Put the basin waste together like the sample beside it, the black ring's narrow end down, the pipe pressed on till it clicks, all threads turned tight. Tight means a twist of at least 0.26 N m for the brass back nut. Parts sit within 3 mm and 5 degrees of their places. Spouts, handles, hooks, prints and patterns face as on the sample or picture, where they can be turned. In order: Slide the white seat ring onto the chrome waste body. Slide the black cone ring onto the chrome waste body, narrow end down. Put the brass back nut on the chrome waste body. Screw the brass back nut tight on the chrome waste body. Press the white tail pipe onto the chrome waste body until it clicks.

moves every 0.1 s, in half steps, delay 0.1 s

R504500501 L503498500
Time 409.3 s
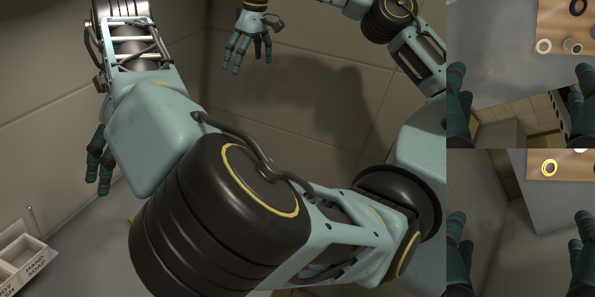C536 R528583461500600500428500430112t519434631i519566631m481566631r481434631e601543441 L476589355500600500572500570112t519566631i519434631m481434631r481566631e507543285

B498504500
B492515500
R502498497 B484530500
B477542500
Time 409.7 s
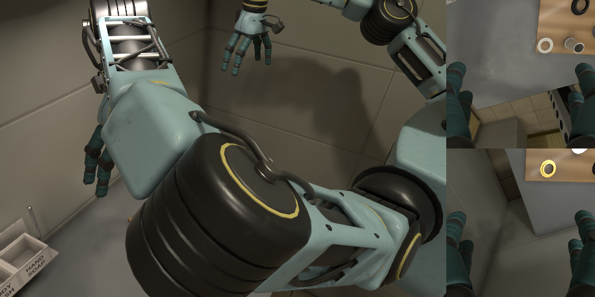C536 R527584459500600499428499430112t519434631i519566631m481566631r481434631e600543439 L475589353500600499572501570112t519566631i519434631m481434631r481566631e506543283

B474548500
R499496487 B474548500
B478542500
B484530500
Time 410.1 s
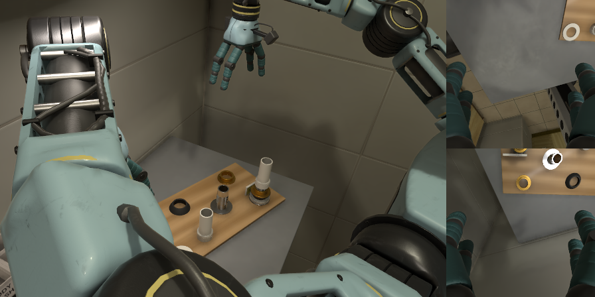C536 R520583435500600501428501430112t519434631i519566631m481566631r481434631e594543419 L467589328500600501572499570112t519566631i519434631m481434631r481566631e500543263

B493515500
hold
hold
hold
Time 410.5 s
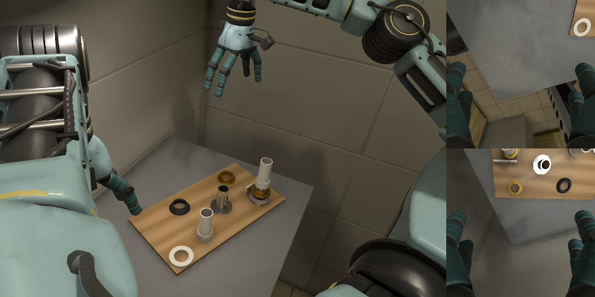C536 R518583430500600500428500430112t519434631i519566631m481566631r481434631e591544410 L465589324500600500572500570112t519566631i519434631m481434631r481566631e497543255

hold
hold
hold
hold
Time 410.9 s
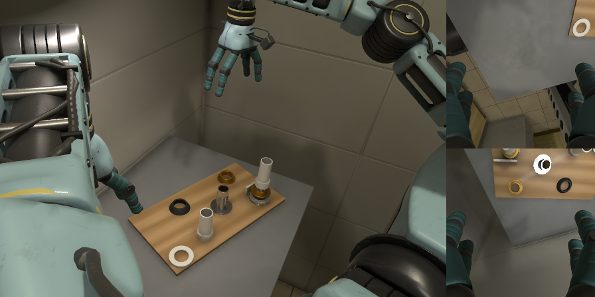C536 R518583430500600500428500430112t519434631i519566631m481566631r481434631e591543410 L465589324500600500572500570112t519566631i519434631m481434631r481566631e497543254

hold
L503498500
R504498498 L499500492503498500500
L493506478504494498500
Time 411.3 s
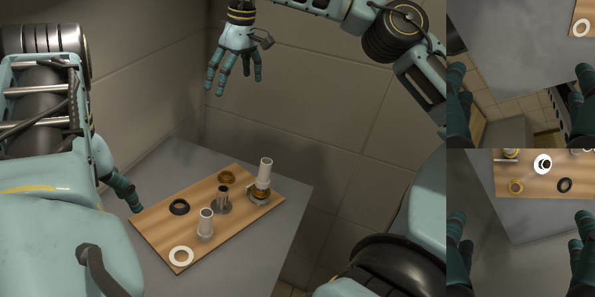C536 R518583430500600500428500430112t519434631i519566631m481566631r481434631e591543410 L465589324500600500572500570112t519566631i519434631m481434631r481566631e497543254

L488514465508488496500e502524472
L482526453509482494500e504536459
L480538445514480490500e506552450
L483556444518480485500e502574445
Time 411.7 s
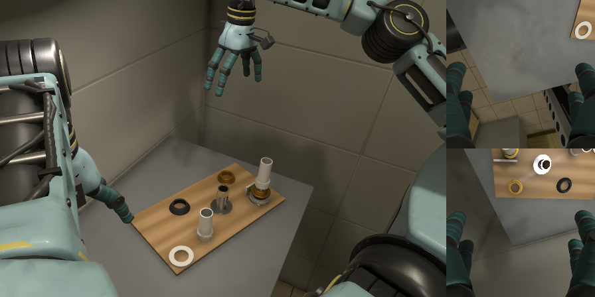C536 R518583430500600500428500430112t519434631i519566631m481566631r481434631e591543410 L463591319503600504567495574112t519566631i519434631m481434631r481566631e497547250

L491574454519482479500
L503590478522488476500e488610462
L519604511520498475500e477624481
L535610547519512477500e464626506
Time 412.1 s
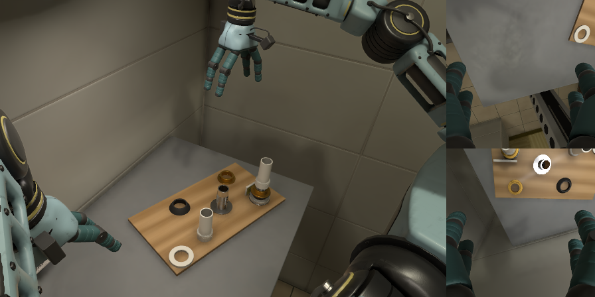C536 R518583430500600500428500430112t519434631i519566631m481566631r481434631e590543410 L461603312513598517558479579112t519566631i519434631m481434631r481566631e497561241

Re496502499 L550610582515530482500e454630538
L561604611510544490500e443620567
L572588634507558500500e437604600
L580566647502568511500e436572622
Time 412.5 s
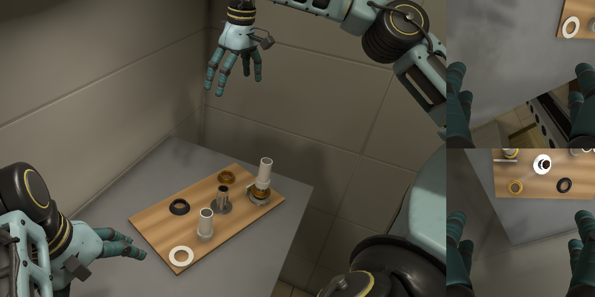C536 R518583430500600500428500430112t519434631i519566631m481566631r481434631e591543410 L468621324526594522566467567112t519566631i519434631m481434631r481566631e491581244

L584546645498572520500e441542632
L582528634494570530500e450514634
L576516615492566536500e460488630
L564506594491558537500e470472619
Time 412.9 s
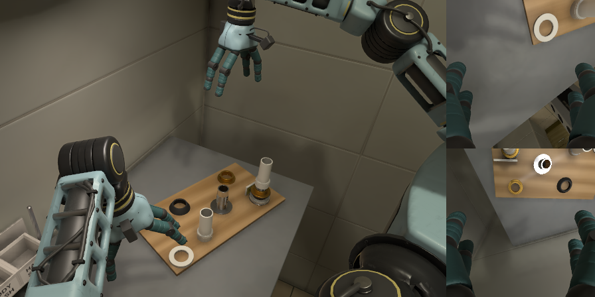C536 R518583430500600500428500430112t519434631i519566631m481566631r481434631e591543410 L480629347522597510589476538112t519566631i519434631m481434631r481566631e481590264

L549500573491550537500e480466601
L534496553493540531500e488464580
L523496536494528525500e494472554
L513496519497516515500
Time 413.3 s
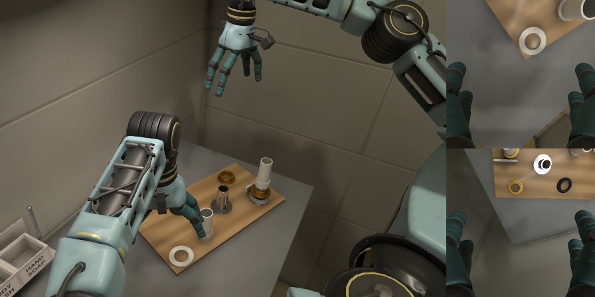C536 R518583430500600500428500430112t519434631i519566631m481566631r481434631e591543410 L487629358505600501599495512112t519566631i519434631m481434631r481566631e478586281

L509498509
hold
hold
hold
L503498500
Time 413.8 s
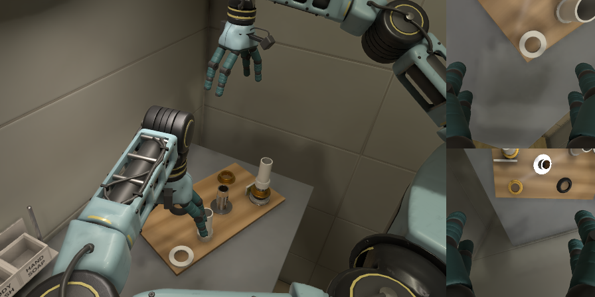C536 R518583430500600500428500430112t519434631i519566631m481566631r481434631e591543410 L488629360500600500600500507112t519566631i519434631m481434631r481566631e477583285

hold
L504496498
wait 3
R519530518 L515518510t500495500i500505500m500505500r500495500
R533560536 L525536520t500488500i500512500m500512500r500488500
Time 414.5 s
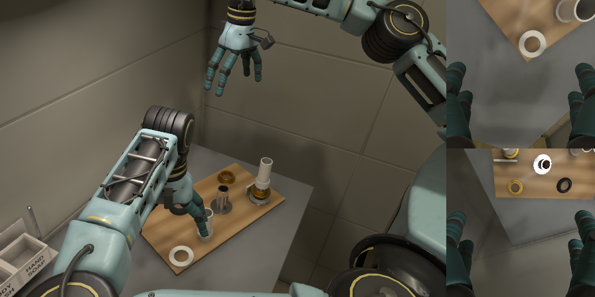C536 R518583430500600500428500430112t519434631i519566631m481566631r481434631e591543410 L489629360500600500600500507112t519566631i519434631m481434631r481566631e477583285

R548586553 L534554529t500488500i500512500m500512500r500488500
R553594560 L534556531t500489500i500511500m500511500r500489500
R555598561 L527542524t500489500i500511500m500511500r500489500
R555596558 Lt500489500i500511500m500511500r500489500
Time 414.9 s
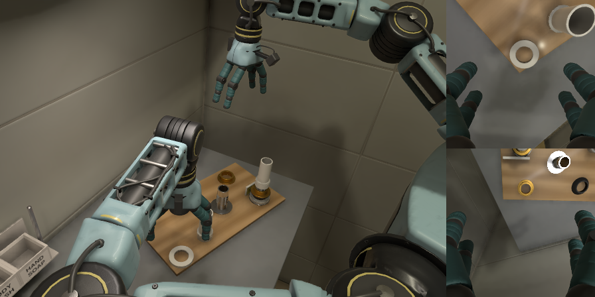C536 R524596438500600500428500430112t519434631i519566631m481566631r481434631e597545417 L493637364500600500600500507089t519552631i519447631m481447631r481553631e478586289

R555596558 Lt500489500i500511500m500511500r500489500
R551592553 L503502500t500489500i500511500m500511500r500489500
R538566539 Lt500495500i500511500m500511500r500489500
R523538523 Lt500495500i500504500m500504500r500496500
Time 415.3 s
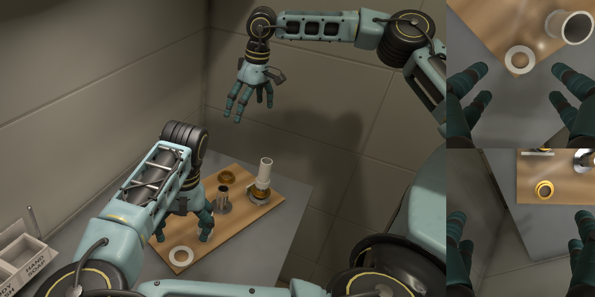C536 R532611447500600500428500430112t519434631i519566631m481566631r481434631e605550424 L494639365500600500600500507063t519539631i519459631m481459631r481541631e478588290

Lt500496500i500505500m500505500r500495500
Lt500495499i500506499m500506499r500494499
Lt500486498i500522496m500522496r500478496
Lt500495499i500507499m500507499r500493499
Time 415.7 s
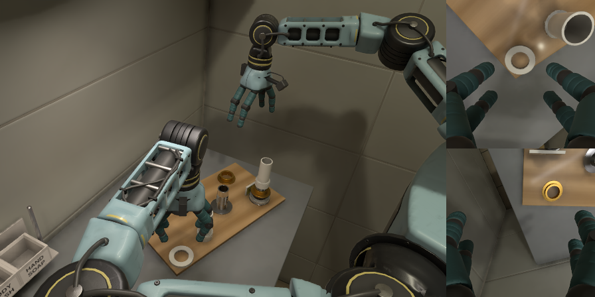C536 R534614449500600500428500430112t519434631i519566631m481566631r481434631e607552426 L494639365500600500600500507052t519534631i519466631m481466631r481534631e478588290

Lt500502500i500497500m500497500r500503500
Lt500507501
R502498497 Li500492501m500492501r500508501
hold
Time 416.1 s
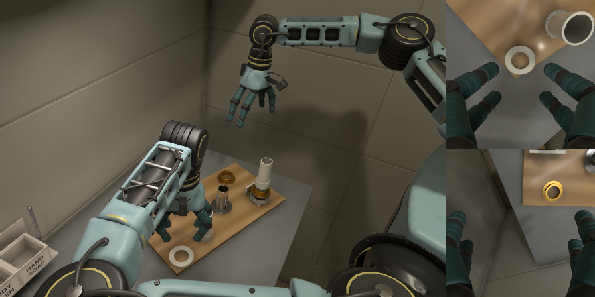C536 R534614449500600500428500430112t519434631i519566631m481566631r481434631e607552426 L494639365500600500600500507048t519533631i519468631m481468631r481532631e478588290

hold
R504498498
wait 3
L502546497
L502584497
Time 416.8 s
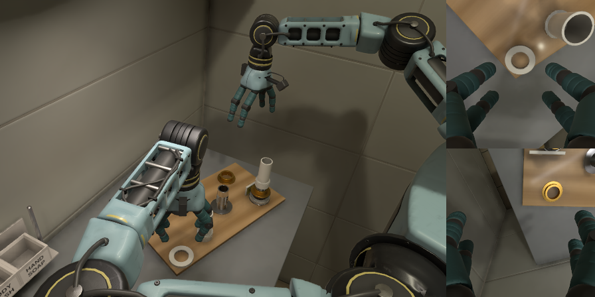C536 R534614449500600500428500430112t519434631i519566631m481566631r481434631e607552426 L494639365500600500600500507051t519534631i519466631m481466631r481534631e478588290

L502584497
L502552497
hold
hold
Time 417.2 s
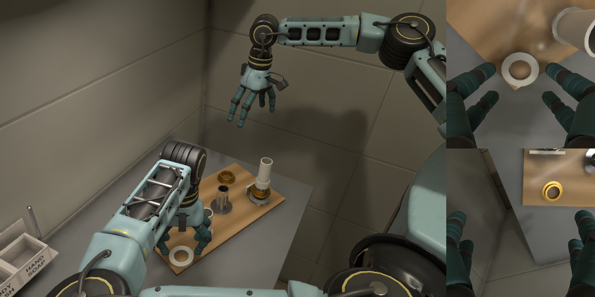C536 R534614449500600500428500430112t519434631i519566631m481566631r481434631e607552426 L494650365500600500600500507051t519534631i519466631m481466631r481534631e478592290

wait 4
L500500500
hold
hold
hold
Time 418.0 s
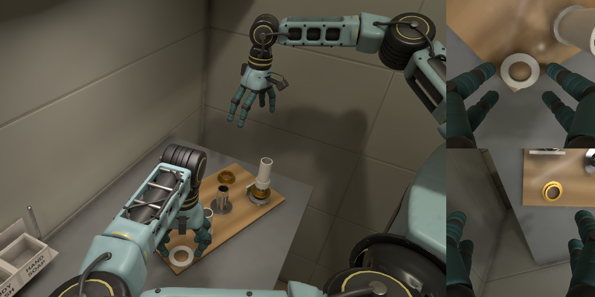C536 R534614449500600500428500430112t519434631i519566631m481566631r481434631e607552426 L494651365500600500600500507051t519534631i519466631m481466631r481534631e478592290

L501520498
L501540498
L501548498e502510504
L501540498e502508504
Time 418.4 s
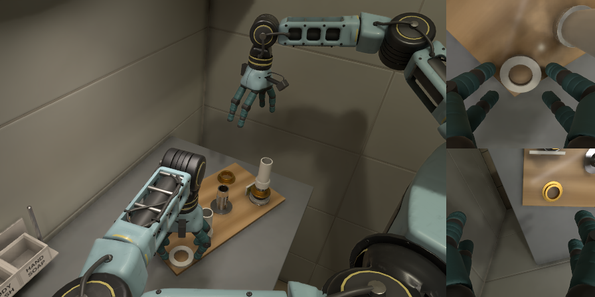C536 R534614449500600500428500430112t519434631i519566631m481566631r481434631e607552426 L494654365500600500600500507051t519534631i519466631m481466631r481534631e479593290

L501524498
hold
hold
hold
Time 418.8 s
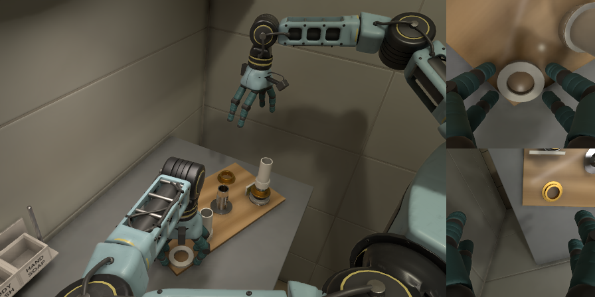C536 R534614449500600500428500430112t519434631i519566631m481566631r481434631e607552426 L494658365500600500600500507051t519534631i519466631m481466631r481534631e479594290

Lt500501500
hold
Lt500495500i500505500m500505500r500495500
hold
L502500497
Lt500495500i500505500m500505500r500495500
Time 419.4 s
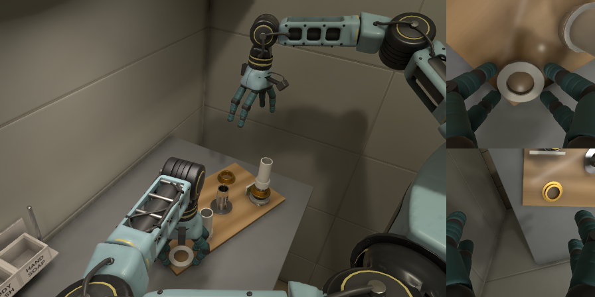C536 R534614449500600500428500430112t519434631i519566631m481566631r481434631e607552426 L494658365500600500600500507047t519531631i519468631m481469631r481531631e479594290

Lt500495500i500505500m500505500r500495500
Lt500495500i500505500
Li500505500m500499500
Lt500499500i500502500m500503500
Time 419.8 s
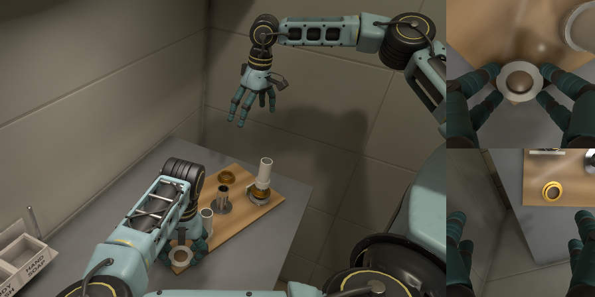C536 R534614449500600500428500430112t519434631i519566631m481566631r481434631e607552426 L494658365500600500600500507039t519527631i519472631m481472631r481526631e479594290

Lt500499500i500502500r500498500
hold
Rt500506500i500494500m500494500r500506500 L501496498
Rt500512500i500488500m500488500r500512500 L503466500
Rt500512500 L503432500m500504499
Rt500511500i500489500m500489500r500511500 L503404502r500498499
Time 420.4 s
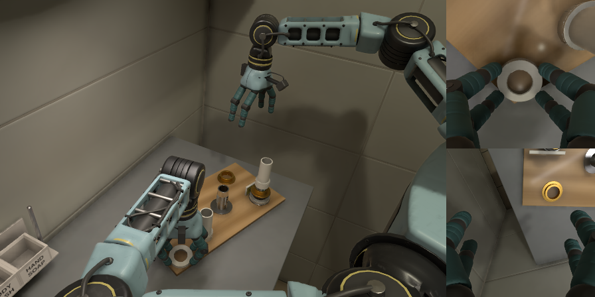C536 R534614449500600500428500430100t519442632i519559632m481559632r481441632e607552426 L494656365500600500600500507037t519526631i519473631m481473632r481526631e479594290

Rt500511500i500489500m500489500r500511500 L505396503
Rt500511500i500489500m500489500r500511500 L508404513t500499500
Rt500511500i500489500m500489500r500511500 L516414523r500498500
Rt500511500i500489500m500489500r500511500 L524432539
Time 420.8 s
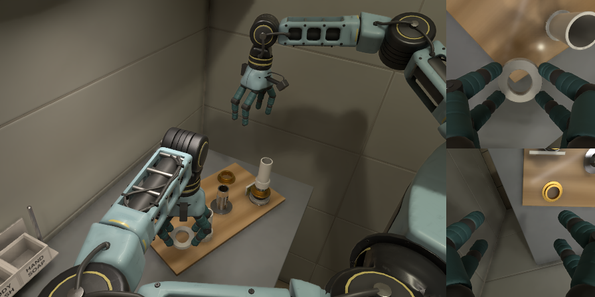C536 R534614449500600500428500430075t519455631i519546632m481546632r481454632e607552426 L495641366500600500600500507037t519526631i519473631m481474631r481525631e478589290

Rt500510500i500489500m500489500r500511500 L532446552i500502500
Rt500504500i500491500m500491500r500509500 L540464568e512482577
Rt500504500i500496500m500496500r500504500 L547478579t500499500
Rt500503499i500496499m500496499r500504499 L553490588
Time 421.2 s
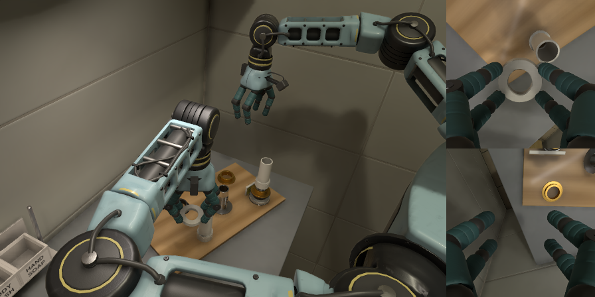C536 R534614449500600500428500430054t519465631i519535632m481535632r481465632e607552426 L500633374500600500600500507036t519526631i519473631m481474631r481525631e479586299

Rt500512498i500485497m500485497r500515497 L555494592
Rt500504499i500492499m500492499r500508499 L556498594
Rt500498500i500501500m500501500r500499500 L555502592
Rt500494501 L552506586
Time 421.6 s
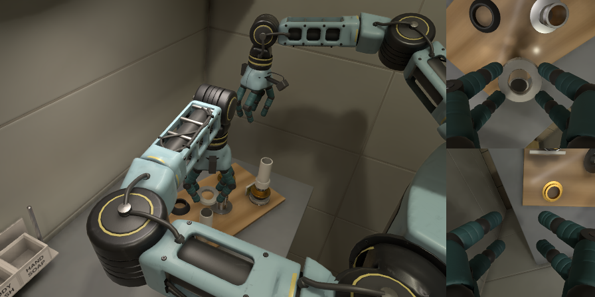C536 R534614449500600500428500430037t519473630i519526630m481526630r481474630e607552426 L508632389500600499600500507036t519526631i519473631m481474631r481525631e484585315

L546514577r500497500
L538532564
L532550552t500498500
L520546534
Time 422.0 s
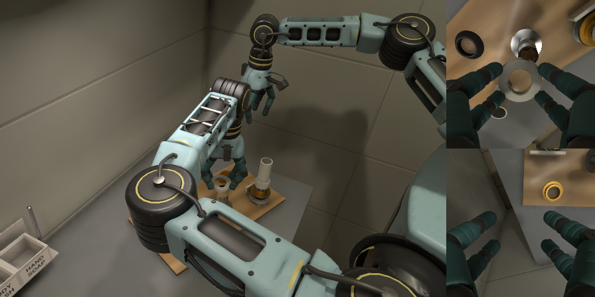C536 R534614449500600500428500430049t519467631i519532631m481532631r481468631e607552426 L515634401500600499600500508036t519526631i519473631m481474631r481525631e492585328

Lm500503499
L504512505i500502499
Lm500503500
hold
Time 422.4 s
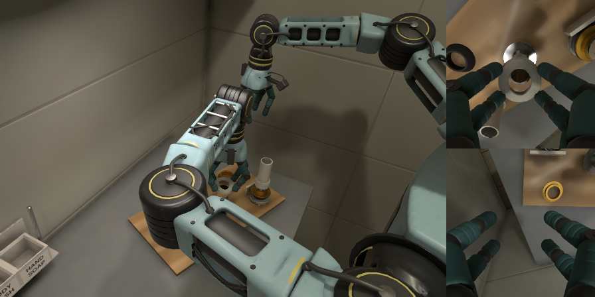C536 R534614449500600500428500430049t519467631i519532631m481532631r481468631e607552426 L517639405500600500600500507035t519525631i519473631m481475631r481525632e495588331

Li500502500
hold
hold
hold
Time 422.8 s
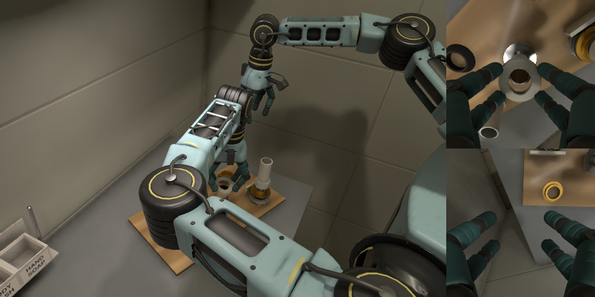C536 R534614449500600500428500430049t519467631i519532631m481532631r481468631e607552426 L517639405500600500600500507035t519525631i519474631m481475631r481525632e495588331

hold
L500504497
L498508499
L498516499
L500520500e503502502
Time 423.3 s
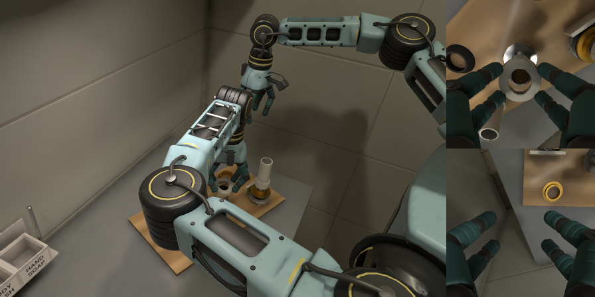C536 R534614449500600500428500430049t519467631i519532631m481532631r481468631e607552426 L517640405500600500600500507035t519525631i519474631m481475631r481525632e495588331

L501532498
L501544498
L502558497
L501564496
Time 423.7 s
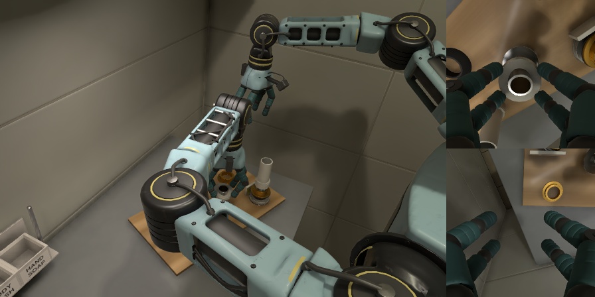C536 R534614449500600500428500430049t519467631i519533631m481532631r481468631e607552426 L517646405500600500600500508035t519525631i519474631m481475631r481525632e495589331

L500562497
L500554497
L501534498
L502518497
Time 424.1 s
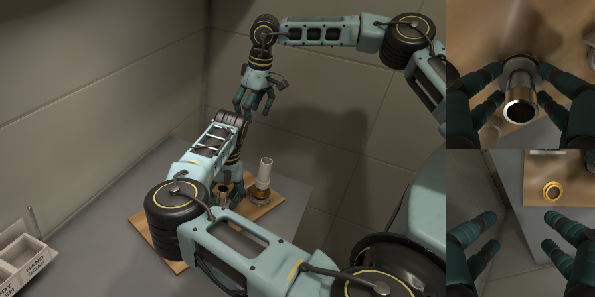C536 R534614449500600500428500430049t519467631i519533631m481532631r481468631e607552426 L517655405500600500600500507035t519525631i519474631m481475631r481525632e496594331

Lt500501500i500499500m500500499r500500499
Lt500505500i500496500m500495500r500505500
Lt500508500i500493500m500492500r500509500
Lt500508500m500492500r500509500
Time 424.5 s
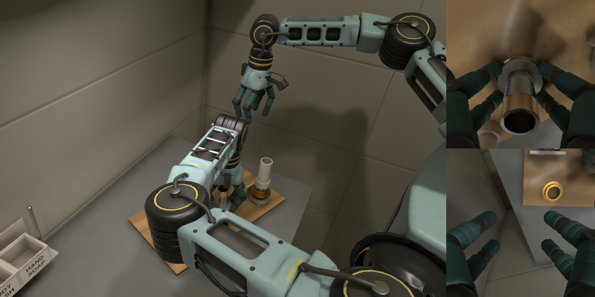C536 R534614449500600500428500430049t519467631i519532631m481532631r481468631e607552426 L517657405500600500600500507040t519528632i519472631m481472631r481527631e497595331

Lt500505500m500495500r500506500
hold
hold
Li500499500
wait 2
L500458497t500488500i500512500m500512500r500488500
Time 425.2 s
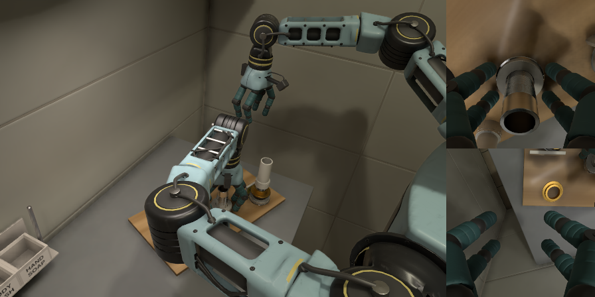C536 R534614449500600500428500430049t519467631i519532631m481532631r481468631e607552426 L517657405500600500600500507051t519534631i519467631m481466631r481534631e497595331

L500418497
L495388497t500487500i500512500m500512500r500487500e489446502
L486384492t500497499i500503499m500503499r500497499
L469392488500500493500t500497499i500503499m500503499r500497499
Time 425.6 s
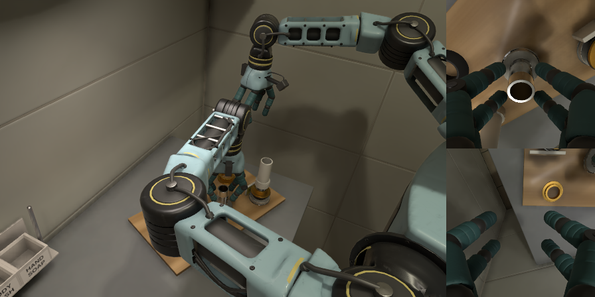C536 R534614449500600500428500430049t519467631i519532631m481532631r481468631e607552426 L516645405500600500600500507028t519522632i519478631m481477631r481523632e495591331

L449406482499500487500t500498499r500497499
L427426475501500478500i500503500m500502500
L409450470501500474500t500498500i500502500
L409484470502500472500m500501500
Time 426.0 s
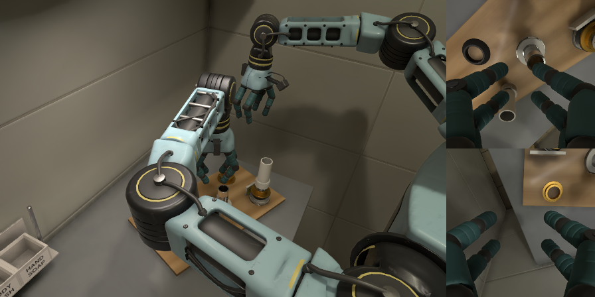C536 R534614449500600500428500430049t519467631i519533631m481533631r481468631e607552426 L508631403507600501599493507024t519520631i519480631m481479631r481520631e492584328

L417516471503500475500t500498500i500503500m500504500r500497500
L440550477502500484500t500500501i500501500m500501500r500499500
L462576485t500500501
L480602491500500497500t500499500i500501500m500501500r500499500
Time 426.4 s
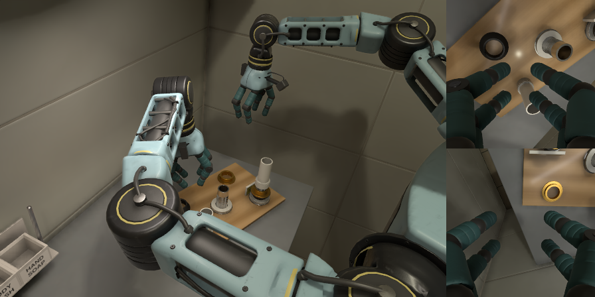C536 R534614449500600500428500430049t519467631i519533631m481533631r481468631e607552426 L496633399520598502598480507020t519518631i519481631m481481631r481518631e488587322

L492610494e507542500
L498586496t500498499m500501500
L501550498
hold
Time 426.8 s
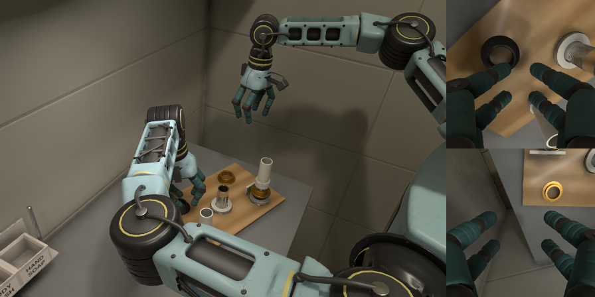C536 R534614449500600500428500430049t519467631i519533631m481533631r481468631e608552426 L494649398521598501597479507018t519517631i519482631m481482631r481517631e488593321

hold
hold
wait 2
L501520496t500498500i500502500m500502500r500498500
L501538496t500494498i500508497m500508497r500492497
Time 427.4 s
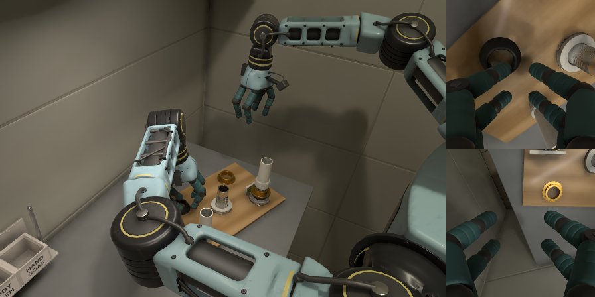C536 R534614449500600500428500430049t519467631i519533631m481533631r481468631e607552426 L494650398521598501598479507018t519517631i519482631m481482631r481517631e489594321

L501544496t500490496i500515494m500515494r500485494
L501536496t500502501i500499501m500499501r500502501
L500522497
Lr500509504
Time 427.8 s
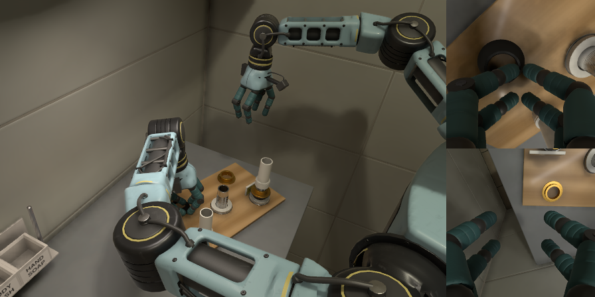C536 R534614449500600500428500430049t519467631i519533631m481533631r481468631e607552426 L494656398521598501598479507002t519510628i519492627m481491627r481508627e489597321

hold
Lt500495500i500504500m500504500r500496500
Lt500495500r500495500
Lt500495500i500504500r500495500
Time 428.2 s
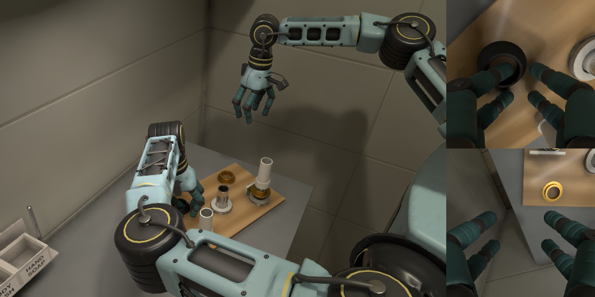C536 R534614449500600500428500430049t519467631i519533631m481533631r481468631e607552426 L494657398521598501598479507015t519516631i519485631m481485631r481516631e489597321

Lt500495500i500504500m500504500r500495500
Lt500495500i500504500m500504500r500495500
Lt500495500i500504500r500495500
Lt500500499i500499500m500504500r500495500
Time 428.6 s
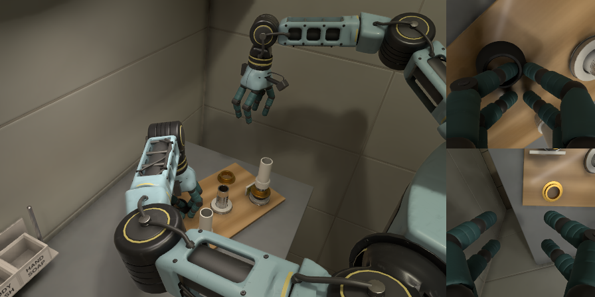C536 R534614449500600500428500430049t519467631i519533631m481533631r481468631e607552426 L494658398521598501598479507003t519509631i519490631m481490631r481510631e489597321

Lt500501499m500504500r500496500
hold
Lt500497499i500504499m500502499r500497498
Lt500492497i500511495m500509495r500490494
Lt500488495i500518492m500516491r500483490
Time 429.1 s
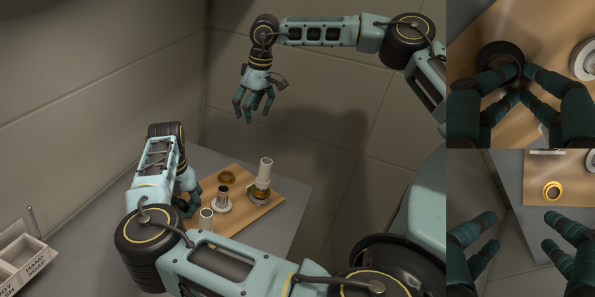C536 R534614449500600500428500430049t519467631i519533631m481533631r481468631e607552426 L494658398521598501598479507003t519509631i519490631m481493631r481506631e489597321

Lt500488495i500519491m500518491r500482490
Lm500517491
Lt500489495
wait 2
L503480495511502488500
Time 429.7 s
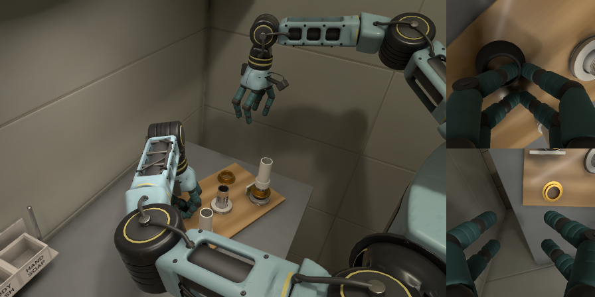C536 R534614449500600500428500430049t519467631i519533631m481533631r481468631e607552426 L494658398521598501598479507000t519507630i519491630m481494630r481505630e489597321

L505462493520502475500
L509446491529502466500
L511440488531502463500
L514446488532504461500
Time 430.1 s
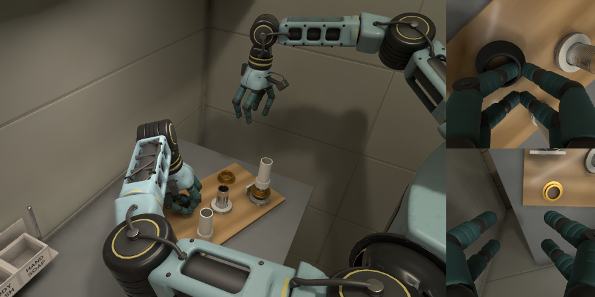C536 R534614449500600500428500430049t519467631i519533631m481533631r481468631e608552426 L495652397533594511594467504000t519507630i519491630m481494630r481505630e487598316

L514454488533504460500
L515458489533504460500
L515460489535502461500
L516460487534502463500e495524455
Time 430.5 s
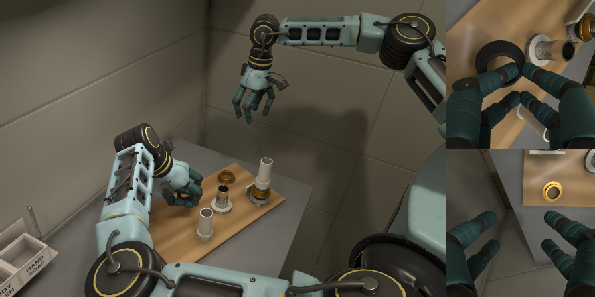C536 R534614449500600500428500430049t519467631i519533631m481533631r481468631e607552426 L498644396552582526585448494000t519507630i519491630m481494630r481505630e484601308

L519460487535502461500e498524457
L522458486535502461500
R502498494499498502500 L524456487535502461500
R499492477491492509500 L525456486534500463500
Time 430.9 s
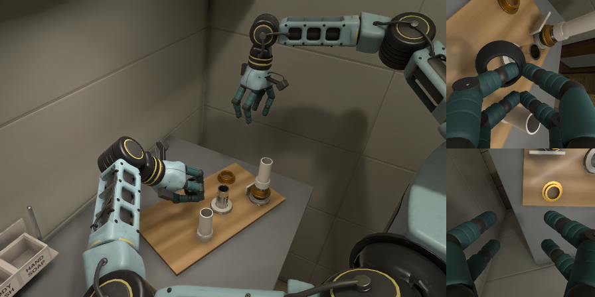C536 R534614449500600500428500430049t519467631i519533631m481533631r481468631e607552426 L501638395567563539573434482000t519507630i519491630m481494630r481505630e484605300

R497482459483484520500 L525456486534502463500
R496474443478476528500 L525456486535500461500
R496470436475474532500 L526456487535500461500
R496468433474472533500 L526456487535500461500
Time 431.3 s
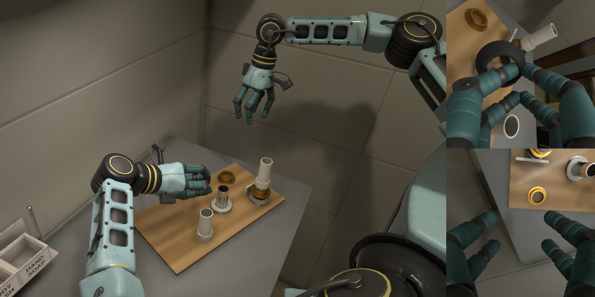C536 R533612443491599492435487425049t519467631i519533631m481533631r481467631e612552428 L505630393578540548558425468000t519507630i519491630m481494630r481505630e485610294

R496470433473472535500 L526456487535500461500
R496470433475472536500 L526458487536500462500
R494470435476474537500 L526458487536498462500
R494470435478474538500e544522514 L528458488535498464500
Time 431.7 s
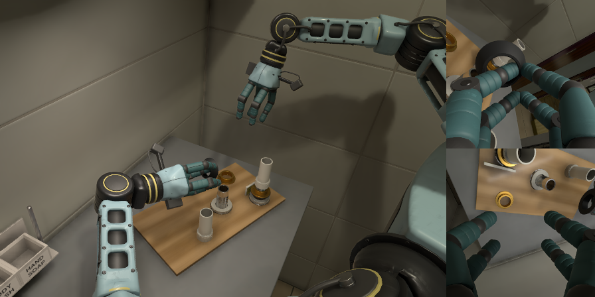C536 R532607432475594476451466419049t519467631i519533631m481533631r481467631e620553431 L509623391584513553542422454000t519507630i519491630m481494630r481505630e488617290

R494470432478476541500e542522513 L528456488534498463500
R494472432478476541500 L528458488535498461500
R494472432480476542500 L528456488535498461500e549556503
R494472432482478543500 L528458488536496462500e560562508
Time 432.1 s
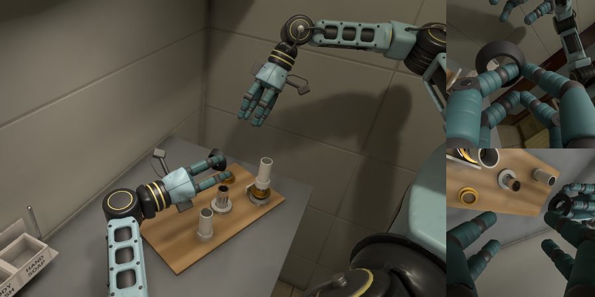C536 R530602421460583462472449419049t519467631i519533631m481533631r481467631e628557433 L513616389583486554527425440000t519507630i519491630m481494630r481505630e493624288

R494472432482478543500 L528456488536496462500e570566515
R494472432483480545500 L528458488535496461500e578564518
R496472433483480545500 L528456488535496461500e583562524
R493472434485482546500 L528456488534496463500e590556529
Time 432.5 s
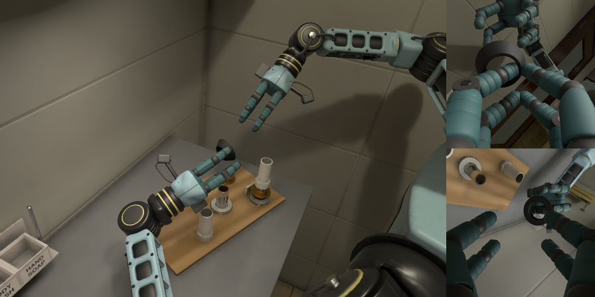C536 R528598411447568449495438422049t519467631i519533631m481533631r481467631e633562434 L517608388576459551513433427000t519507630i519491630m481494630r481505630e503633289

R492476435486484544500 L527458490533494464500e590550532
R481494437491490533500 L519470491524496473500e569534524
R470512445 Le540518516
R472516460497498508500
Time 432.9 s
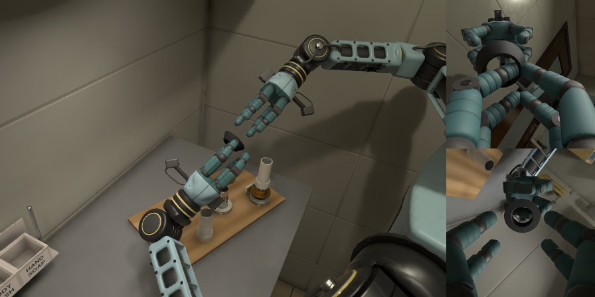C536 R526595401438552441515434426049t519467631i519533631m481533631r481467631e637567435 L521602386566439545505444417000t519507630i519491630m481494630r481505630e516642292

hold
hold
R501500496
L504498498
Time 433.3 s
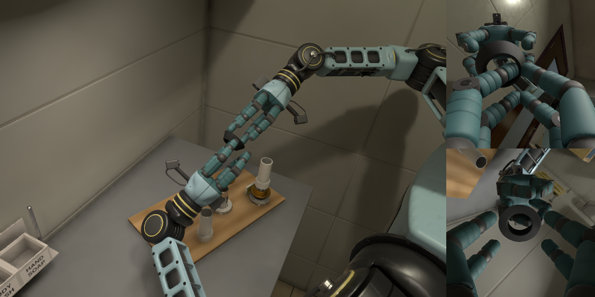C536 R523596397438550440517433427049t519467631i519533631m481533631r481467631e633568436 L520602386564437544503445416000t519507630i519491630m481494630r481505630e518642293

hold
R498502496
R496504492
R491506489
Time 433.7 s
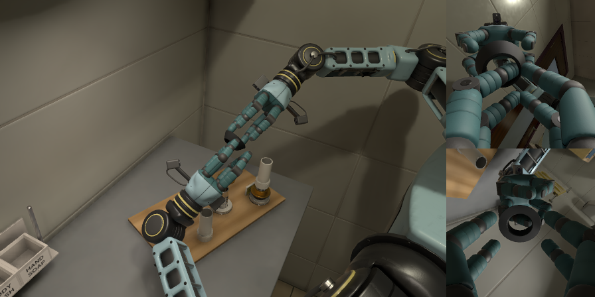C536 R523597397438550440517433427049t519467631i519533631m481533631r481467631e633568436 L521602386564437544503445416000t519507630i519491630m481494630r481505630e518642293

R489508488
R488510486
R488510486
R491508489
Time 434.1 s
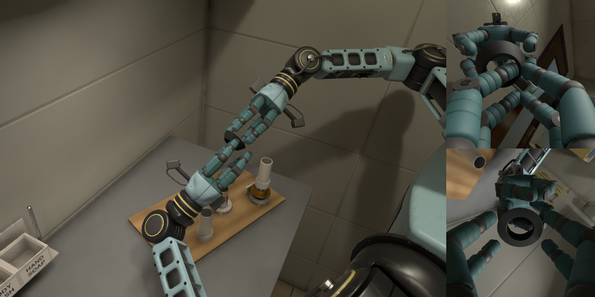C536 R521598395438550440517433427049t519467631i519533631m481533631r481467631e632568436 L521602386564437544503445416000t519507630i519491630m481494630r481505630e518642293

hold
R499502494
hold
Rt500505500i500495500m500495500r500505500
hold
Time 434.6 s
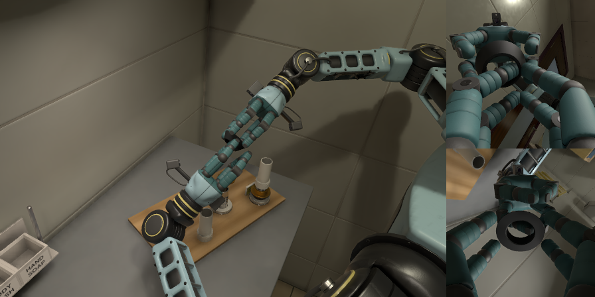C536 R520599394438550440517433427049t519467631i519533631m481533631r481467631e630569436 L521602386564437544503445416000t519507630i519491630m481494630r481505630e518642293

Rt500505500
Rt500505500i500495500m500495500r500505500
Rt500505500i500495500m500495500r500500501
Rt500501500i500499500m500499500r500501500
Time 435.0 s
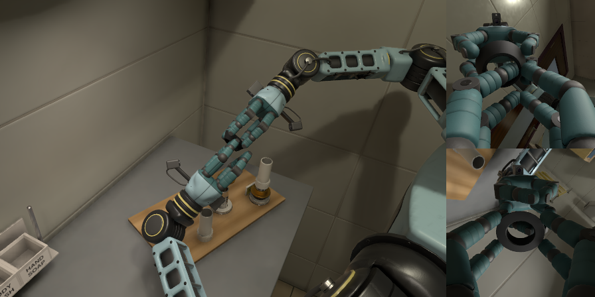C536 R520599394438550440517433427039t519473631i519528631m481528631r481472631e630569436 L521602386564437544503445416000t519507630i519491630m481494630r481505630e518642293

Ri500499500m500499500r500502500
Rr500503499
Rr500502499
hold
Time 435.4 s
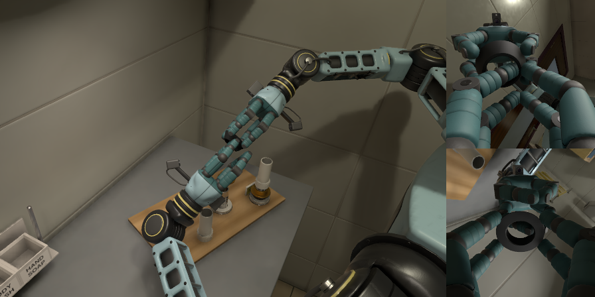C536 R520599394438550440517433427039t519472631i519528631m481528631r481472631e630569436 L521602386564437544503445416000t519507630i519491630m481494630r481505630e518642293

hold
Lt500494498i500509496m500508496r500491496
Lt500501500i500501500m500501500r500501500
Lt500502500i500498500m500498500r500502500
Lt500504500i500496500m500496500r500504500
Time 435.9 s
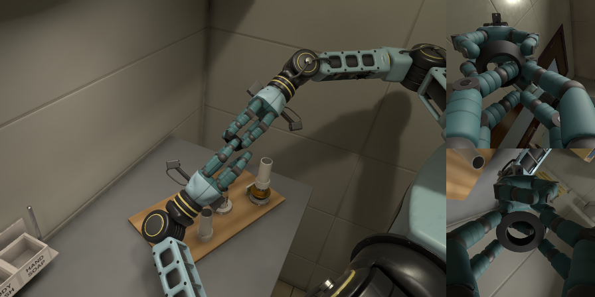C536 R520599394438550440517433427039t519472631i519528631m481528631r481472631e630569436 L521602386564437544503445416001t519508631i519491631m481493630r481506631e518642293

Lt500504500i500495500m500495500r500504500
hold
Li500498500m500497500r500505500
Rr500501500 Lt500502500m500497500r500504500
L492504490r500504500e506502502
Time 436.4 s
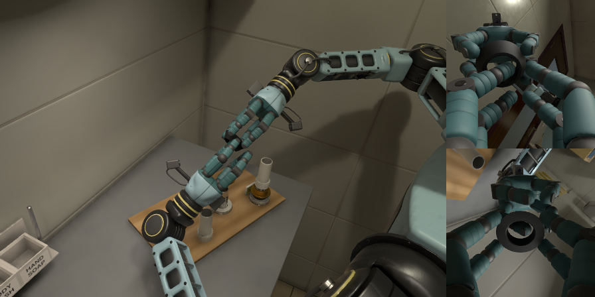C536 R520599394438550440517433427039t519472631i519528631m481528631r481472631e630569436 L521602386564437544503445416010t519512631i519486631m481488630r481510631e518642293

L478518475e512506496
R500508500506500495500 L465526470501496508500t500512500i500488500m500487500r500513500e505502493
R498526506515500486500 L460526477502488521500t500524500i500476500m500476500r500524500
R496542509524500476500 L459520488504482532500
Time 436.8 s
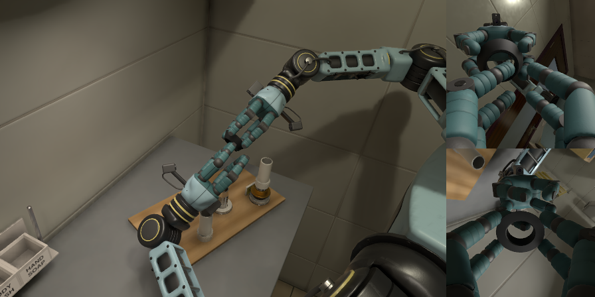C536 R520599394438551440516434427039t519472631i519528631m481528631r481472631e630568436 L518604384565438544504445416015t519516631i519485631m481485631r481515631e520643292

R494552513531500470500 L460516498506480541500m500484500r500516500
R494556513533500467500 L462516502508480545500
R495558514534500465500 L462516505507480546500
R495558514534500465500 L463514504508480547500
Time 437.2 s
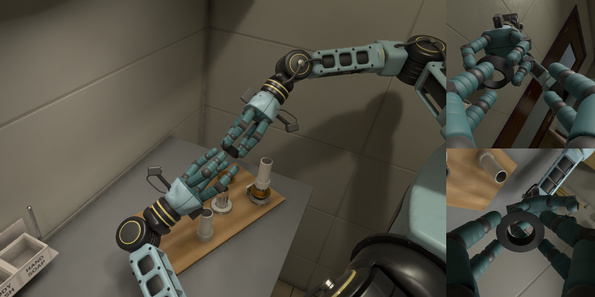C536 R519607396446567448508443418039t519472631i519528631m481528631r481472631e624563434 L512607383571450549523450416058t519537631i519463631m481463631r481537631e515641292

R495558514534500465500 L463514504508482547500
R495558514536500467500 L463514504508482547500
R495558514536500467500 L463514504508484547500
R495558514536500467500 L463514504509486550500
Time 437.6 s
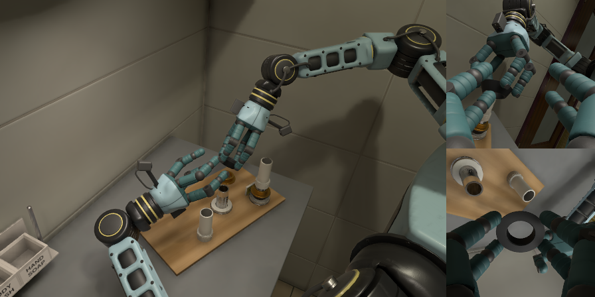C536 R518617399461584461499458409039t519472631i519528631m481528631r481472631e614557431 L506610384576466555543463418059t519538631i519462631m481462631r481538631e509637292

R495558514534502465500 L463514504509488550500
R495558514534502465500 L465514505509490550500
R495558514534502465500 L465514505509490550500
R494558513536500467500 L465514505509492550500
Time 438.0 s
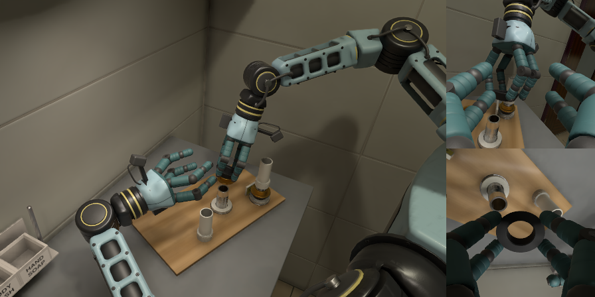C536 R518627402478595478492476403039t519472631i519528631m481528631r481472631e603554425 L500613385579484559556480420059t519538631i519462631m481462631r481538631e503633293

R494560513536500467500 L465514505509492550500
R496550509530500472500 L470512504507494542500
R498532506 L480506503505496528500
R500514503510500492500
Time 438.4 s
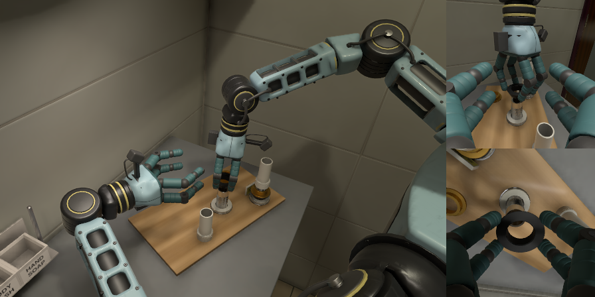C536 R517636404497600496489496401039t519472631i519528631m481528631r481472631e590555417 L494616386578502562562500422059t519538631i519462631m481462631r481538631e499629294

L500498500501500506500
R504500501
hold
hold
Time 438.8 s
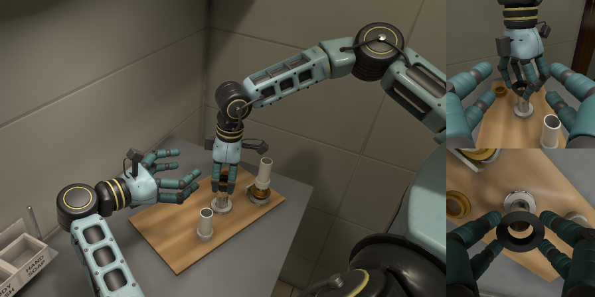C536 R517638405500600500489500401039t519472631i519528631m481528631r481472631e587555415 L493616386578506563562505422059t519538631i519462631m481462631r481538631e498628294

hold
L504498501
L506498502
hold
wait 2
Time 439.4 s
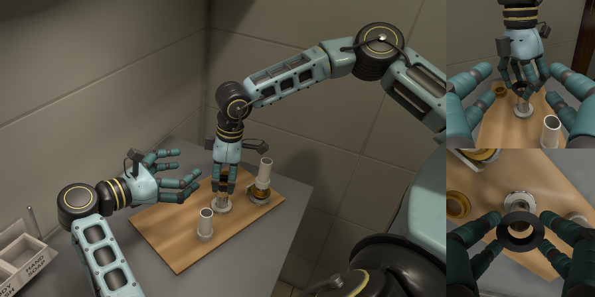C536 R517638405500600500489500401039t519472631i519528631m481528631r481472631e587555415 L493616386578506563562505422059t519538631i519462631m481462631r481538631e498628294

R503504500 L492504501504500515500
R504510501 L480508503505500531500
R504516501e492506497 L470512504508500545500
R504518501 L469512505508500547500
R503514500 L478510504506500536500
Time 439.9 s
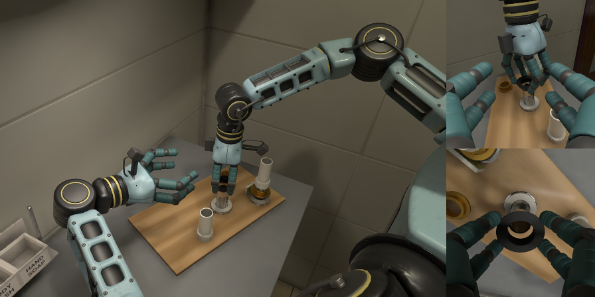C536 R517640405500600500489500401039t519472631i519528631m481528631r481472631e587556416 L490618387577514563561514422059t519538631i519462631m481462631r481538631e496626295

hold
Ri500499500m500499500r500501500
Rt500498500i500502500m500501500r500499500
Rt500497500i500503500m500503500r500497500
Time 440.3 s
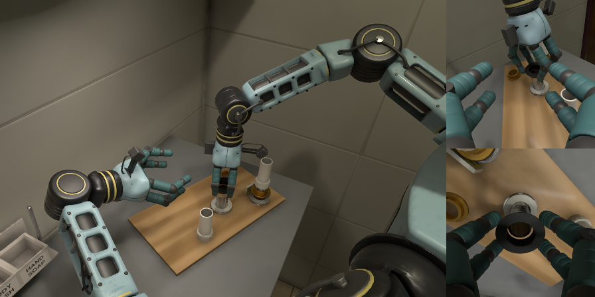C536 R517642405500600500489500401038t519473631i519527631m481527631r481472631e587556415 L487619387574523563558526423059t519538631i519462631m481462631r481538631e494624295

hold
Rt500498500r500499500
R503496500 L501498498500500503500
R503484500 L492502501503500517500
R503472500 L483506503505502528500
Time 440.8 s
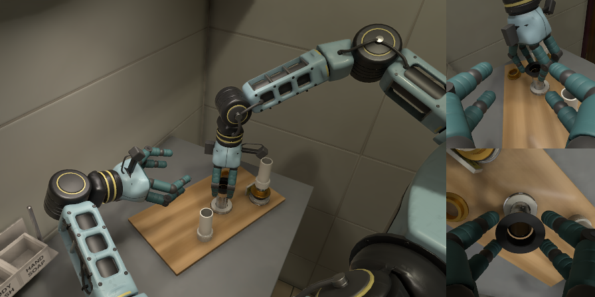C536 R517641405500600500489500401044t519470631i519530631m481530631r481470631e587556415 L487619387574524563558526423059t519538631i519462631m481462631r481538631e494624295

R503472500 L483508503505502528500
hold
hold
hold
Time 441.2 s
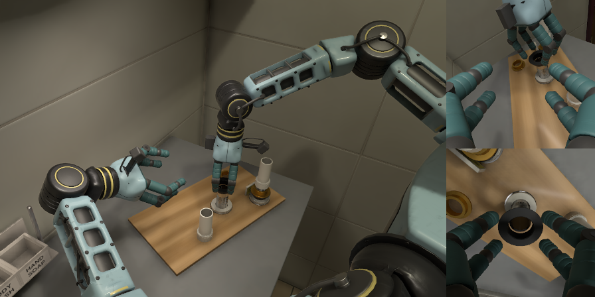C536 R517638405500600500489500401044t519470631i519530631m481530631r481470631e588554415 L484621388571532563553535423059t519538631i519462631m481462631r481538631e493622295

hold
Rt500506500i500494500m500494500r500506500 L503498500
Rt500512500i500488500m500488500r500512500
Rt500512500
Rt500504499i500494499m500494499r500506499
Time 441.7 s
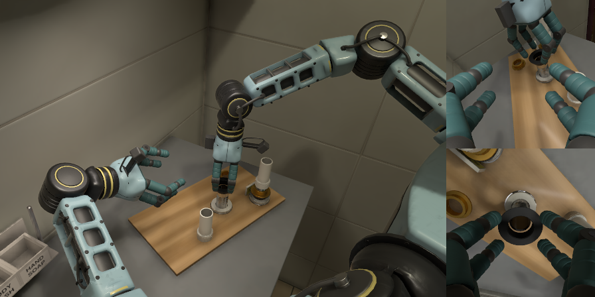C536 R517638405500600500489500401035t519475631i519526631m481526631r481474631e588554415 L484621388570532563553536423059t519538631i519462631m481462631r481538631e493622295

Rt500503500i500496500m500496500r500503500
Rt500504499i500494498m500494498r500505499
Rt500510497i500487496m500487496r500512496
Rt500502499i500497499m500497499r500503499
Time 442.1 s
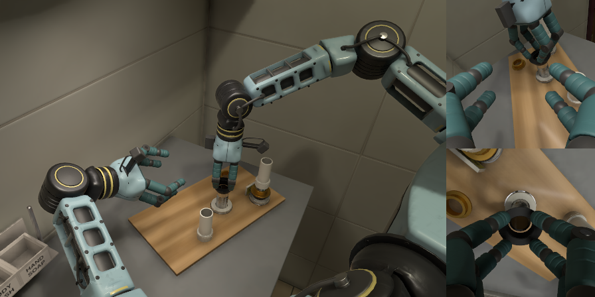C536 R517638405500600500489500401018t519483631i519517630m481517630r481483630e588554415 L484621388570532563553536423059t519538631i519462631m481462631r481538631e493622295

R503500500t500498501i500503501m500503501r500498501 L502498501500500503500
R503508500 L492504501501502516500
R503518500 L480508503503504531500
R503536500i500502501m500502501 L472512505504506542500
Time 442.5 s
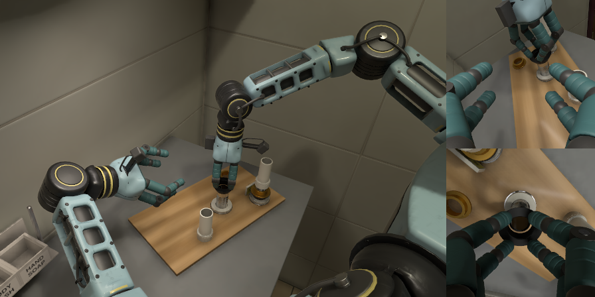C536 R517638405500600500489500401017t519483631i519516630m481516630r481484630e587554415 L483621388569534563551538423059t519538631i519462631m481462631r481538631e492622296

R503550500 L468514507505508548500
R503562500 L467514506506510551500
R502568501 L465514507505512552500
R504560501m500502501 L467514506503512551500
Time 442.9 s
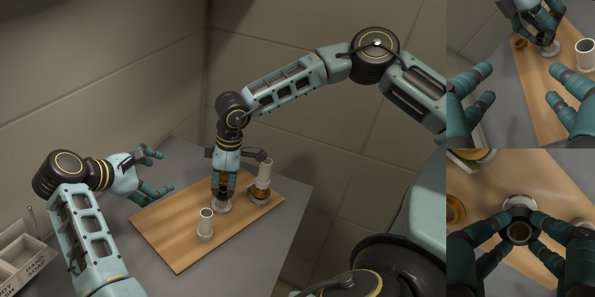C536 R517645405500600500489500401018t519483631i519517631m481517631r481483631e586558415 L478624389562549562536552422059t519538631i519462631m481462631r481538631e490618297

R504550501r500499501 L468514507503512548500
R504532501t500499500 L478510504502508536500
hold
Ri500501501
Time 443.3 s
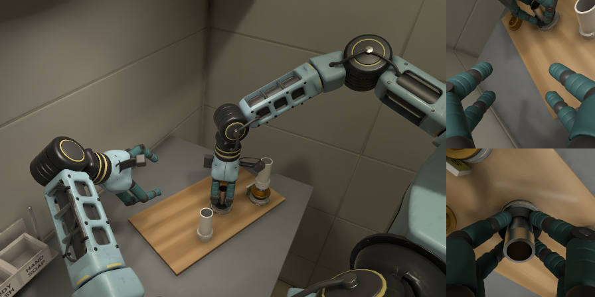C536 R517652405500600500489500401018t519483631i519517631m481517631r481483631e584561415 L473626390552562559518560422059t519538631i519462631m481462631r481538631e488614298

Rm500502501
Rt500499501
hold
Rm500503501
Ri500502501r500498501
Rt500498501 L500500503
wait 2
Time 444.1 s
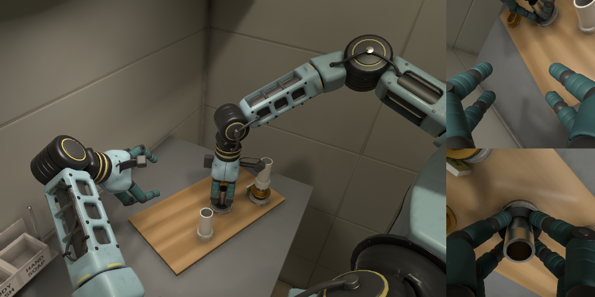C536 R517652405500600501489501401018t519483631i519517631m481517631r481483631e584562415 L472627390551563559517560422059t519538631i519462631m481462631r481538631e488614298

hold
R503486500t500492500i500508501m500509501r500492500
R503460500t500486500i500514500m500515500r500486500
R502424501t500485500i500516500m500517500r500485500
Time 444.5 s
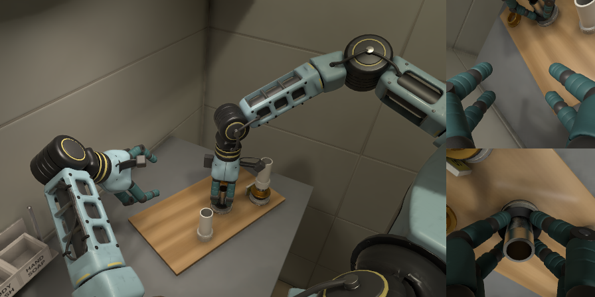C536 R517651405500600500490500401024t519480631i519519631m481520631r481480631e584561415 L472627390551563559517560422059t519538631i519462631m481462631r481538631e488614299

R504400505500498500500t500494500i500507500m500507500r500493500
R507410525500484500500t500501500i500501500m500499500r500499500
R511440547500470500500i500497500r500503500
R511480574498458499500
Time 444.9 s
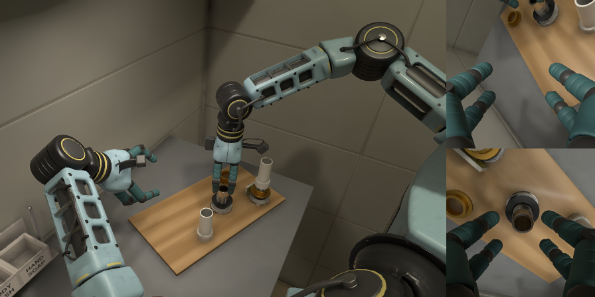C536 R517638407500600501493501400043t519471631i519529631m481530631r481471631e588555416 L472627390551563559517560422059t519538631i519462631m481462631r481538631e488614298

R514510591500452500500
R516530599500450500500
R517542600500448500500 L503498500
R516558595500448500500
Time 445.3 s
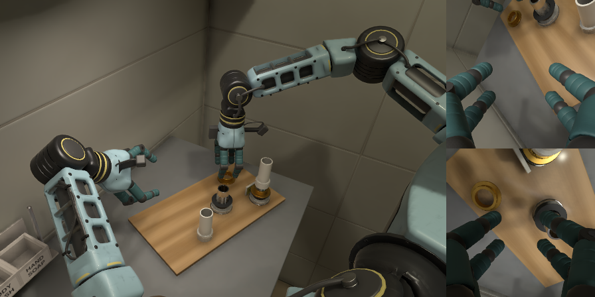C536 R519639421500600500519500402040t519472631i519528631m481528631r481473631e591558420 L472627390551563559517560422059t519538631i519462631m481462631r481538631e488614298

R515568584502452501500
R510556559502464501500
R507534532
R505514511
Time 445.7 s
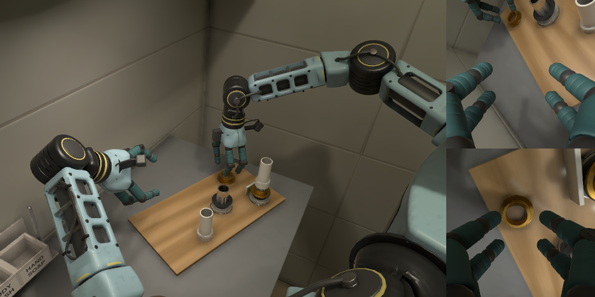C536 R520648433500600499542499409039t519472631i519528631m481527631r481473631e593567424 L472627390551563559517560422059t519538631i519462631m481462631r481538631e488614298

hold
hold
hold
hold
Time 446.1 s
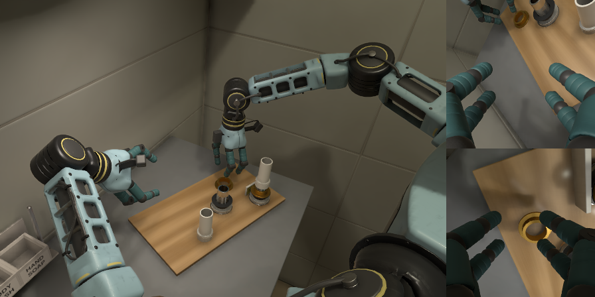C536 R521649434500600500544500410039t519472631i519528631m481527631r481473631e593568424 L472627390551563559517560422059t519538631i519462631m481462631r481538631e488614298

R499498484500486500500
R496498470500470500500
R493498458500456500500
R492498455500454500500
R494500467500464500500
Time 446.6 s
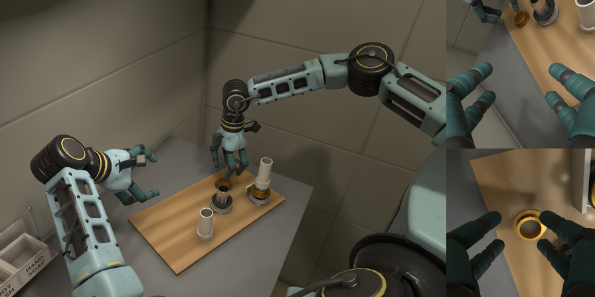C536 R520649431500600500554500416039t519472631i519528631m481527631r481473631e592568424 L472627390551563559517560422059t519538631i519462631m481462631r481538631e488614298

hold
hold
hold
hold
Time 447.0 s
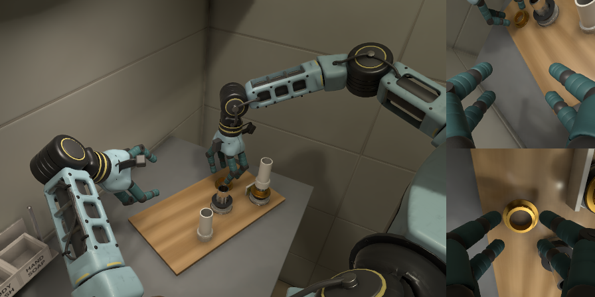C536 R519649427500600500567500426039t519472631i519528631m481527631r481473631e591568423 L472627390551563559517560422059t519538631i519462631m481462631r481538631e488614298

R504520498
R504540498
R503550500e487524494
R503542500
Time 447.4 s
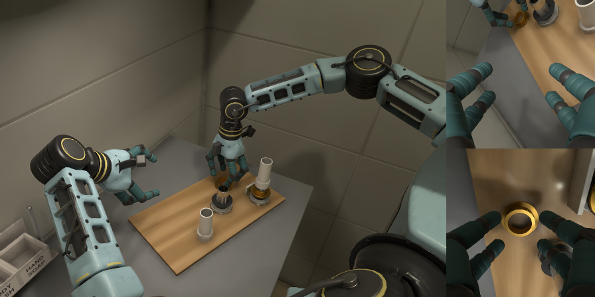C536 R519653426500600500567500426039t519472631i519528631m481527631r481473631e591569423 L472627390551563559517560422059t519538631i519462631m481462631r481538631e488614298

R503526500
hold
hold
Rt500506500i500494500m500494500r500506500
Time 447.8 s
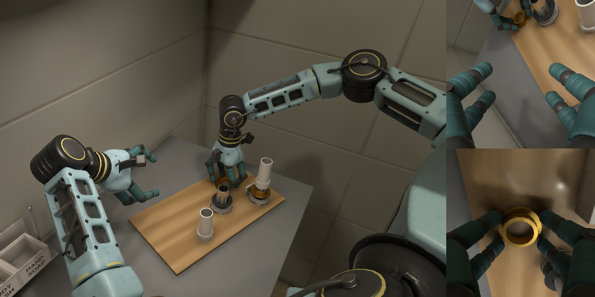C536 R519657426500600500567500426039t519472631i519528631m481527631r481473631e589571422 L472627390551563559517560422059t519538631i519462631m481462631r481538631e488614298

hold
Rm500494500
Rt500506500i500494500m500494500r500506500
Rt500506500i500494500m500494500r500506500
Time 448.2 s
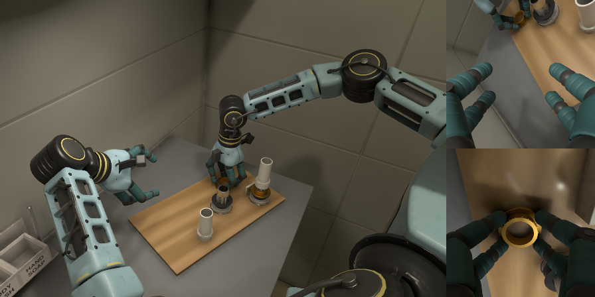C536 R519657426500600500567500426028t519478631i519522631m481522631r481478631e589571422 L472627390551563559517560422059t519538631i519462631m481462631r481538631e488614298

Rt500506500i500494500m500494500
Rt500502499i500497499m500497499r500502499
Rt500507497i500490496m500490496r500509496
Rt500511495i500483493m500482493r500517493
Rt500515494i500478491m500478491r500521491
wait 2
R501462498500488500500t499514495
R501426496500476500500
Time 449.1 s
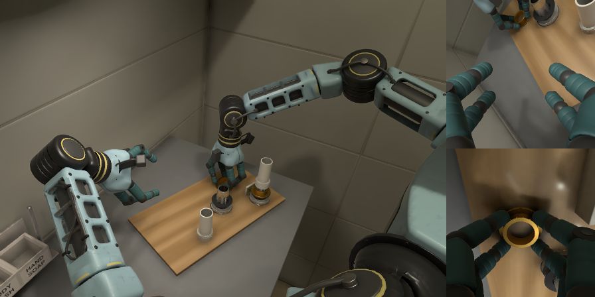C536 R519657426500600500567500426023t519481631i519520631m481520632r481480631e589571422 L472627390551563559517560422059t519538631i519462631m481462631r481538631e488614298

R501402488500464500500
R500400476500460500500
R499410456500460500500
R496422436500460500500
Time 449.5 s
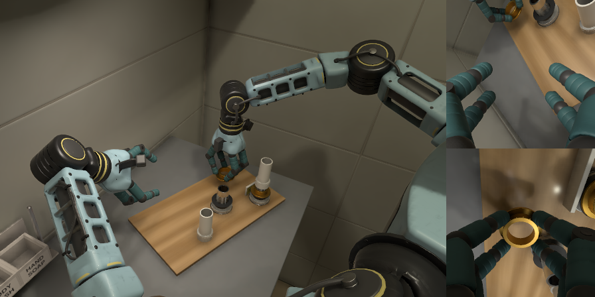C536 R519645425500600500578500437023t520481631i519520631m481520632r481480631e592565423 L472627390551563559517560422059t519538631i519462631m481462631r481538631e488614298

R496442419500460500500
R495462411500458500500
R494496418500460500500
R497524432500462500500
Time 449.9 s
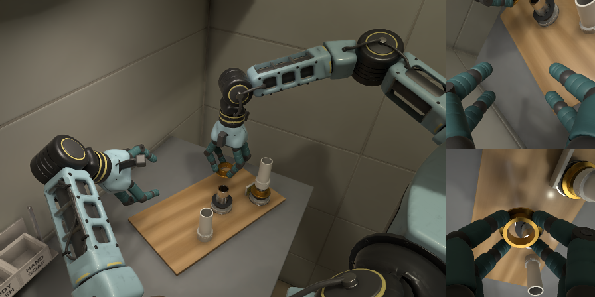C536 R518635414500600500590500455023t520481631i519520631m481520632r481480631e592560421 L472627390551563559517560422059t519538631i519462631m481462631r481538631e488614298

R499530456498472499500
hold
hold
R502500497499498502500
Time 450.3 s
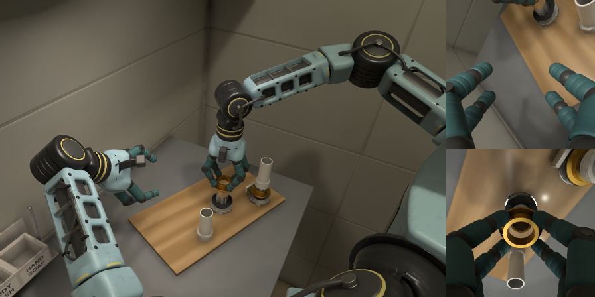C536 R517638405501600500596500472023t520481631i519520631m481520632r481480631e589561419 L472627390551563559517560422059t519538631i519462631m481462631r481538631e488614298

hold
hold
hold
R503504500
R503510500
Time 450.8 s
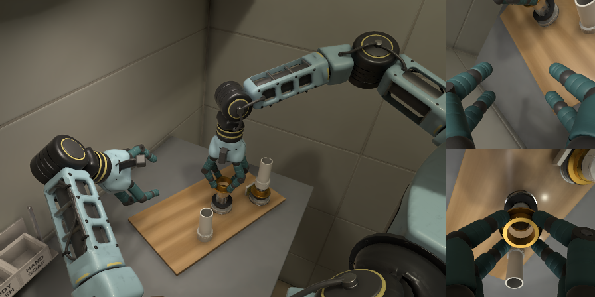C536 R517638405500600500596500472023t520481631i519520631m481520632r481480631e589561419 L472627390551563559517560422059t519538631i519462631m481462631r481538631e488614298

R503516500
R503522500500498500500
R503534500500484500500
R504542501500464500500
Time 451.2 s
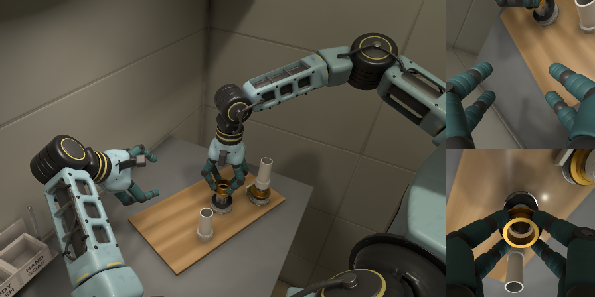C536 R517641405500600500596500473023t520481631i519520631m481520632r481480631e588562419 L472627390551563559517560422059t519538631i519462631m481462631r481538631e488614298

R504536501500428500500
R503522500502394501500e498520503
R503508500500370503500e499516504
R503500500499358502500
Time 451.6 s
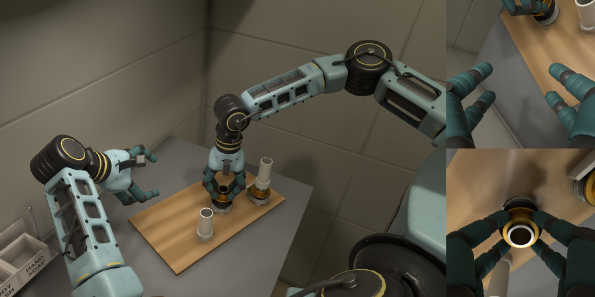C536 R517646405500600500600500504023t519481631i519520631m481520632r481480631e588566420 L472627390551563559517560422059t519538631i519462631m481462631r481538631e488614298

R504498501500354500500
R503498500500354500500
R504500501500354500500
R503498500499354502500
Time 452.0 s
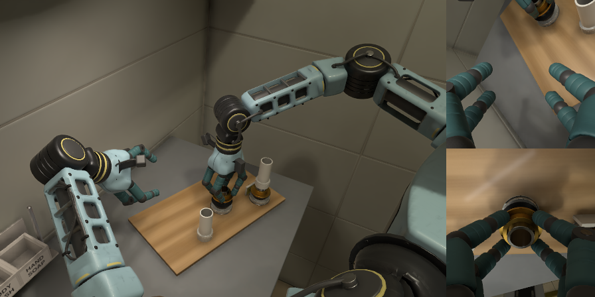C536 R517647405500600500569500573023t519481631i519520631m481520632r481480631e588568421 L472627390551563559517560422059t519538631i519462631m481462631r481538631e488614298

R504498501499354502500
R503498500500354500500e499512502
R502498501500354500500
R502498501500352500500
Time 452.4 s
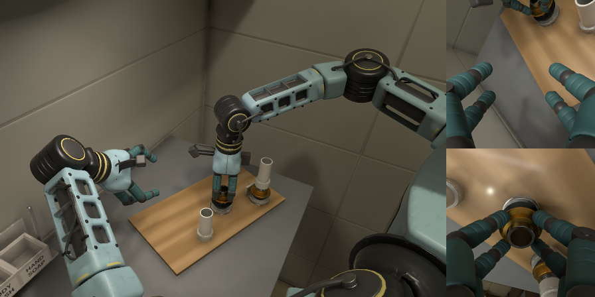C536 R517647405500600500496500600023t519481631i519520631m481520632r481480631e589571422 L472627390551563559517560422059t519538631i519462631m481462631r481538631e488614298

R503498500500352500500
R503500500500352500500
R503498500500354500500
R503500500500358500500e500506500
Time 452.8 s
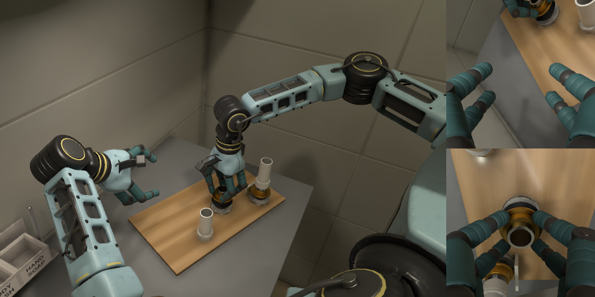C536 R517647405500600500425500566023t519481631i519520631m481520632r481480631e589573422 L472627390551563559517560422059t519538631i519462631m481462631r481538631e488614298

R503504500500382500500
R503510500500412500500
R503514500500448500500
R503516500
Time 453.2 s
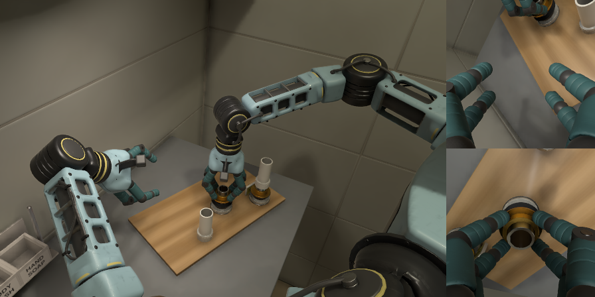C536 R517647405500600500400500505023t519481631i519520631m481520632r481480631e589574422 L472627390551563559517560422059t519538631i519462631m481462631r481538631e488614298

hold
hold
hold
hold
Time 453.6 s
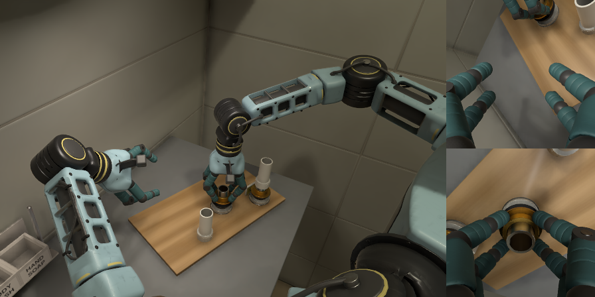C536 R517648405500600500400500493023t519481631i519520631m481520632r481480631e589574423 L472627390551563559517560422059t519538631i519462631m481462631r481538631e488614298

R503508500498548499500
R503510500498594499500
R503510500500632500500
R503510500500648500500
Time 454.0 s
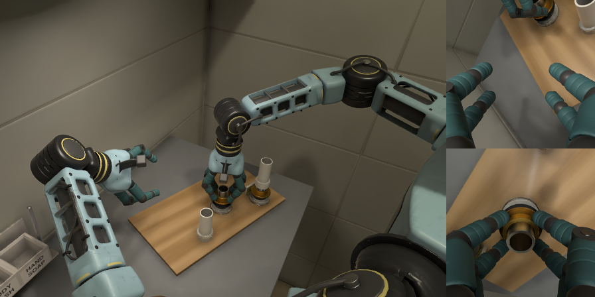C536 R517648405500600500402500520023t519481631i519520631m481520632r481480631e589574423 L472627390551563559517560422059t519538631i519462631m481462631r481538631e488614299

R503510500500654500500
R503510500498656499500e496490495
R503510500500656500500
R502510497500656500500
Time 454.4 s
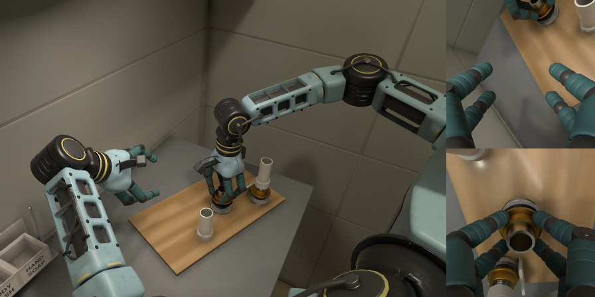C536 R517649405500600500447500585023t519481631i519520631m481520632r481480631e589573422 L472627390551563559517560422059t519538631i519462631m481462631r481538631e488614299

R502510497500656500500
R502510497498656499500
R501510498498656499500
R501510498498656499500
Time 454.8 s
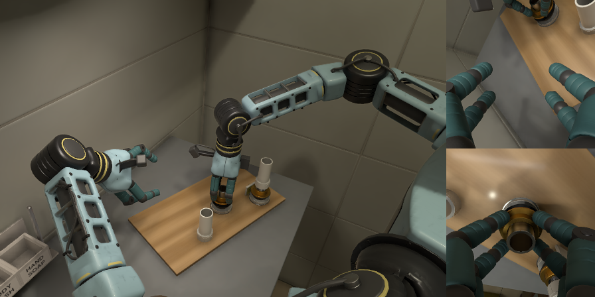C536 R517649405500600500528500596023t519481631i519520631m481520632r481480631e588571421 L472627390551563559517560422059t519538631i519462631m481462631r481538631e488614299

R502510497500656500500e493490493
R502510497500656500500e494484491
R502510497500656500500
R501510498500656500500
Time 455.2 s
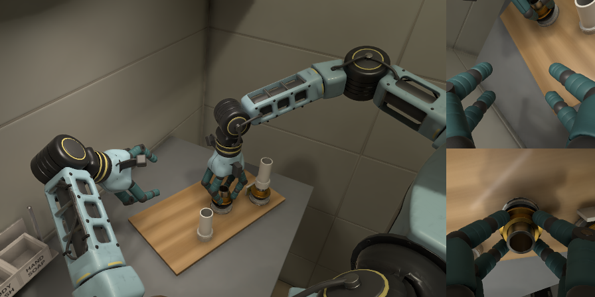C536 R517649405500600500590500544023t519481631i519520631m481520632r481480631e588569421 L472627390551563559517560422059t519538631i519462631m481462631r481538631e488614299

R501510498500656500500
R501510498500656500500
R501508498500656500500
R501508498500656500500
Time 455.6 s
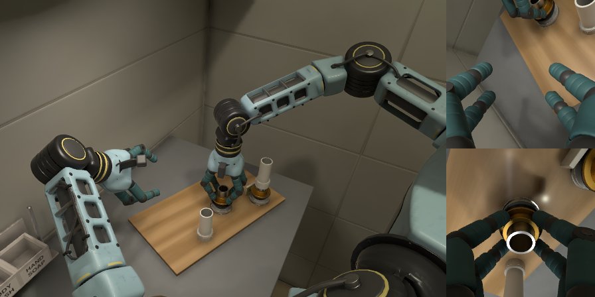C536 R517649405500600500593500463023t519481631i519520631m481520632r481480631e587566419 L472627390551563559517560422059t519538631i519462631m481462631r481538631e488614299

R501508498500656500500
R501508498500656500500e490484486
R501508498500656500500e490480483
R501508498500656500500
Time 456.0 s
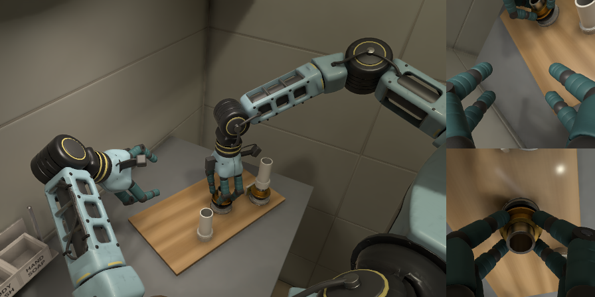C536 R517649405500600500535500406023t519481631i519520631m481520632r481480631e586564418 L472627390551563559517560422059t519538631i519462631m481462631r481538631e488614299

R501508498500656500500
R501508498500656500500
R503508500500652500500
R503508500500640500500
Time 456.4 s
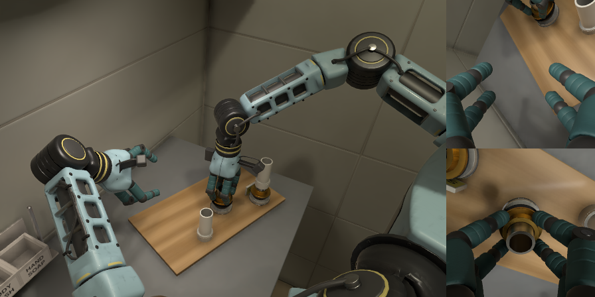C536 R517649405500600500454500411023t519481631i519520631m481520632r481480631e585560415 L472627390551563559517560422059t519538631i519462631m481462631r481538631e488614299

R503508500500602500500
hold
R503508500500526500500
hold
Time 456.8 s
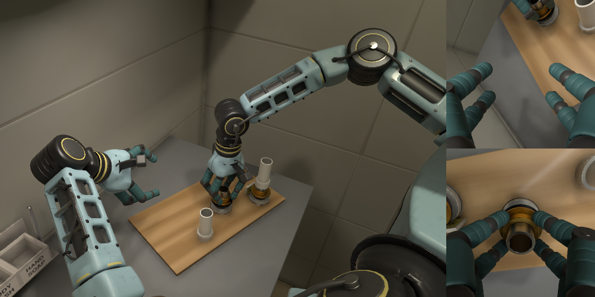C536 R517649405500600500416500446023t519481631i519520631m481520632r481480631e584558413 L472627390551563559517560422059t519538631i519462631m481462631r481538631e488614299

hold
hold
R503498500
R500488503
R493484517
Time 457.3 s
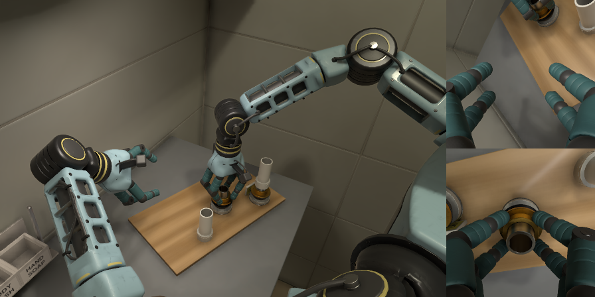C536 R517649405500600500415500448023t519481631i519520631m481520632r481480631e584557413 L472627390551563559517560422059t519538631i519462631m481462631r481538631e488614299

R485480536
R478484553
R472492564
R472498564
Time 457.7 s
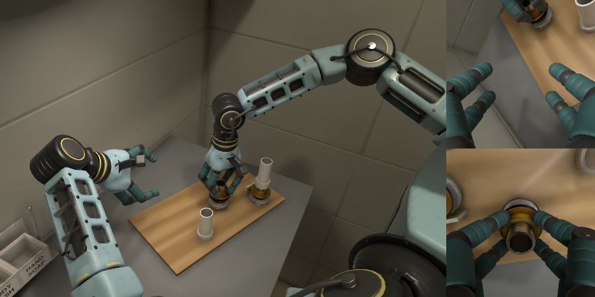C536 R514647409500600500414500448023t519481631i519520631m481520632r481480631e584558413 L472627390551563559517560422059t519538631i519462631m481462631r481538631e488614298

R476504554
R485508536
R495510518
R501508506
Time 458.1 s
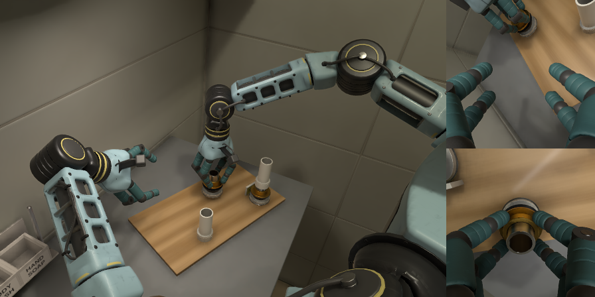C536 R510647419501600500414500449023t519481631i519520631m481520632r481480631e581564413 L472627390551563559517560422059t519538631i519462631m481462631r481538631e488614298

Ri500479491m500479491r500521492
Rt499509497i500485494m500484494r500515495
R503496500t499501499i500496498m500496498r500504498
Rt499495500i500503500m500504500r500496500
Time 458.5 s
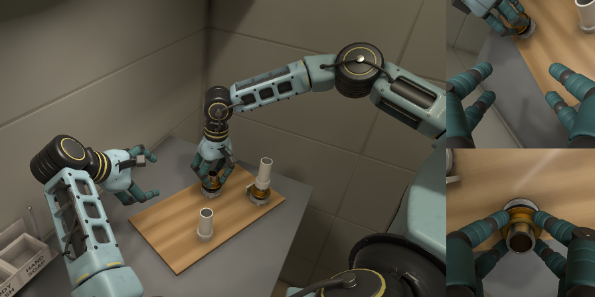C536 R510649419500600500414500449023t519481631i519520631m481520632r481480631e581565413 L472627390551563559517560422059t519538631i519462631m481462631r481538631e488614298

Rt499494500i500505500m500505500r500495500
Rt499494500i500506500m500506500r500494500
Rt500497500i500504500m500504500r500496500
Ri500501500m500501500r500499500
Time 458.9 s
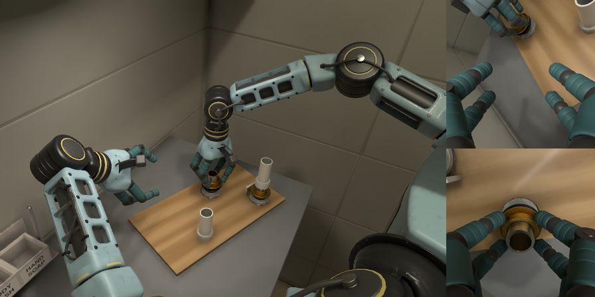C536 R510648419500600500414500449032t518476631i519524631m481524631r481476631e581565413 L472627390551563559517560422059t519538631i519462631m481462631r481538631e488614298

Rt500501500
hold
hold
R506498499
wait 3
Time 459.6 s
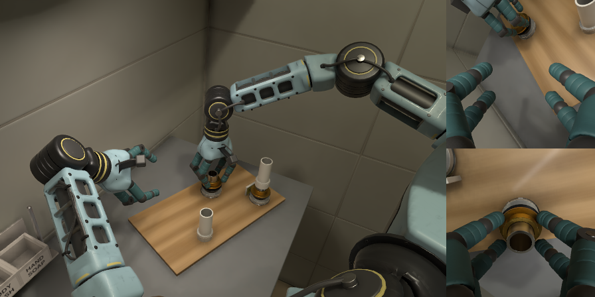C536 R510648419500600500414500449033t518475631i519525631m481525631r481475631e581565413 L472627390551563559517560422059t519538631i519462631m481462631r481538631e488614298

R503500500500454500500e506518509
R503500500500406500500
R503500500500368500500
R504498501500354500500
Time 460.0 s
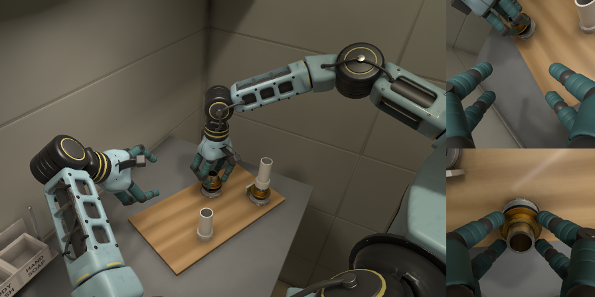C536 R510648419500600500425500434033t518476631i519525631m481525631r481475631e582566414 L472627390551563559517560422059t519538631i519462631m481462631r481538631e488614298

R503498500500350500500
R503498500500348500500
R503500500499348502500
R503500500499348502500
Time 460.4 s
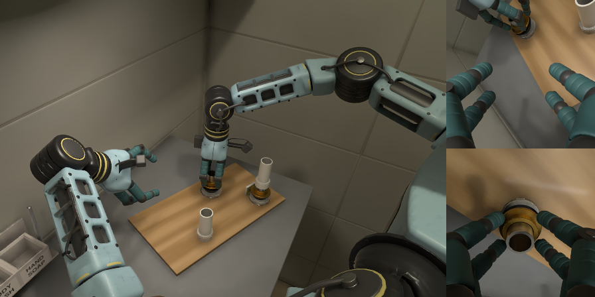C536 R510648419500600500496500400033t518476631i519525631m481525631r481475631e583569416 L472627390551563559517560422059t519538631i519462631m481462631r481538631e488614298

R503498500500348500500
R503498500500348500500
R503498500500348500500
R503500500500348500500
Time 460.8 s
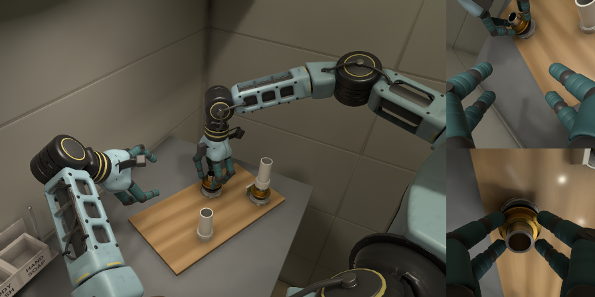C536 R510648419500600500571500429033t518476631i519525631m481525631r481475631e584571418 L472627390551563559517560422059t519538631i519462631m481462631r481538631e488614298

R503500500499346502500
R503500500499346502500e502508501
R503498500499346502500
R504498498500348500500
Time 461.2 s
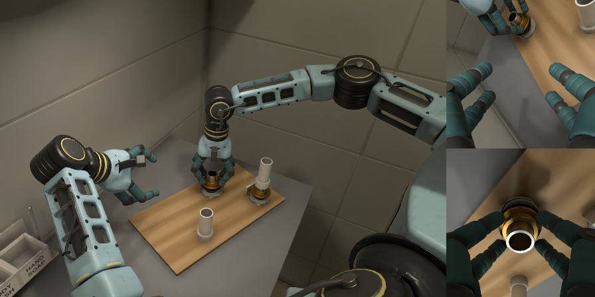C536 R510648419500600500600500505033t518476631i519525631m481525631r481475631e584574418 L472627390551563559517560422059t519538631i519462631m481462631r481538631e488614298

R504498498500348500500
R503500500500348500500
R503500500499348502500
R504500501499348502500
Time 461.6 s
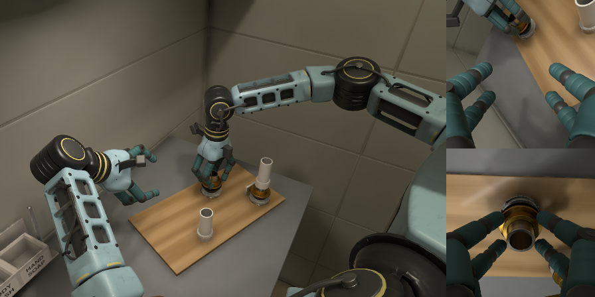C536 R510648419501600500564500577033t518476631i519525631m481525631r481475631e585575419 L472627390551563559517560422059t519538631i519462631m481462631r481538631e488614298

R504498501499348502500
R504498501500346500500
R502498501500346500500
R503498500500346500500
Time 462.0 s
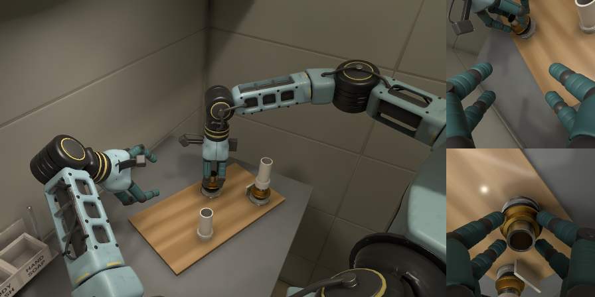C536 R510648419500600500486500599033t518476631i519525631m481525631r481475631e585577419 L472627390551563559517560422059t519538631i519462631m481462631r481538631e488614298

R503500500499348502500
R503500500499354502500t500504500i500495500m500495500r500505500
R503500500500380500500e498502496
R503502500500414500500t500504500i500495500m500494500r500505500
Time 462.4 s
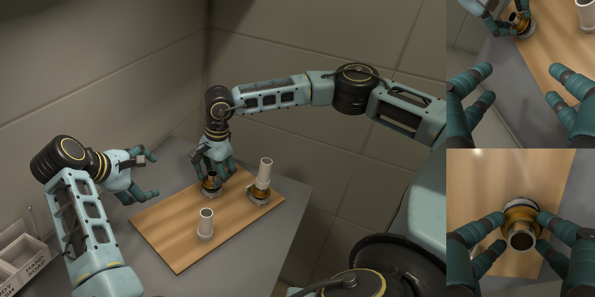C536 R510648419500600500417500556032t518476631i519524631m481524631r481476631e586578420 L472627390551563559517560422059t519538631i519462631m481462631r481538631e488614298

R501506498500450500500t500504500i500498500m500494500r500505500
R503510500t500504500i500501500m500499500r500505500
R504510498t500502500i500501500r500505500
Ri500495499m500496499r500504499
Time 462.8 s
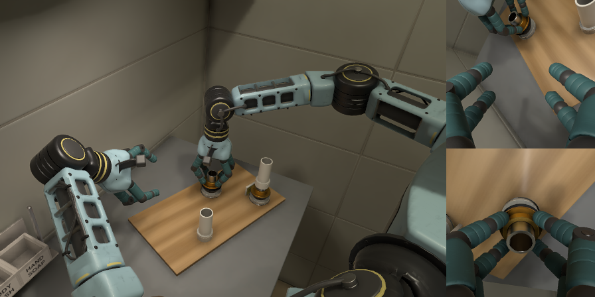C536 R510649420500600500402500522024t518481631i519521631m481518631r481481631e585578420 L472627390551563559517560422059t519538631i519462631m481462631r481538631e488614298

Rt500507497i500485495m500485495r500511496
Rt500512495i500477491m500477491r500519492
Rt500514494i500477490m500476489r500521490
Rt500512495i500479491m500478490
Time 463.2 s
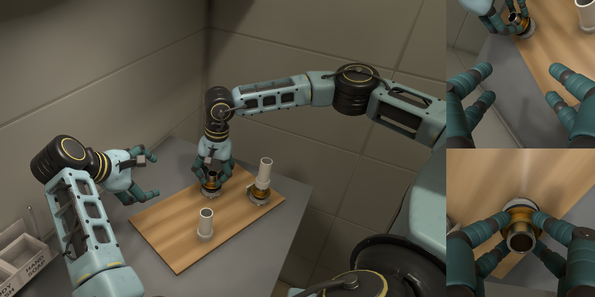C536 R510649419500600500402500520019t519483630i519518630m481517630r481483630e585578420 L472627390551563559517560422059t519538631i519462631m481462631r481538631e488614299

R504508498500526500500m500479491
R504508498500570500500r500520491
R504508498498612499500i500480492
R504508498498640499500
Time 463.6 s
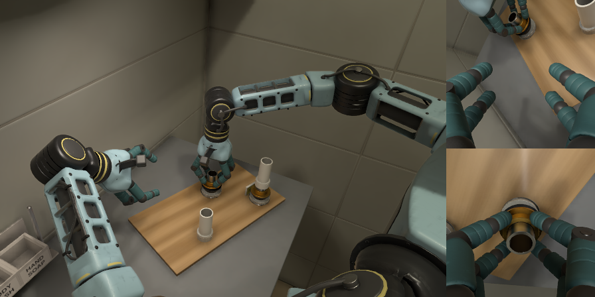C536 R510649419500600501408499538018t519484629i519517630m481516630r481484630e585578420 L472627390551563559517560422059t519538631i519462631m481462631r481538631e488614299

R504508498498652499500
R504508498500656500500
R504508498500656500500
R504508498499656502500e497494498
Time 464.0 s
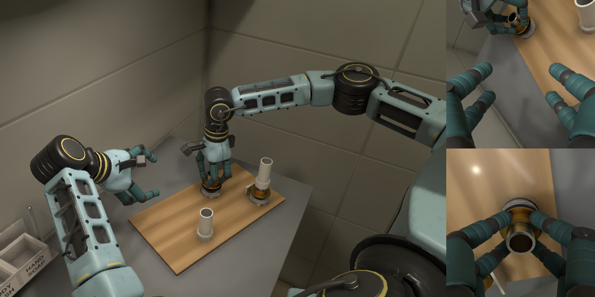C536 R510649419500600501463500593018t519484629i519517630m481516630r481484630e585578419 L472627390551563559517560422059t519538631i519462631m481462631r481538631e488614299

R504508498499656502500
R504508498499656502500
R504508498500656500500
R504508498500656500500
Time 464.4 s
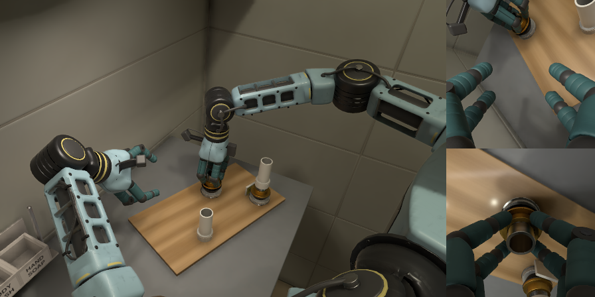C536 R510649419500600500544500590018t519484629i519517630m481516630r481484630e585576419 L472627390551563559517560422059t519538631i519462631m481462631r481538631e488614298

R504508498500656500500
R504508498499656502500
R504508498500656500500e495494494
R504508498500656500500e491490491
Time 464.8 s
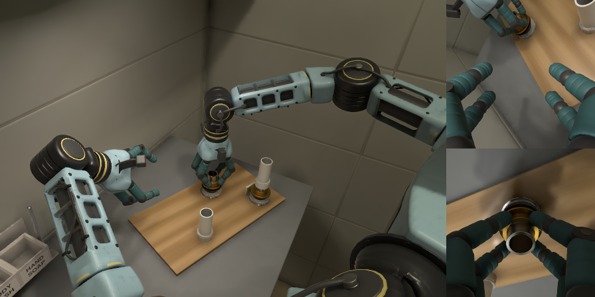C536 R510649419500600500596500528018t519484629i519517630m481516630r481484630e584575419 L472627390551563559517560422059t519538631i519462631m481462631r481538631e488614298

R504508498500656500500
R504508498500656500500
R504508498500656500500
R503508500500656500500
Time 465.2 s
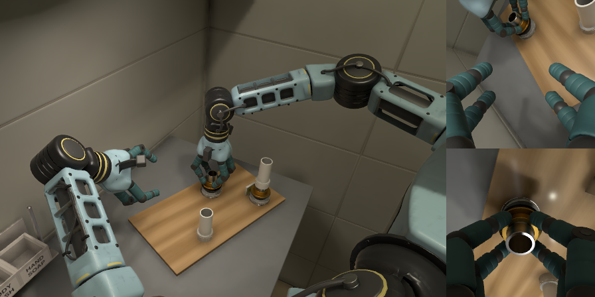C536 R510649419500600500585500448017t519483629i519517630m481516630r481484630e584573418 L472627390551563559517560422059t519538631i519462631m481462631r481538631e488614298

R503508500500656500500
R503508500500656500500
R503508500501656498500
R503508500501656498500
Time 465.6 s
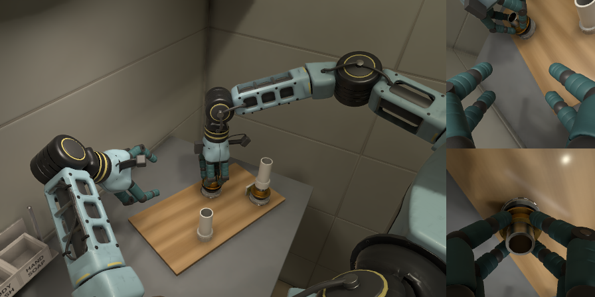C536 R510649419499600500518500402017t519483629i519517630m481516630r481484630e583571417 L472627390551563559517560422059t519538631i519462631m481462631r481538631e488614298

R503508500500656500500
R506508499500656500500e491488489
R506508499500652500500
R506508499498644499500
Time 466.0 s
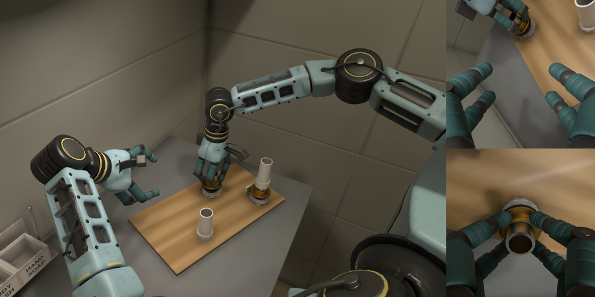C536 R510649419499600500440500420017t519483629i519517630m481516630r481484630e583569416 L472627390551563559517560422059t519538631i519462631m481462631r481538631e488614299

R506504499498616499500t499506498i501490496m501489496r501511496
R506498499498574499500t500499500i500501500m500500501r500500501
R506494499t500498500i500502500m500502500r500498500
R504494498t500496500i500504500m500504500r500496500
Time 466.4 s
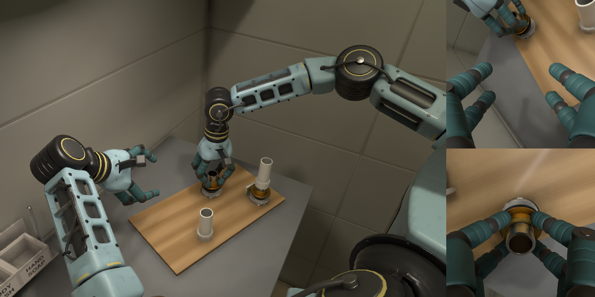C536 R510649419500600500406500467020t519482630i519518630m481517631r481483630e582567415 L472627390551563559517560422059t519538631i519462631m481462631r481538631e488614299

R504494498500506500500r500496500
hold
hold
Rr500499500
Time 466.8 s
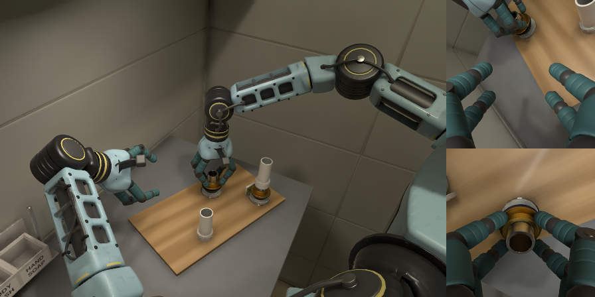C536 R510649419500600500405500470027t519479630i519521630m481520630r481479631e582566414 L472627390551563559517560422059t519538631i519462631m481462631r481538631e488614298

R504500501500494500500
R503500500500456500500
R503500500500412500500
R503498500500376500500
R503500500500360500500
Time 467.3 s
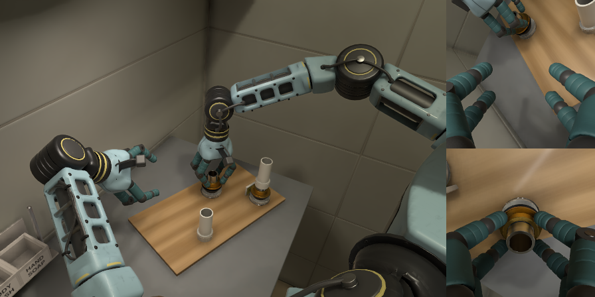C536 R510649419500600500411500454027t519479630i519522630m481521630r481478631e582567415 L472627390551563559517560422059t519538631i519462631m481462631r481538631e488614298

R504500501500354500500m500502500
R503500500500352500500t500499500i500501500r500499500
R503500500500352500500m500502500
R503498500500352500500t500499500m500502500r500498500
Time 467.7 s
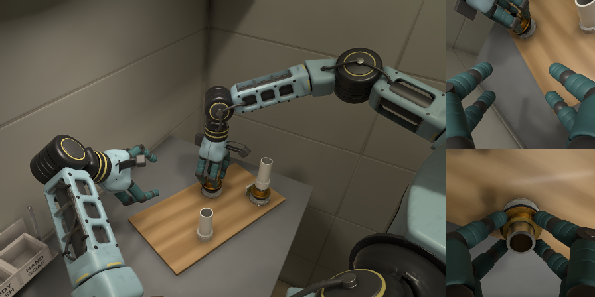C536 R510649419500600500469500405027t519479630i519522630m481522630r481478631e583569416 L472627390551563559517560422059t519538631i519462631m481462631r481538631e488614298

R503498500500352500500t500498501i500502500
R503498500499352502500i500502500m500502500r500498500
R503498500499352502500i500502501e500510503
R503500500499352502500t499499501m500501501
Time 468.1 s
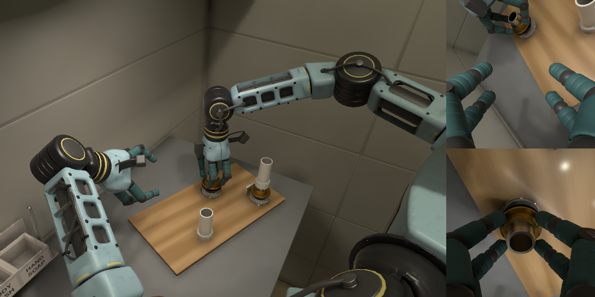C536 R510649419500600500547500412031t519477630i519523630m481523630r481477631e584572417 L472627390551563559517560422059t519538631i519462631m481462631r481538631e488614298

R504500498500352500500
R503500500502350501500
R503498500502350501500
R504498501499352502500
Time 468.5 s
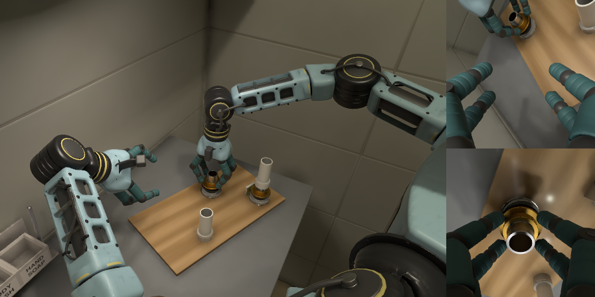C536 R510649419500600500596500473033t518476631i519525631m481525631r481476631e584573418 L472627390551563559517560422059t519538631i519462631m481462631r481538631e488614298

R503498500500352500500
R504500501500352500500
R503500500500352500500
R503500500500352500500
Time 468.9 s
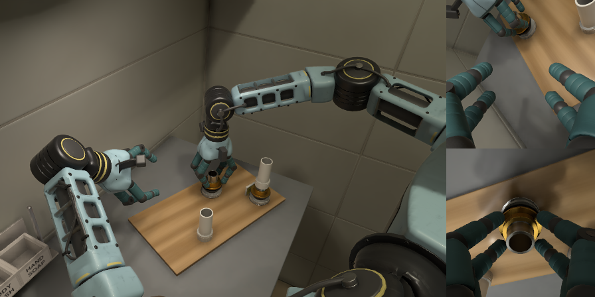C536 R510649419500600500586500552033t518475631i519525631m481525631r481476631e585575419 L472627390551563559517560422059t519538631i519462631m481462631r481538631e488614298

R503498500499352502500
R503498500499352502500
R503498500499352502500e500506500
R503500500500352500500
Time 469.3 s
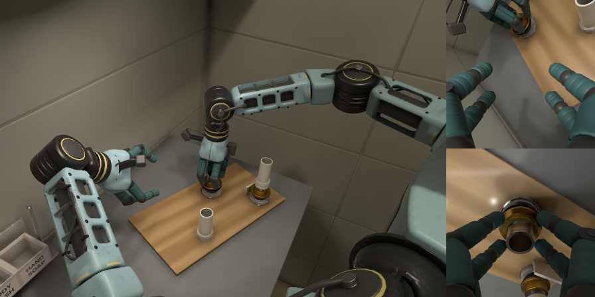C536 R510649419500600500522500598033t518475631i519525631m481525631r481476631e585577419 L472627390551563559517560422059t519538631i519462631m481462631r481538631e488614298

R503500500500350500500
R503498500500350500500
R503498500500352500500
R503498500500358500500t500506500i500495500m500494500r500504501
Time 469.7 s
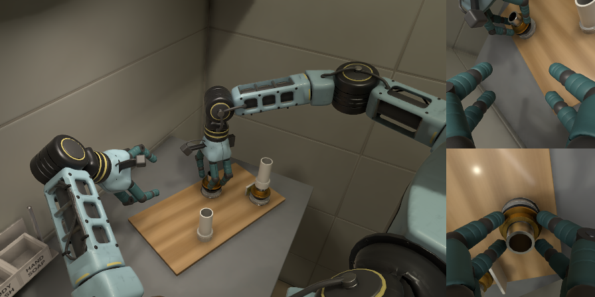C536 R510649419500600500444500583033t518475631i519525631m481525631r481476631e585578419 L472627390551563559517560422059t519538631i519462631m481462631r481538631e488614298

R503500500500384500500
R503502500500416500500i500495500r500504500
R503508500500450500500t500503500i500495500m500494500r500505500
R503512500t501500500i500495500m500494500r500506500
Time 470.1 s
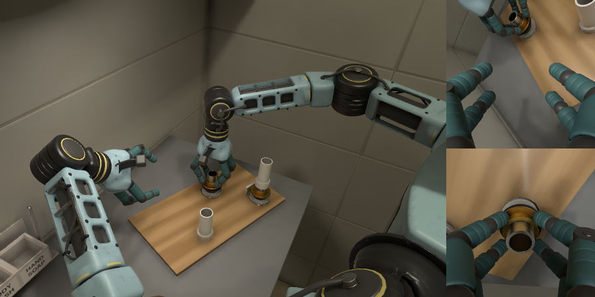C536 R510649419500600500405500530024t518480631i519521631m481520631r481479631e585579420 L472627390551563559517560422059t519538631i519462631m481462631r481538631e488614298

Ri500495500m500499500
R506510499t500504498i500496498m500495498r500505498
Rt499510497i500488495m500487495r500513495
Rt499515494i500479491m500478490r500521491
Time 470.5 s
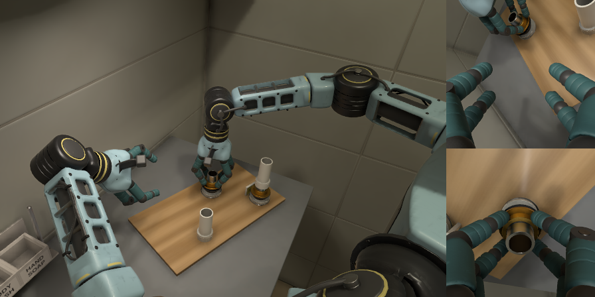C536 R510649419500600500402500519021t519481631i519518631m481518632r481481632e585579419 L472627390551563559517560422059t519538631i519462631m481462631r481538631e488614298

Rt500515494i500478490m500477489r500522490
Rm500477490r500521491
R503508500500526500500i500479491m500478491
R503508500500570500500t499513495
R504508498500614500500e495496497 Le499498502
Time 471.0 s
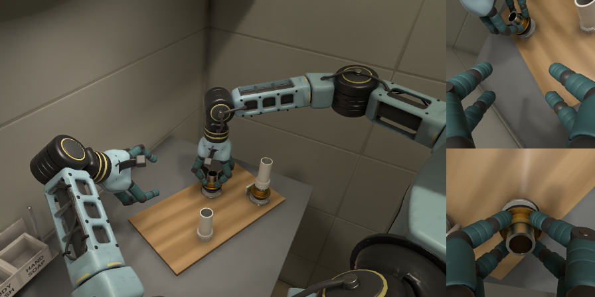C536 R510649419500600500402500521017t519484630i519517630m481516630r481483630e585579420 L472627390551563559517560422059t519538631i519462631m481462631r481538631e488614299

R504508498498640499500e496496495
R504508498497652500500e495496497
R504508498498654499500e498500496
R504508498500656500500e498496496
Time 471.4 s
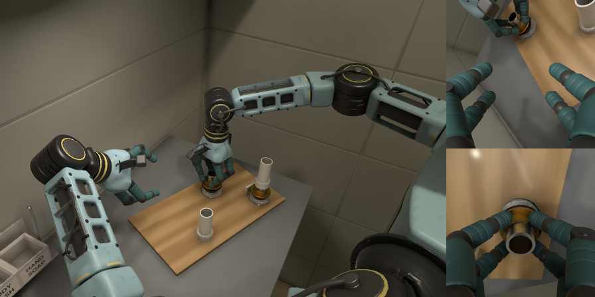C536 R510649419500600500435500576017t519484630i519517630m481516630r481483630e585578419 L472627390551563559517560422059t519538631i519462631m481462631r481538631e488614298

R504508498500656500500
R504508498500656500500
R504508498499656502500
R504508498499656502500
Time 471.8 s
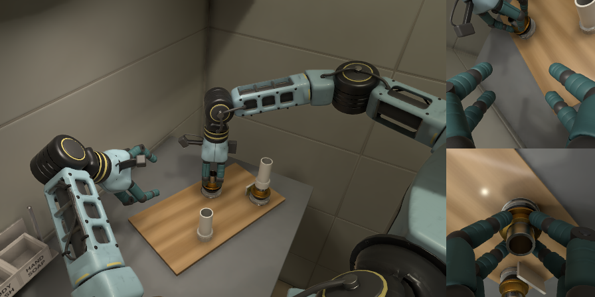C536 R510649419500600500513500599017t519484630i519517630m481516630r481483630e585577419 L472627390551563559517560422059t519538631i519462631m481462631r481538631e488614298

R504508498499656502500
R504508498500656500500
R502508497500656500500
R501508498500656500500
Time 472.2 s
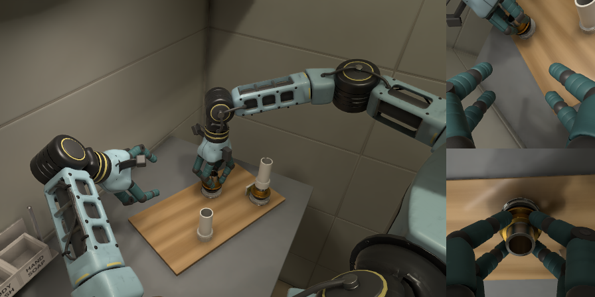C536 R510650419500600500582500557017t519484630i519517630m481516630r481483630e585576419 L472627390551563559517560422059t519538631i519462631m481462631r481538631e488614298

R501508498500656500500e493494493
R501508498500656500500e491492491
R501508498500656500500e491490491
R503508500500656500500
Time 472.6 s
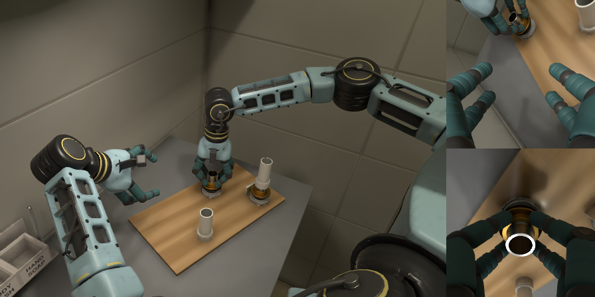C536 R510650419500600500597500477016t519484630i519517630m481516630r481483630e584574418 L472626390551563559517560422059t519538631i519462631m481462631r481538631e488614298

R503508500500656500500
R503508500501656498500
R503508500501656498500
R503508500501656498500
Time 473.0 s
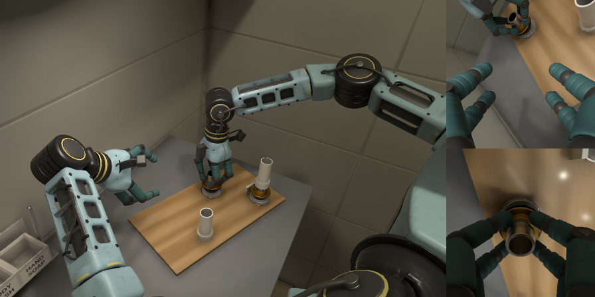C536 R510650419500600500549500413016t519484630i519517630m481516630r481483630e584572417 L472627390551563559517560422059t519538631i519462631m481462631r481538631e488614298

R503508500501656498500
R503508500501656498500
R503508500500656500500i501479491m501478491r501521491
R503508500500652500500i501479491m501478491r501521491
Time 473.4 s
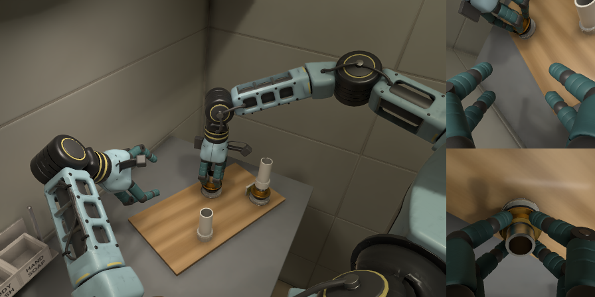C536 R510650419500600500468500405016t519484630i519516630m481516630r481483630e583571416 L472627390551563559517560422059t519538631i519462631m481462631r481538631e488614298

R504508501500646500500t499513496i501479491m501479491r501521491e489488488
R504504501498618499500t499506498i501489496m501489496r501511496
R504496501498576499500t500499500i500499500m500499500r500499500
R504494501t500498500i500502500m500502500r500498500
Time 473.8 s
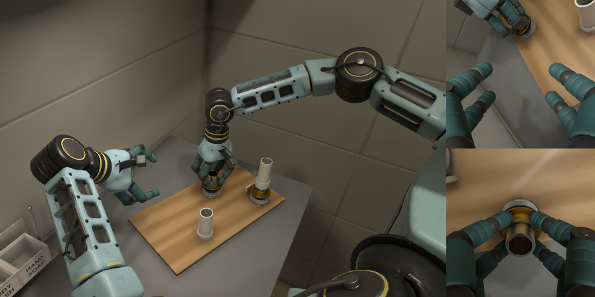C536 R510650419500600500411500455017t519484630i519517630m481516630r481483630e582568415 L472627390551563559517560422059t519538631i519462631m481462631r481538631e488614298

Rt500496500i500504500m500504500r500496500
Rt500495500i500506500m500506500r500495500
Rt499494500i500506500m500507500r500494500
Ri500505500r500496500
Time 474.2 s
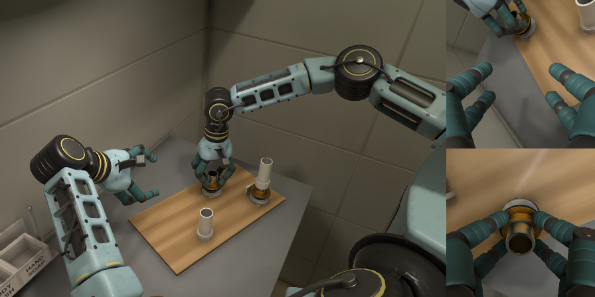C536 R510649419500600500405500470025t519479630i519521631m481520631r481479630e582567415 L472627390551563559517560422059t519538631i519462631m481462631r481538631e488614298

R503498500i500502500m500503500
R503498500500492500500
R503498500500456500500
R503498500500412500500
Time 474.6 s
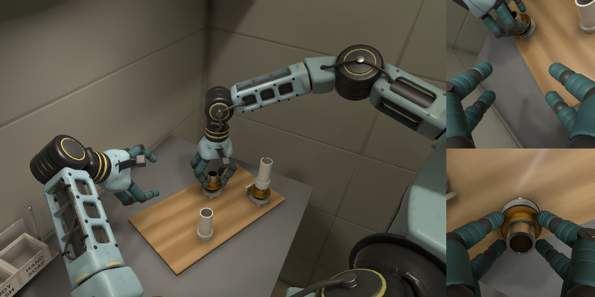C536 R510649419500600500405500469034t518475630i519525631m481525631r481476631e582567415 L472627390551563559517560422059t519538631i519462631m481462631r481538631e488614298

R503500500500378500500t500500501
R503500500502360501500
R503500500500354500500
R504500498500352500500
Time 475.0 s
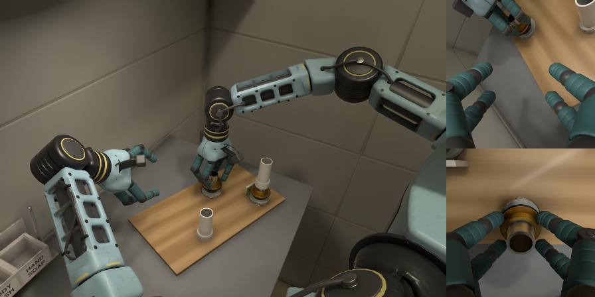C536 R510649419500600500434500424034t518475631i519525631m481525631r481475631e583569416 L472627390551563559517560422059t519538631i519462631m481462631r481538631e488614298

R503498500500352500500
R503498500500352500500
R503500500500352500500
R503498500499352502500
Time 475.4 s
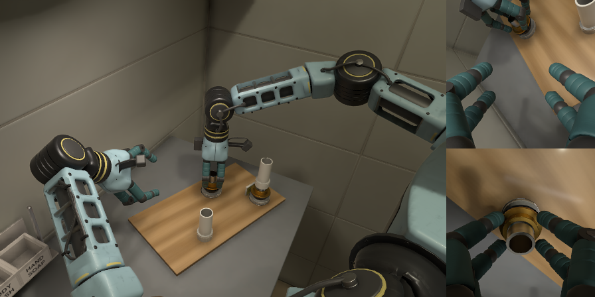C536 R510649419500600500509500400034t518475631i519525631m481525631r481475631e583571417 L472627390551563559517560422059t519538631i519462631m481462631r481538631e488614298

R503500500499352502500
R504500501499352502500
R503498500500352500500
R503498500502350501500e500506500
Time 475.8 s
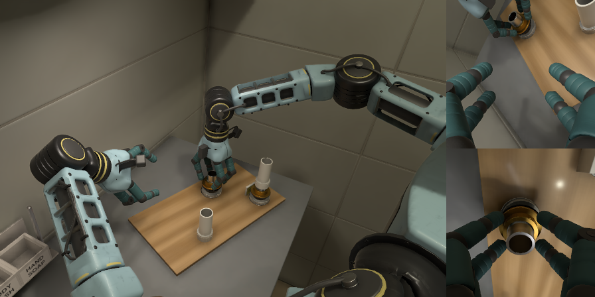C536 R510649419500600500578500438034t518475631i519525631m481525631r481475631e584573418 L472627390551563559517560422059t519538631i519462631m481462631r481538631e488614298

R504498498502350501500
R503500500500350500500
R503500500500352500500
R503500500500352500500
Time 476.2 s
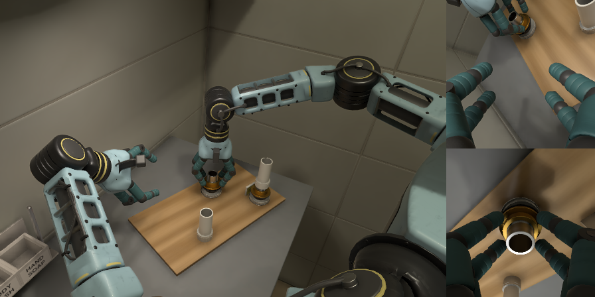C536 R510649419500600500599500514034t518475631i519525631m481525631r481475631e585574419 L472627390551563559517560422059t519538631i519462631m481462631r481538631e488614298

R503498500499352502500
R503498500499352502500
R503498500499352502500
R504500501500352500500
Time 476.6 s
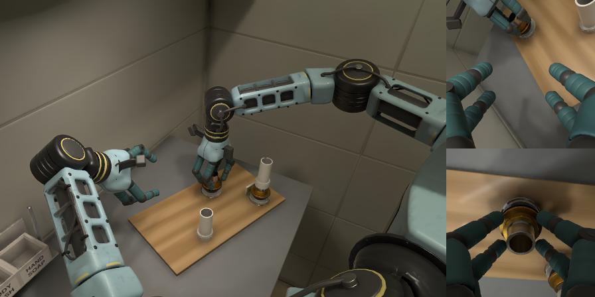C536 R510649419500600500558500581034t518475631i519525631m481525631r481475631e585576419 L472627390551563559517560422059t519538631i519462631m481462631r481538631e488614298

R503498500500352500500
R503500500500352500500
R503498500500352500500
R503500500500352500500e495506497
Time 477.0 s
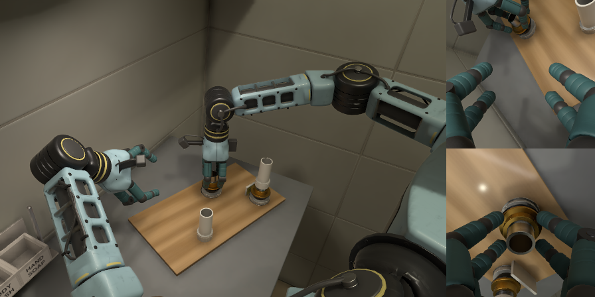C536 R510649419500600500481500598034t518475631i519525631m481525631r481475631e585578420 L472627390551563559517560422059t519538631i519462631m481462631r481538631e488614298

R503498500500352500500
R503498500500356500500t500506500i500496501m500496501r500504501
R503500500500382500500
R503502500500416500500i500496500m500496500
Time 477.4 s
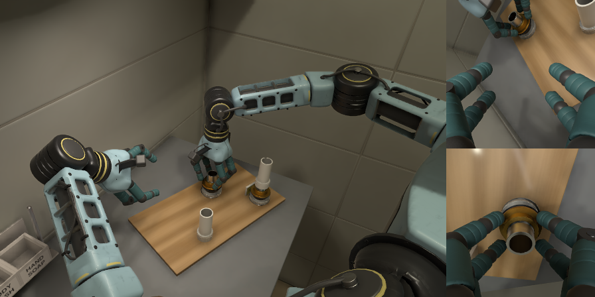C536 R510649419500600500416500555032t518476631i519524631m481525631r481476631e585578420 L472627390551563559517560422059t519538631i519462631m481462631r481538631e488614298

R503508500500452500500t500506500i500495500m500494500r500505500
R503512500t500501500i500494500m500494500r500506500
Rr500506500
Rt500502499i500498499m500498499r500502499
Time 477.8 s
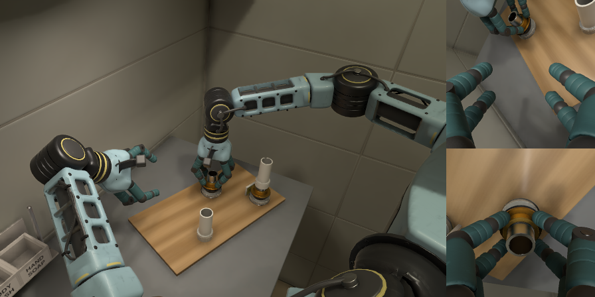C536 R510649419500600500402500521022t518482632i519519631m481519631r481481631e585579420 L472627390551563559517560422059t519538631i519462631m481462631r481538631e488614298

Rt500508497i500491496m500490496r500510496
Rt500514495i500482493m500482492r500519492
Rt500516494i500478491m500477490r500524490
Ri500479491
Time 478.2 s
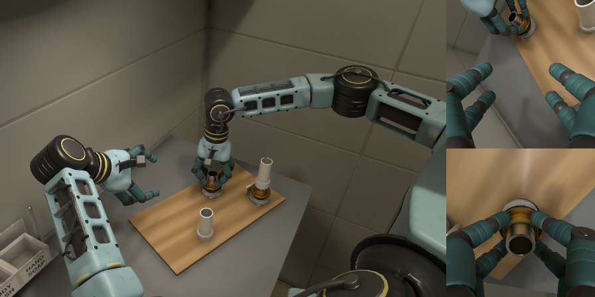C536 R510650419500600501402500519017t519484630i519517630m481517630r481483630e585579419 L472627390551563559517560422059t519538631i519462631m481462631r481538631e488614298

R503508500500526500500r500521491
R503508500500570500500i500479491
R503508500500612500500
R503508500500640500500
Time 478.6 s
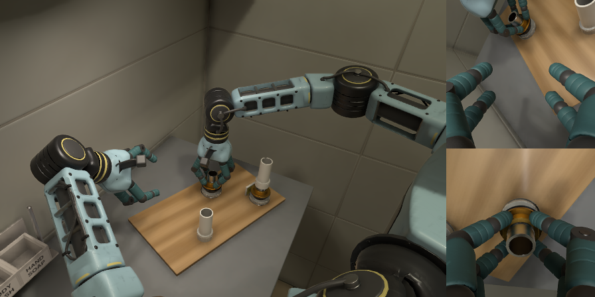C536 R510650419500600500407500537016t519484630i519517630m481517630r481483630e585579419 L472627390551563559517560422059t519538631i519462631m481462631r481538631e488614298

R503508500500650500500e497496498
R503508500500654500500e497494498 Le500496503
R504508498500656500500e498494496
R504508498500656500500e500496497
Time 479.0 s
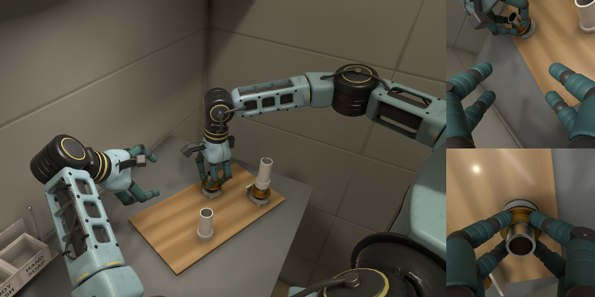C536 R510650419500600500461500592016t519484630i519517630m481517630r481484630e585578419 L472626390551563559517560422059t519538631i519462631m481462631r481538631e488613298

R504508498500656500500e500496497
R504508498500656500500
R504508498500656500500
R504508498500656500500
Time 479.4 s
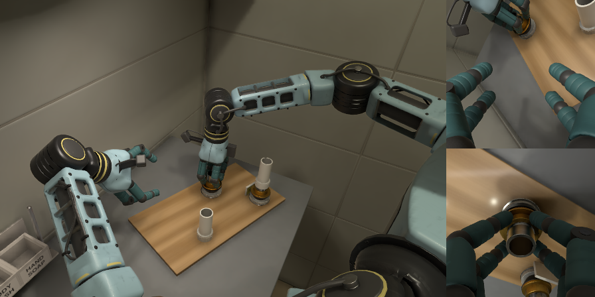C536 R510650419500600500542500591016t519485630i519517630m481517630r481484630e585577419 L472627390551563559517560422059t519538631i519462631m481462631r481538631e488614298

R504508498500656500500
R504508498500656500500
R504508498500656500500
R504508498500656500500
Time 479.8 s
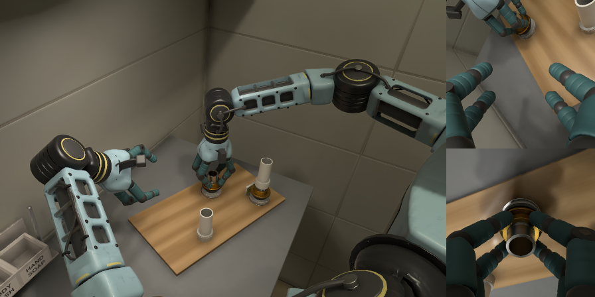C536 R510650419500600500596500529016t519485630i519517630m481517630r481484630e585576419 L472627390551563559517560422059t519538631i519462631m481462631r481538631e488614298

R504508498500656500500e495492494
R501508498500656500500e494490491
R501508498500656500500
R501508498500656500500
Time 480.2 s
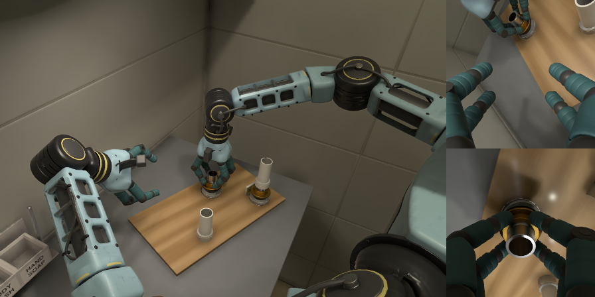C536 R510650419500600500586500449016t519485630i519517630m481517630r481484630e584574418 L472627390551563559517560422059t519538631i519462631m481462631r481538631e488614298

R503508500500656500500
R503508500500656500500
R503508500500656500500
R503508500500656500500
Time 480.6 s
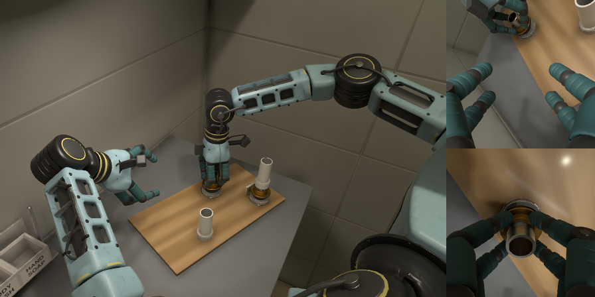C536 R510650419500600500520500402016t519485630i519517630m481517630r481484630e584572417 L472627390551563559517560422059t519538631i519462631m481462631r481538631e488614298

R503508500500656500500
R503508500500656500500
R503508500500652500500e491490489
R503508500500646500500e489490488
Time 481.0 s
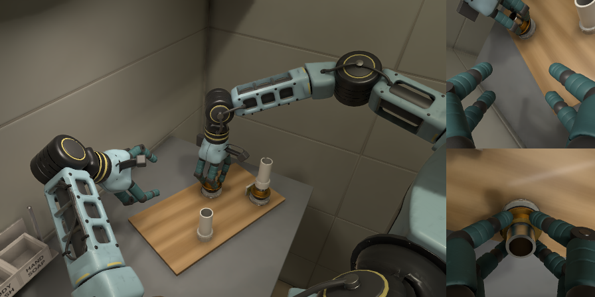C536 R510650419500600501441500419016t519485630i519517630m481517630r481484630e583571417 L472627390551563559517560422059t519538631i519462631m481462631r481538631e488614298

R503504500500618500500t499507498i501489496m501489496r501511496e491490489
R503496500500576500500t501500500i500501500m500501500r500501500
R503492500t500498500i500502500m500502500r500498500
Rt500496500i500504500m500504500r500496500
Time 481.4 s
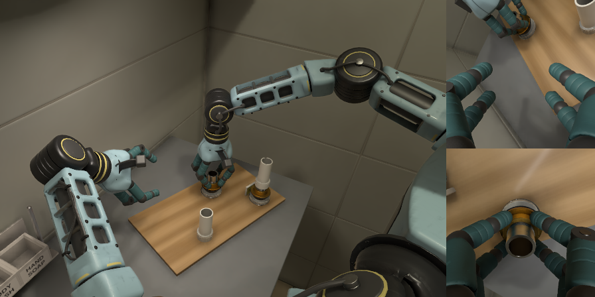C536 R510650419500600500406500466019t520484630i519518630m481518631r481482631e582568415 L472627390551563559517560422059t519538631i519462631m481462631r481538631e488614298

Rt499493500i500505500m500505500r500494500
Rt499492500i500506500m500506500r500493500
Rt499495500m500504500r500495500
Ri500502500r500498500
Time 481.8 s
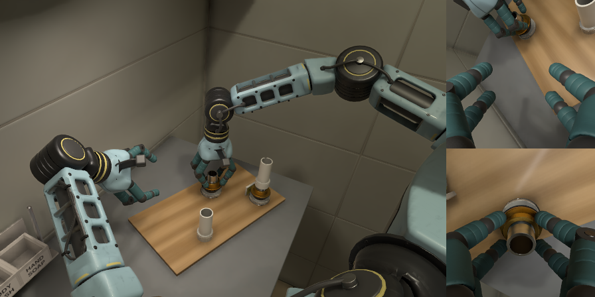C536 R510649419500600500405500470031t519476631i519524631m481524631r481476631e582567415 L472627390551563559517560422059t519538631i519462631m481462631r481538631e488614298

Lt500500501
Lt500489503i500502503m500502503r500496502
Lt500469504i500507507m500512507r500489507
Lt500450499i500519508m500517509r500479508
Lt500439486i500524506m500524506r500478507
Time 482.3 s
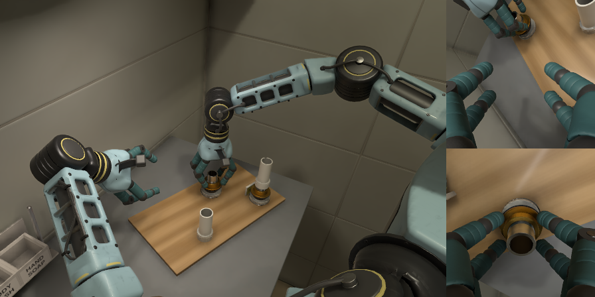C536 R510649419500600500405500470034t518475631i519525631m481525631r481475631e582567415 L472627390551563559517560422048t519528634i519463633m481464633r481535633e488614298

Lt500453483i500520503r500481503
Lm500512501
Lt500485490r500496500
Lt498492494i500516499m500505498r500498498
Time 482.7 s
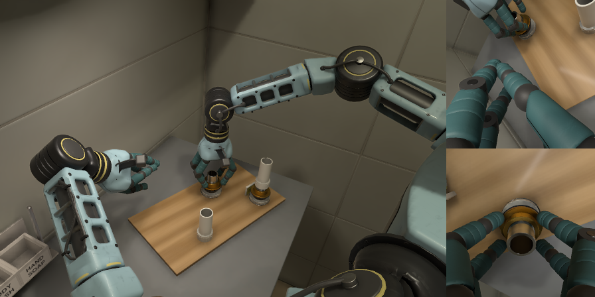C536 R510649419500600500405500470034t518475631i519525631m481525631r481475631e582567415 L472627390551563559517560422000t519479628i519469641m481485640r481514640e488614298

Lt494503500i500523490m500504490r500498491
Lt488512501i500518477m500502476r500499476
Lt485519502i500513468m500497471r500498469
Lt490514501i500511472m500496475r500503475
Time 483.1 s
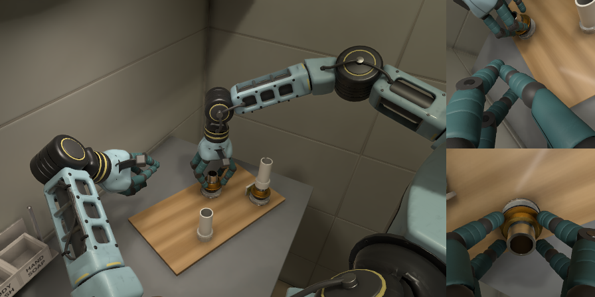C536 R510649419500600500405500470034t518475631i519525631m481525631r481475631e582567415 L472627390551563559517560422000t514485631i519476637m481491633r481510633e488614298

Lt496508500i500503483m500496485
Lt497504500i500501490
Lt498500499i500499495m500498497r500502497
R503500500500494500500 Li500500496m500500496r500501497
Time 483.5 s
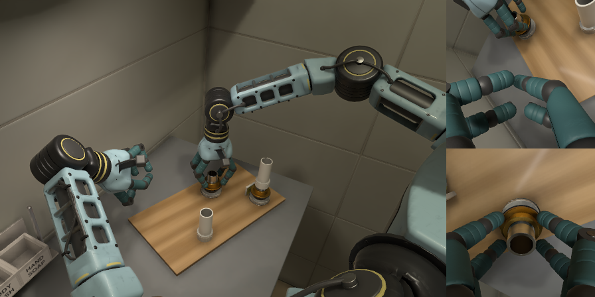C536 R510649419500600500405500470034t518475631i519525631m481525631r481475631e582567415 L472627390551563559517560422000t504499631i519486610m481488609r481512608e488614298

R503500500500456500500 Lm500500497
R503500500500412500500 Lt499499500
R504498501500378500500
R504498501500360500500 Lt499499501i500501499
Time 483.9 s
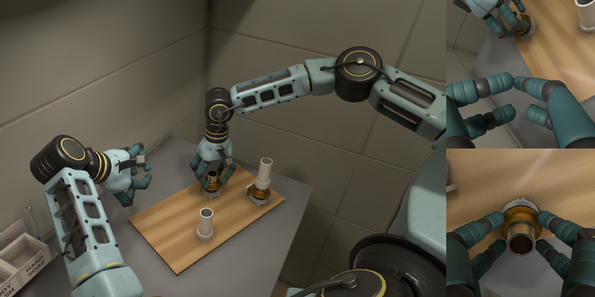C536 R510649419500600500412500453034t518475631i519525631m481525631r481475631e582568415 L472627390551563559517560422000t502499631i519486607m481488606r481513606e488614298

R504498501500356500500 Lt499501501
R503498500500354500500
R503500500500352500500
R503500500500352500500
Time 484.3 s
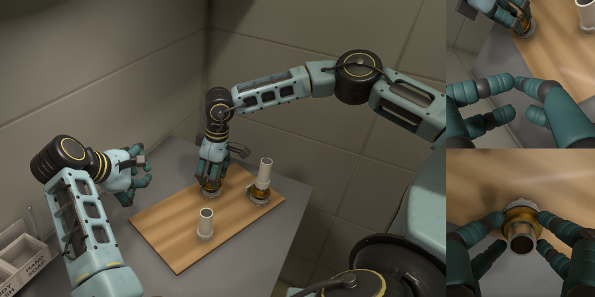C536 R510649420500600500469500405034t518475631i519525631m481525631r481475631e583570417 L472627390551563559517560422000t501499632i519487606m481487606r481513606e488614298

R503500500500352500500
R503498500500352500500
R503500500500352500500
R503498500500352500500
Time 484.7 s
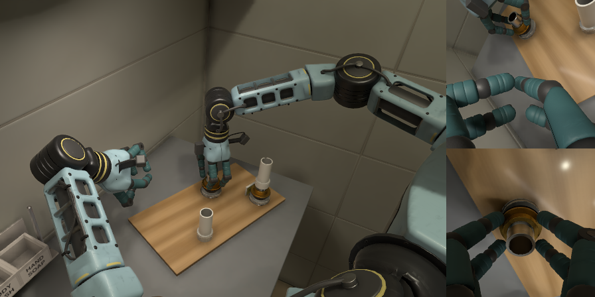C536 R510649419500600500547500412034t518475631i519525631m481525631r481475631e584573418 L472627390551563559517560422000t501499632i519487606m481487606r481513606e488614298

R503498500500354500500e500510500
R503498500500354500500
R503500500500354500500
R503500500500352500500
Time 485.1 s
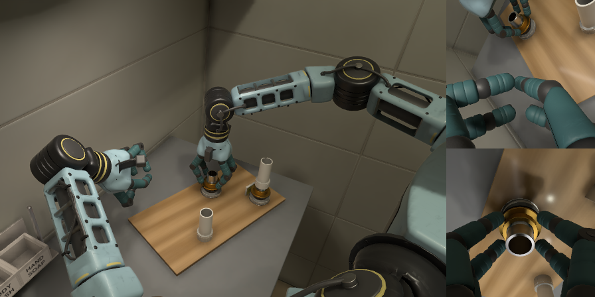C536 R510649419500600500596500473034t518475631i519525631m481525631r481475631e584574418 L472627390551563559517560422000t501499632i519487606m481487606r481513606e488614298

R503498500499352502500
R503498500499352502500
R503498500499352502500
R504500498500352500500
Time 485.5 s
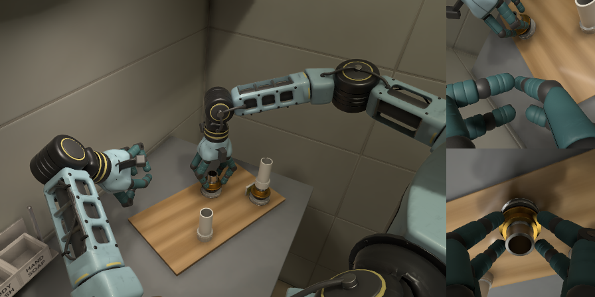C536 R510649420500600500586500550034t518475631i519525631m481525631r481475631e585576419 L472627390551563559517560422000t501499632i519487606m481487606r481513606e488614298

R503500500500352500500e500506497
R503500500500352500500
R503498500500352500500
R503498500499358502500t500504500i500496500m500496500r500504500
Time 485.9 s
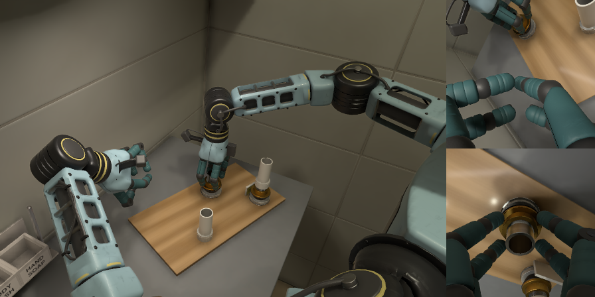C536 R510649419500600500523500597034t518475631i519525631m481525631r481475631e585577419 L472627390551563559517560422000t501499632i519487606m481487606r481513606e488614298

R504500501499384502500
R504504501500416500500r500504500
R503508500500452500500t500504500i500496500m500496500r500504500
R503512500t500499500i500496500m500496500r500504500
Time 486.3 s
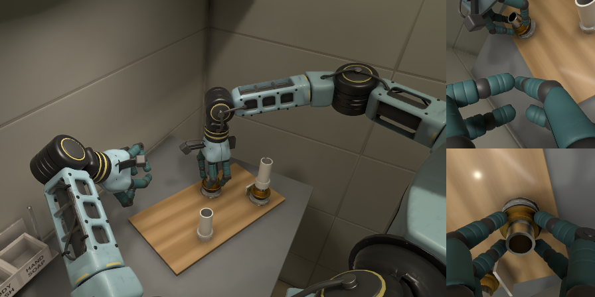C536 R510650420500600500457500590027t518479631i519522631m481522631r481479631e585578420 L472627390551563559517560422000t501499632i519487606m481487606r481513606e488614298

R503510500r500504500
Rt500500501i500499500m500500501r500501500
Rt500506498i500492497m500492497r500509497
Rt500512497i500483494m500483494r500517494
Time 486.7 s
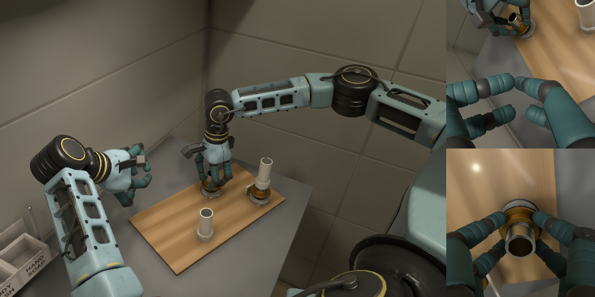C536 R510650419500600500449500586026t518478631i519521631m481520631r481480631e585579419 L472627390551563559517560422000t501499632i519487606m481487606r481513606e488614298

Rt500515494i500477490m500478490r500523490
Ri500477491m500478491
R503506500500526500500
R503506500500570500500
R503506500500612500500 L504500501504506505500
R503506500500640500500 L509506504510516514500
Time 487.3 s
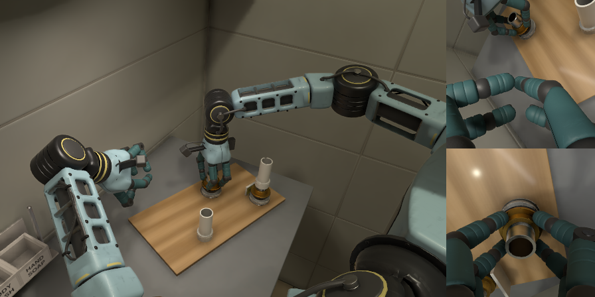C536 R510651419500600500465500594025t519480630i519521631m481520631r481480631e585579419 L472627390551563559517560422000t501499632i519487606m481487606r481513606e488614298

R503506500500650500500e496492495 L513510506518524523500
R503506500500654500500 L514514508523530526500
R503506500500656500500 L514514508525532527500
R503506500500656500500 L514514508524532529500
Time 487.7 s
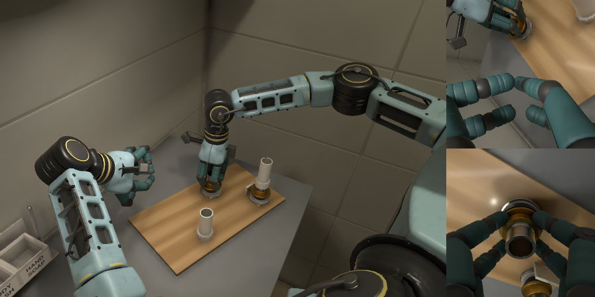C536 R510651419500600500542500591025t519480630i519521631m481520631r481480631e585578419 L474628391551563559500568427000t501499632i519487606m481487606r481513606e488615299

R503506500500656500500 L516514509524532529500
R503506500500656500500 L516512509524532529500
R503506500500656500500 L516514509525532527500
R503506500500656500500 L516514509525532527500
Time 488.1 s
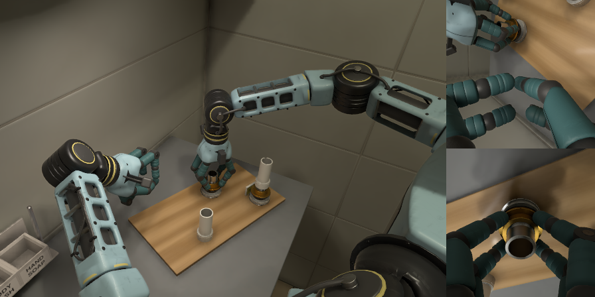C536 R510651419500600500596500529025t519480630i519521631m481520631r481480631e584577419 L476631392552563558477575439000t501499632i519487606m481487606r481513606e489616299

R503506500500656500500 L516514509525532527500
R503506500500656500500e493490493 L514514508525532530500
R503506500500656500500 L514514508525532530500
R504506501500656500500 L516514509526532528500
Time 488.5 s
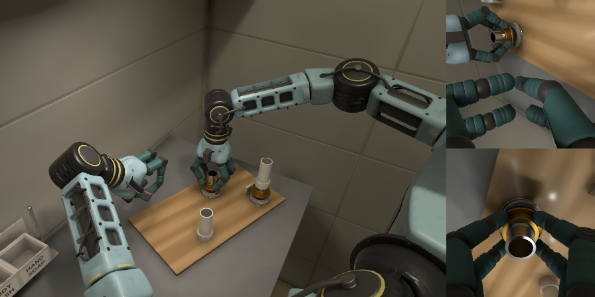C536 R510651419500600500586500449025t519480630i519521631m481520631r481480631e584575418 L478633393552563557456578455000t501499632i519487606m481487606r481513606e490617300

R504506501500656500500 L517512507525532527500
R504506501501656498500 L517512507525532527500
R504506501500656500500 L517512507525532527500
R504506501500656500500 L516514509525532527500
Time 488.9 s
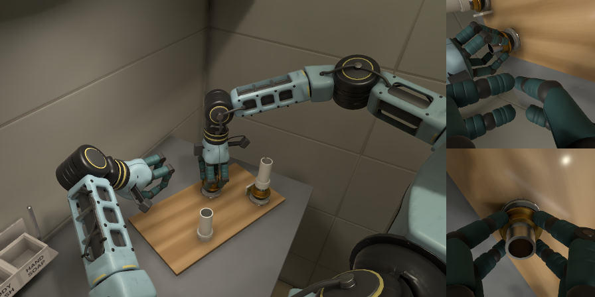C536 R510651419500600500519500402025t519480630i519521631m481520631r481480631e583573417 L480635395553563557438574476000t501499632i519487606m481487606r481513606e491618300

R504506501500656500500 L516514509525532527500
R504506501500656500500 L514514508525532527500
R504506501500652500500 L514514508526532528500
R504506501500646500500 L514514508526532528500
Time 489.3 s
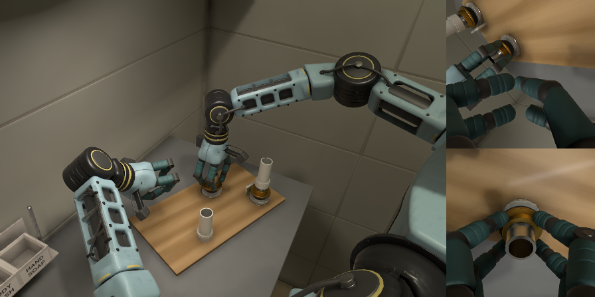C536 R510651419500600500440500420025t519480630i519521631m481520631r481480631e583572417 L482638396554563556425566498000t501499632i519487606m481487606r481513606e491619301

R503502500498618499500t500513496i500479492m500480492r500520492 L516514509526532528500
R503494500498576499500t500506498i500489496m500490496r500511496 L516514509525532527500
R504490498t500498500i500500499m500501499r500499499 L513512506521526522500
Rt500496500i500504500m500505500r500495500 L509506504514518515500
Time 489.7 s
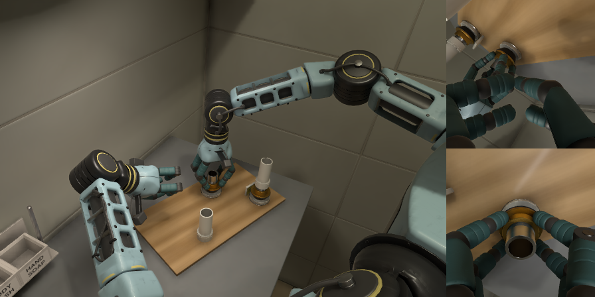C536 R510651420500600500406500467025t519480630i519521631m481520631r481480631e582570416 L484640397554563556418553521000t501499632i519487606m481487606r481513606e492620301

Rt499495501i500505501m500506501r500494501
Ri500505501m500505501r500495501
R503498500i500502501
Rr500499500
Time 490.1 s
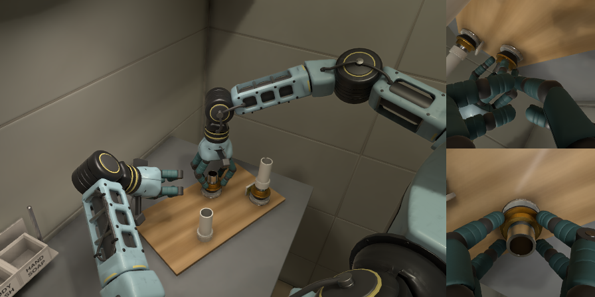C536 R510650419500600500405500470034t518475631i519525631m481525631r481475631e583569416 L485641397555563556417548528000t501499632i519487606m481487606r481513606e493620302

R502500501500494500500 L503500500502500501500
R503498500500458500500 L507504500509510509500
R503498500502414501500e496506499 L510508502516518516500
R503498500502380501500t501500500 L514512505521528522500
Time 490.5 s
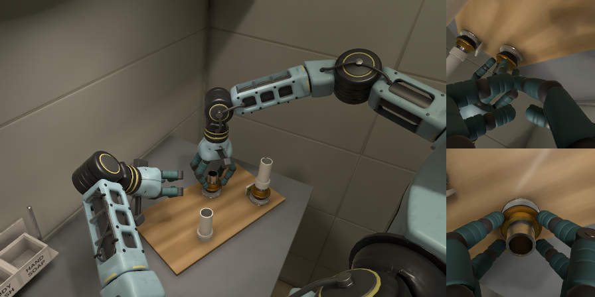C536 R510650420500600500408500461034t518475631i519525632m481525631r481475631e583569416 L485641398555563556416546531000t501499632i519487606m481487606r481513606e493620302

R503500500500362500500 L514514508523530526500
R503500500500358500500 L516514509525532527500
R503500500500356500500 L517512507528532527500
R504500498500356500500 L517512507528532527500
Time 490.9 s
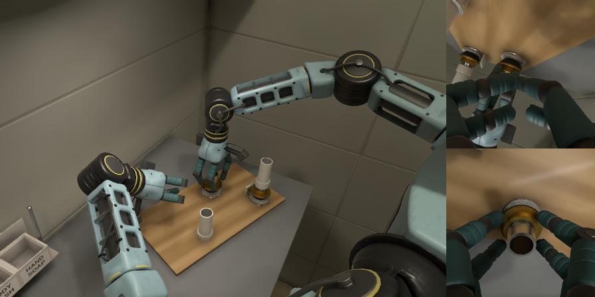C536 R510650420500600500458500409034t519475631i519525632m481525631r481475631e583571417 L487643399555563555418529549000t501499632i519487606m481487606r481513606e493621302

R504498498500354500500 L515514506528532527500
R503498500500354500500 L515514506528532527500
R503500500500354500500 L515514506526530526500
R503500500500356500500 L512510504518522520500
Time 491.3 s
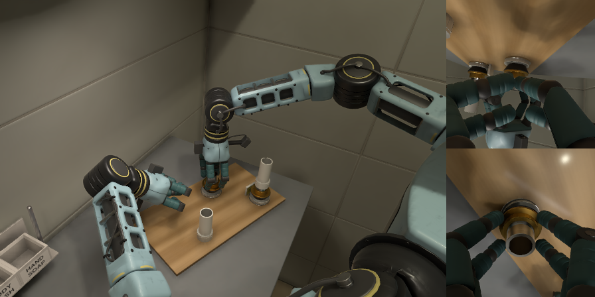C536 R510650419500600500535500406034t519475631i519525632m481525631r481475631e584573418 L489646400556563555425509566000t501499632i519487606m481487606r481513606e494622303

R503500500499360502500t500505500i500494500m500495500r500506500 L508504503
R503500500499386502500
R503502500499416502500t500506500i500494500m500495500
R503510500502452501500t500506500i500494500m500495500r500506500
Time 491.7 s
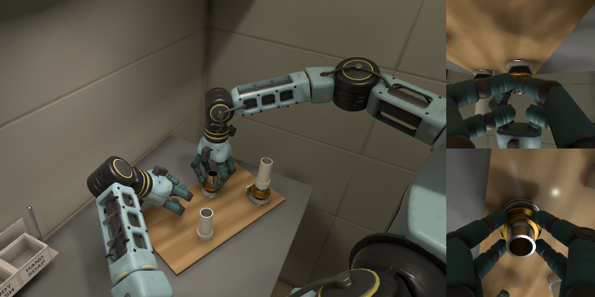C536 R510650420500600500588500452026t519479631i519521632m481522631r481479631e584575419 L490647400556563554430500572000t501499632i519487606m481487606r481513606e495622303

R503516500t500506500i500494500m500495500r500506500
R503516500t500506500i500498500m500501500r500501500
R503516500t499506498i500488496m500490497r500511496
Rt499519491i500470485m500472486r500530485
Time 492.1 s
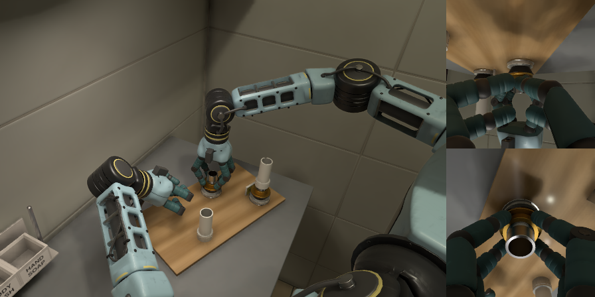C536 R510650419499600501594501466020t519483632i519519632m481520631r481481632e584576419 L490646400556563554430500572000t501499632i519487606m481487606r481513606e495622303

R503516500498500499500t499529482i500456469m500457471r500543470
Rt500531480i500455465m500455467r500545466
Rt499529482i500456467m500457468r500544467
Rt498527484i500457468m500458469r500543468
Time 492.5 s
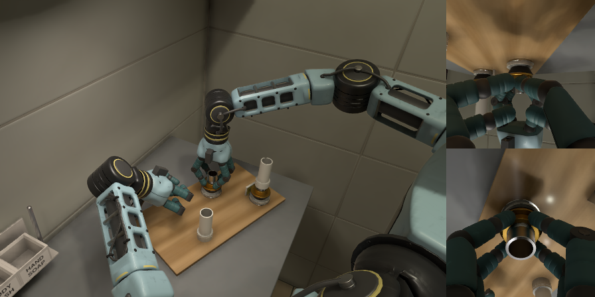C536 R510651419500600500594500466012t521488629i519516630m481516630r481484630e584576418 L490646400556563554430500572000t501499632i519487606m481487606r481513606e495622304

Rt498526485m500458469 L510508507
L522526521
L537542534
L546552542
R503514500500526500500 L548550543
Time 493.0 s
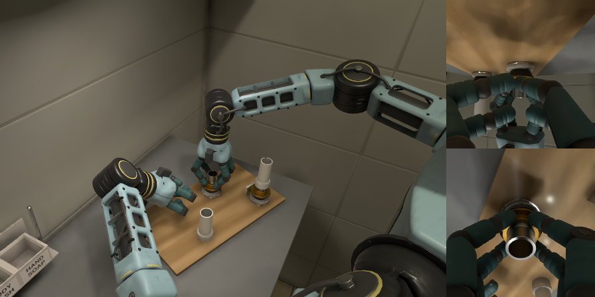C536 R510651419500600500594500466011t521488629i519516630m481516630r481484630e584576418 L493649403556563554430500572000t501499632i519487606m481487606r481513606e496623305

R503514500500570500500e493500495 L546542539500500500500
R503514500500612500500e490494493 L541532536
R503516500500640500500 L534520529
R502516501501650498500 L527512524
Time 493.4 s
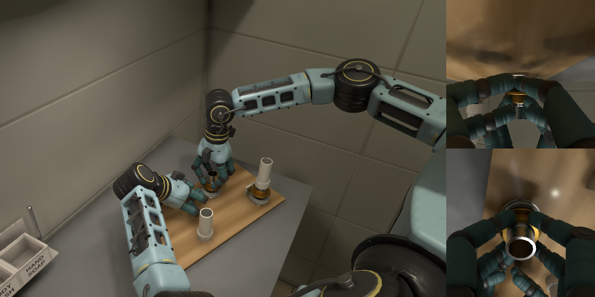C536 R510651419500600500582500442011t521488629i519515630m481516630r481484630e584575418 L500657409556563554431500572000t501499632i519487606m481487606r481513606e500625310

R503516502501654498500 L524506522
R503518500501656498500 L517504517
R502518501500658500500 L514502512
R499518502500658500500
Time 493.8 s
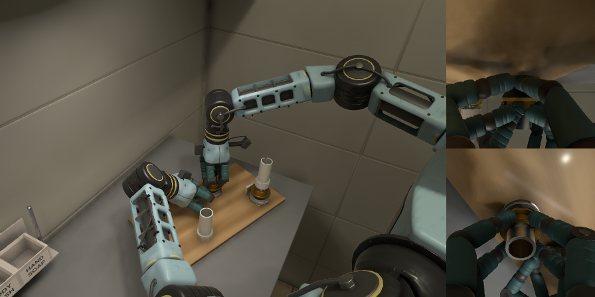C536 R510651419500600500515500401011t521488629i519515630m481516630r481484630e583573417 L503658412555563554430500572000t501500632i519487606m481487606r481513606e502625312

R498520503500658500500 L514504508
R497520505500658500500 Lt500495498
R498520506500656500500 Lt500489497
R499522509500632500500 Lt500486496
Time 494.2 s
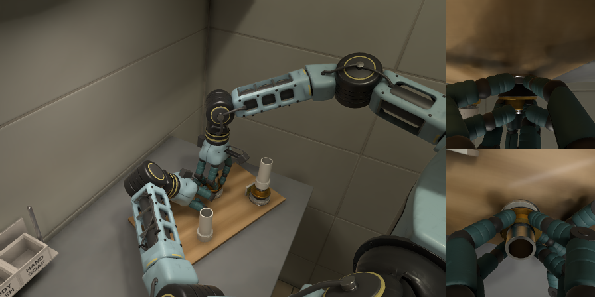C536 R510651419500600500437500422012t521488629i519515629m481516629r481484630e583572417 L503658413555563555430499571008t501511636i519487606m481487606r481513606e502625312

R500522510500588500500 L510506502t500483495
Rt498527484 Lt501479493
Lt501483494m500497502
Lt501482494m500496503
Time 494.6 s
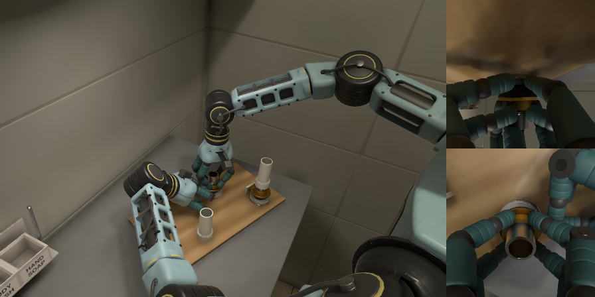C536 R510651419500600500406500466011t521487629i519515629m481516629r481485629e582570416 L503658413555563555430499571008t500511636i519487606m481490603r481513606e502625313

Lt501482493
L513504499t501481493m500495503
R501520506 L500502490t501480493m500495504
R502518504 L486496475t501479492m500495504
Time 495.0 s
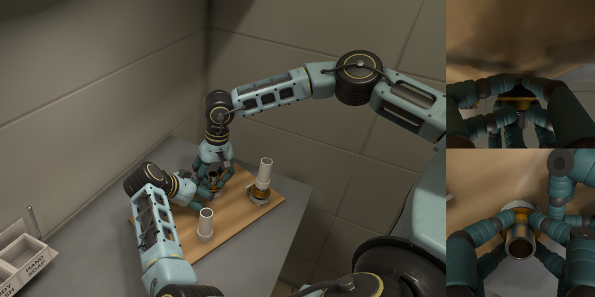C536 R510651419500600500405500468011t521487629i519515629m481516629r481485629e583570416 L503658413555563555429499571005t501509635i519487606m481488605r481513606e502625313

R502508504 L469482461t501479491
R503496502t498521489i500465479m500466480r500534479 L450464450t500489495m500501499
R503494502t499507497i500487495m500487495r500513495 L438442442t500505503e461480458
Rt500499500i500501500m500501500r500499500 L438432439t499510505
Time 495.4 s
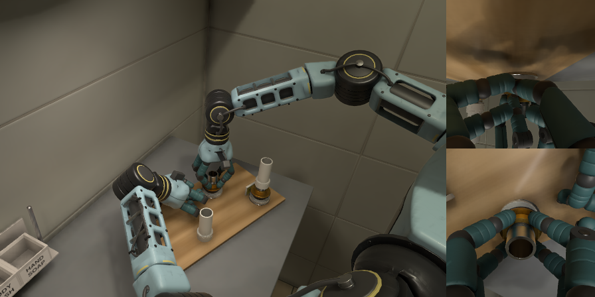C536 R510651419500600500405500469012t521488629i519516630m481516630r481484630e582570416 L498655407556563554430500572000t502488627i519487606m481485607r481513606e500625309

Rt500497500i500503500m500503500r500497500 L456444452t500510505m500502499
Rt500495500i500504500m500505500r500496500 L476464471t500506502
Rt499490501i500508500m500508500r500492500 Lt500503501
Rt498488501i500509500m500509500r500491500
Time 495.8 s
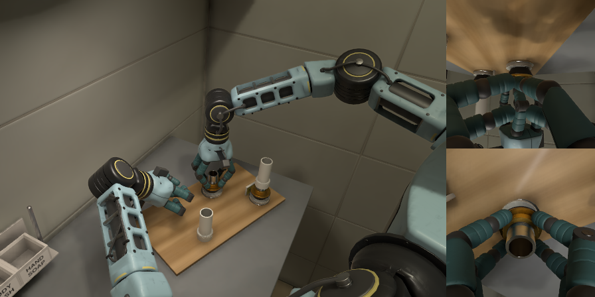C536 R510650419500600500404500470021t521483629i519520630m481520630r481480630e583569416 L490647400556563554430500572000t501499632i519487606m481487606r481513606e495622303

Rt498492502i500506501m500507501r500493501
Rm500502501r500498501
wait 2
L502500497
hold
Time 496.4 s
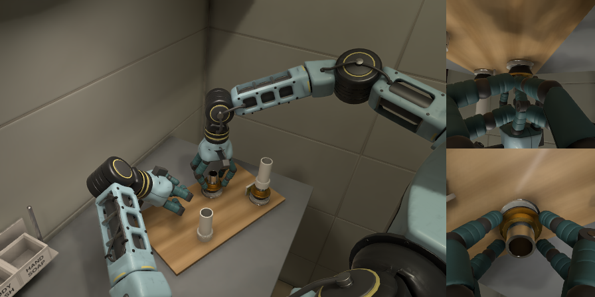C536 R510650419500600500404500471037t519473631i519527631m481526631r481474631e583569416 L490647400556563554430500572000t501500632i519487606m481487606r481513606e494622303

hold
hold
L503500500
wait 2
R503498500t500492500i500507500m500508500r500492500
R502496501
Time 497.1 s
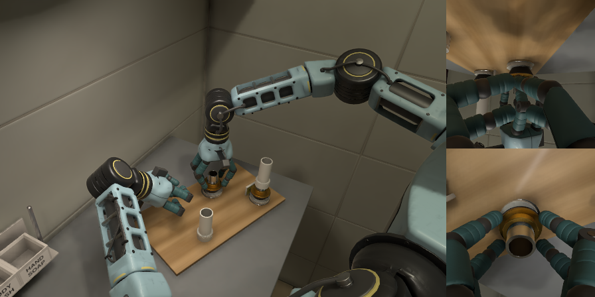C536 R510650419500600500404500471037t519473631i519527631m481526631r481474631e583569416 L490647400556563554430500572000t501500632i519487606m481487606r481513606e494622302

hold
R503500500
R503518500
R503538500
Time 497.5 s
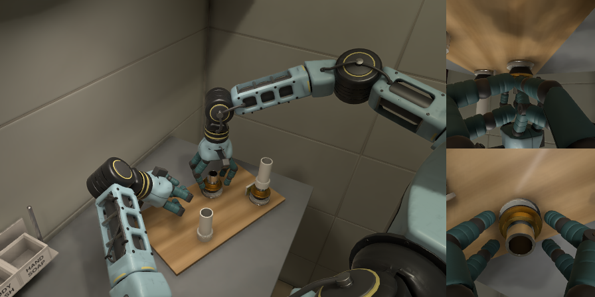C536 R510650419500600500404500471051t519466631i519533631m481534631r481467631e583569416 L490647400556563554430500572000t501500632i519487606m481487606r481513606e494622303

R503546500
R504542498
R503526500
hold
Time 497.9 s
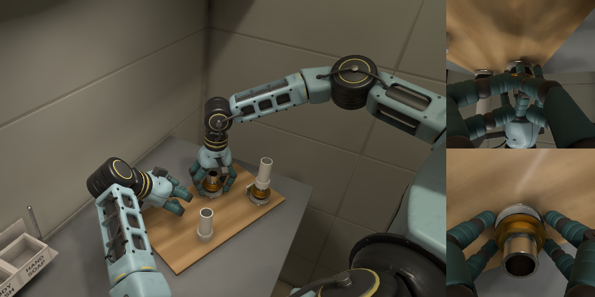C536 R510656419500600500404500471052t519466631i519533631m481534631r481466631e582573416 L490647400556563554430500572000t501500632i519487606m481487606r481513606e494622303

R503504500
hold
Rt500505500i500495500m500495500r500505500
hold
Rt500505500m500495500
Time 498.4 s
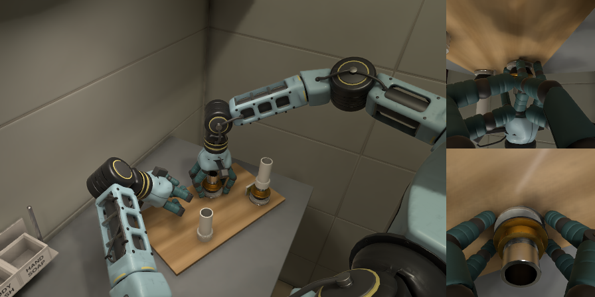C536 R510658419500600500404500471051t519466631i519533631m481533631r481467631e581574416 L490647400556563554430500572000t501500632i519487606m481487606r481513606e494622302

Rt500503499i500495499m500495499r500505499
Rt500505499i500493499m500493499r500507499
Rt500502499i500496499m500496499r500504499
Rt500497500i500502500m500503500r500497500
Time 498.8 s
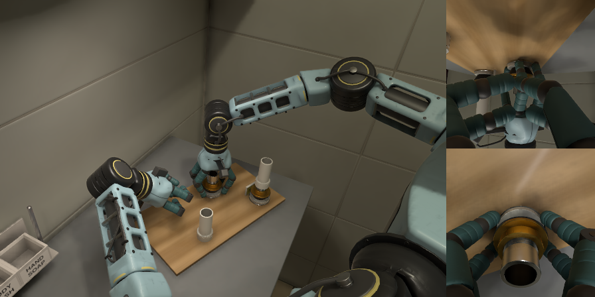C536 R510658419500600500404500471040t519472631i519528631m481527631r481473631e581574416 L490647400556563554430500572000t501500632i519487606m481487606r481513606e494622303

Rt500494500i500507500m500507500r500492500
Rt500494501i500508501m500508501
Ri500506500
Ri500503500
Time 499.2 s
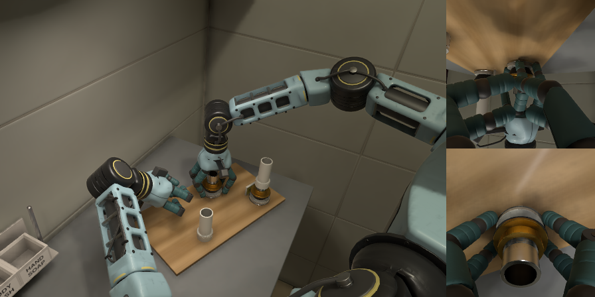C536 R510658419500600500404500471048t519467631i519531631m481531631r481468631e581574416 L490647400556563554430500572000t501500632i519487606m481487606r481513606e494622303

Rm500501500
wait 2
R503458500t500505500i500495500m500495500r500505501e502472497 L479470502
R503416500e508450499 L454440507
R504380498t500505499i500495500m500495500 L434414510
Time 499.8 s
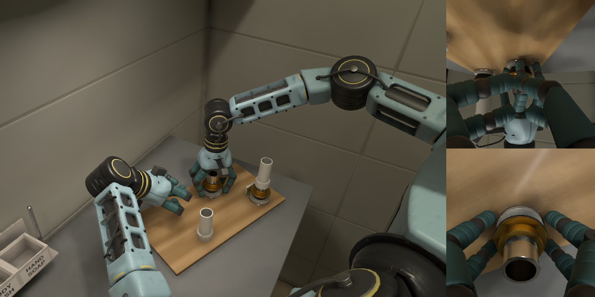C536 R510655420500600500404500470049t519467632i519533631m481532631r481468631e582573416 L489645400556563554430500572000t501500632i519487606m481487606r481513606e494622303

R503372495t500505500i500495500m500495500r500505500 L431410510
R502382484t500502500i500499500m500498500r500502500 L451432507
R501398471t500505499i500493499m500493498r500507498 L473460503
R498424447500490500500t500502500i500497500m500498500r500502500
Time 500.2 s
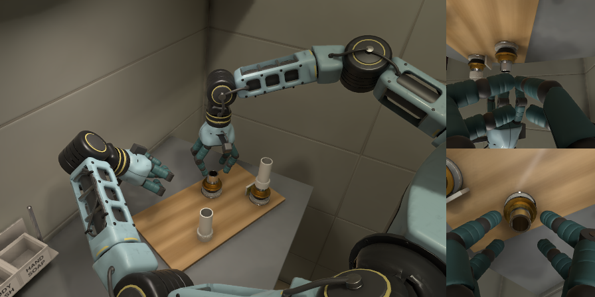C536 R510636418500600500404500471040t519472631i519529631m481528631r481472631e584562416 L479633402556563554431500572000t501500632i519487606m481487606r481513606e490613309

R497448427500480500500t500504499i500495499m500495499r500505499
R495474403500470500500t499500500i500500501m500501500r500499500
R493496388500466500500i500501500m500501500r500499500
R492510379498466499500
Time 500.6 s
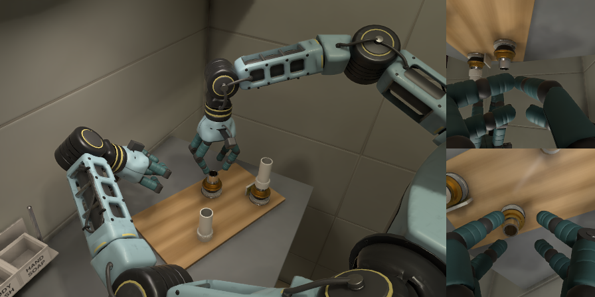C536 R509628407500600500408500461033t519475631i519525631m481525630r481476631e584556413 L478632402556563554430500572000t501500632i519487606m481487606r481513606e490611310

R493518378498466499500
R494530383498470499500
R494540393500472500500
R497534424
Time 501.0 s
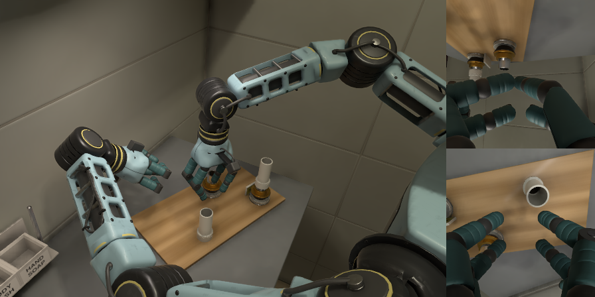C536 R507631388500600500417501445035t518475631i519526631m481526631r481475631e580556407 L478632402556563554430500572000t501500632i519487606m481487606r481513606e490611310

hold
hold
hold
hold
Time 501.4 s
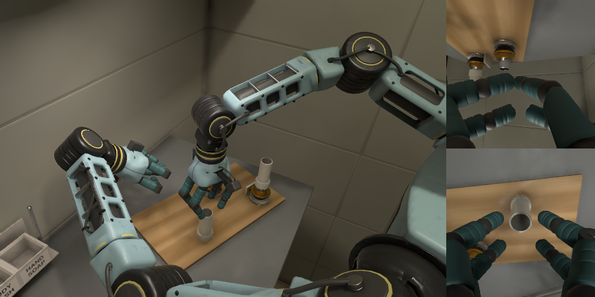C536 R506635381500600501420501440035t518475631i519526631m481526631r481475631e576557404 L478632402556563554430500572000t501500632i519487606m481487606r481513606e490611310

hold
R503524500
R504548501
R504570501
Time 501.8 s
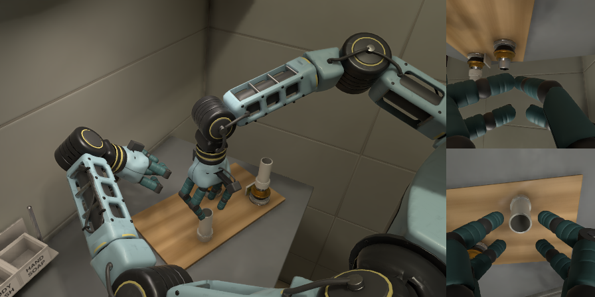C536 R506636381500600500420500440035t518475631i519526631m481526631r481475631e576558404 L478632402556563554430500572000t501500632i519487606m481487606r481513606e490612310

R504578501
R503580500
R503578500
R503566500
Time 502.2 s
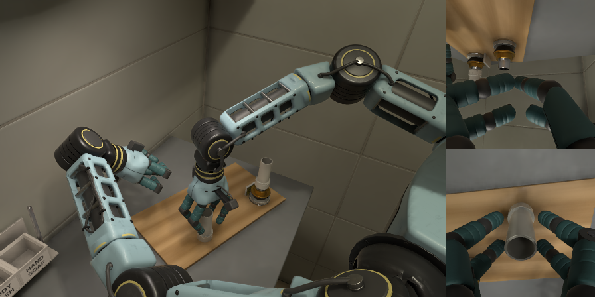C536 R507649381501600500420501440035t518475631i519526631m481526631r481475631e574564404 L478632402556563554430500572000t501500632i519487606m481487606r481513606e490612310

R503550500
R504528498
hold
hold
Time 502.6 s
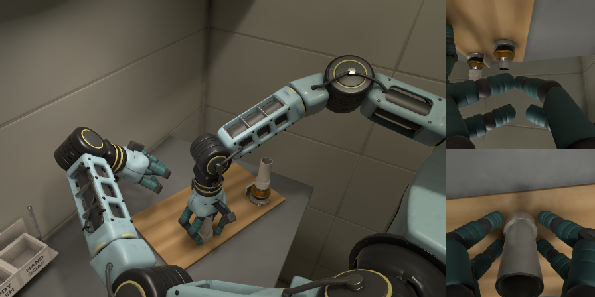C536 R507657381500600500420500440035t518475631i519526631m481526631r481475631e572569403 L478632402556563554430500572000t501500632i519487606m481487606r481513606e490612310

Rt500504500i500496500m500496500r500504500
hold
Ri500496500
Rt500504500i500496500m500496500r500504500
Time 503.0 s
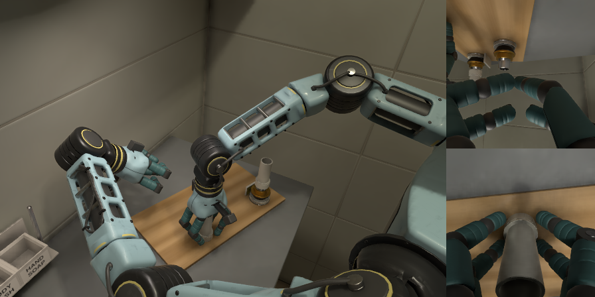C536 R507657381500600500420500440029t518478631i519523631m481523631r481477631e572569403 L478632402556563554430500572000t501500632i519487606m481487606r481513606e490612310

Rt500504500i500496500m500496500r500504500
Ri500496500
Rt501504500i500496500m500496500r500504500
Rt501504500i500496500m500496500r500504500
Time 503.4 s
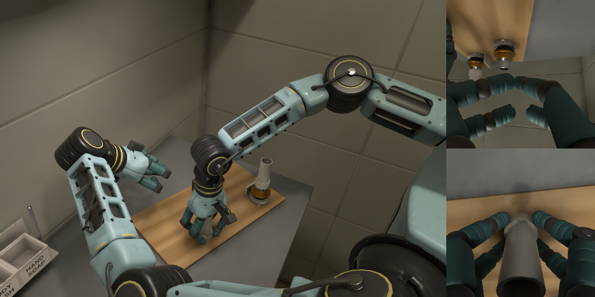C536 R507657381500600500420500440022t518482631i519519631m481519631r481481631e572569403 L478632402556563554430500572000t501500632i519487606m481487606r481513606e490612310

Rt500499500i500496500m500501500
Rt500503499i500493498m500494498r500506498
Rt500513494i500480491m500480491r500519491
Rt500522490i500469483m500467483r500531483
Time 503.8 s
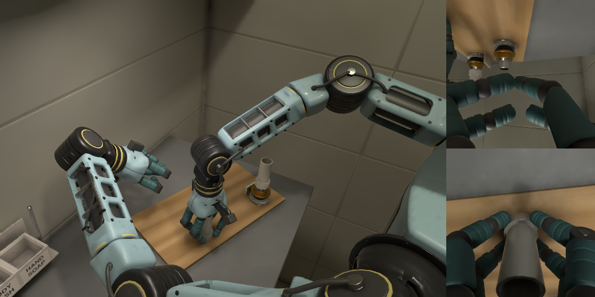C536 R507657381500600500420500440018t519483631i519517631m481518630r481483631e572569403 L478632402556563554430500572000t501500632i519487606m481487606r481513606e490612310

Rt500523488i500467480m500467481r500533480
Rt499521490
Rm500471483
Rt498519491r500530482
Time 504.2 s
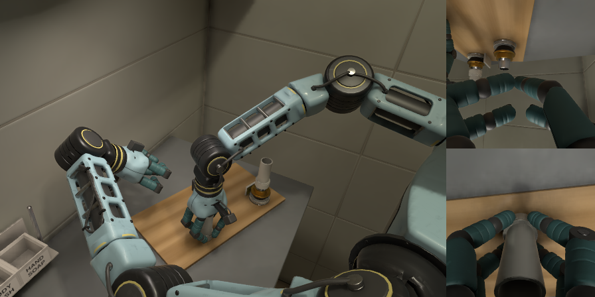C536 R507657381500600500420500440012t520487629i519515630m481513629r481487629e572569403 L478632402556563554430500572000t501500632i519487606m481487606r481513606e490612310

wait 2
R506466523
R505434548
R507418576
R510422593
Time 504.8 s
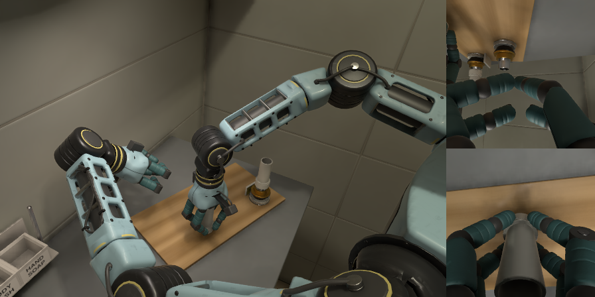C536 R507651385500600500420500440012t520487629i519515630m481513629r481487629e574567405 L478632402556563554430500572000t501500632i519487606m481487606r481513606e490612310

R513430607
R513436617
R513442617
R514454612
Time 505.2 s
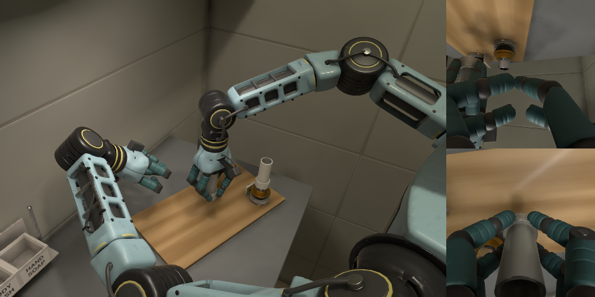C536 R508640401500600500420500440012t520487629i519515630m481513629r481487629e580562411 L478632402556563554430500572000t501500632i519487606m481487606r481513606e490612310

R511480599
R510504583
R508516555
R506512529i501468480m501472483r501530482
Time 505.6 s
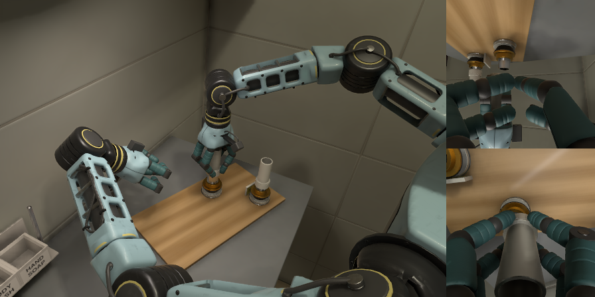C536 R510637417500600500420500440012t520487629i519515630m481513629r481487629e584562416 L478632402556563554430500572000t501500632i519487606m481487606r481513606e490612310

hold
Ri501468480m501472483r501530482
Ri501468480m501472483r501530482
Ri501468480m501472483r501530482
R503502500i501468480m502472483r501530482
R502506501i502468480m502472483r502530482
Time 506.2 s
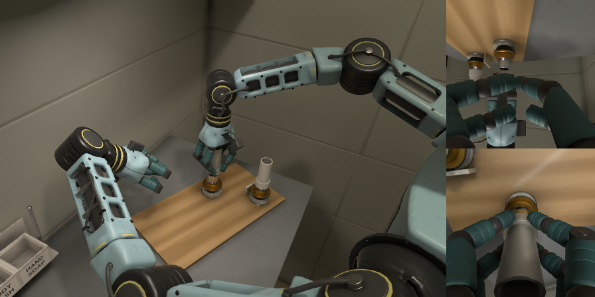C536 R510638419500600500420500440011t520487629i519515630m481513629r481487629e585564416 L478632402556563554430500572000t501500632i519487606m481487606r481513606e490612310

R502514501i502468480m502472483r502530482
R502518501i502468480m502472483r502530482
R501524498i502468480m502472483r502530482
R502528497i502468480m502472483r502530482
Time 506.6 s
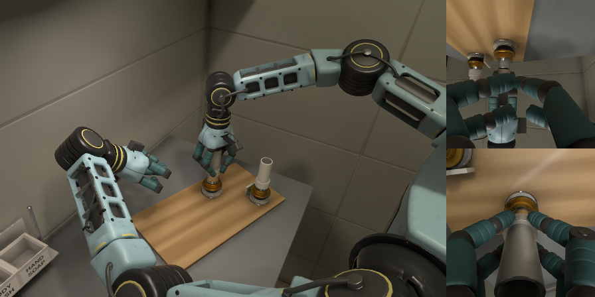C536 R510640420500600500420500440011t520487629i519515630m481513629r481487629e584565416 L478632402556563554430500572000t501500632i519487606m481487606r481513606e490612310

R504530498t497518491i502468480m502472483r502530482
R503530500i502468480m502472483r502530482
R503526500i502468480m502472483r502530482
R503528500i502468480m502472483r502530482
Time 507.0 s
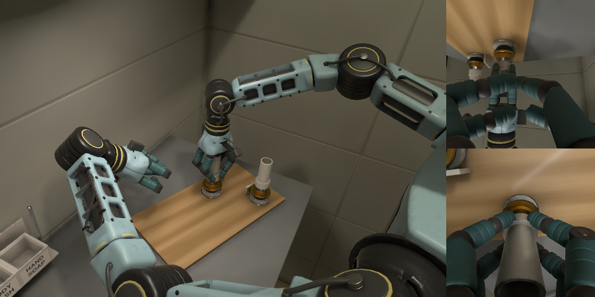C536 R510645419500600500420500440011t520487629i519514629m481513629r481487629e584567416 L478632402556563554430500572000t501500632i519487606m481487606r481513606e490612310

R503532500i502468480m502472483r502530482
Rt499519490i500469482m500471482
hold
hold
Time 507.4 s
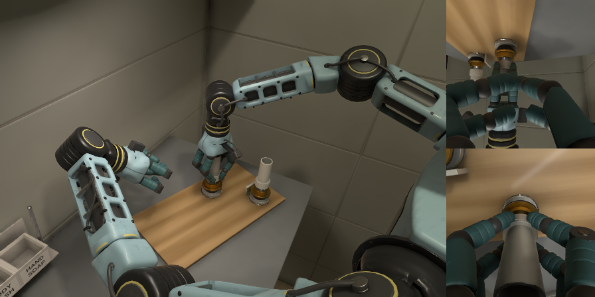C536 R510645419500600501420500440011t520487629i519514629m481512629r481487629e583568416 L478631401556563554430500572000t501500632i519487606m481487606r481513606e490611310

R504518501
R504506501
R504498501
R504490501
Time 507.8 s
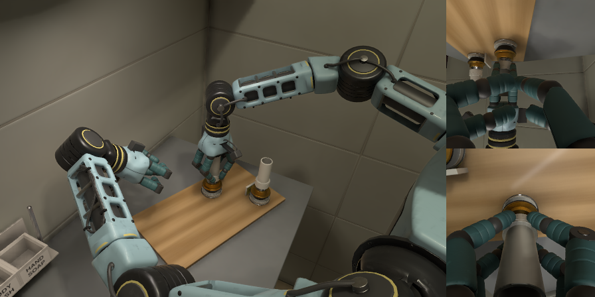C536 R510645419500600500420500440010t520488628i519514629m481512628r481487629e583568416 L478632402556563554430500572000t501500632i519487606m481487606r481513606e490611310

R504484501500500500500
R504480501
hold
hold
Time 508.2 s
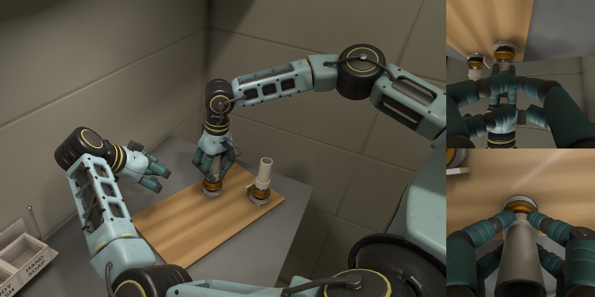C536 R510644420500600500420500440011t520487628i519514629m481512628r481487629e584567417 L478632402556563554430500572000t501500632i519487606m481487606r481513606e490612310

hold
hold
hold
R503500500
R504502498
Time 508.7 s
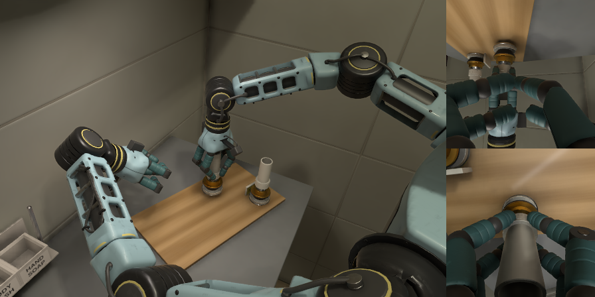C536 R510643420500600500420500440011t520487628i519514629m481512628r481487629e584566417 L478632402556563554430500572000t501500632i519487606m481487606r481513606e490612310

R504506498
R503508500
R503508500
R501508498t499514494i500475487m500478488r500524488
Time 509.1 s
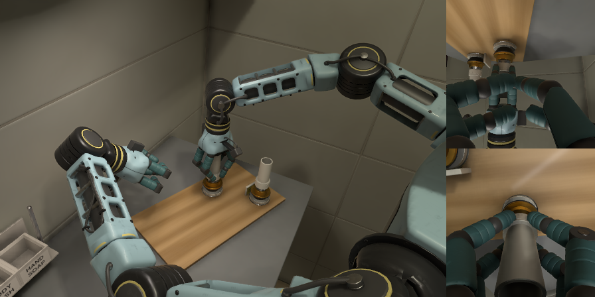C536 R510644420500600500420500440011t520487628i519514629m481512628r481487629e584567417 L478632402556563554430500572000t501500632i519487606m481487606r481513606e490612310

Rt499505498i500491497m500492497r500509497
Rt500499500i500501500m500501500r500499500
Rt500497500i500503500m500503500r500497500
Rt500496500i500504500m500505500r500496500
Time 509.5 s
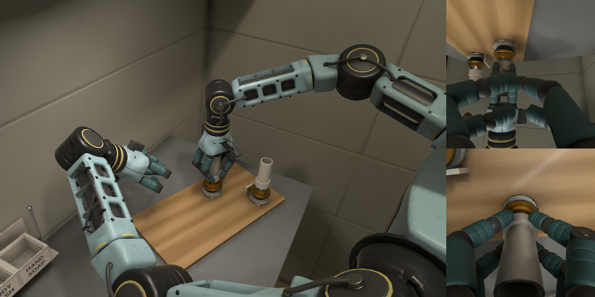C536 R510645420500600500420500440015t521485629i519516630m481514629r481485630e584567416 L478632402556563554430500572000t501500632i519487606m481487606r481513606e490612310

Rt499489501i500510500m500512501r500490500
Rt498487502i500511501m500515502r500487501
Rt498487502m500512502r500486501
Rt498495501i500504501m500505501r500494501
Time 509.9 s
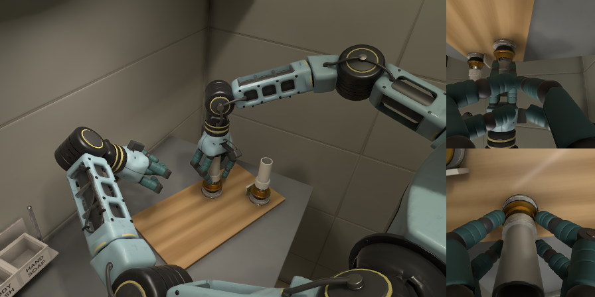C536 R510645419500600500420500440035t520474630i519525630m481525630r481475630e583567416 L478632402556563554430500572000t501500632i519487606m481487606r481513606e490612310

Rt499500501r500499501
R503492500
R503458500
R503420500t500501500r500501500
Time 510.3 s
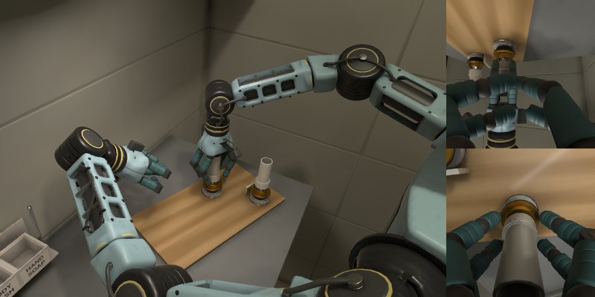C536 R510645419500600500420500440040t518472631i519528631m481528631r481472631e584567416 L478632402556563554430500572000t501500632i519487606m481487606r481513606e490612310

R504388501
R510378500
R534388500
R565406502
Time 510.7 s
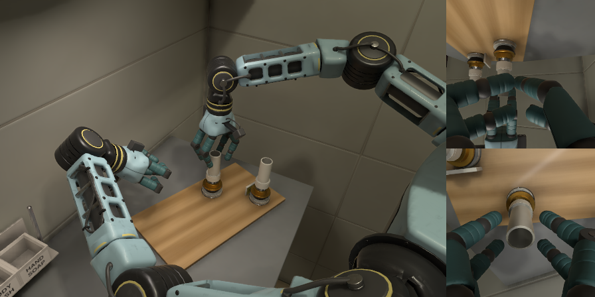C536 R510628420500600500420500440039t518473631i519528631m481528631r481472631e586560416 L478632402556563554430500572000t501500632i519487606m481487606r481513606e490612310

R598426503
R614442505e604442539
R594464502
hold
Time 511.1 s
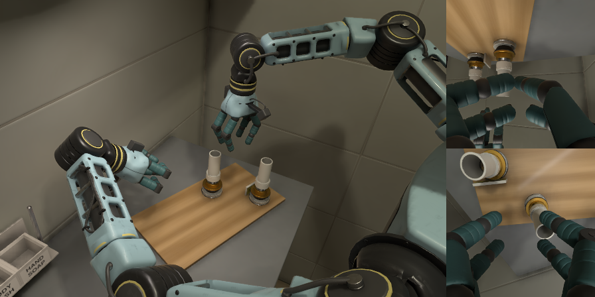C536 R524616420499600501420500440039t518473631i519528631m481528631r481472631e598551421 L478632402556563554430500572000t501500632i519487606m481487606r481513606e490611310

R524494497
hold
hold
hold
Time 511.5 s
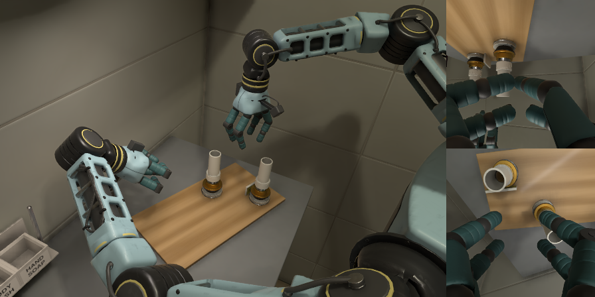C536 R529615420500600500420500440039t518473631i519528631m481528631r481472631e605548423 L478632402556563554430500572000t501500632i519487606m481487606r481513606e490611310

hold
hold
hold
hold
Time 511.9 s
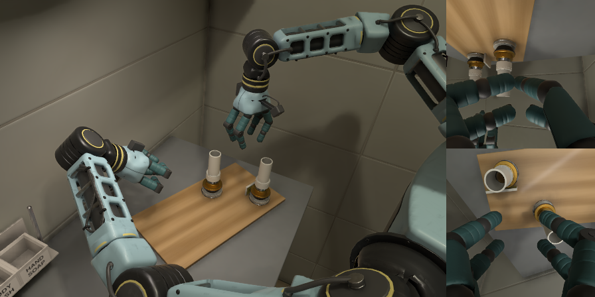C536 R529615420500600500420500440039t518473631i519528631m481528631r481472631e605547423 L478632402556563554430500572000t501500632i519487606m481487606r481513606e490611310

hold
hold
hold
hold
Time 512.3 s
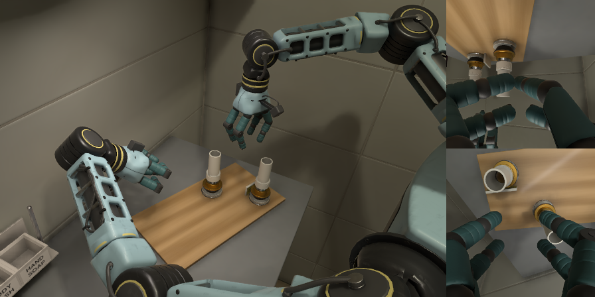C536 R529615420500600500420500440039t518473631i519528631m481528631r481472631e605548423 L478632402556563554430500572000t501500632i519487606m481487606r481513606e490611310

hold
hold
hold
hold
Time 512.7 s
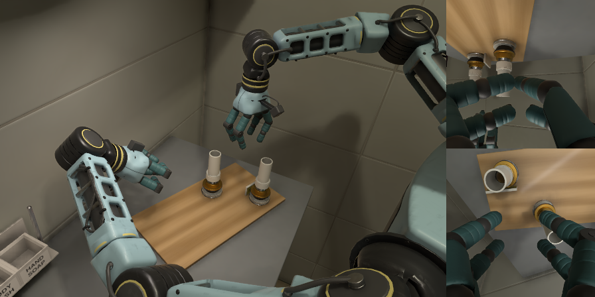C536 R529615420500600500420500440039t518473631i519528631m481528631r481472631e605548423 L478632402556563554430500572000t501500632i519487606m481487606r481513606e490611310

done
